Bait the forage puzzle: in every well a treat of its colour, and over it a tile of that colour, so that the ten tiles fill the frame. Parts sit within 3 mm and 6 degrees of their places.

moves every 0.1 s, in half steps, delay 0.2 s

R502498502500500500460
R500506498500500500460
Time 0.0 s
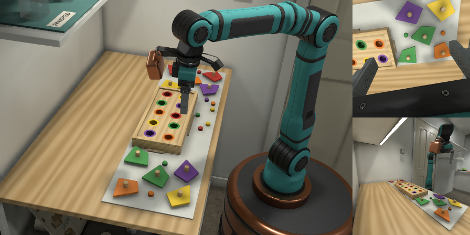C534 R516668519500600500489500401110

R495518492500500500460
R484544482500500500460
R475570471500500500466
R465592459
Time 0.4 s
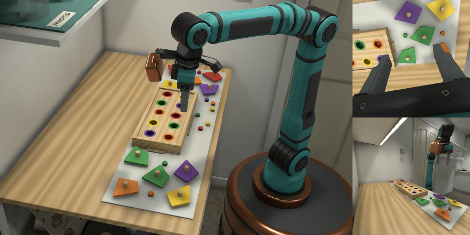C534 R515670518500600500489500401054

R461604456
R459608454
R461610454
R461610454
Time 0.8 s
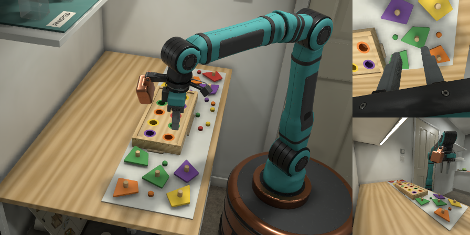C534 R508687511500600500489500401030

R461610454
R459610454
R459610454
R463606458
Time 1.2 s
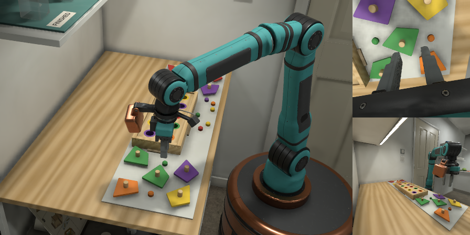C534 R501707502501600500489500401030

R468598461
R475580471
R484558482
R493530493
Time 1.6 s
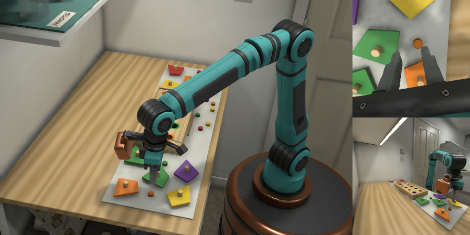C534 R494726495501600500489500401030

R500512498
hold
hold
hold
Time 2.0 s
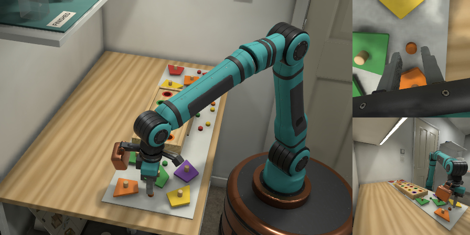C534 R492733493500600500489500401030

hold
hold
R502494502
R502492504
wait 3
R504510500
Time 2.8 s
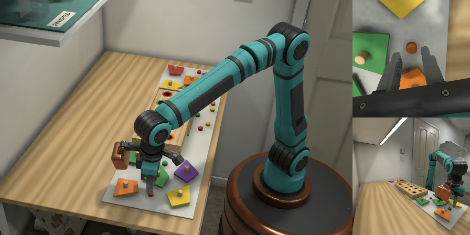C534 R492732493500600500489500401030

R504522500
R504528500
R502524500
R502514502
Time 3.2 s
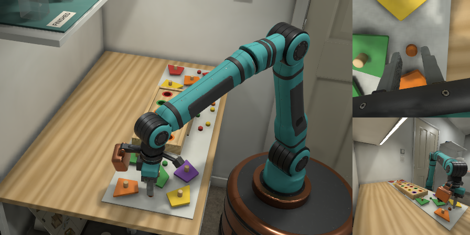C534 R492735493500600500489500401030

R502506502
hold
hold
R502496500500500500486
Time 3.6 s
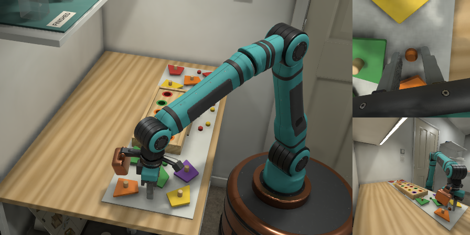C534 R492738493500600500489500401030

hold
hold
hold
R500488504
R502474504
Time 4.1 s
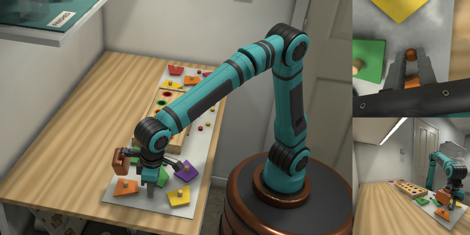C534 R493738493500600500489500401018

R504454522
R511440549
R519438582
R524446608
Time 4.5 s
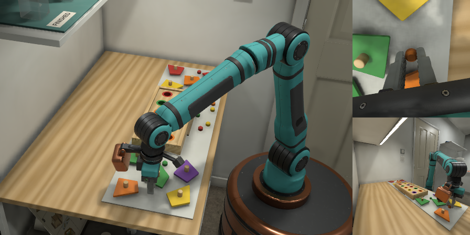C534 R493733494500600500489500401018

R527458624
R526468630
R528472630
R528476632
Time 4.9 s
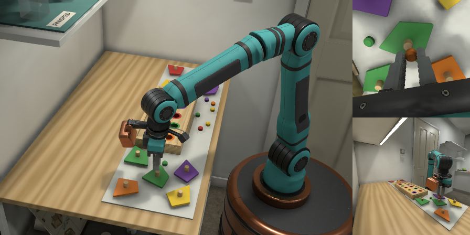C534 R497724513500600500489500401018

R528480632
R529486634
R526498626
R524514614
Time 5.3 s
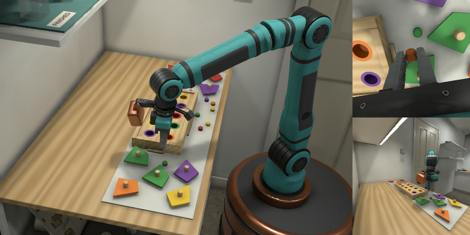C534 R501721537500600500489500401018

R520532588
R512546557
R507546527
R503538510
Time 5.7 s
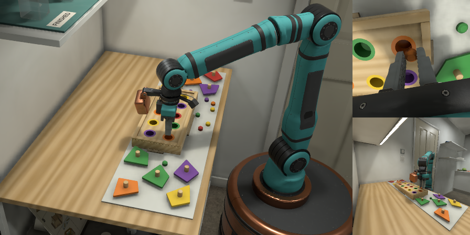C534 R505724556500600500489500401018

R502522502
R502508502
hold
hold
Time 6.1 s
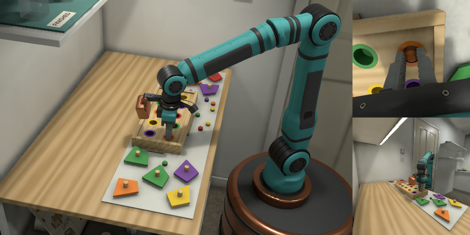C534 R506731558501600500489500401018

hold
R500498500500500500512
hold
hold
hold
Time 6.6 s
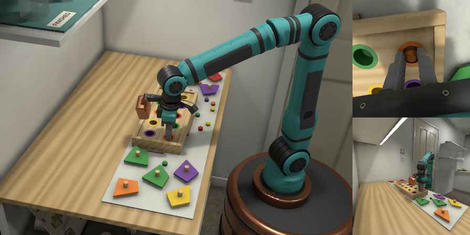C534 R505731558501600500489500401029

hold
hold
R502484502498494502500
R502470500498486502500
R501450492500476500500
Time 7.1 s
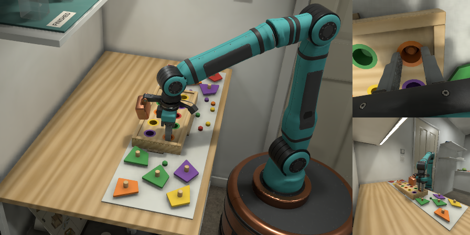C534 R505731558501600500489500401030

R501442480500466500500
R498460454500458500500
R495486428500454500500
R492520407500454500500
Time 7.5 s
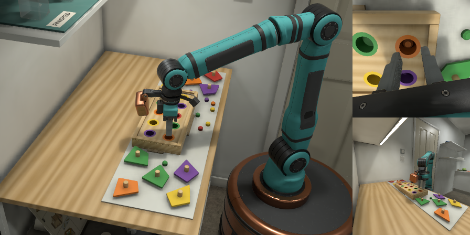C534 R505723556500600500505500400030

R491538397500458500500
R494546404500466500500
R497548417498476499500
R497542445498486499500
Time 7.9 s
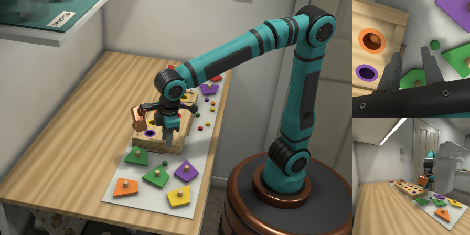C534 R504726539500600501533501405030

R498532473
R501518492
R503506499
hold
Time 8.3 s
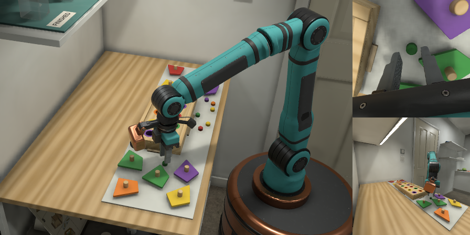C534 R503734530500600500541500409030

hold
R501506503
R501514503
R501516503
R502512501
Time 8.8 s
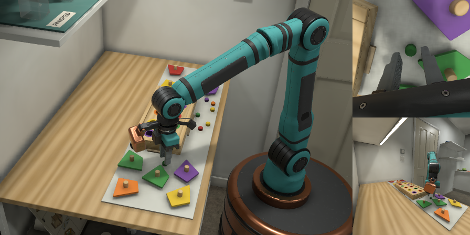C534 R503734530500600500541500409030

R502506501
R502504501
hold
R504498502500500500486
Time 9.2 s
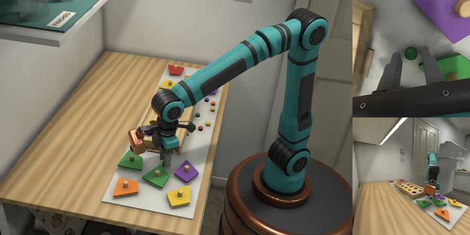C534 R503737530500600500541500409030

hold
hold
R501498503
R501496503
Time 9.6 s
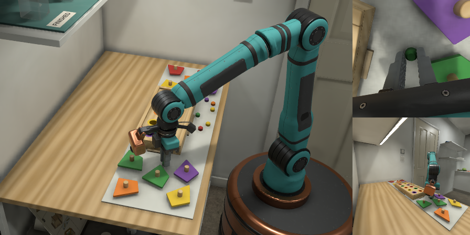C534 R503738530500600500541500409018

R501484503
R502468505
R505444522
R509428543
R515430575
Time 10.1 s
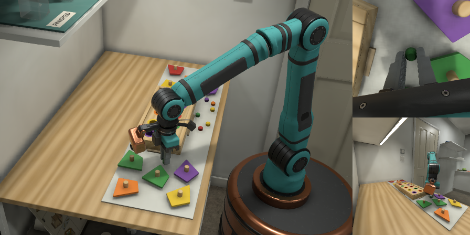C534 R503735530501600500541500409018

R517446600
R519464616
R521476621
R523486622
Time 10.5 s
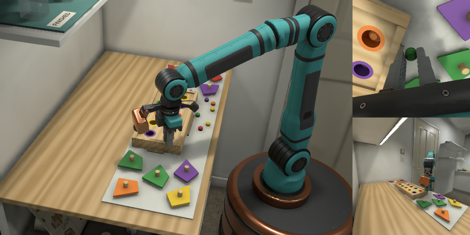C534 R505724544500600500541500409018

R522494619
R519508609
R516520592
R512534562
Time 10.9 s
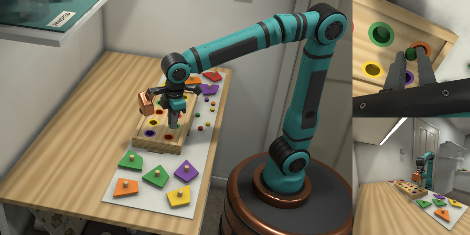C534 R509722565500600499541499409018

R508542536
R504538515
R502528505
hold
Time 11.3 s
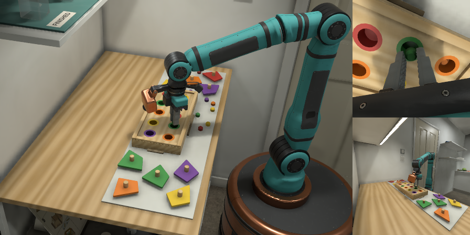C534 R510728576500600500541499409018

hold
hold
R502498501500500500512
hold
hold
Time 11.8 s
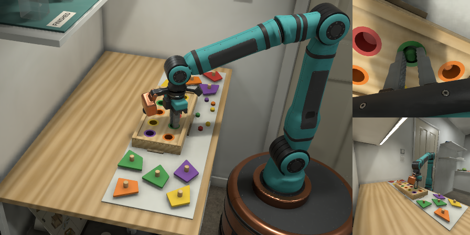C534 R510731576500600500541500409018

hold
hold
hold
hold
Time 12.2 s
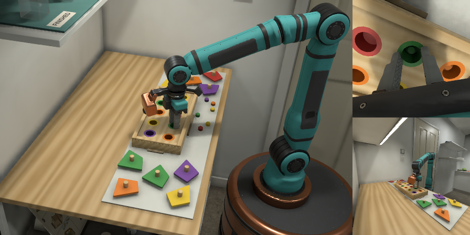C534 R510731576501600500541500409030

hold
R501498498
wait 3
R504486502
R509472504
R529464513
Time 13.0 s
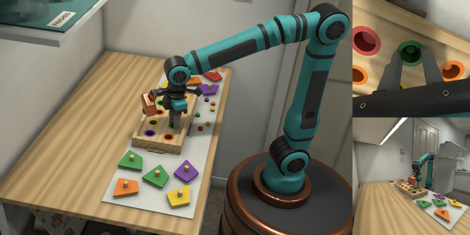C534 R510731576501600500541500409030

R555468524
R582482537
R600494545
R611506550
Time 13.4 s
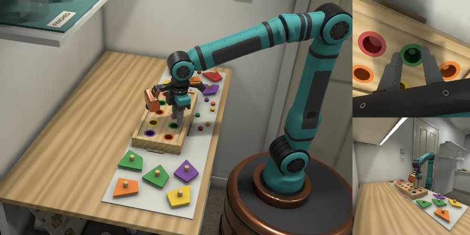C534 R515726577501600500541500409030

R612514548
R601526543
R582536537
R553538524
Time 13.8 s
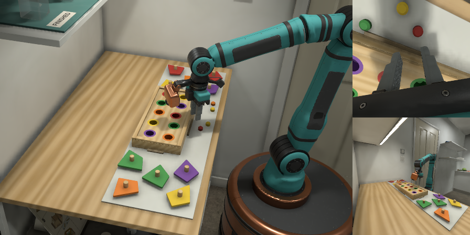C534 R533726586500600500541500409030

R527532512
R510518502
hold
hold
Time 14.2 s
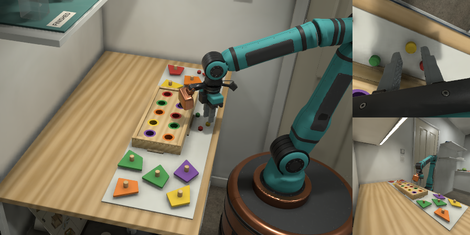C534 R544733591500600500541500409030

R502498501
hold
R500500500
R500506500
R500514500
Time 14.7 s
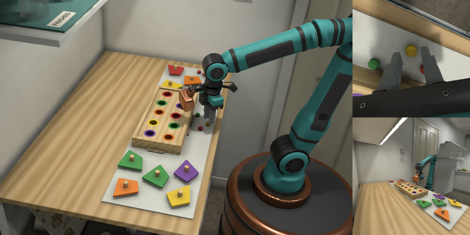C534 R545734591501600500541500409030

R502516501
R502514501
R503508499
R501504498
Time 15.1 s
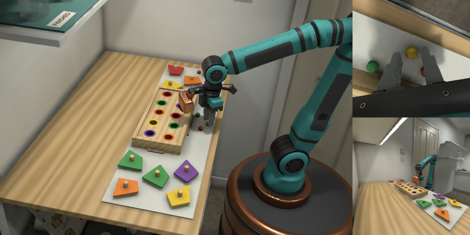C534 R544737591501600500541500409030

hold
R502500501
R502500501499500502487
hold
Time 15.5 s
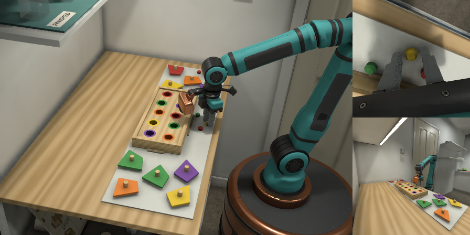C534 R544738591501600500541500409030

hold
hold
R502496501500500500497
R500482500
R495464498
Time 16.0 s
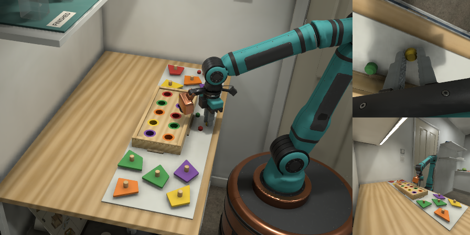C534 R544738591500600500541500409018

R475440493
R447428487
R414434482
R392450478
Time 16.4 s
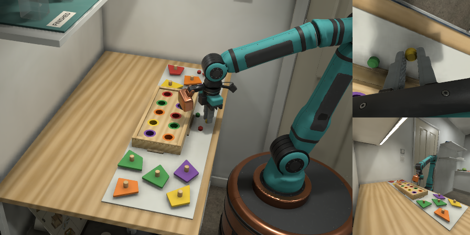C534 R543733590500600500541500409018

R378468474
R372480472
R372490472
R374498472
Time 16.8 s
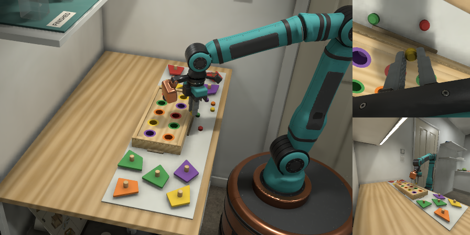C534 R525723587500600500541500409018

R383508477
R396518478
R424532484
R450540489
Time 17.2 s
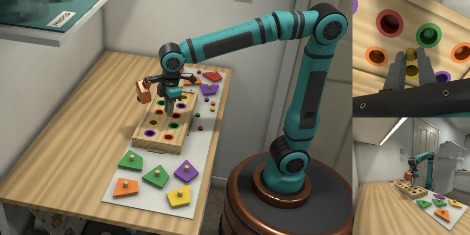C534 R502722582500600500541500409018

R477536497
R492526499
R500514500
hold
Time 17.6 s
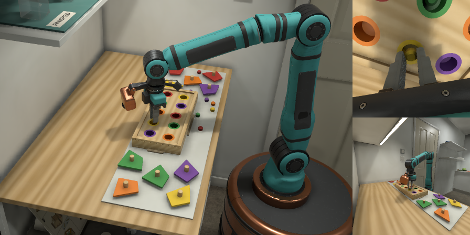C534 R491729579500600500541500409018

hold
hold
R502496501500500500512
hold
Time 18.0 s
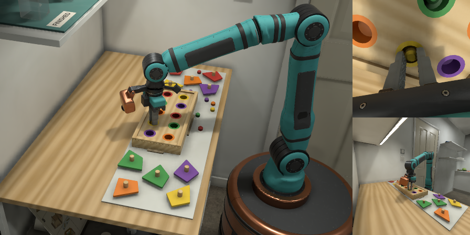C534 R491731579500600500541500409018

hold
R502498501
hold
hold
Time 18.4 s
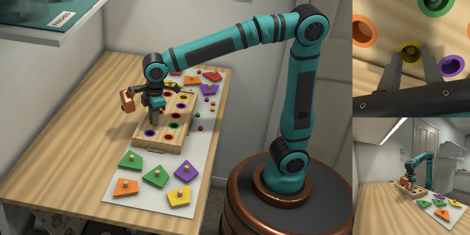C534 R491731579500600500541500409030

R510488502
R521478503
R550470505
R578470506
R603470509
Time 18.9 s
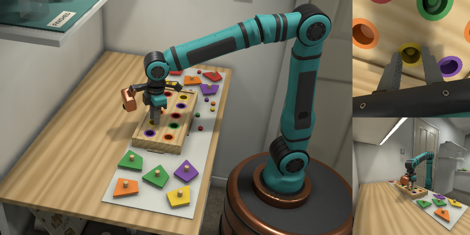C534 R493729580500600500541500409030

R614474509
R619480509
R620486510
R619498509
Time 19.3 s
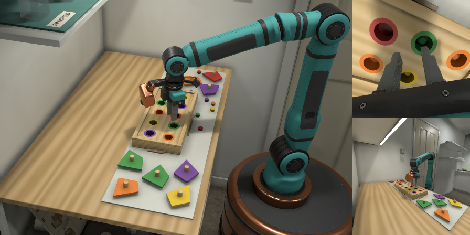C534 R511724581500600500541500409030

R612512508
R587536506
R559552504
R530554502
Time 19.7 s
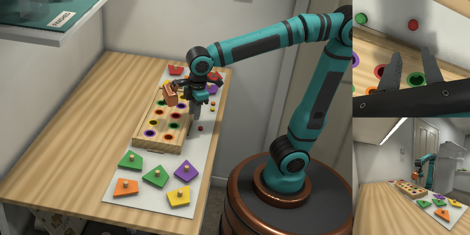C534 R531725582500600500541500409030

R513540501
R506520501
hold
hold
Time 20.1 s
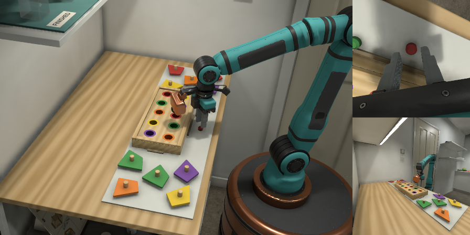C534 R536734583500600500541500409030

hold
R500506500
R500514500
R500518500
R503516499
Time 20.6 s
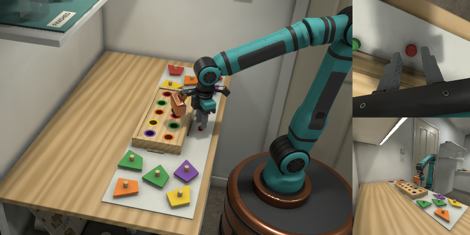C534 R537734583500600500541500409030

R503510499
hold
hold
R502498501500500500486
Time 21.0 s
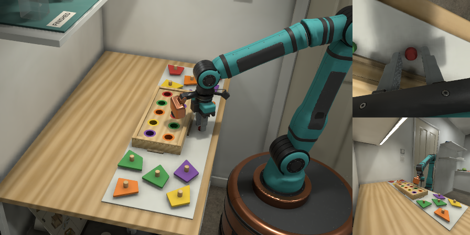C534 R537738583500600500541500409030

hold
hold
hold
R500496500
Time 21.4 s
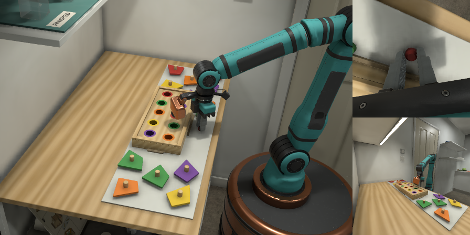C534 R537738583500600500541500409018

R500482500
R497464501
R486438507
R469420515
R436426526
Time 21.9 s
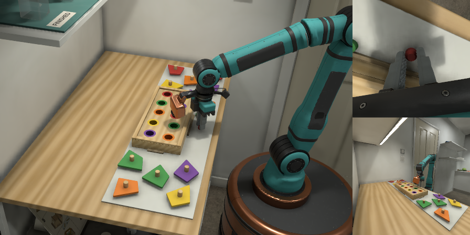C534 R536735583500600500541500409018

R409446536
R396480541
R406504539
R435528528
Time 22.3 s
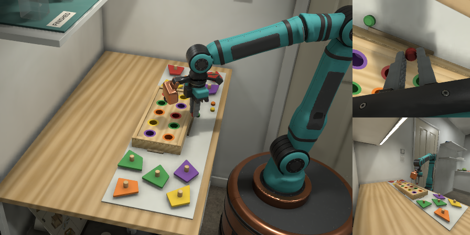C534 R527723587500600499541499409018

R464542517
R486542507
R497532503
hold
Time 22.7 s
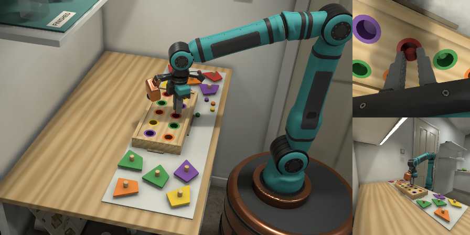C534 R513726592501600499541499409018

hold
hold
R502498501500500500512
hold
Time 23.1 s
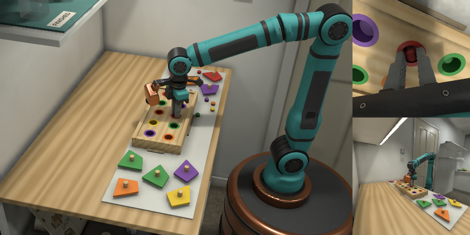C534 R512731593500600500541500409018

hold
hold
hold
hold
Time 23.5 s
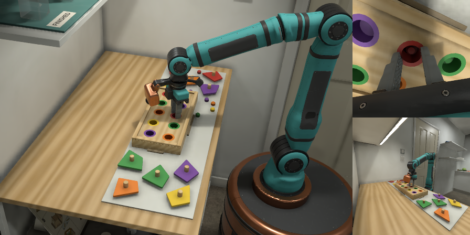C534 R512731593501600500541500409030

R505486502500506500500
R515474507500514500500
R537460520499526502500
R562454534499534502500
R583454547502542501500
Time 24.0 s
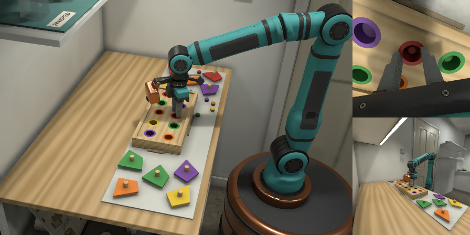C534 R513728593501600500536500407030

R591462552502546501500
R584488547500546498500
R567516538500542500500
R542550525500534498500
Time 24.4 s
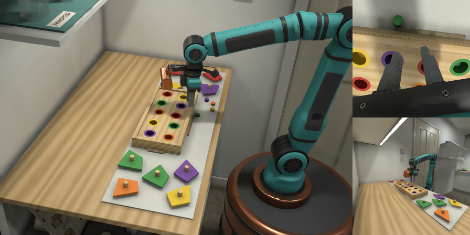C534 R527721601499600500510500401030

R524566514502524500500
R510562505
R504544500500504500500
R502522500
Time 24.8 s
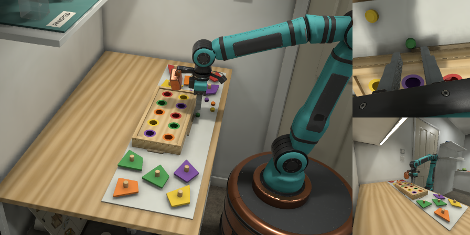C534 R535730606500600500490500400030

hold
hold
hold
R502506498
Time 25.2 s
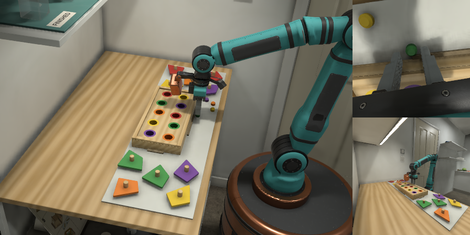C534 R535734606500600500489500401030

R502514498
R504518500
R502514500
R502508500
R502504500
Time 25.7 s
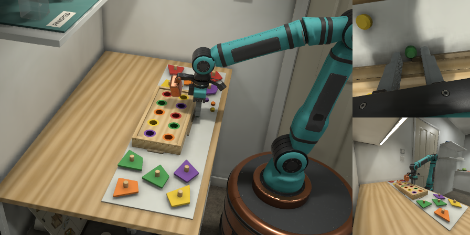C534 R535736606500600500490500401030

hold
hold
R500498500500500500487
hold
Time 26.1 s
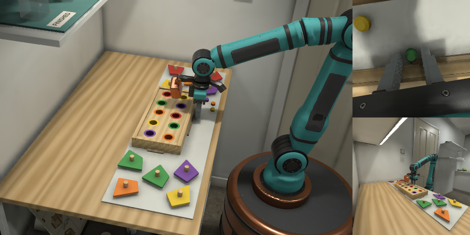C534 R535738606500600500490500401030

hold
R502498500
R502496500
R502484500
R502468500500500500497
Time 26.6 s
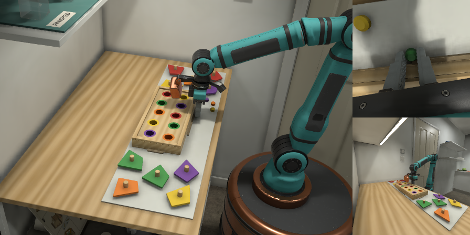C534 R535738606500600500490500401018

R502438500
R500414500500500500496
R492396503500500500508
R480396504
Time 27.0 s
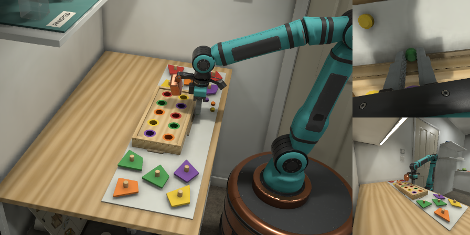C534 R535733606500600500490500401018

R457416511
R433444515
R412484521
R398514525
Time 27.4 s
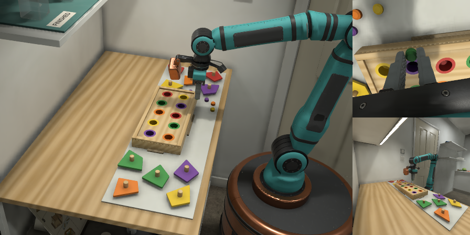C534 R532715606500600500490500401018

R396536525
R400548524
R411552519
R427552517
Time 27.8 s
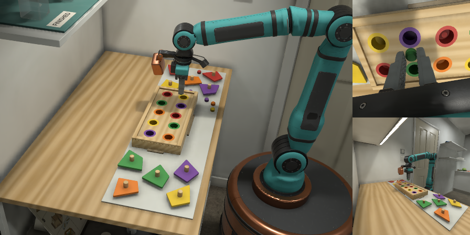C534 R514715610501600499490499401018

R449550511
R469546507
R486536503
R496524502
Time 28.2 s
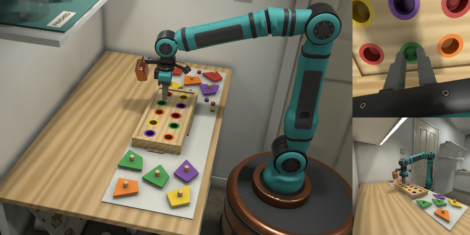C534 R500725614501600499490500401018

hold
R502502500
hold
hold
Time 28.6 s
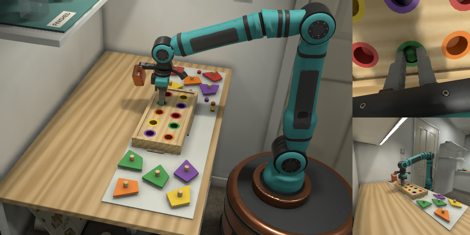C534 R498731614501600500490500401018

R502498500500500502512
hold
hold
hold
hold
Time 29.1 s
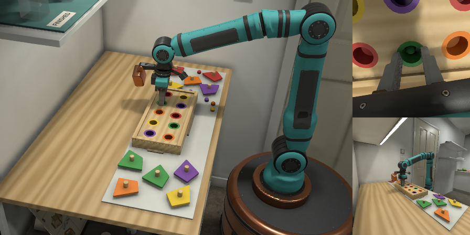C534 R498731614500600500490500401030

hold
R502484500
R500472502500498500540
R497470506500490500540
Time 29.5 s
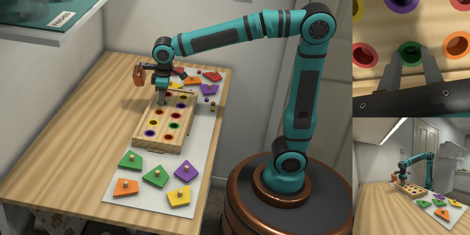C534 R498731614500600500490500401030

R491480515500480500540
R484492529500460500540
R478496541500444500530
R475496550500434500500
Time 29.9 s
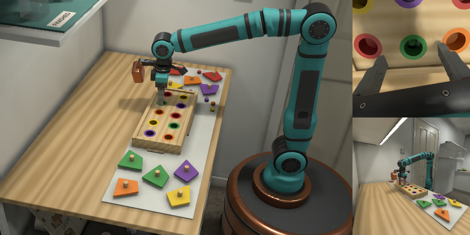C534 R497727616500600500497500400088

R476498550500434500500
R481502541502446500500
R486504529502460501500
R494512515
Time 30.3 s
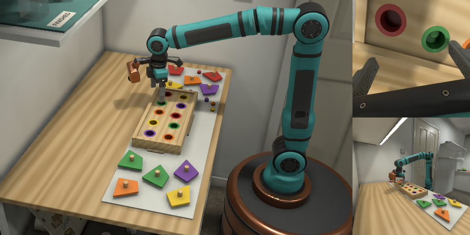C534 R492727624500600499536499407108

R497518505500492500500
R502524501500498500500
R504526500
R507524499
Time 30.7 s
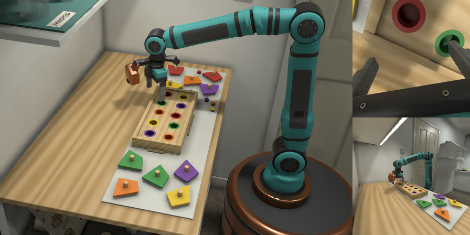C534 R491729627500600500548500412108

R505520498
R504514500
R503510499
hold
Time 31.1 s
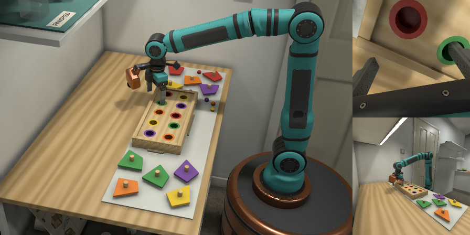C534 R492734627500600500548500413108

R501502498
R498502499
R494500499
R491500500
R491500500
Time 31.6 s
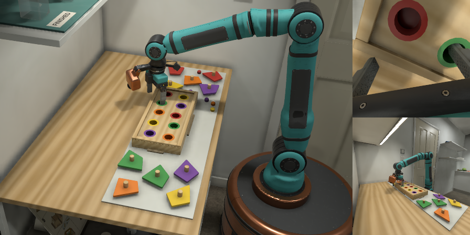C534 R492735627500600500549499413108

hold
R500498500
R503486499
R504472500
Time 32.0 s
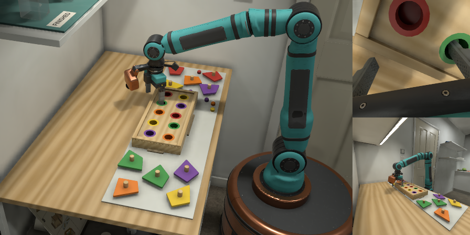C534 R490735627500600500549499413108

R507454499
R507448499
R504460500
R503478499
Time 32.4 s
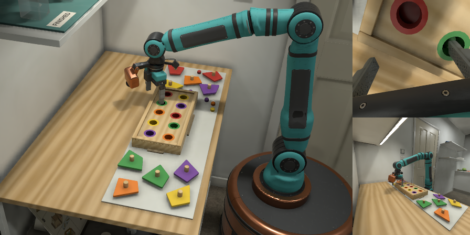C534 R490731627500600500548500413108

hold
hold
hold
R510492510500506500460
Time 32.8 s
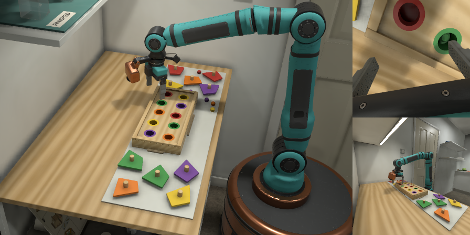C534 R491726627500600500548500413108

R520488525500510500460
R541484554500520500460
R559488578500528500460
R573492597500534500466
R577496604500538500500
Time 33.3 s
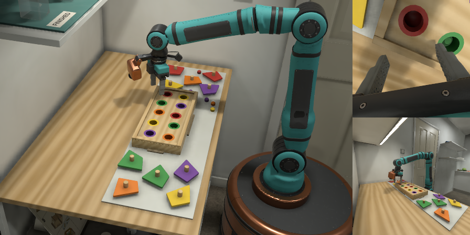C534 R494725631500600500543500410064

R579500607500538500500
R581502607502540501500
R581504606502538498500
R580506606502538498500
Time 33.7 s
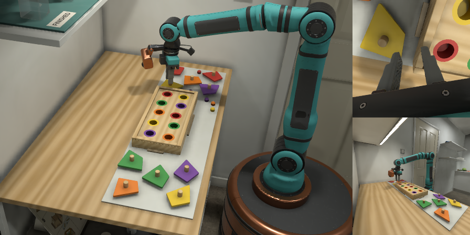C534 R507724649500600499522499402030

R580508606502538498500
R579508608502540500500
R580512607502538500500
R579516606502534500500
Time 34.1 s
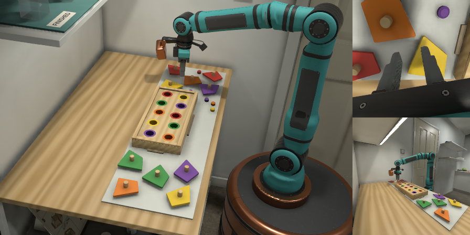C534 R521726668500600499498499400030

R575524598502526498500
R566528587502520498500
R547530561
R528526536
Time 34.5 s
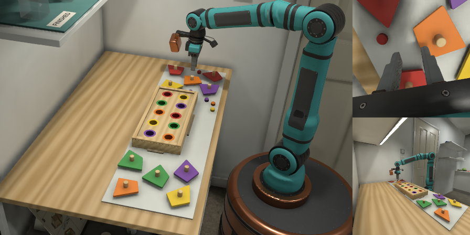C534 R535729687499600499477499403030

R513516515
hold
R502500499
hold
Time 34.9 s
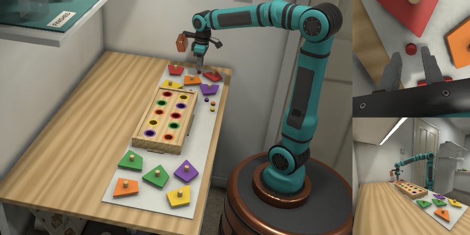C534 R541734696500600499472500404030

hold
hold
hold
R501498496
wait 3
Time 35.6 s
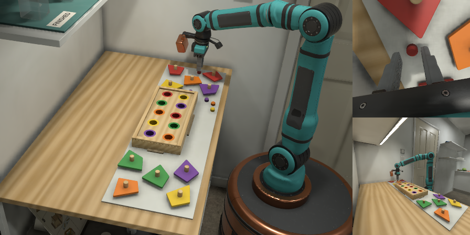C534 R541734696500600500472500404030

R501506498
R501514498
R499518498
R499514498
R501508498
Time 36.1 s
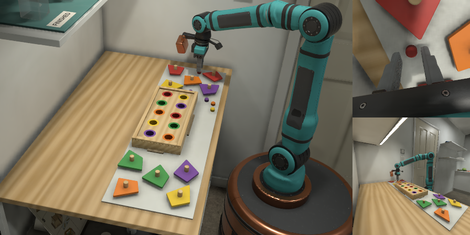C534 R541735695500600500472500404030

hold
hold
R501498498501500502486
hold
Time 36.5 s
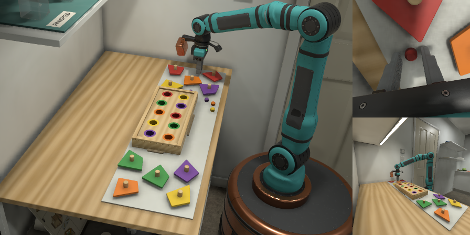C534 R541738695500600500472500404030

hold
hold
R500496500
R499484498
R498468494
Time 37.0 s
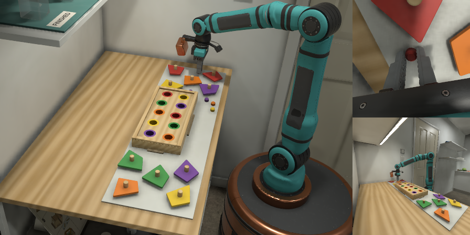C534 R541738695500600500472500404018

R488452472
R472444448
R456448421
R447458403
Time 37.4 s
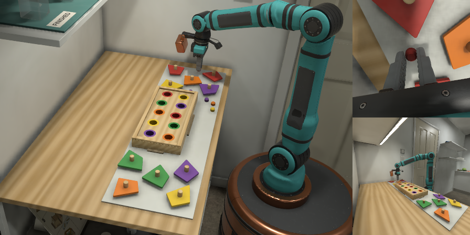C534 R539732693500600500472500404018

R440470394
R439478391
R437482391
R437484389
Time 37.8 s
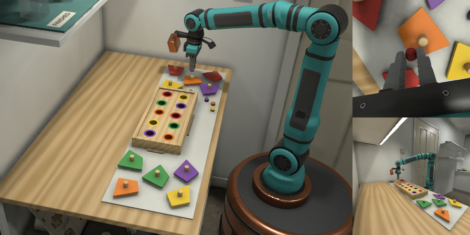C534 R529725676500600500472500404018

R437486389
R439488389
R439494389
R439498390
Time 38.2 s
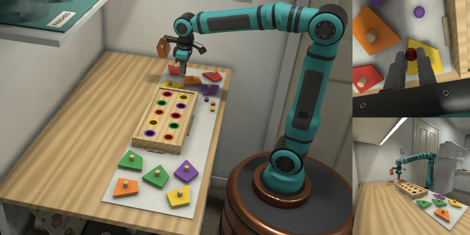C534 R518723657500600501472501404018

R444506400
R450514414
R465528437
R478538460
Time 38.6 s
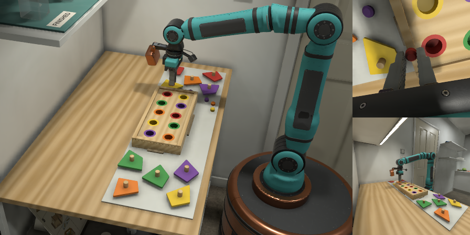C534 R507723638500600501472501404018

R493536481
R498526494
hold
R500504500
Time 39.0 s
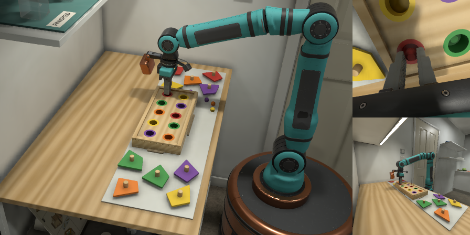C534 R503729631500600500472500404018

hold
hold
R502498499
hold
R502498501
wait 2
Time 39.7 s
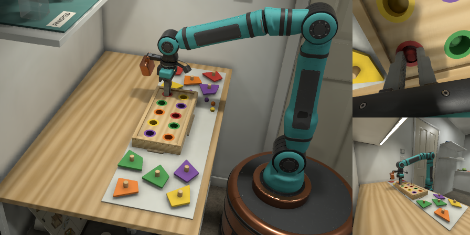C534 R503731631500600500472500404018

hold
R502498499500500500512
hold
hold
hold
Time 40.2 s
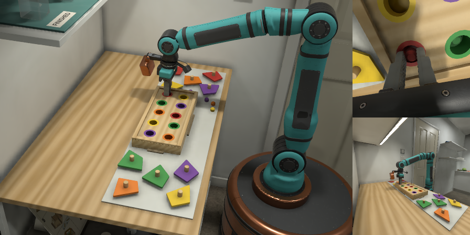C534 R503731631500600500472500404026

hold
hold
R502484499
R502472499500500500535
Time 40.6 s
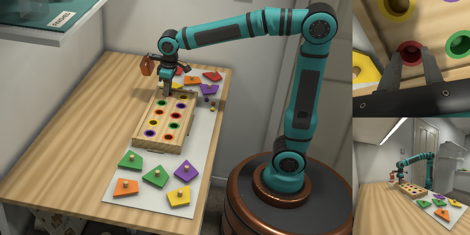C534 R503731631500600500472500404030

R504472505
R505480511
R508490521
R510494528
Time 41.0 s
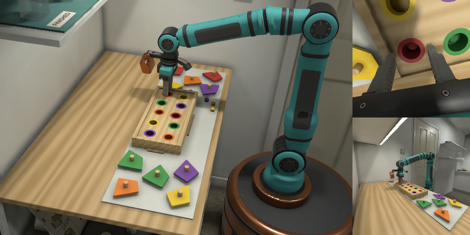C534 R503727632500600500472500404059

R511498532
R512498534
R510500528
R507504519
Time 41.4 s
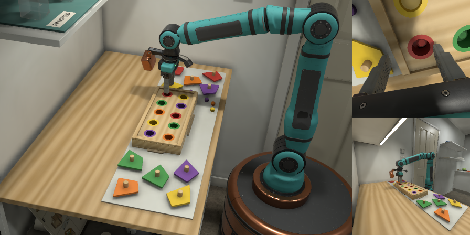C534 R505727636500600500472500404065

R505512509
R503518503
R502524499
R503526497
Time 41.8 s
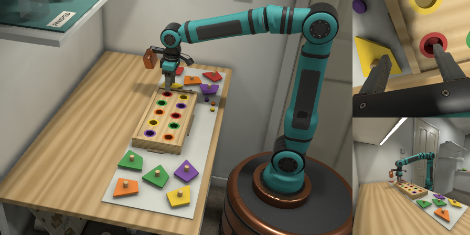C534 R506728640500600500472500404065

R503526495
R503520495
R503514495
R501510498
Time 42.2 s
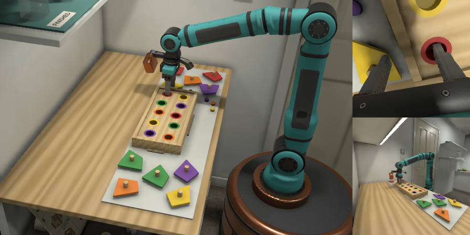C534 R506732640500600500472500404065

R502506499
hold
R501500502
R499500504
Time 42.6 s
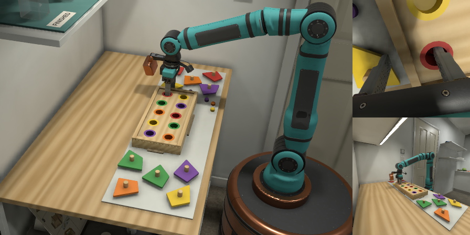C534 R506735640500600500472500404065

R500500506
R500500506
hold
R501498502
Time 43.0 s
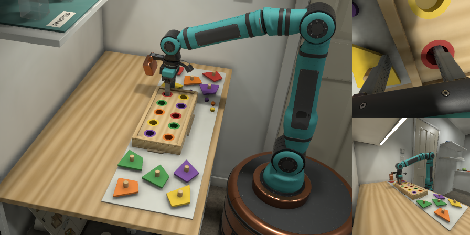C534 R506735640500600499472499404065

R502486499
R502472499
R503454497
R501448498
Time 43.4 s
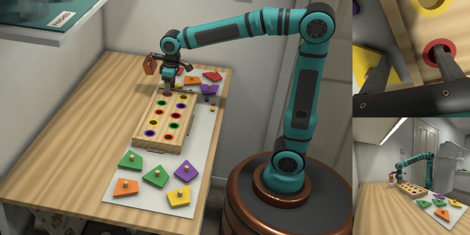C534 R506735641500600499472500404065

R501460498
hold
hold
hold
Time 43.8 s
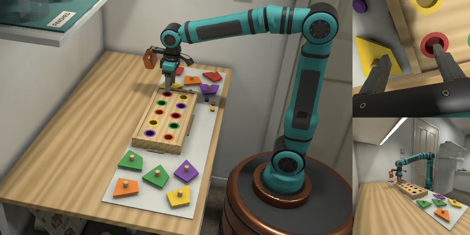C534 R506727640500600500472500404065

R516496506500500500465
R533494513
R564492525
R585490534
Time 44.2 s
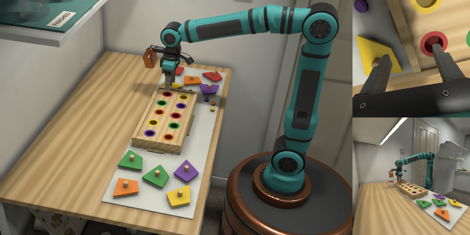C534 R506726641500600500472500404053

R599494540
R595498539
R571508529
R545514518
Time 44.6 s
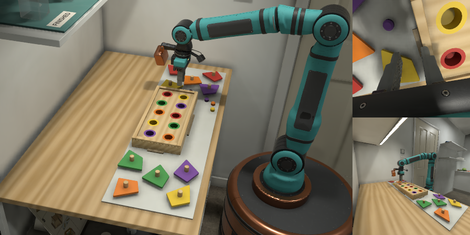C534 R520725646500600500472500404030

R521512507
R509506502
hold
hold
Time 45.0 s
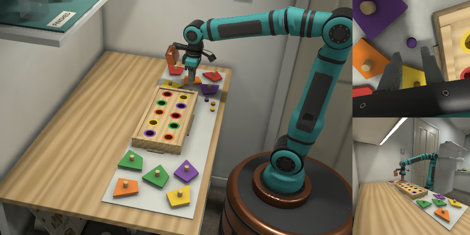C534 R529727650500600500472500404030

R499510498
R499522498
R499538496
R501544496
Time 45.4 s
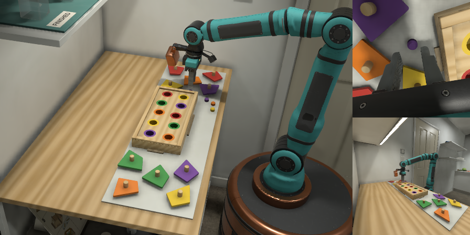C534 R529729650500600500472500404030

R501540498
R502526499
R502514499
hold
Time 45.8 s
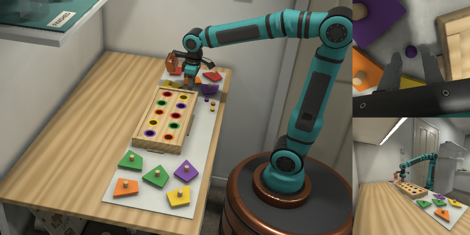C534 R529736650500600500472500404030

R501502498
hold
R502498499500500500487
R502498499
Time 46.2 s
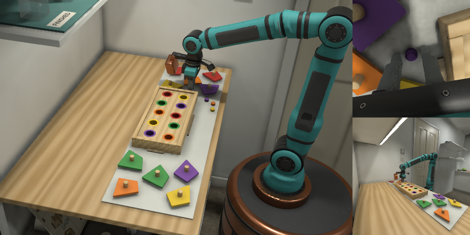C534 R529738650500600500472500404030

hold
R502498499500500500497
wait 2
R501490498
R501474498
R498448486
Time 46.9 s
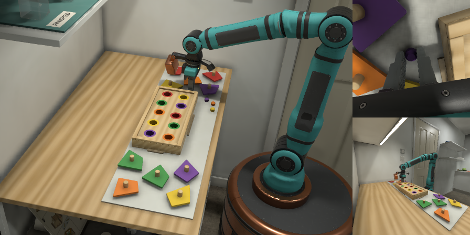C534 R529738650500600500472500404018

R493422467
R482414438
R474428410
R468454389
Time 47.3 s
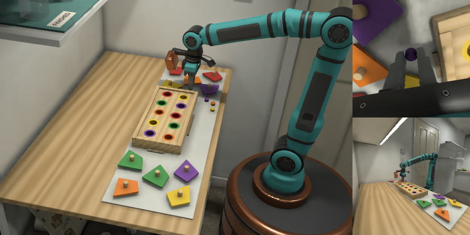C534 R529730648500600500472500404018

R467478376
R467500378
R470518388
R476534409
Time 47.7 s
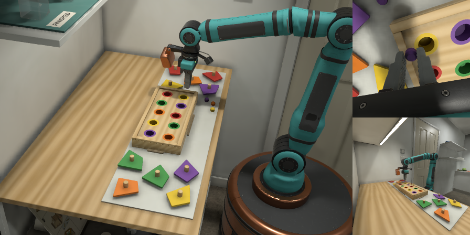C534 R523720630500600500472501404018

R483544434
R491544461
R497536482
R500524494
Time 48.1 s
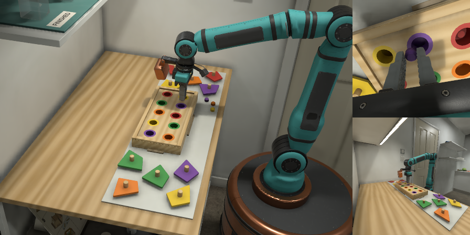C534 R518725613500600501472501404018

hold
hold
hold
R500498500500500500512
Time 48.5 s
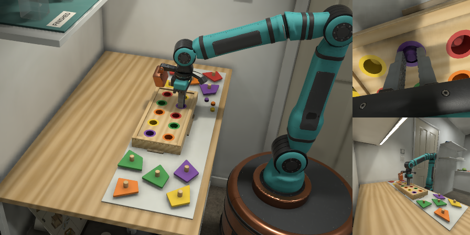C534 R518731610500600500472500404018

hold
hold
hold
hold
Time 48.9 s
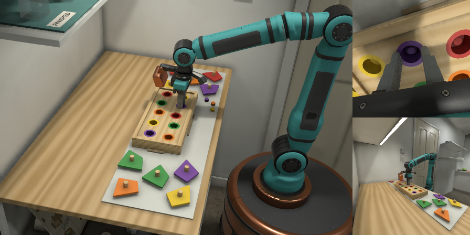C534 R518731610500600500472500404030

hold
R507486502
R514474506
R541466519
R568470533
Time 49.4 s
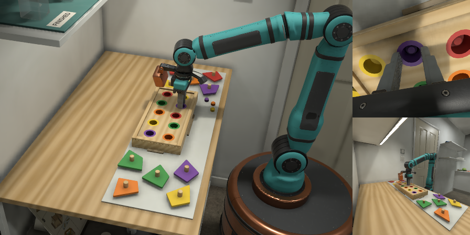C534 R518730610500600500472500404030

R590480545
R602492550
R605506553
R605516553
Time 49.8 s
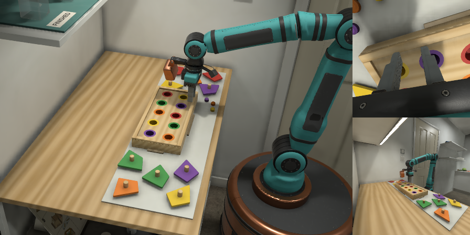C534 R530725616500600500472500404030

R592528546
R578534538
R551536525
R529530514
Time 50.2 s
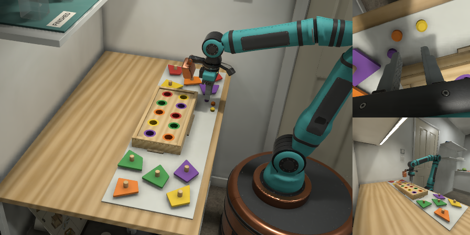C534 R547729625500600499472499404030

R512518505
hold
R502500499
hold
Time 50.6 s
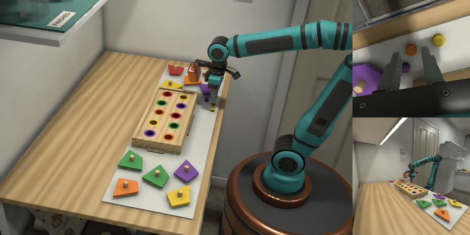C534 R552734628500600500472500404030

hold
R500506500
R500514500
R502518499
R502516499
R502510499
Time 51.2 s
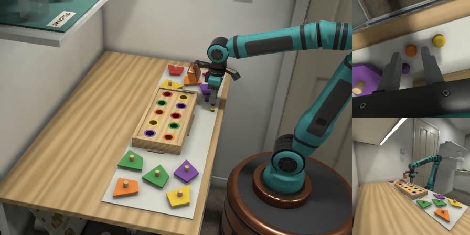C534 R552735628500600500472500404030

hold
hold
R502498499501500502486
hold
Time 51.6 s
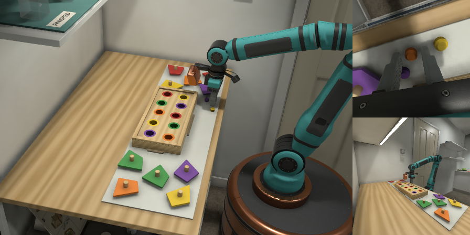C534 R552738628500600500472500404030

hold
hold
R502496499
R502484499
R497468497
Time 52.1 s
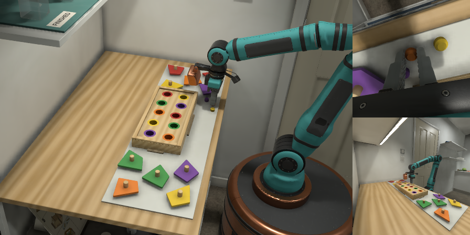C534 R552738628500600500472500404018

R478448488
R453438474
R426442459
R406454448
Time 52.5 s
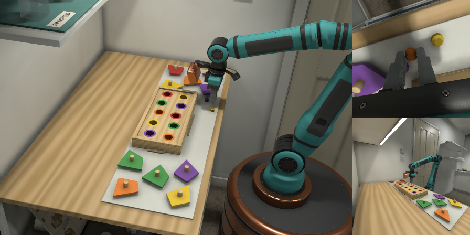C534 R551733627500600500472500404018

R393466441
R389474440
R389480438
R389484438
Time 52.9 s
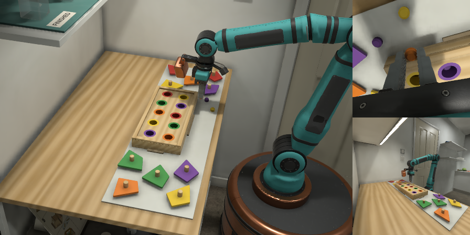C534 R535724619500600501472501404018

R389492438
R391498440
R400510443
R413522450
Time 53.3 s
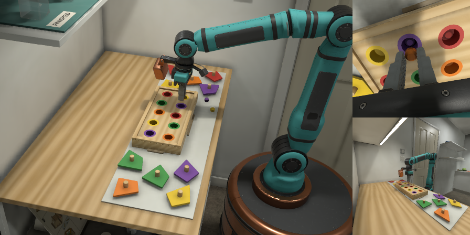C534 R515721608500600501472501404018

R436536464
R458542479
R482536488
R495526495
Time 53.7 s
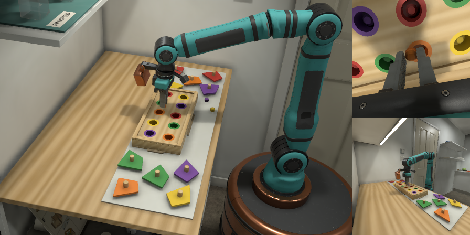C534 R498725599500600501472501404018

hold
hold
hold
hold
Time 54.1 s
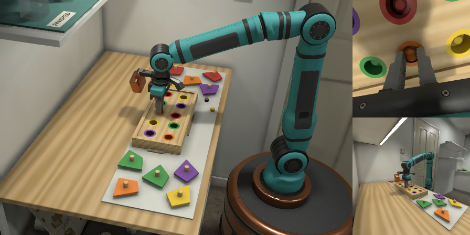C534 R496731597500600500472500404018

R500498500500500500512
hold
hold
R502498501
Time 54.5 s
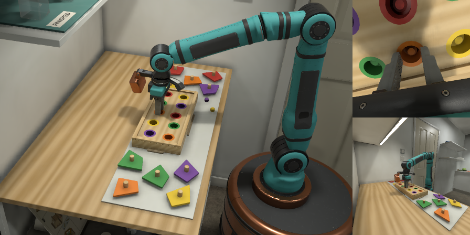C534 R496731597500600500472500404030

hold
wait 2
R514490504
R529482508
R562474520
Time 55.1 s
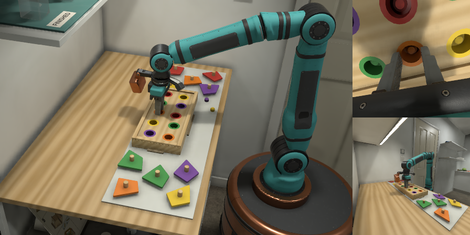C534 R496731597500600500472500404030

R590474530
R612478541
R620482542
R625488543
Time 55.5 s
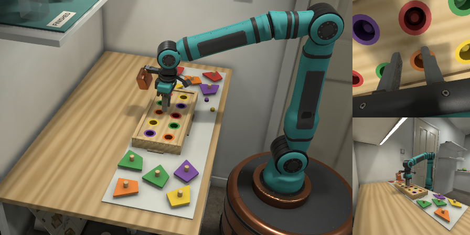C534 R505728600500600500472500404030

R625494543
R625500543
R622508542
R613522538
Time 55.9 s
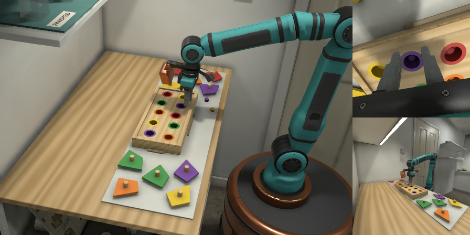C534 R526725608499600500472500404030

R595536533
R562540521
R532536511
R511522503
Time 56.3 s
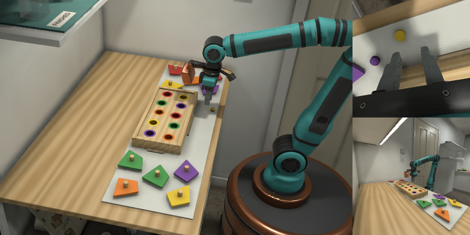C534 R547729615499600500472500404030

hold
hold
hold
R502506501
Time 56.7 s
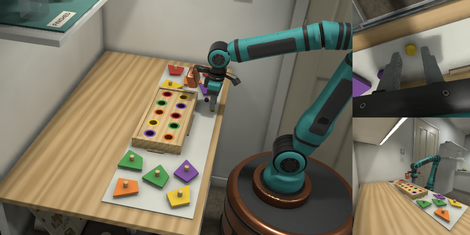C534 R551734617500600500472500404030

R504514501
R504518501
R502514499
R500508500
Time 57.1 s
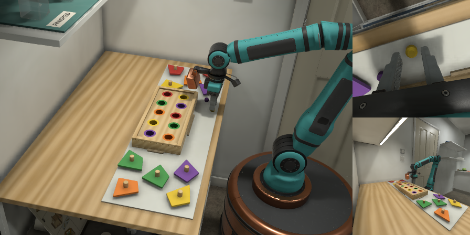C534 R551736617500600500472500404030

R500504500
hold
hold
R502498499500500500486
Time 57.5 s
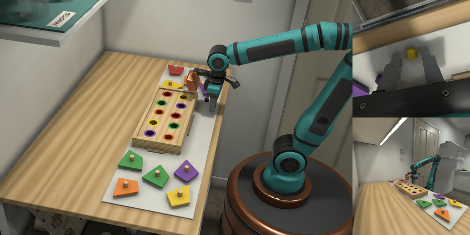C534 R551738617500600500472500404030

hold
hold
hold
R502490499
R500474500
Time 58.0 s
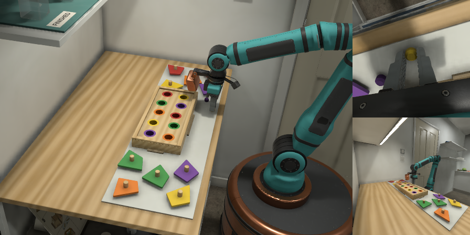C534 R551738617500600500472500404018

R485452504
R458434514
R426432525
R400442535
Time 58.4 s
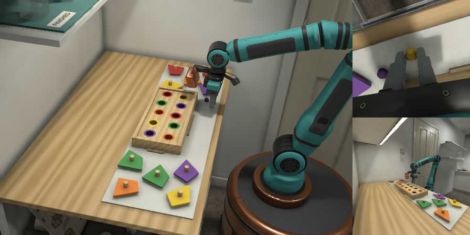C534 R549732617500600500472500404018

R388464538
R390486538
R409510530
R439530520
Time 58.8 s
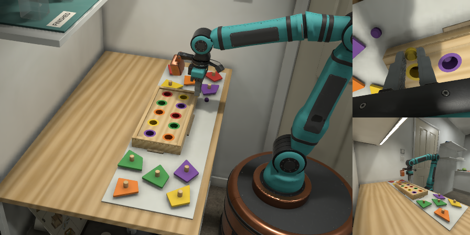C534 R532723623500600500472500404018

R467538509
R488534503
R496522501
hold
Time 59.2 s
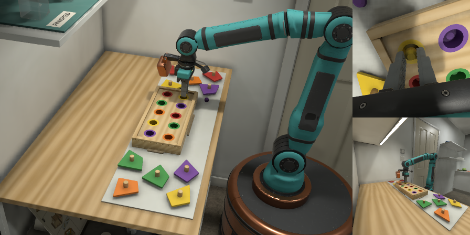C534 R521728627500600500472500404018

hold
hold
R502498499500500500512
hold
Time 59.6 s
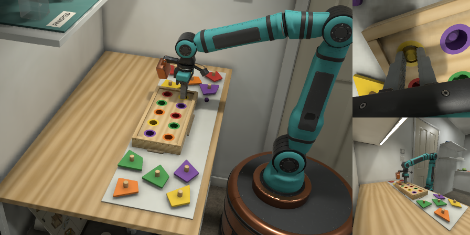C534 R520731627500600500472500404018

hold
hold
hold
hold
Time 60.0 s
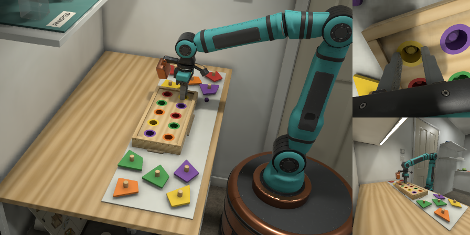C534 R520731627500600500472500404030

R504484501
R511470503
R537460512
R566462521
R596478529
R609498533
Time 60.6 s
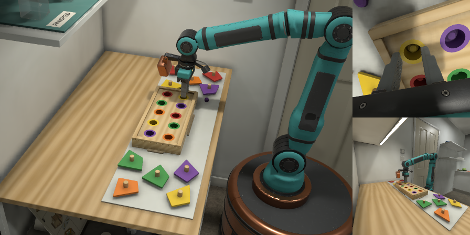C534 R522727627500600500472500404030

R601526531
R578546525
R548550513
R524542505
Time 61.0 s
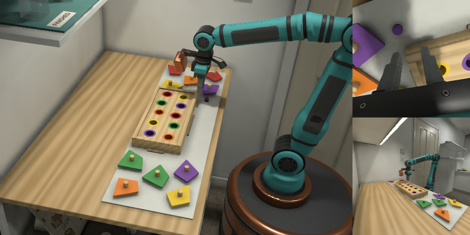C534 R540726633500600500472500404030

R509522502
hold
hold
hold
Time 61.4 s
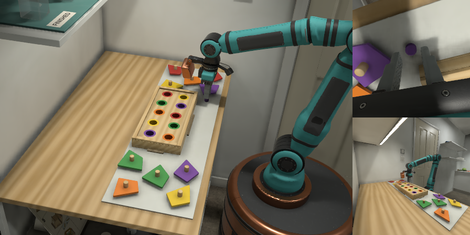C534 R546734635500600500472500404030

R502506499
R502514499
R502518499
R500516500
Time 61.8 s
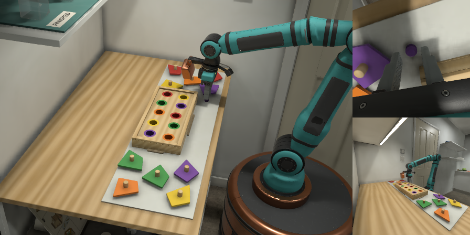C534 R546735635500600500472500404030

R502510499
R502506499
hold
hold
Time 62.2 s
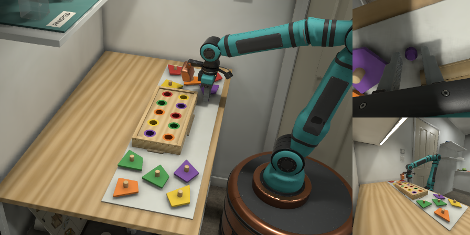C534 R546738635500600500472500404030

R500498500500500500486
hold
hold
R502498499
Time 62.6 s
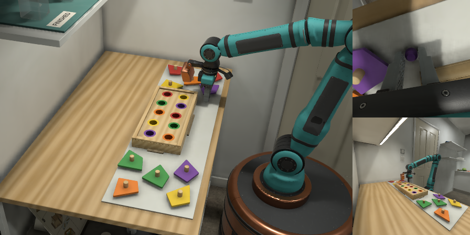C534 R546738635500600500472500404018

R502496499
R501482498
R498464494
R483440476
R466424454
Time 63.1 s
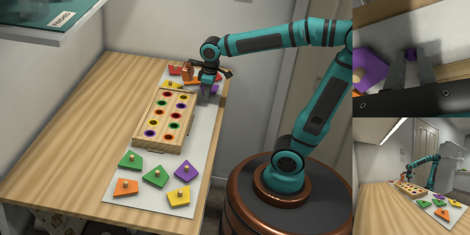C534 R546736635500600500472500404018

R444430429
R431446412
R421466400
R418478395
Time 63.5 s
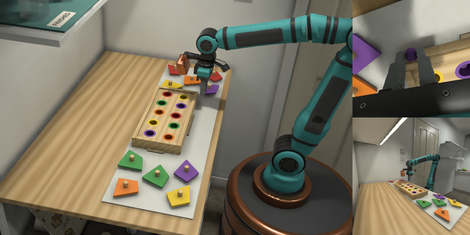C534 R539724626500600500472501404018

R417486393
R417490393
R417494393
R417496393
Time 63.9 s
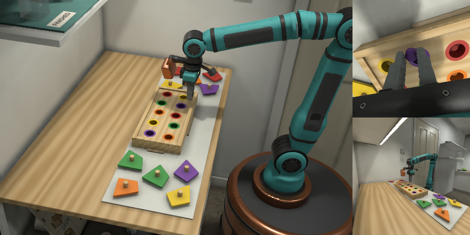C534 R524721607501600501472501404018

R415500393
R415502393
R415506393
R418510395
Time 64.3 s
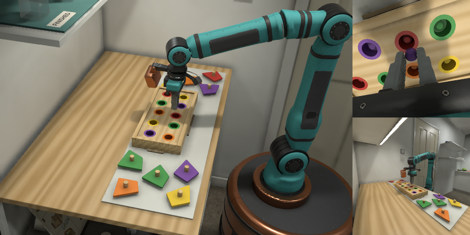C534 R509720588501600501472501404018

R424516401
R431524412
R450534435
R467542457
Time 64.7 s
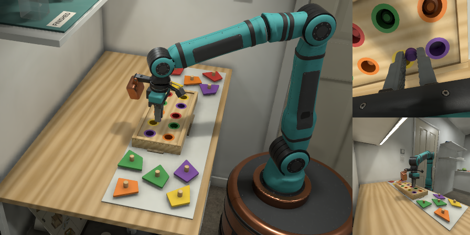C534 R494722570501600501472501404018

R486538479
R496528493
R500514500
hold
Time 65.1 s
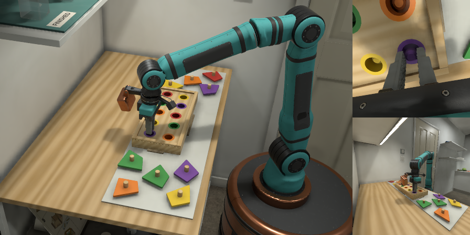C534 R488729562501600500472501404018

hold
R502498501
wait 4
R501496504
hold
hold
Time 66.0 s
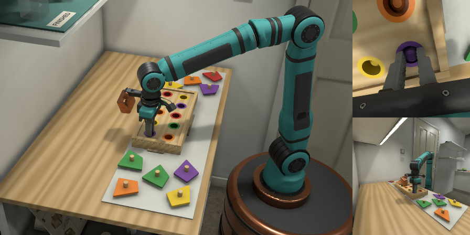C534 R488731562500600500472500404018

hold
R502498501500500500512
hold
hold
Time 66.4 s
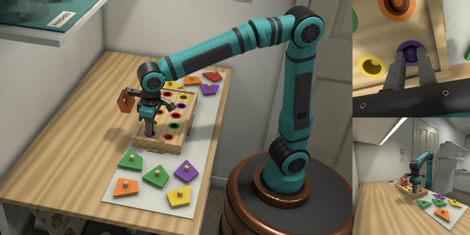C534 R488731563500600500472500404018

hold
hold
hold
R504482499
R509468493
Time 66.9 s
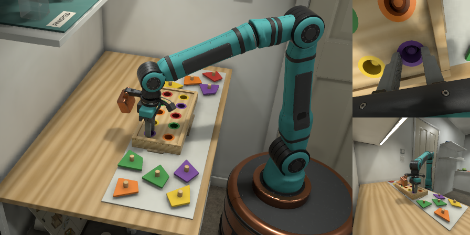C534 R488731563501600500472500404030

R523454473
R541454449
R561466422
R571482407
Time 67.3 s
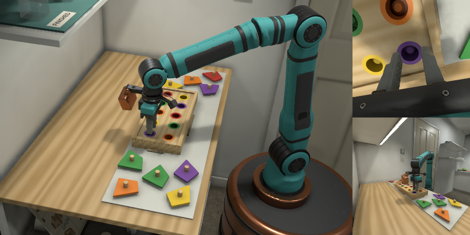C534 R490725560500600500472500404030

R577496399
R579504398
R579510400498500501500
R580512400
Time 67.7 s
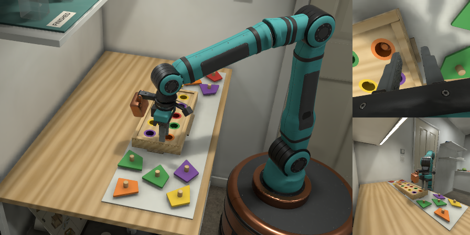C534 R503723543500600501472501404030

R575516406
R565520417
R547522440
R529522464
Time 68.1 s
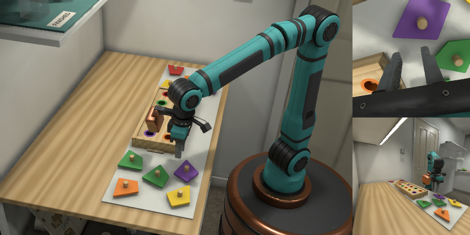C534 R516725526500600500472500404030

R515514485
hold
hold
hold
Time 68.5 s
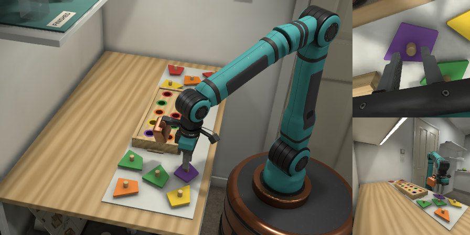C534 R521729519500600500472500404030

R501512502
R501524502
R501530502
R501526502
R502516501
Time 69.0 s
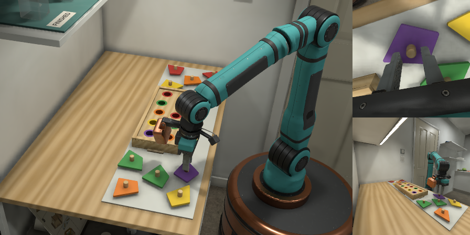C534 R521731519500600500472500404030

R502506501500500500470
R502500501
hold
hold
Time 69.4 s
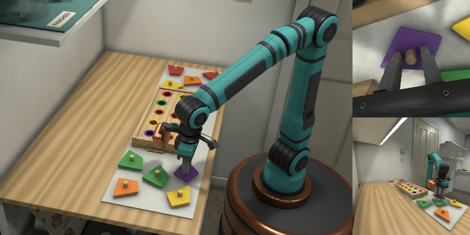C534 R521735519500600500472500404018

R501496502
R501482504
R498462507500502500500
R484434525500510500500
R468420547500520500500
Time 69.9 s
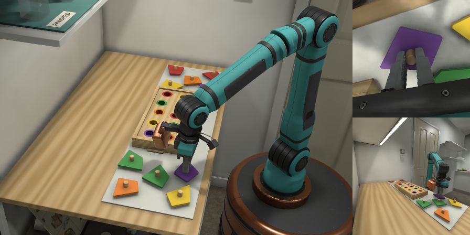C534 R521734519500600500472500404015

R448428575500538500500
R433448593500552500500
R424472605501566502500
R422488609501572502500
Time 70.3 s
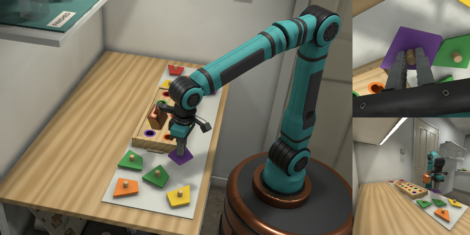C534 R514721528501600500458500409015

R420500611503576501500
R420508610503576500500
R427514602503572500500
R439518587502566501500
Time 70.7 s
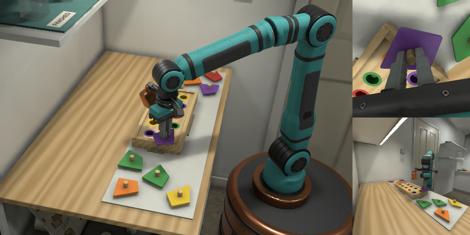C534 R500720547500600499423500437015

R458520561502552501500
R475520537502538501500
R490512518
R496504507500508500500
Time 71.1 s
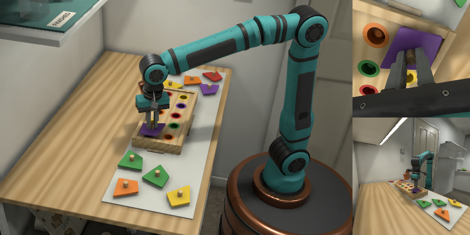C534 R489723561500600500405500470015

hold
hold
R502498500
hold
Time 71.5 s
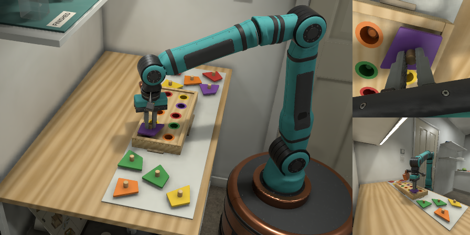C534 R488724563500600500403500476015

R502502500
R502506500
R502512500
R502514500
R502512500
R500510500
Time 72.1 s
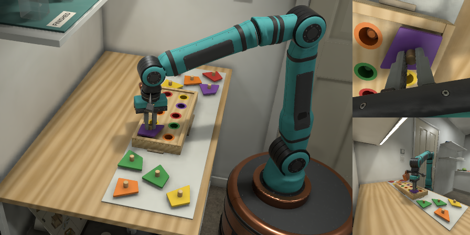C534 R488726563500600500403500476015

hold
hold
hold
R501498502500500502515
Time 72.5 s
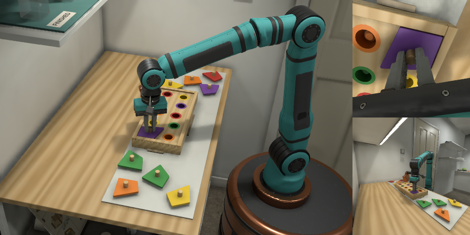C534 R488728562500600500403500476015

hold
hold
R502498500
R502496500
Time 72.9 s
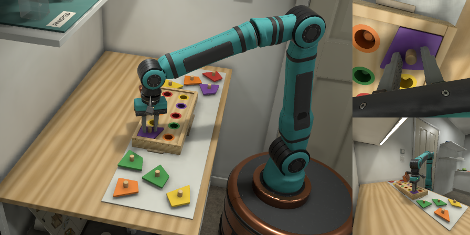C534 R488728563500600500403500476030

R502484499
R504466493
R513446470
R523434442
R536446412
R543464393
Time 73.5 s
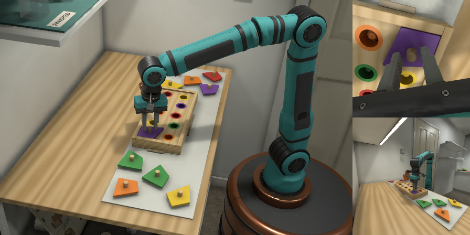C534 R488724561500600500403500476030

R547488384
R548500380
R548510380
R548514380
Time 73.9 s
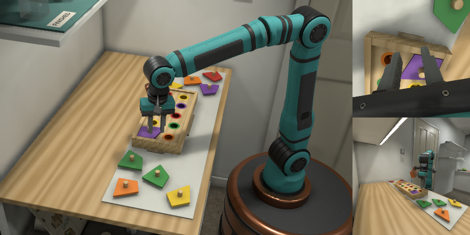C534 R495716543499600500403499476030

R548520380
R546524379
R545526381
R545528383
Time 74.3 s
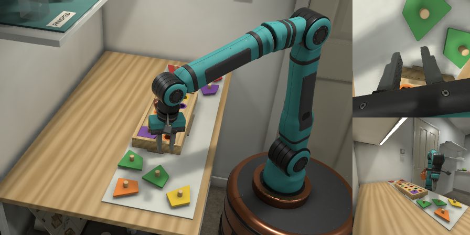C534 R504719521499600501403500476030

R543530391
R538532402
R530528429
R519522457
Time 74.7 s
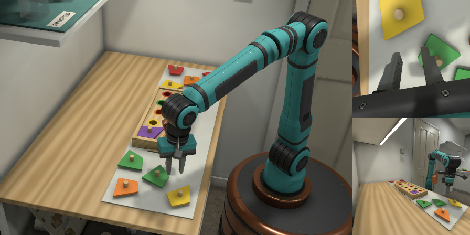C534 R511724500499600501403500476030

R511512482
hold
hold
hold
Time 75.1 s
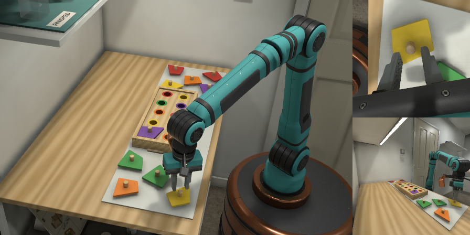C534 R515729490500600500403500476030

R500512500
R500524500
R502530500
R501524502
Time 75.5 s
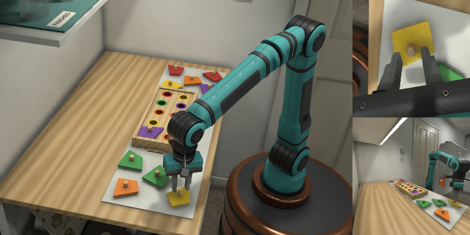C534 R515730490500600500403500476030

R503516503
R501508502500500500470
R502502500
hold
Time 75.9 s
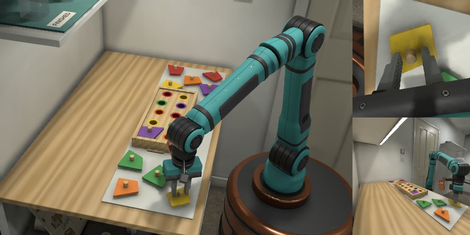C534 R515735490500600500403500476030

hold
R501496502
R501482502
R502466509
R503446530500490500500
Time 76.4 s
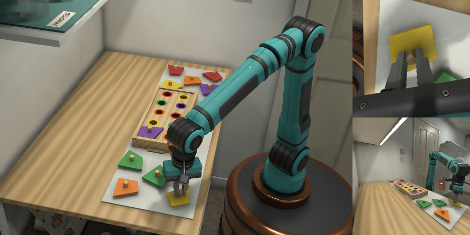C534 R515735490500600500403500476014

R504438559500478500500
R507444593500460500500
R506458617500446500500
R507474629500432500500
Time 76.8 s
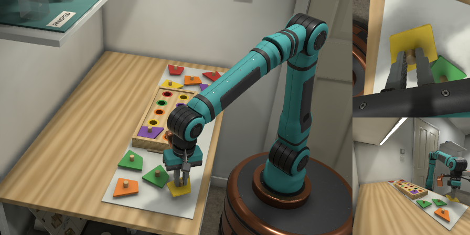C534 R515726496500600500405500468014

R506482632500424500500
R508488633502420501500
R507490633502420501500
R506492635501420501500
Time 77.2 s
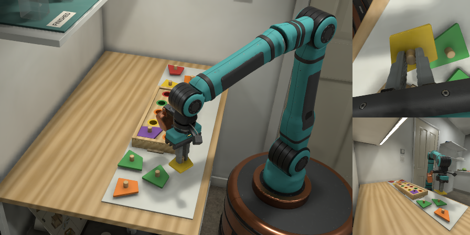C534 R516722519501600499427500432015

R506494634501420502500
R506496634501420502500
R506494633501420502500
R506496633500420500500
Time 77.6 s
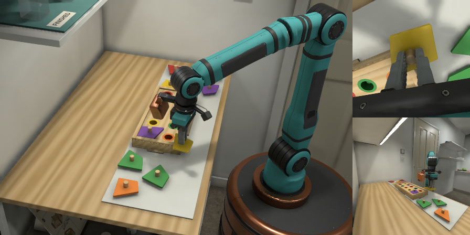C534 R517721543500600499469499405015

R508496634502418500500
R507498634502418500500
R506498634502420500500
R507500634502420501500
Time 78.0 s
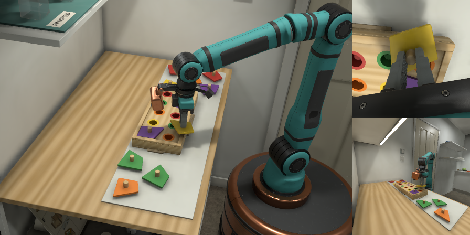C534 R518721566500600499519499402015

R507498634502420501500
R507500634502420501500
R506500635502420501500
R505502633501424501500
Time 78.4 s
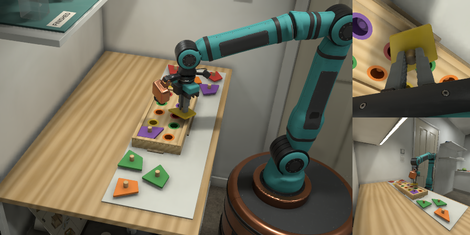C534 R519721590500600499564499423015

R505502631503430500500
R505506618502444499500
R503508604502460499500
R502510575502478499500
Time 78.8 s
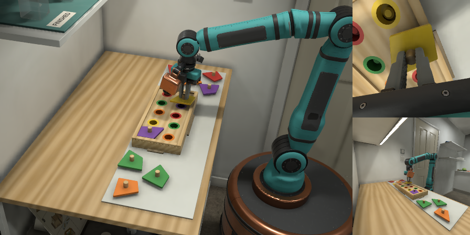C534 R520722614500600499591500459015

R501510548
R502508520
hold
hold
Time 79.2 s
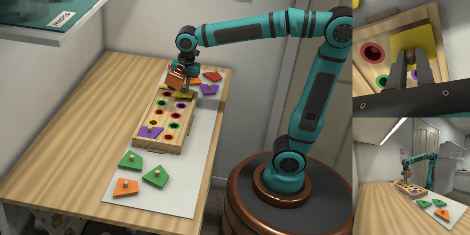C534 R520724626500600500596500472015

hold
hold
hold
R500498500
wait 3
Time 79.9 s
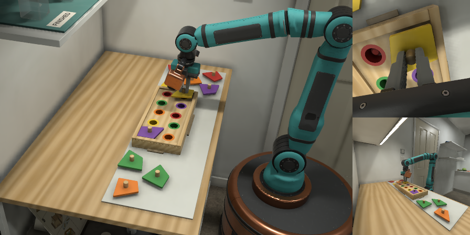C534 R520724627500600500596500472015

R501502498
R501506498
R502512499
R502514499
R504514501
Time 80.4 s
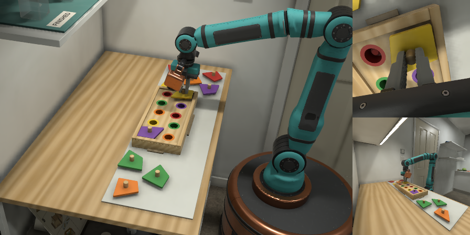C534 R520725626500600500596500472015

R506512500
hold
hold
hold
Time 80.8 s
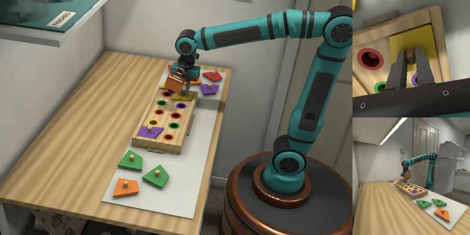C534 R520728627500600500596500472015

R502498499500500500515
hold
hold
hold
R502496499
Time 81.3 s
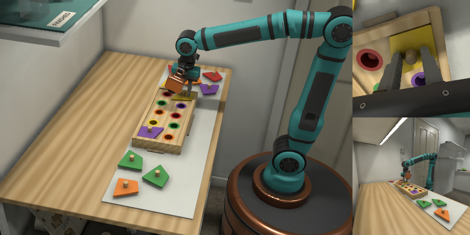C534 R521728627500600500596500472030

R502486499
R502470501
R508450506
R517438516
R537450535
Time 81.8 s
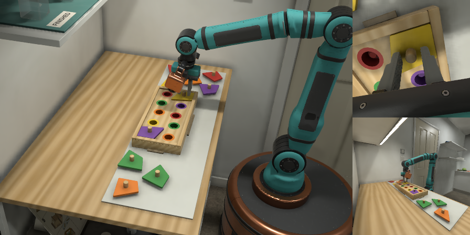C534 R521726627500600500596500472030

R555472555
R573500571
R580516577
R584526580
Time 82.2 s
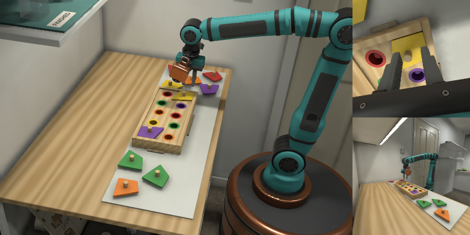C534 R526718632500600500596500472030

R582534580
R574536574
R564536563
R546532543
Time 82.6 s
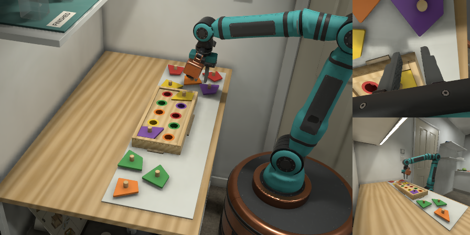C534 R540722646500600500596500472030

R528526525
R514516511
hold
hold
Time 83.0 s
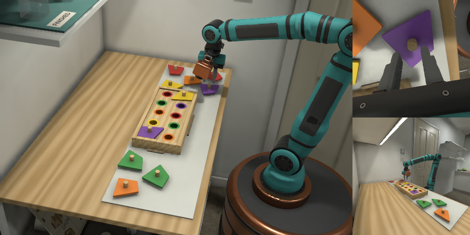C534 R549728655500600500596500472030

hold
R502512501
R502524501
R502530501
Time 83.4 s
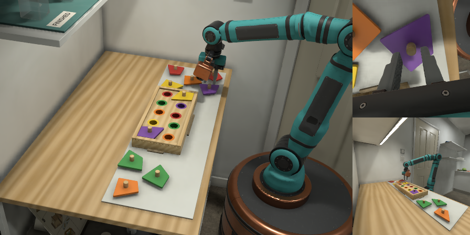C534 R550729656500600500596500472030

R502526499
R502516499
R502508499500500500470
R502502499
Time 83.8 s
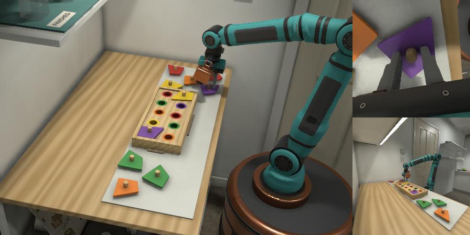C534 R550734656500600500596500472030

hold
hold
R502498499
R501488498
R498474494500502500500
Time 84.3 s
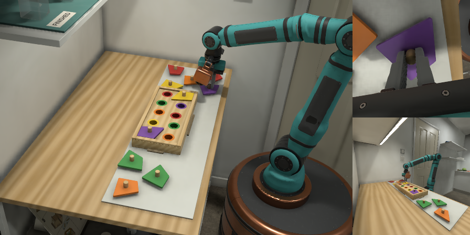C534 R550735656500600500596500472014

R489452482500510500500
R478438469501524502500
R464436446500544500500
R454440429501560502500
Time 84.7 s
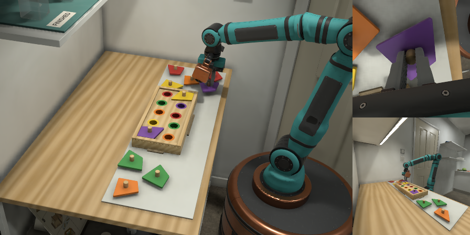C534 R548730654501600500595499469014

R444454418498574501500
R442462413498582501500
R439472411498586501500
R438478410499586501500
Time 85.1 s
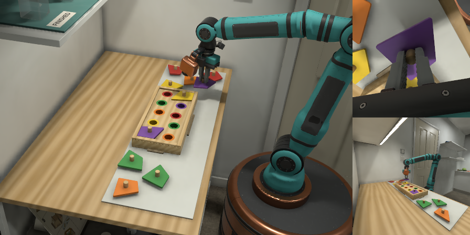C534 R540720642501600500576500436014

R438484408499588502500
R438490409499588502500
R439500409499588502500
R442510414499586502500
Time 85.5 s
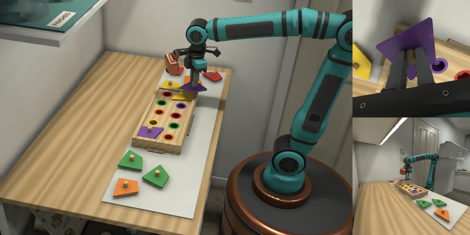C534 R529716626501600500532500405014

R456526432500582500500
R469538454498576500500
R484538476498560500500
R495528489499542502500
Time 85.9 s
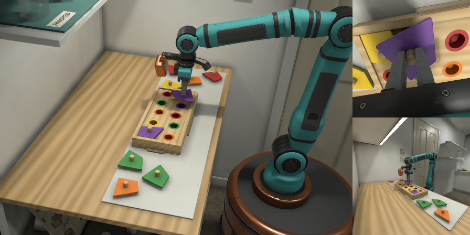C534 R519719612501600500480501402014

R501514497501524502500
hold
hold
hold
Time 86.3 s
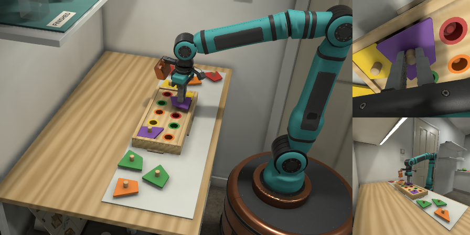C534 R517724610500600500456500410014

R502502499
R502506499
R502512499
R503514501
R504514503
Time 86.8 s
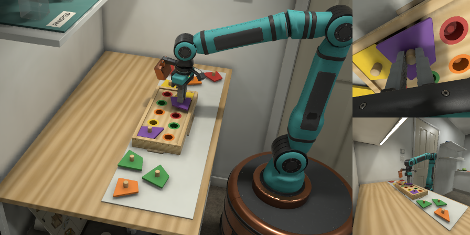C534 R517725610500600500456500410014

R504512503
hold
R503502501
hold
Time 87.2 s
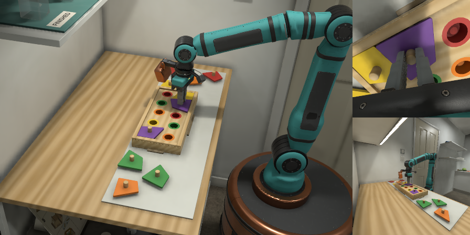C534 R518728610500600500456500410014

hold
R503500501500500500515
hold
hold
R502498499
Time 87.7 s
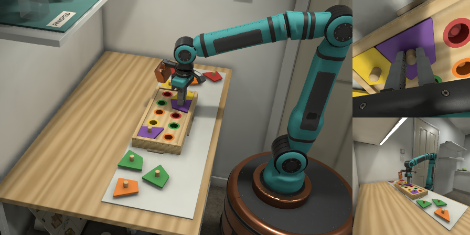C534 R518728610500600500456500410027

R502488499500498500500
R502474499
R501448506500496500500
R500424518500496500500
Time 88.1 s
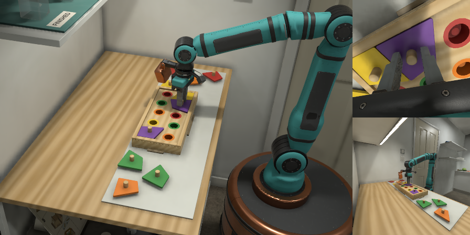C534 R518727610500600500456500410030

R499418545500494500500
R498436580500494500500
R496464612500494500500
R493490628500492500500
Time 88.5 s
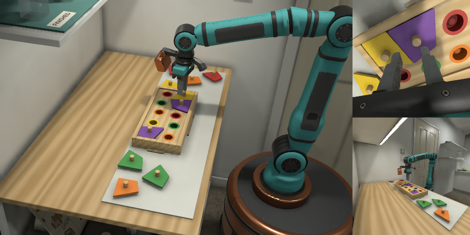C534 R517715615500600500459500409030

R494506631500492500500
R493516633502492499500
R495520633502492499500
R494524633502492499500
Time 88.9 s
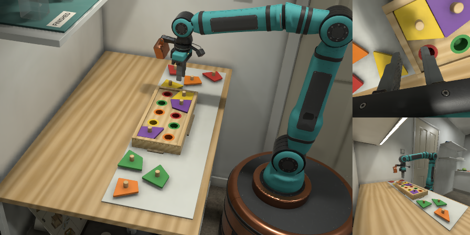C534 R516713637500600499463499407030

R494526632503492501500
R494528632503494501500
R495530631503494501500
R495532630502494499500
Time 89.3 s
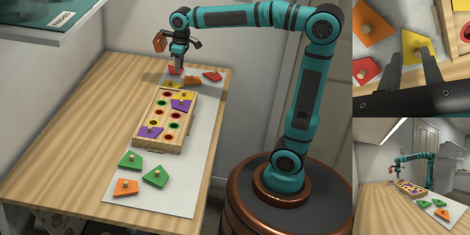C534 R515718661500600499468499405030

R495534626502494499500
R495536617502494499500
R496532595
R498530563
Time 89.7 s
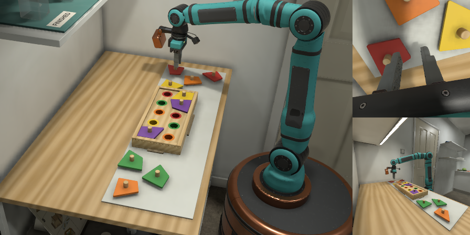C534 R514724684500600499471499404030

R499520534
hold
R501502502
hold
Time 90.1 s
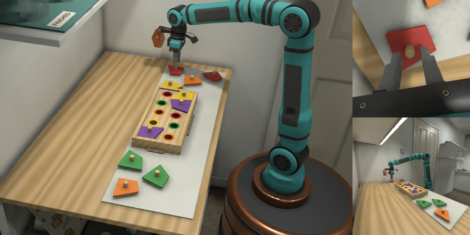C534 R513729695500600499472500404030

hold
hold
R500512500
R497524503
R497530503
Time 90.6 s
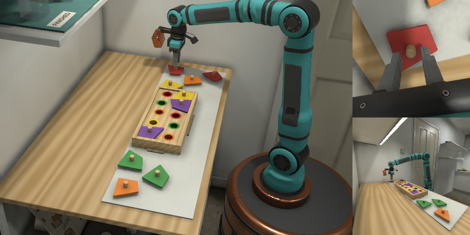C534 R513729696500600500472500404030

R498524501
R501514498
R503508497500500500470
hold
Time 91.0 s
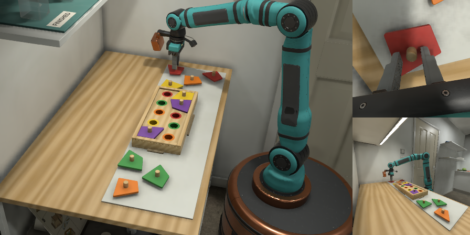C534 R512734696500600500472500404030

hold
hold
R501496498
R501484498
R502468491
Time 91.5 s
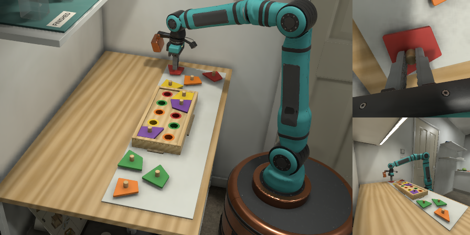C534 R512735696500600500472500404014

R502450470500494500500
R502440441500486500500
R500444411500474500500
R501454390500462502500
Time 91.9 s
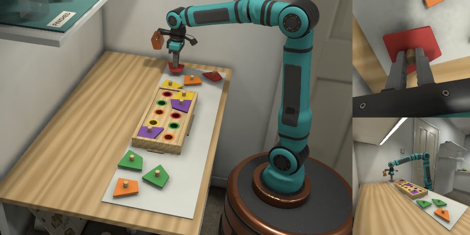C534 R512730693500600500474500403014

R501466379500454500500
R502472374498450500500
R500476374498448500500
R500480372498448500500
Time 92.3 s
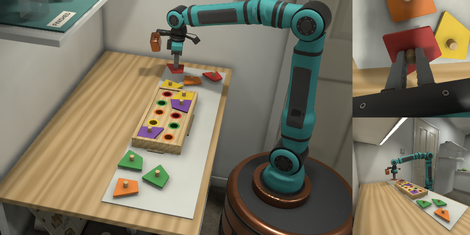C534 R512722674500600501497501400014

R500480371498446500500
R501482372498446500500
R503484374498446501500
R502486373499448502500
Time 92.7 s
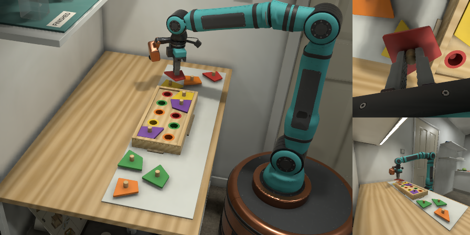C534 R512719652501600500530500405014

R501486373499448502500
R499490371498448499500
R500492372498446499500
R500498372498446499500
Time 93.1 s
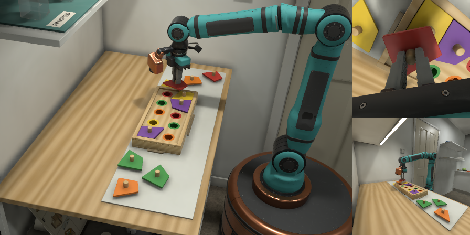C534 R512716629500600501559501419014

R501504374497450500500
R501512380497454500500
R501526394497464500500
R500538416498474501500
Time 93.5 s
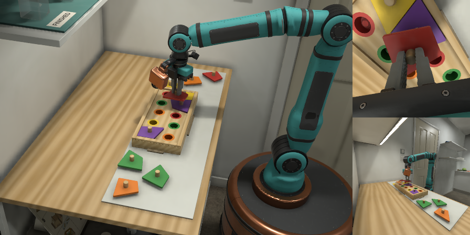C534 R512716607500600501582500442014

R501540449498486501500
R500532475
R501518493
hold
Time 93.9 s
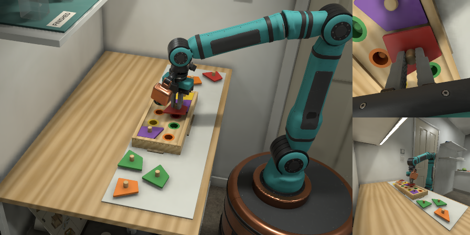C534 R512723593500600500590500456015

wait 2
R502502499
R503506501
R503512501
R503514501
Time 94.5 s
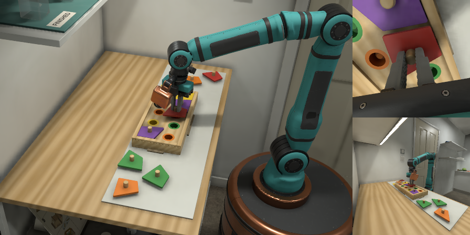C534 R512725592500600500590500456015

R503514501
R504512500
hold
hold
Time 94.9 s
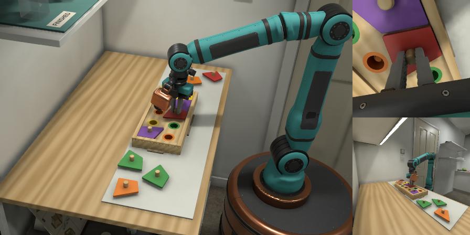C534 R512727592500600500590500456015

R503498501
hold
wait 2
R503498501500500500515
hold
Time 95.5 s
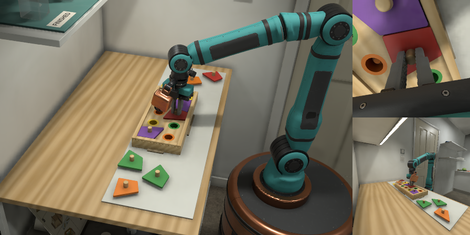C534 R512728592500600500590500456015

hold
hold
R500496500
R500482500
R504466504
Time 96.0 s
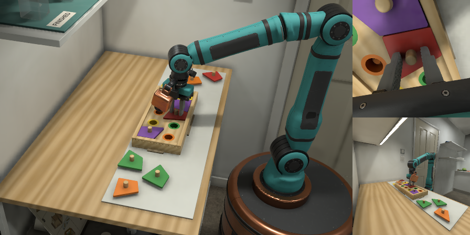C534 R513728593500600500590500456030

R515448526
R527440551
R541450583
R551468604
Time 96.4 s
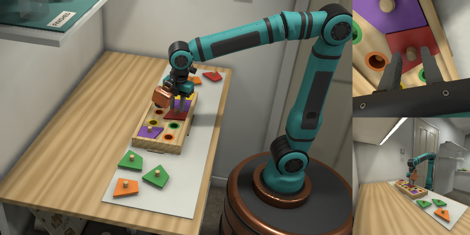C534 R513724594500600500590500456030

R559486618
R559494623
R559500623
R561504622
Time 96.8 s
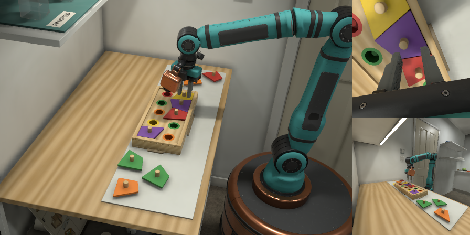C534 R521717611500600499590500456030

R561508624
R562508624
R562510624
R561510622
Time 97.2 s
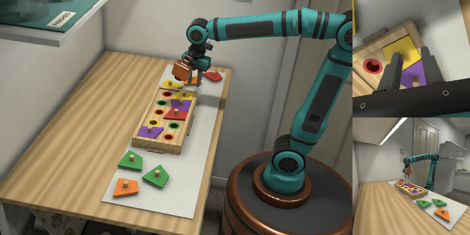C534 R531717632500600499590500456030

R561512622
R559514623
R559518623
R558520621
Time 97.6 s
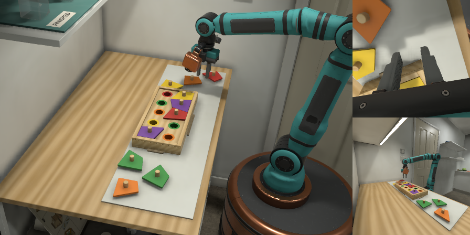C534 R542719654500600499590500456030

R556526613
R550530600
R536534572
R521532543
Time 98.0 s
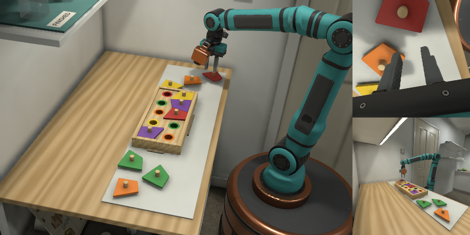C534 R552723675499600499590500456030

hold
R504508504
hold
hold
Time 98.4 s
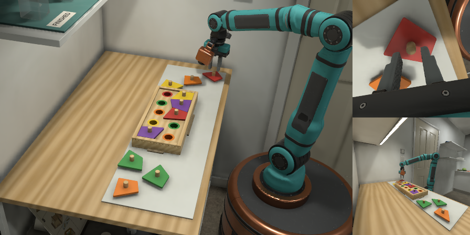C534 R557729685500600499590500456030

hold
R501512497
R501526497
R500532500
R500526500
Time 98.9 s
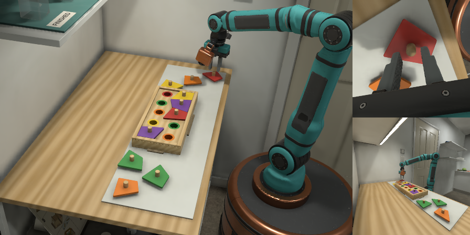C534 R557729685500600500590500456030

R502516499
R502508499500500500470
hold
hold
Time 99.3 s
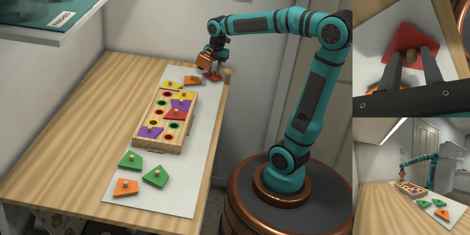C534 R557735685500600500590500456030

R501498497
R501496497
R501488497
R497476495500502500500
R484462481500512500500
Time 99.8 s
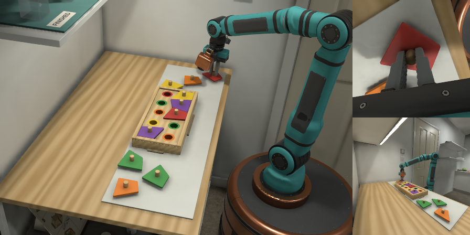C534 R557735685500600500590500456015

R469454464500524500500
R450454447500546500500
R439458434500564500500
R431464426501580502500
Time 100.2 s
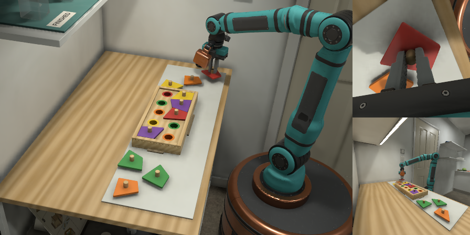C534 R554730683500600500587500450015

R428468425501586502500
R428472424500592503500
R427474423499592502500
R427474422499594502500
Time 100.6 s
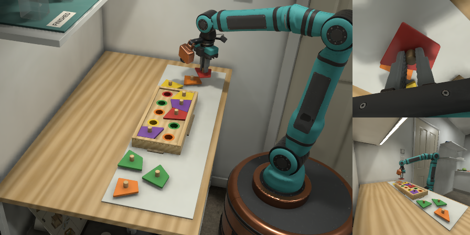C534 R542723671501600501556500417015

R426476422499592502500
R428480423500594502500
R427482423500594502500
R426486423498594502500
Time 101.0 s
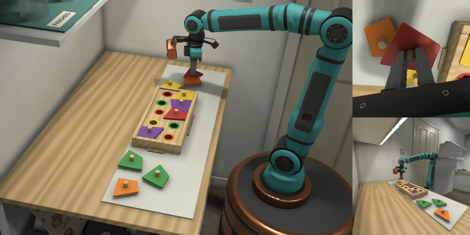C534 R529719657501600500502500400015

R426490421498592501500
R428502423498592501500
R433510429500592500500
R446524443500588500500
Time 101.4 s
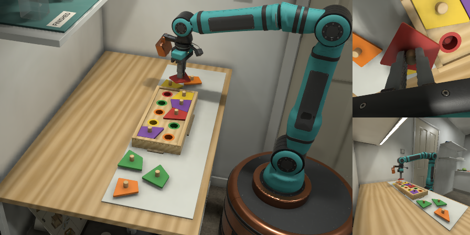C534 R515717643500600500446500416015

R462534462499582502500
R481534478499564502500
R494526490499546502500
R499512496500524500500
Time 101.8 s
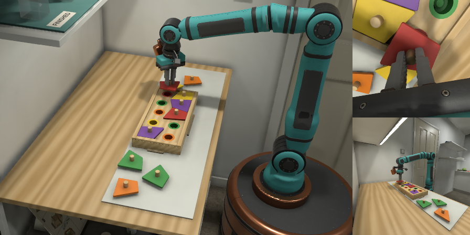C534 R504721633500600500410500456015

hold
hold
hold
R502502500
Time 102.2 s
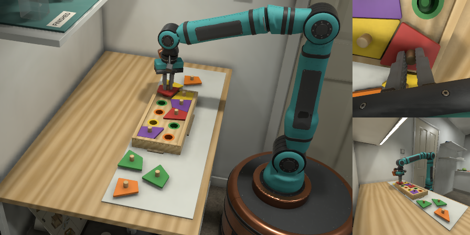C534 R503724631500600500403500476015

R502506500
R502512500500502500500
R502514500
R502514500
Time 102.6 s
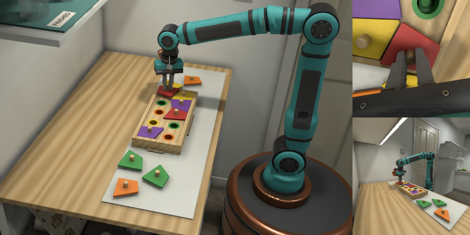C534 R503725631500600500403500476015

R502512500
hold
hold
hold
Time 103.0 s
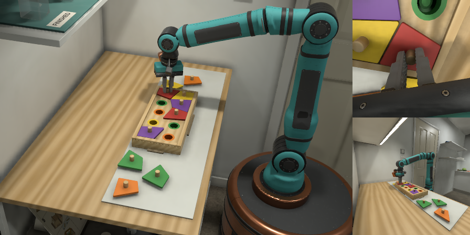C534 R503728631500600500403500477015

R502500500500500500515
hold
hold
hold
R502490500500498500500
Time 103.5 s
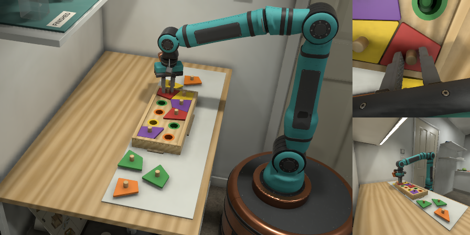C534 R503728632500600500403500477030

R502480500500496500500
R503462505500494500500
R503446513502490500500
R505448535501486502500
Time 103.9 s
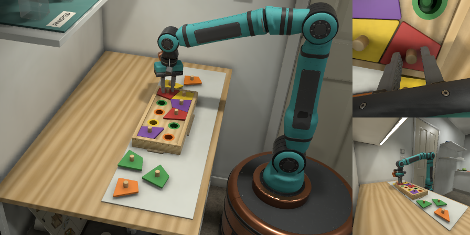C534 R504727632500600500403500476030

R508466560500484500500
R512494585500484500500
R511518599500486500500
R512532598500488500500
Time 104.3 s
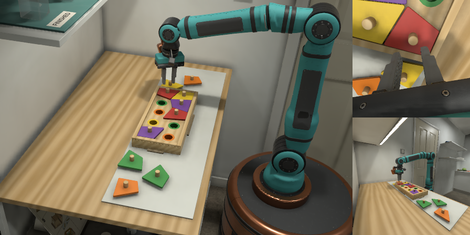C534 R504719637500600500405500468030

R512540586500490500500
R508538564
R507532535
R504522515
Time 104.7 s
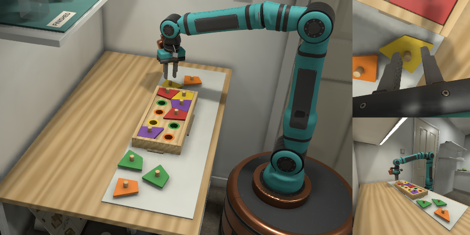C534 R506724654500600499408500461030

hold
hold
hold
hold
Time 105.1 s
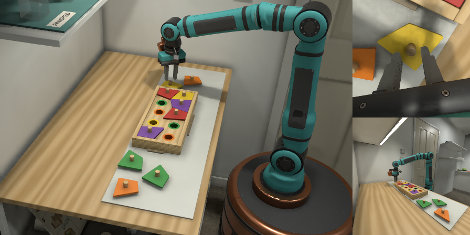C534 R507729659500600499408500460030

hold
R501512498
R501524498
R501530498
R501526498
R503516499
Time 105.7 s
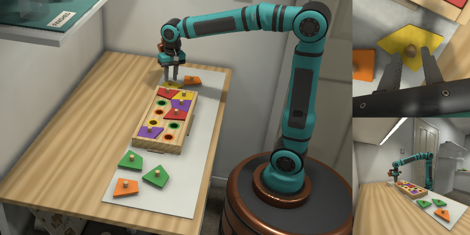C534 R506731659500600500408500460030

R503508499500500500470
hold
hold
hold
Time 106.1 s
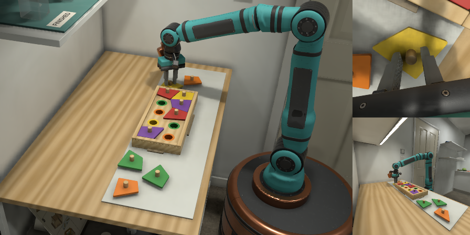C534 R506735659500600500408500460019

R501496498
R501482498
R500464496502498501500
R499432487502490501500
R498410471500478500500
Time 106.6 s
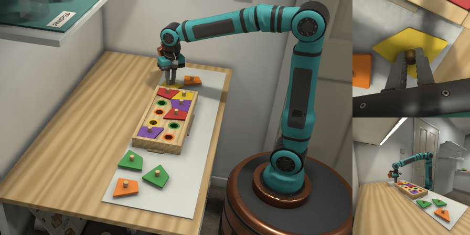C534 R506734659500600500408500460014

R490408440500458500500
R484424411500442500500
R479450387500428500500
R479470377498422499500
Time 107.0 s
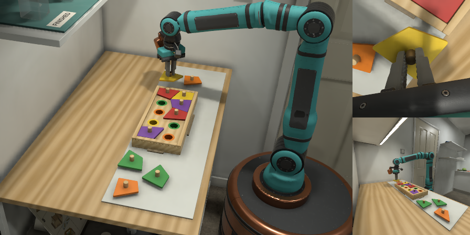C534 R505720652500600500417500445014

R477490372497418500500
R476500371497418500500
R477506370498418501500
R475510370498418501500
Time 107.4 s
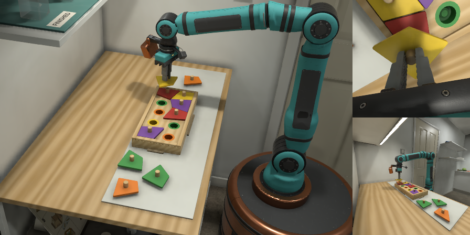C534 R501715631500600501452501412014

R476514371498418501500
R477516372498418500500
R478520373498416500500
R478522376498418500500
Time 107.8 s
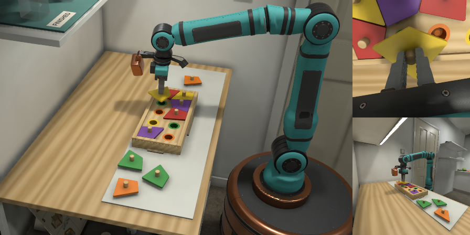C534 R496717608500600501501501400014

R479524387498422500500
R482524402498428499500
R488524434498442499500
R493522462497458501500
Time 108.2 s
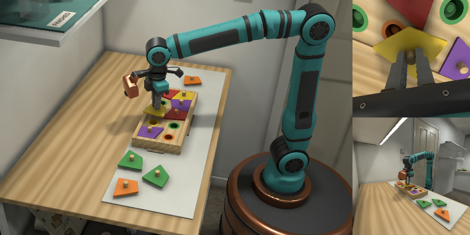C534 R492721586500600501550501413014

R498514486
R501506496499492501500
hold
hold
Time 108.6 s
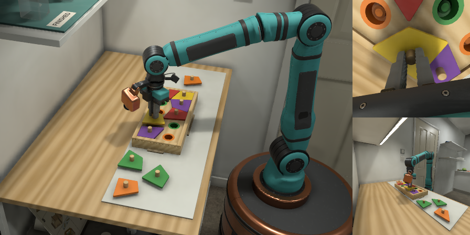C534 R491724579500600500569500427014

R501498501
hold
hold
R501498501
R503498503
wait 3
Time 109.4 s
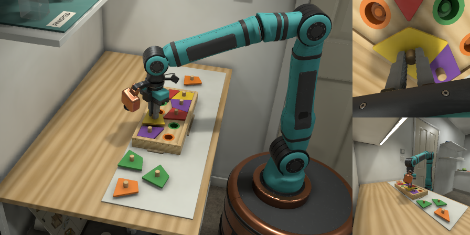C534 R491724580500600500569500427014

R500502500
R500506500500498500500
R501512501
R501514501
R500514500
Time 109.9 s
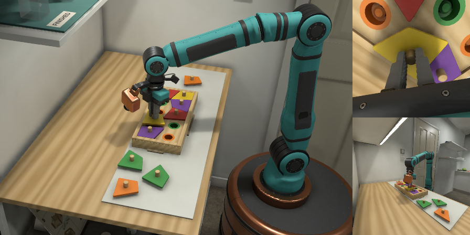C534 R491725580500600500569500428014

R499512499
hold
hold
hold
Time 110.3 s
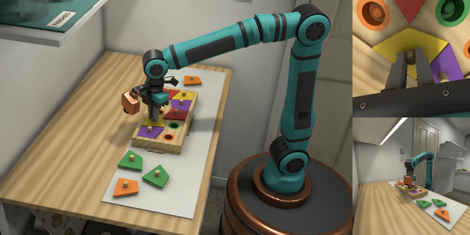C534 R490728580500600500569500428014

R503500500500500500516
hold
hold
hold
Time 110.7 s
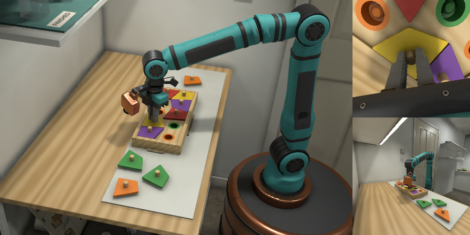C534 R490728579500600500569500428024

R501488501500498500500
R500476500500494500500
R500456494500486500500
R497440483500478500500
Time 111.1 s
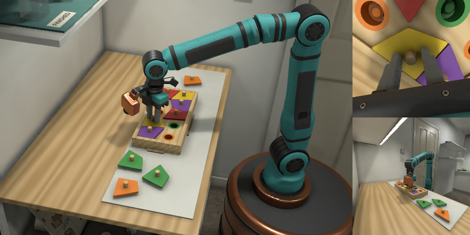C534 R491728579500600500570500429030

R492442460500470500500
R483462430500466500500
R475490402500462500500
R471510388500462500500
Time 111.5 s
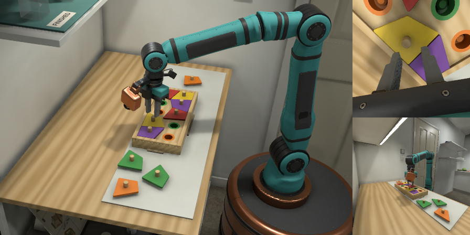C534 R489719575500600500579500439030

R471522383498462501500
R471528384498466501500
R472532389498470501500
R476536400500478500500
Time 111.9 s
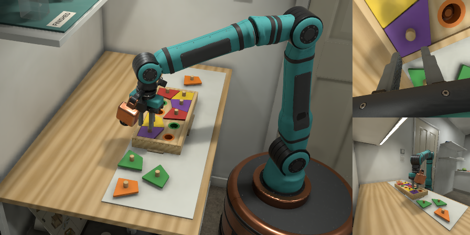C534 R484721555500600501592500460030

R483534421498486501500
R488528449
R495518474498498501500
hold
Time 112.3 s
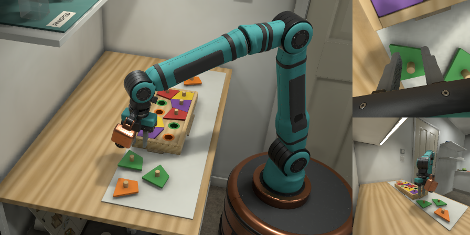C534 R480727538500600501596500472030

hold
hold
R496496493
R489494484
R480498474
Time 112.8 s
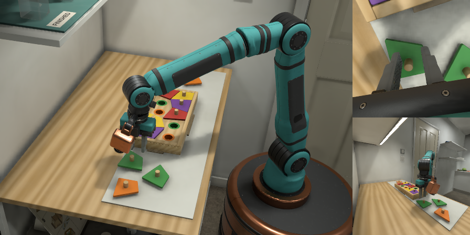C534 R479729536500600500596500472030

R477504471
R481518476
R490528486
R496528495
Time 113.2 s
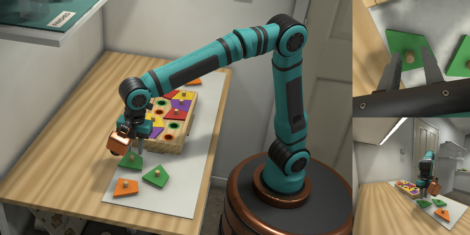C534 R476729532500600500596500472030

R500520500
R501510502
R502504501500500500470
R502500501
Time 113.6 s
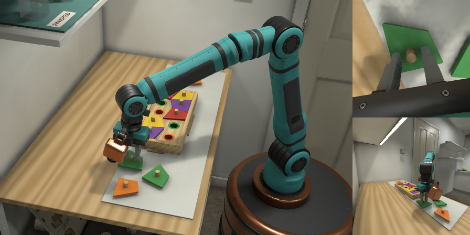C534 R474734530500600500596500472030

hold
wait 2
R502492501
R502486501500502500500
R506472505500510500500
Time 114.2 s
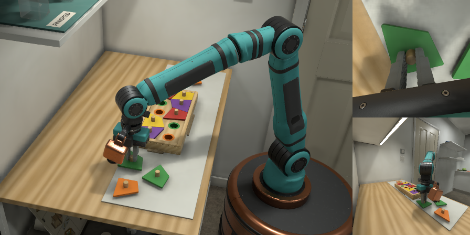C534 R474735530500600500596500472015

R507460508500524500500
R514446519498546501500
R523442528498564501500
R533446540500578500500
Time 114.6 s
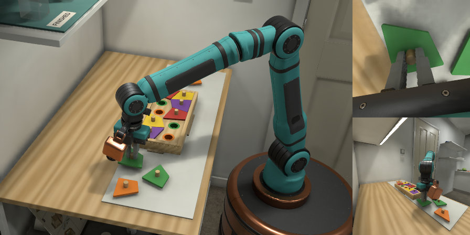C534 R475732530500600500594500467015

R540454549500584500500
R544464554500588500500
R547470558501590501500
R547478560502592501500
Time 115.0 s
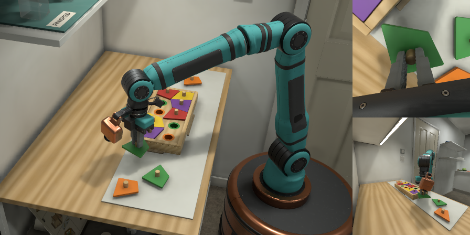C534 R479723536500600500571499429015

R548482563502592501500
R549488563500590500500
R550490562500590500500
R550494562500590500500
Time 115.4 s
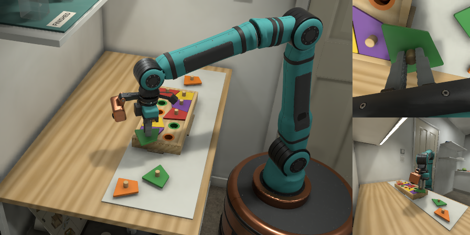C534 R488718547500600500521500402015

R551496562500590498500
R551498563500590500500
R549500563502590499500
R549502562502590499500
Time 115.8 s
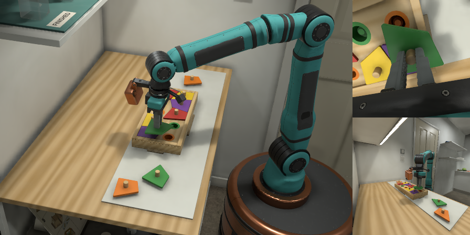C534 R496718558500600499465499406015

R547506560502592499500
R542512551500592500500
R536516545500590500500
R526520532500584500500
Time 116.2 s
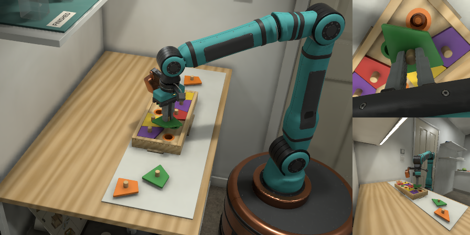C534 R505718569500600500420500440015

R518524522500578500500
R508520508500562500500
R504514502500544498500
R502504502500524500500
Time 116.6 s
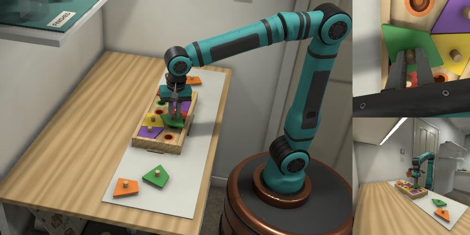C534 R510722575499600500401499490015

hold
hold
R502498500500500500500
hold
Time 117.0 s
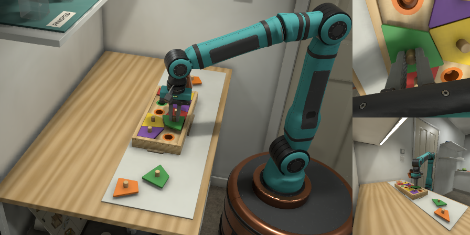C534 R510724576500600500401500510015

hold
R502502500
R502506500
R502512500
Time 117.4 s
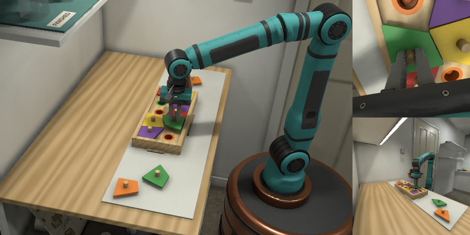C534 R510724576500600500401500510015

R502514500
R502514502
R504512502
hold
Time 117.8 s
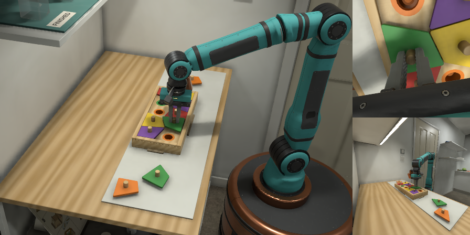C534 R510727576500600500401500510015

R504502502
hold
hold
R502500502500502500515
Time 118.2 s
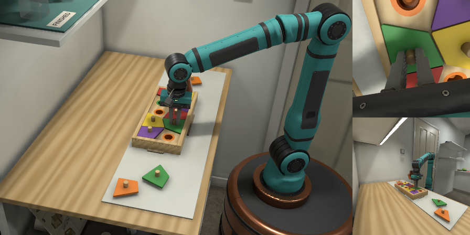C534 R511728576500600500401500510015

hold
R502498500
hold
R502488500500498500500
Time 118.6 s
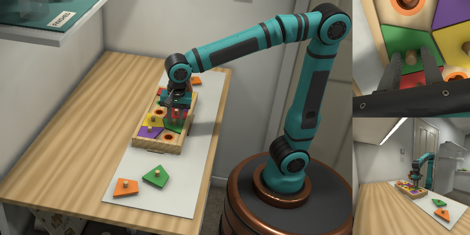C534 R511729576500600500401500511030

R502472500
R499454490500496500500
R495438470500494500500
R488444441500492500500
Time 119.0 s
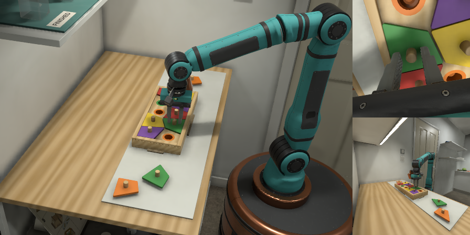C534 R511726576500600500401500510030

R482464407500490500500
R475490384500490500500
R474506371500490500500
R474516369500490500500
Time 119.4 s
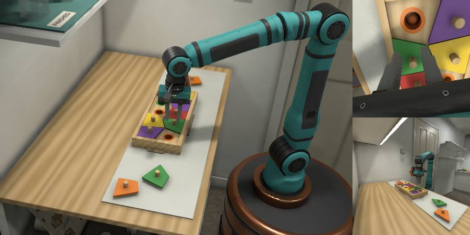C534 R508718564500600500400500505030

R474518369498490500500
R474524368498490500500
R474524370498490500500
R476528376498492502500
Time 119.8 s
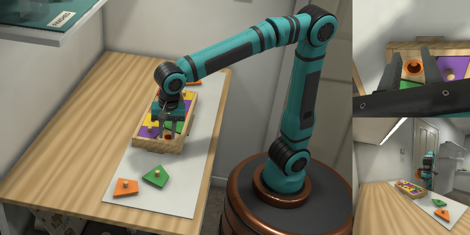C534 R503720541500600501400500499030

R478530383498494502500
R480528405498496502500
R487526435
R494518466
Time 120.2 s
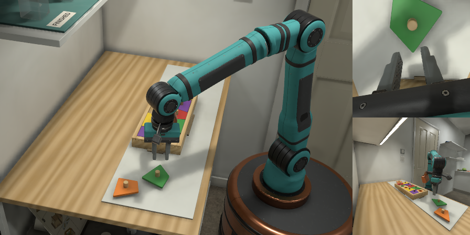C534 R498726518500600501400500494030

R499508488498500500500
hold
hold
hold
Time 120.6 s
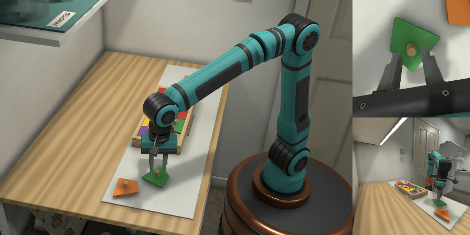C534 R497729512500600500400500493030

R502512502
R502524502
R502530502
R502524502
R502514502
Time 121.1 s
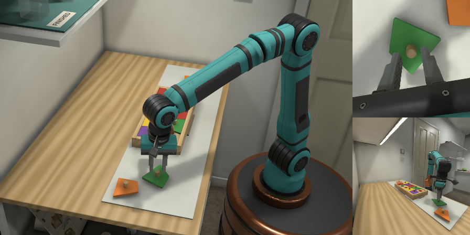C534 R497731512500600500400500493030

R502508502
hold
hold
hold
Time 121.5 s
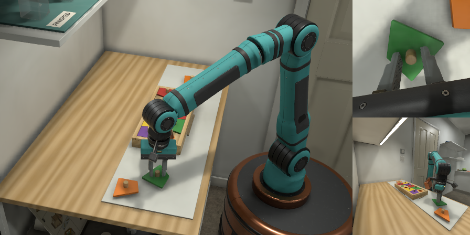C534 R497735512500600500400500493030

R502496500500500500470
hold
hold
hold
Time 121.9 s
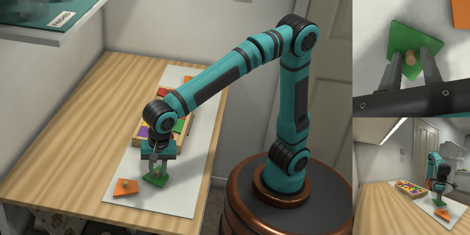C534 R497735512500600500400500493017

R502490502
R502476504500496500500
R503458518500492500500
R503444542500488500500
R502442572500486500500
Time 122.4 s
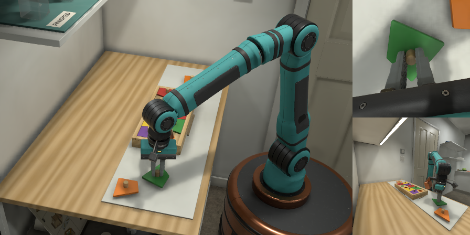C534 R497734512500600500400500493015

R502448599500484500500
R503460615500484500500
R503468622500484500500
R503474625500484500500
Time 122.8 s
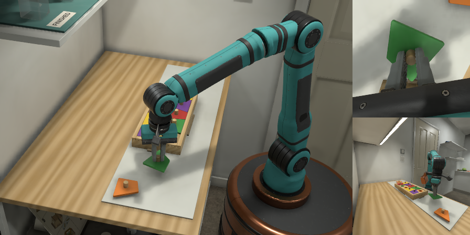C534 R497725522500600500401500485015

R504478626502482500500
R503480626502482500500
R504482625502482501500
R502482626502482501500
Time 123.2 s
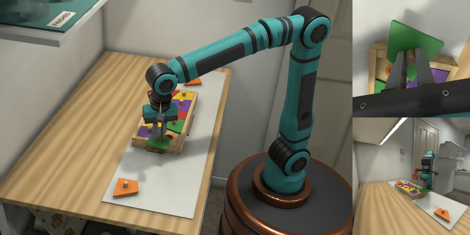C534 R497720544501600499403500474015

R503484625502482501500
R503486627502482501500
R504488626502482501500
R504490628502482501500
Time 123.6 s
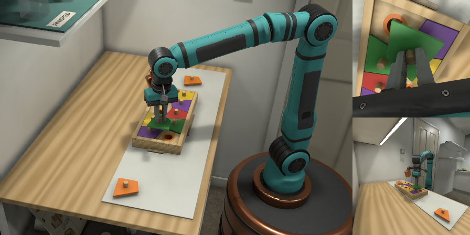C534 R497717567500600500407500463015

R503494627502482501500
R502500626500484500500
R501508625500484500500
R502520614502486501500
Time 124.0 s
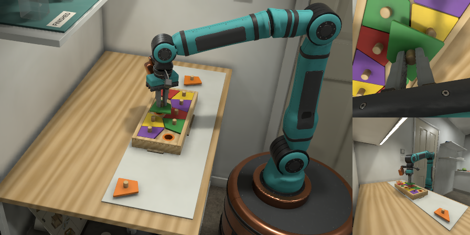C534 R498716589500600500412500453015

R502534594502490501500
R502538565502494501500
R500536536
R503524514
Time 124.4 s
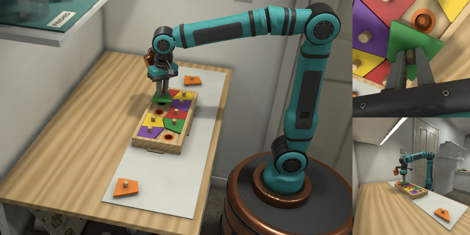C534 R498719610500600499416500445015

R502512504
hold
hold
hold
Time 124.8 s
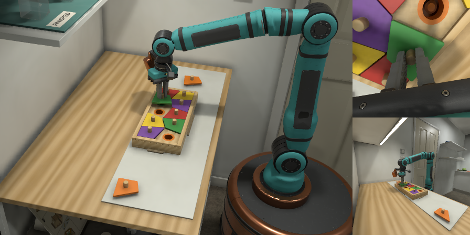C534 R498724614500600500417500445015

hold
R501498498
R502498497
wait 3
R502502501
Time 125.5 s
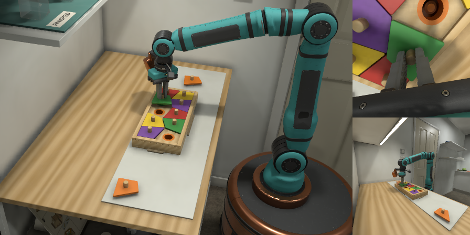C534 R498724614500600500417500445015

R502506501
R502512501
R500514500
R502514501
R502512501
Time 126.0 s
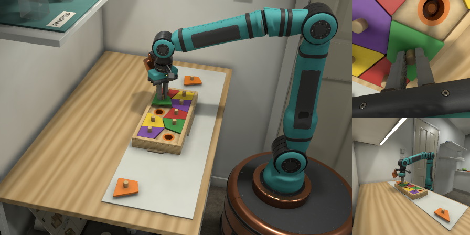C534 R498726614500600500417500445015

hold
R503502499
hold
hold
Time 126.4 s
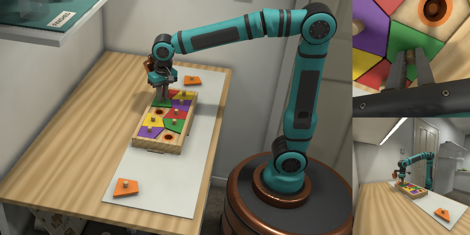C534 R498728614500600500417500445015

R503498499500500500515
hold
hold
hold
R502490501
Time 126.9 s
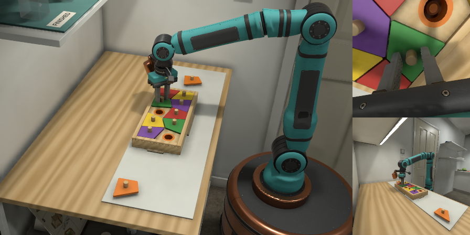C534 R498728614500600500417500445030

R502478501
R506456506
R511436517
R522432539
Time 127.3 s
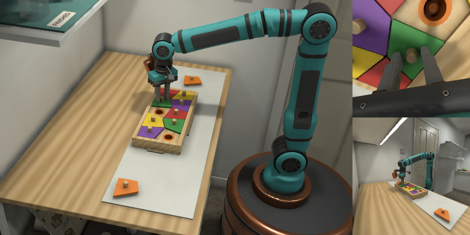C534 R498726614500600500417500445030

R538448566
R554474589
R561494603
R563508607
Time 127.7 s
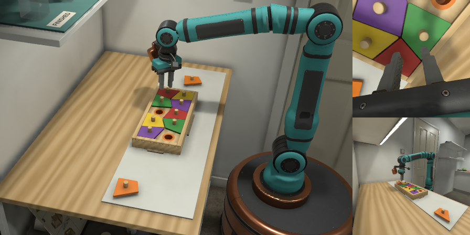C534 R502716622500600499417499445030

R563516607
R563520607
R563524607
R561526606
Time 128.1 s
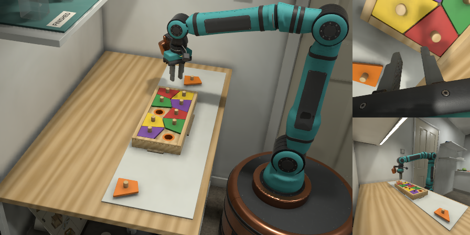C534 R513718641500600499417499445030

R562526606
R559528602
R555530594
R543530572
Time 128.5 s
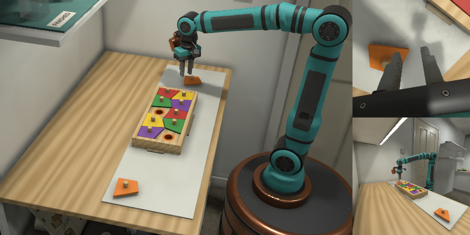C534 R524722660500600499417499445030

R529530546
R514522522
hold
hold
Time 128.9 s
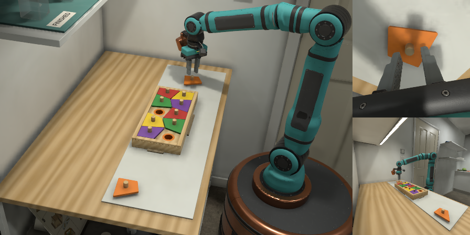C534 R531728673500600499417499445030

hold
R501512498
R499526497
R499532497
R501526498
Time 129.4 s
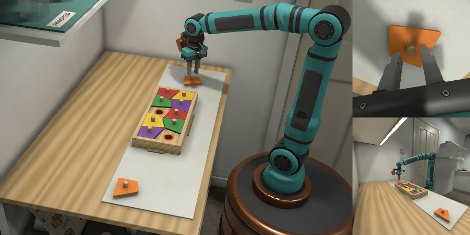C534 R531729673500600500417500445030

R504514498
R503506499
R501502498
hold
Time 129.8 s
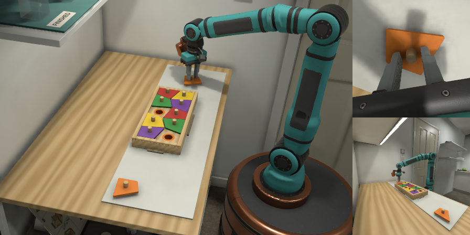C534 R531735673500600499417500445030

R501498498500500500470
hold
hold
hold
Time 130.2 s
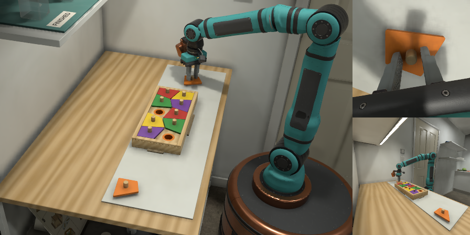C534 R531735673500600500417500445019

R501494498
R501482498
R502464494500504500500
R497440476502506501500
R492424454500510500500
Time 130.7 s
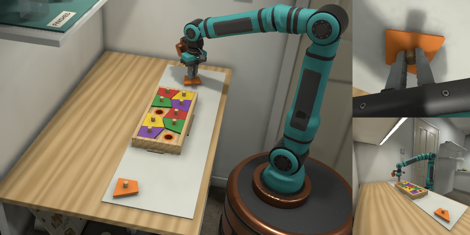C534 R531734673500600499417500445014

R484428421500512500500
R477444396500512500500
R474462378500512500500
R473474372500514500500
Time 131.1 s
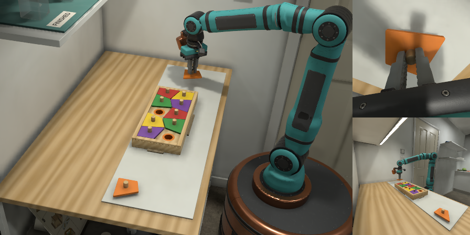C534 R530723666500600500414500449014

R474480370498514499500
R474486370497514501500
R474488370497512501500
R472490369497514501500
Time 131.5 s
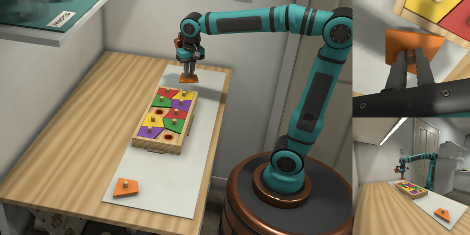C534 R525717644500600501410501457014

R471492370498514499500
R471494369498514499500
R472496370497512501500
R474496370497512501500
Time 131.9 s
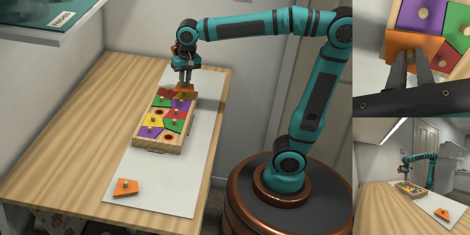C534 R519716621500600501407500464014

R474496369497514501500
R472498370498514499500
R471502369498514499500
R472504371498514499500
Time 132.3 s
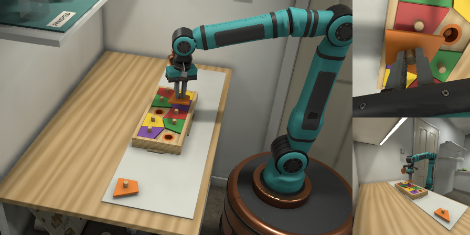C534 R514715598500600500404500472014

R472508370498512501500
R472514375498512500500
R477526391498508500500
R481538415498506500500
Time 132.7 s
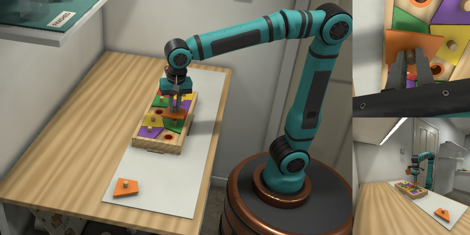C534 R509716575500600500402500481014

R490540448
R498534477
R501520496
hold
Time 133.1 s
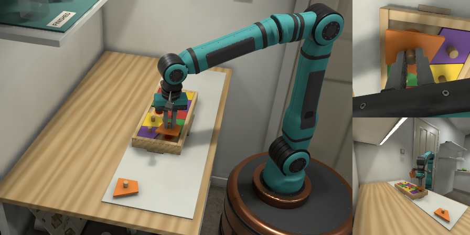C534 R505722558500600500401500485014

hold
R502498500
hold
R502498500
R502502502
R502506502
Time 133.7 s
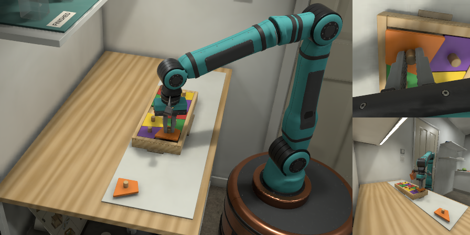C534 R505724558500600500401500485014

R502512502
R502514500
R502514500
R502512500
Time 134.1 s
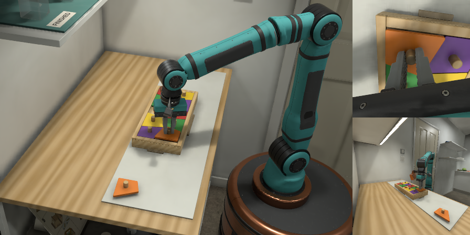C534 R505726558500600500401500485014

hold
hold
hold
hold
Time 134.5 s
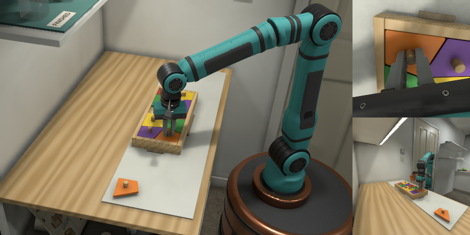C534 R505728558500600500401500485014

hold
R502500502
hold
hold
R502500502500502500516
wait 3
R502488500
R502474500
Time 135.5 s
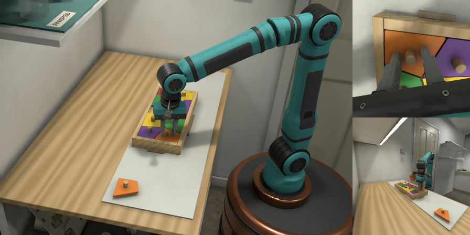C534 R505729558500600500401500486030

R499452496
R496432487500502500500
R483430465500504500500
R467446437
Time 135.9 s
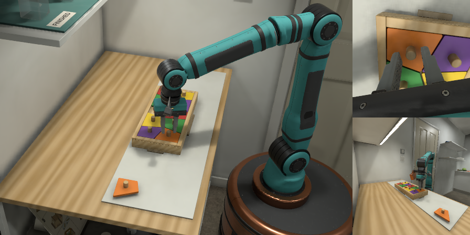C534 R505724557500600500401500486030

R451472411500504500500
R443496398500504500500
R443510392500504500500
R442518391500504502500
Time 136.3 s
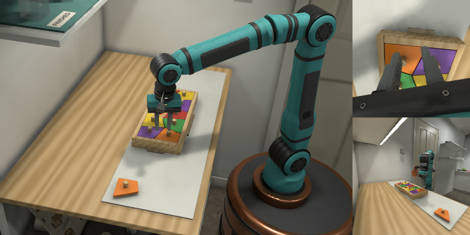C534 R499715546500600500401500488030

R441522391498504502500
R442524394498504502500
R442528394498504500500
R443528395
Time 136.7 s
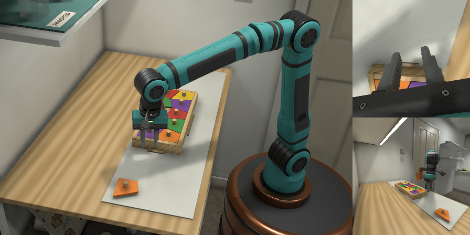C534 R488719526500600500400500491030

R444530397500504500500
R449532408
R461530427
R475526452
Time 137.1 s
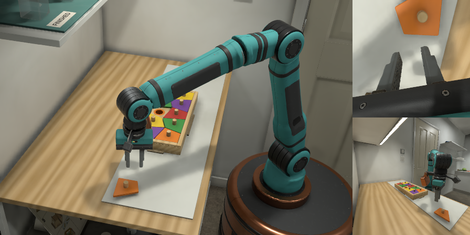C534 R477724507500600501400500493030

R488516473
hold
hold
hold
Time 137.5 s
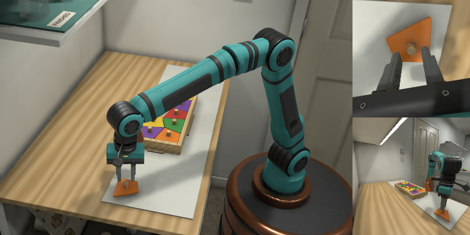C534 R472729498500600501400500493030

hold
hold
R502496502
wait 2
R502510502
R502522502
R502530502
R502524502
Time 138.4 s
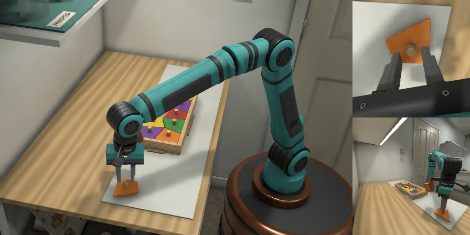C534 R472730498500600500400500493030

R502514502
R502506502498500500470
hold
hold
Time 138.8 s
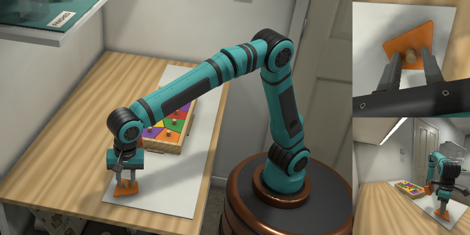C534 R472735498500600500400500493030

hold
R502496502
R502486502
R503472508500498500500
R508450525500490502500
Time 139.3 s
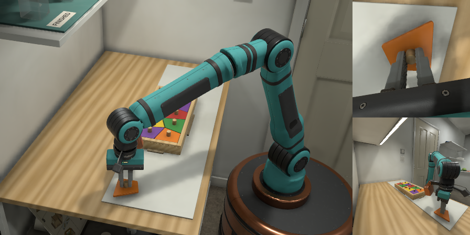C534 R472735498500600500400500493015

R513436547500478502500
R518432572500458500500
R523440590500440500500
R525456603500426500500
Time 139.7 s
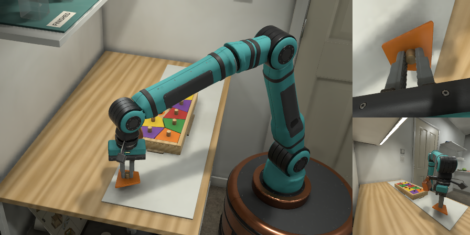C534 R473727503500600500401500485015

R527464609502420501500
R529472611502416501500
R529478611502414501500
R530482613500414500500
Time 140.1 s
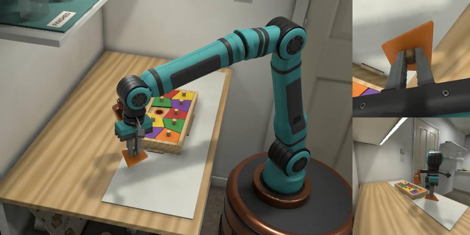C534 R478719521500600500418500443015

R528484614500414500500
R529486612500414500500
R528488612501414502500
R529490613501414502500
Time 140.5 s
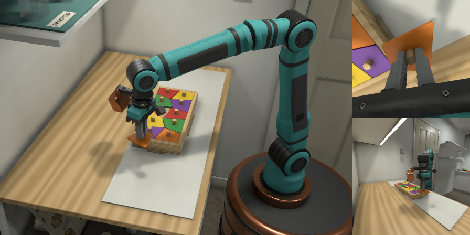C534 R482717541500600499459500409015

R530492614500416500500
R530494614502416500500
R529496613502414500500
R528498615502414500500
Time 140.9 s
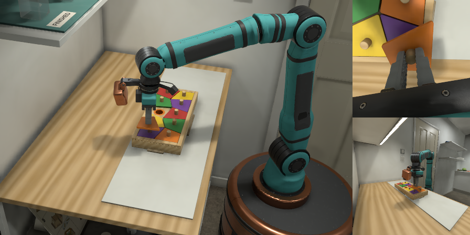C534 R487715561500600499511499401015

R529502614500414500500
R527510610500414500500
R526518606500414500500
R522528588503418500500
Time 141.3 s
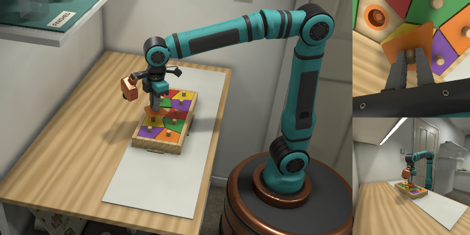C534 R492716582500600499560500420015

R517536565503426500500
R510534537502442499500
R507528517500458500500
R502514506500476500500
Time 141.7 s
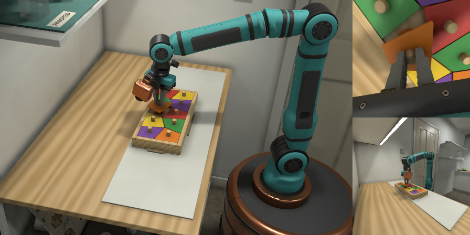C534 R496721596500600500591500459015

hold
hold
R502498499
hold
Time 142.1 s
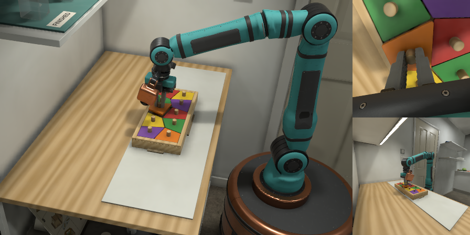C534 R496724598500600500596500472015

hold
hold
R502498499
hold
R501498498
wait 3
R502500501
R502504501
R502510501
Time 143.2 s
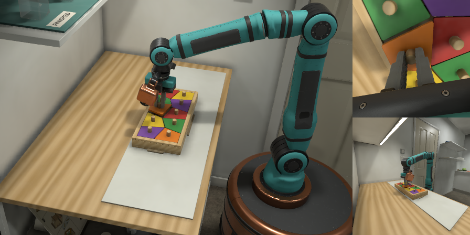C534 R496724597500600500596500472015

R502514499
R502514499
R502512499
hold
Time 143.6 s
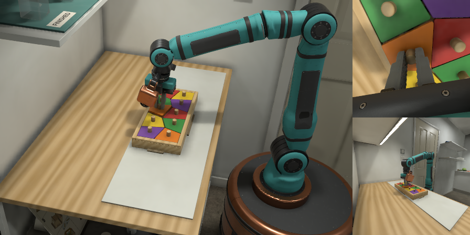C534 R496726597500600500596500472015

hold
hold
R501498502500500500515
hold
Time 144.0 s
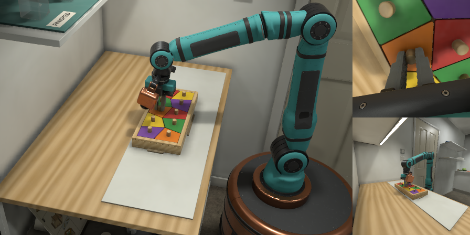C534 R496728597500600500596500472015

hold
R502498499
R502496499
R504484501
R505464503
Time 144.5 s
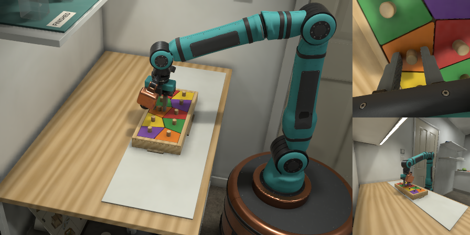C534 R496728598500600500596500472030

R510432507
R515404510
R521384515
R523376516
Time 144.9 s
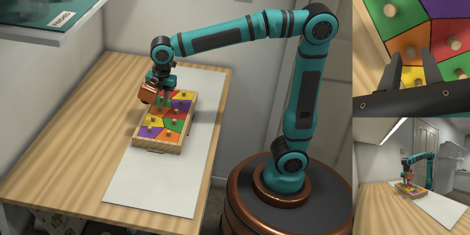C534 R497721598500600500596500472030

R524374518
R524378518
R522392519
R519410515
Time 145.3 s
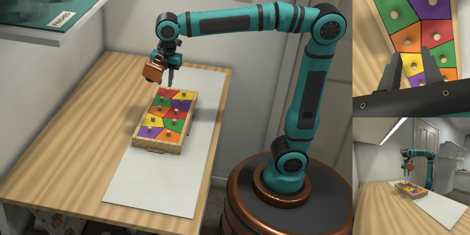C534 R501699601500600500596500472030

R516440512
R512468507
hold
hold
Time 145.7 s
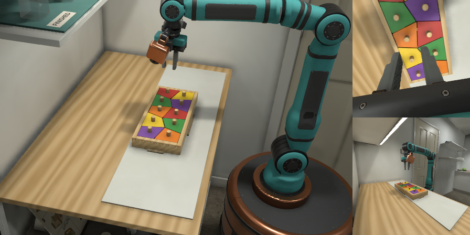C534 R504684604500600500596500472030

hold
hold
hold
hold
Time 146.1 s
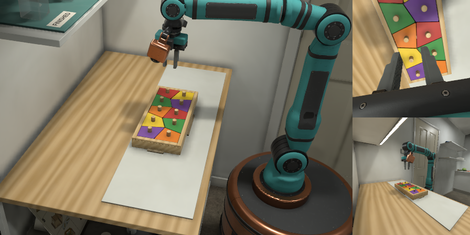C534 R504684604500600500596500472030

hold
hold
hold
hold
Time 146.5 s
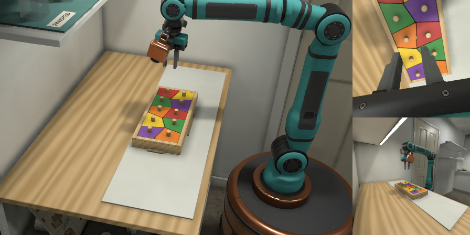C534 R504684604500600500596500472030

done
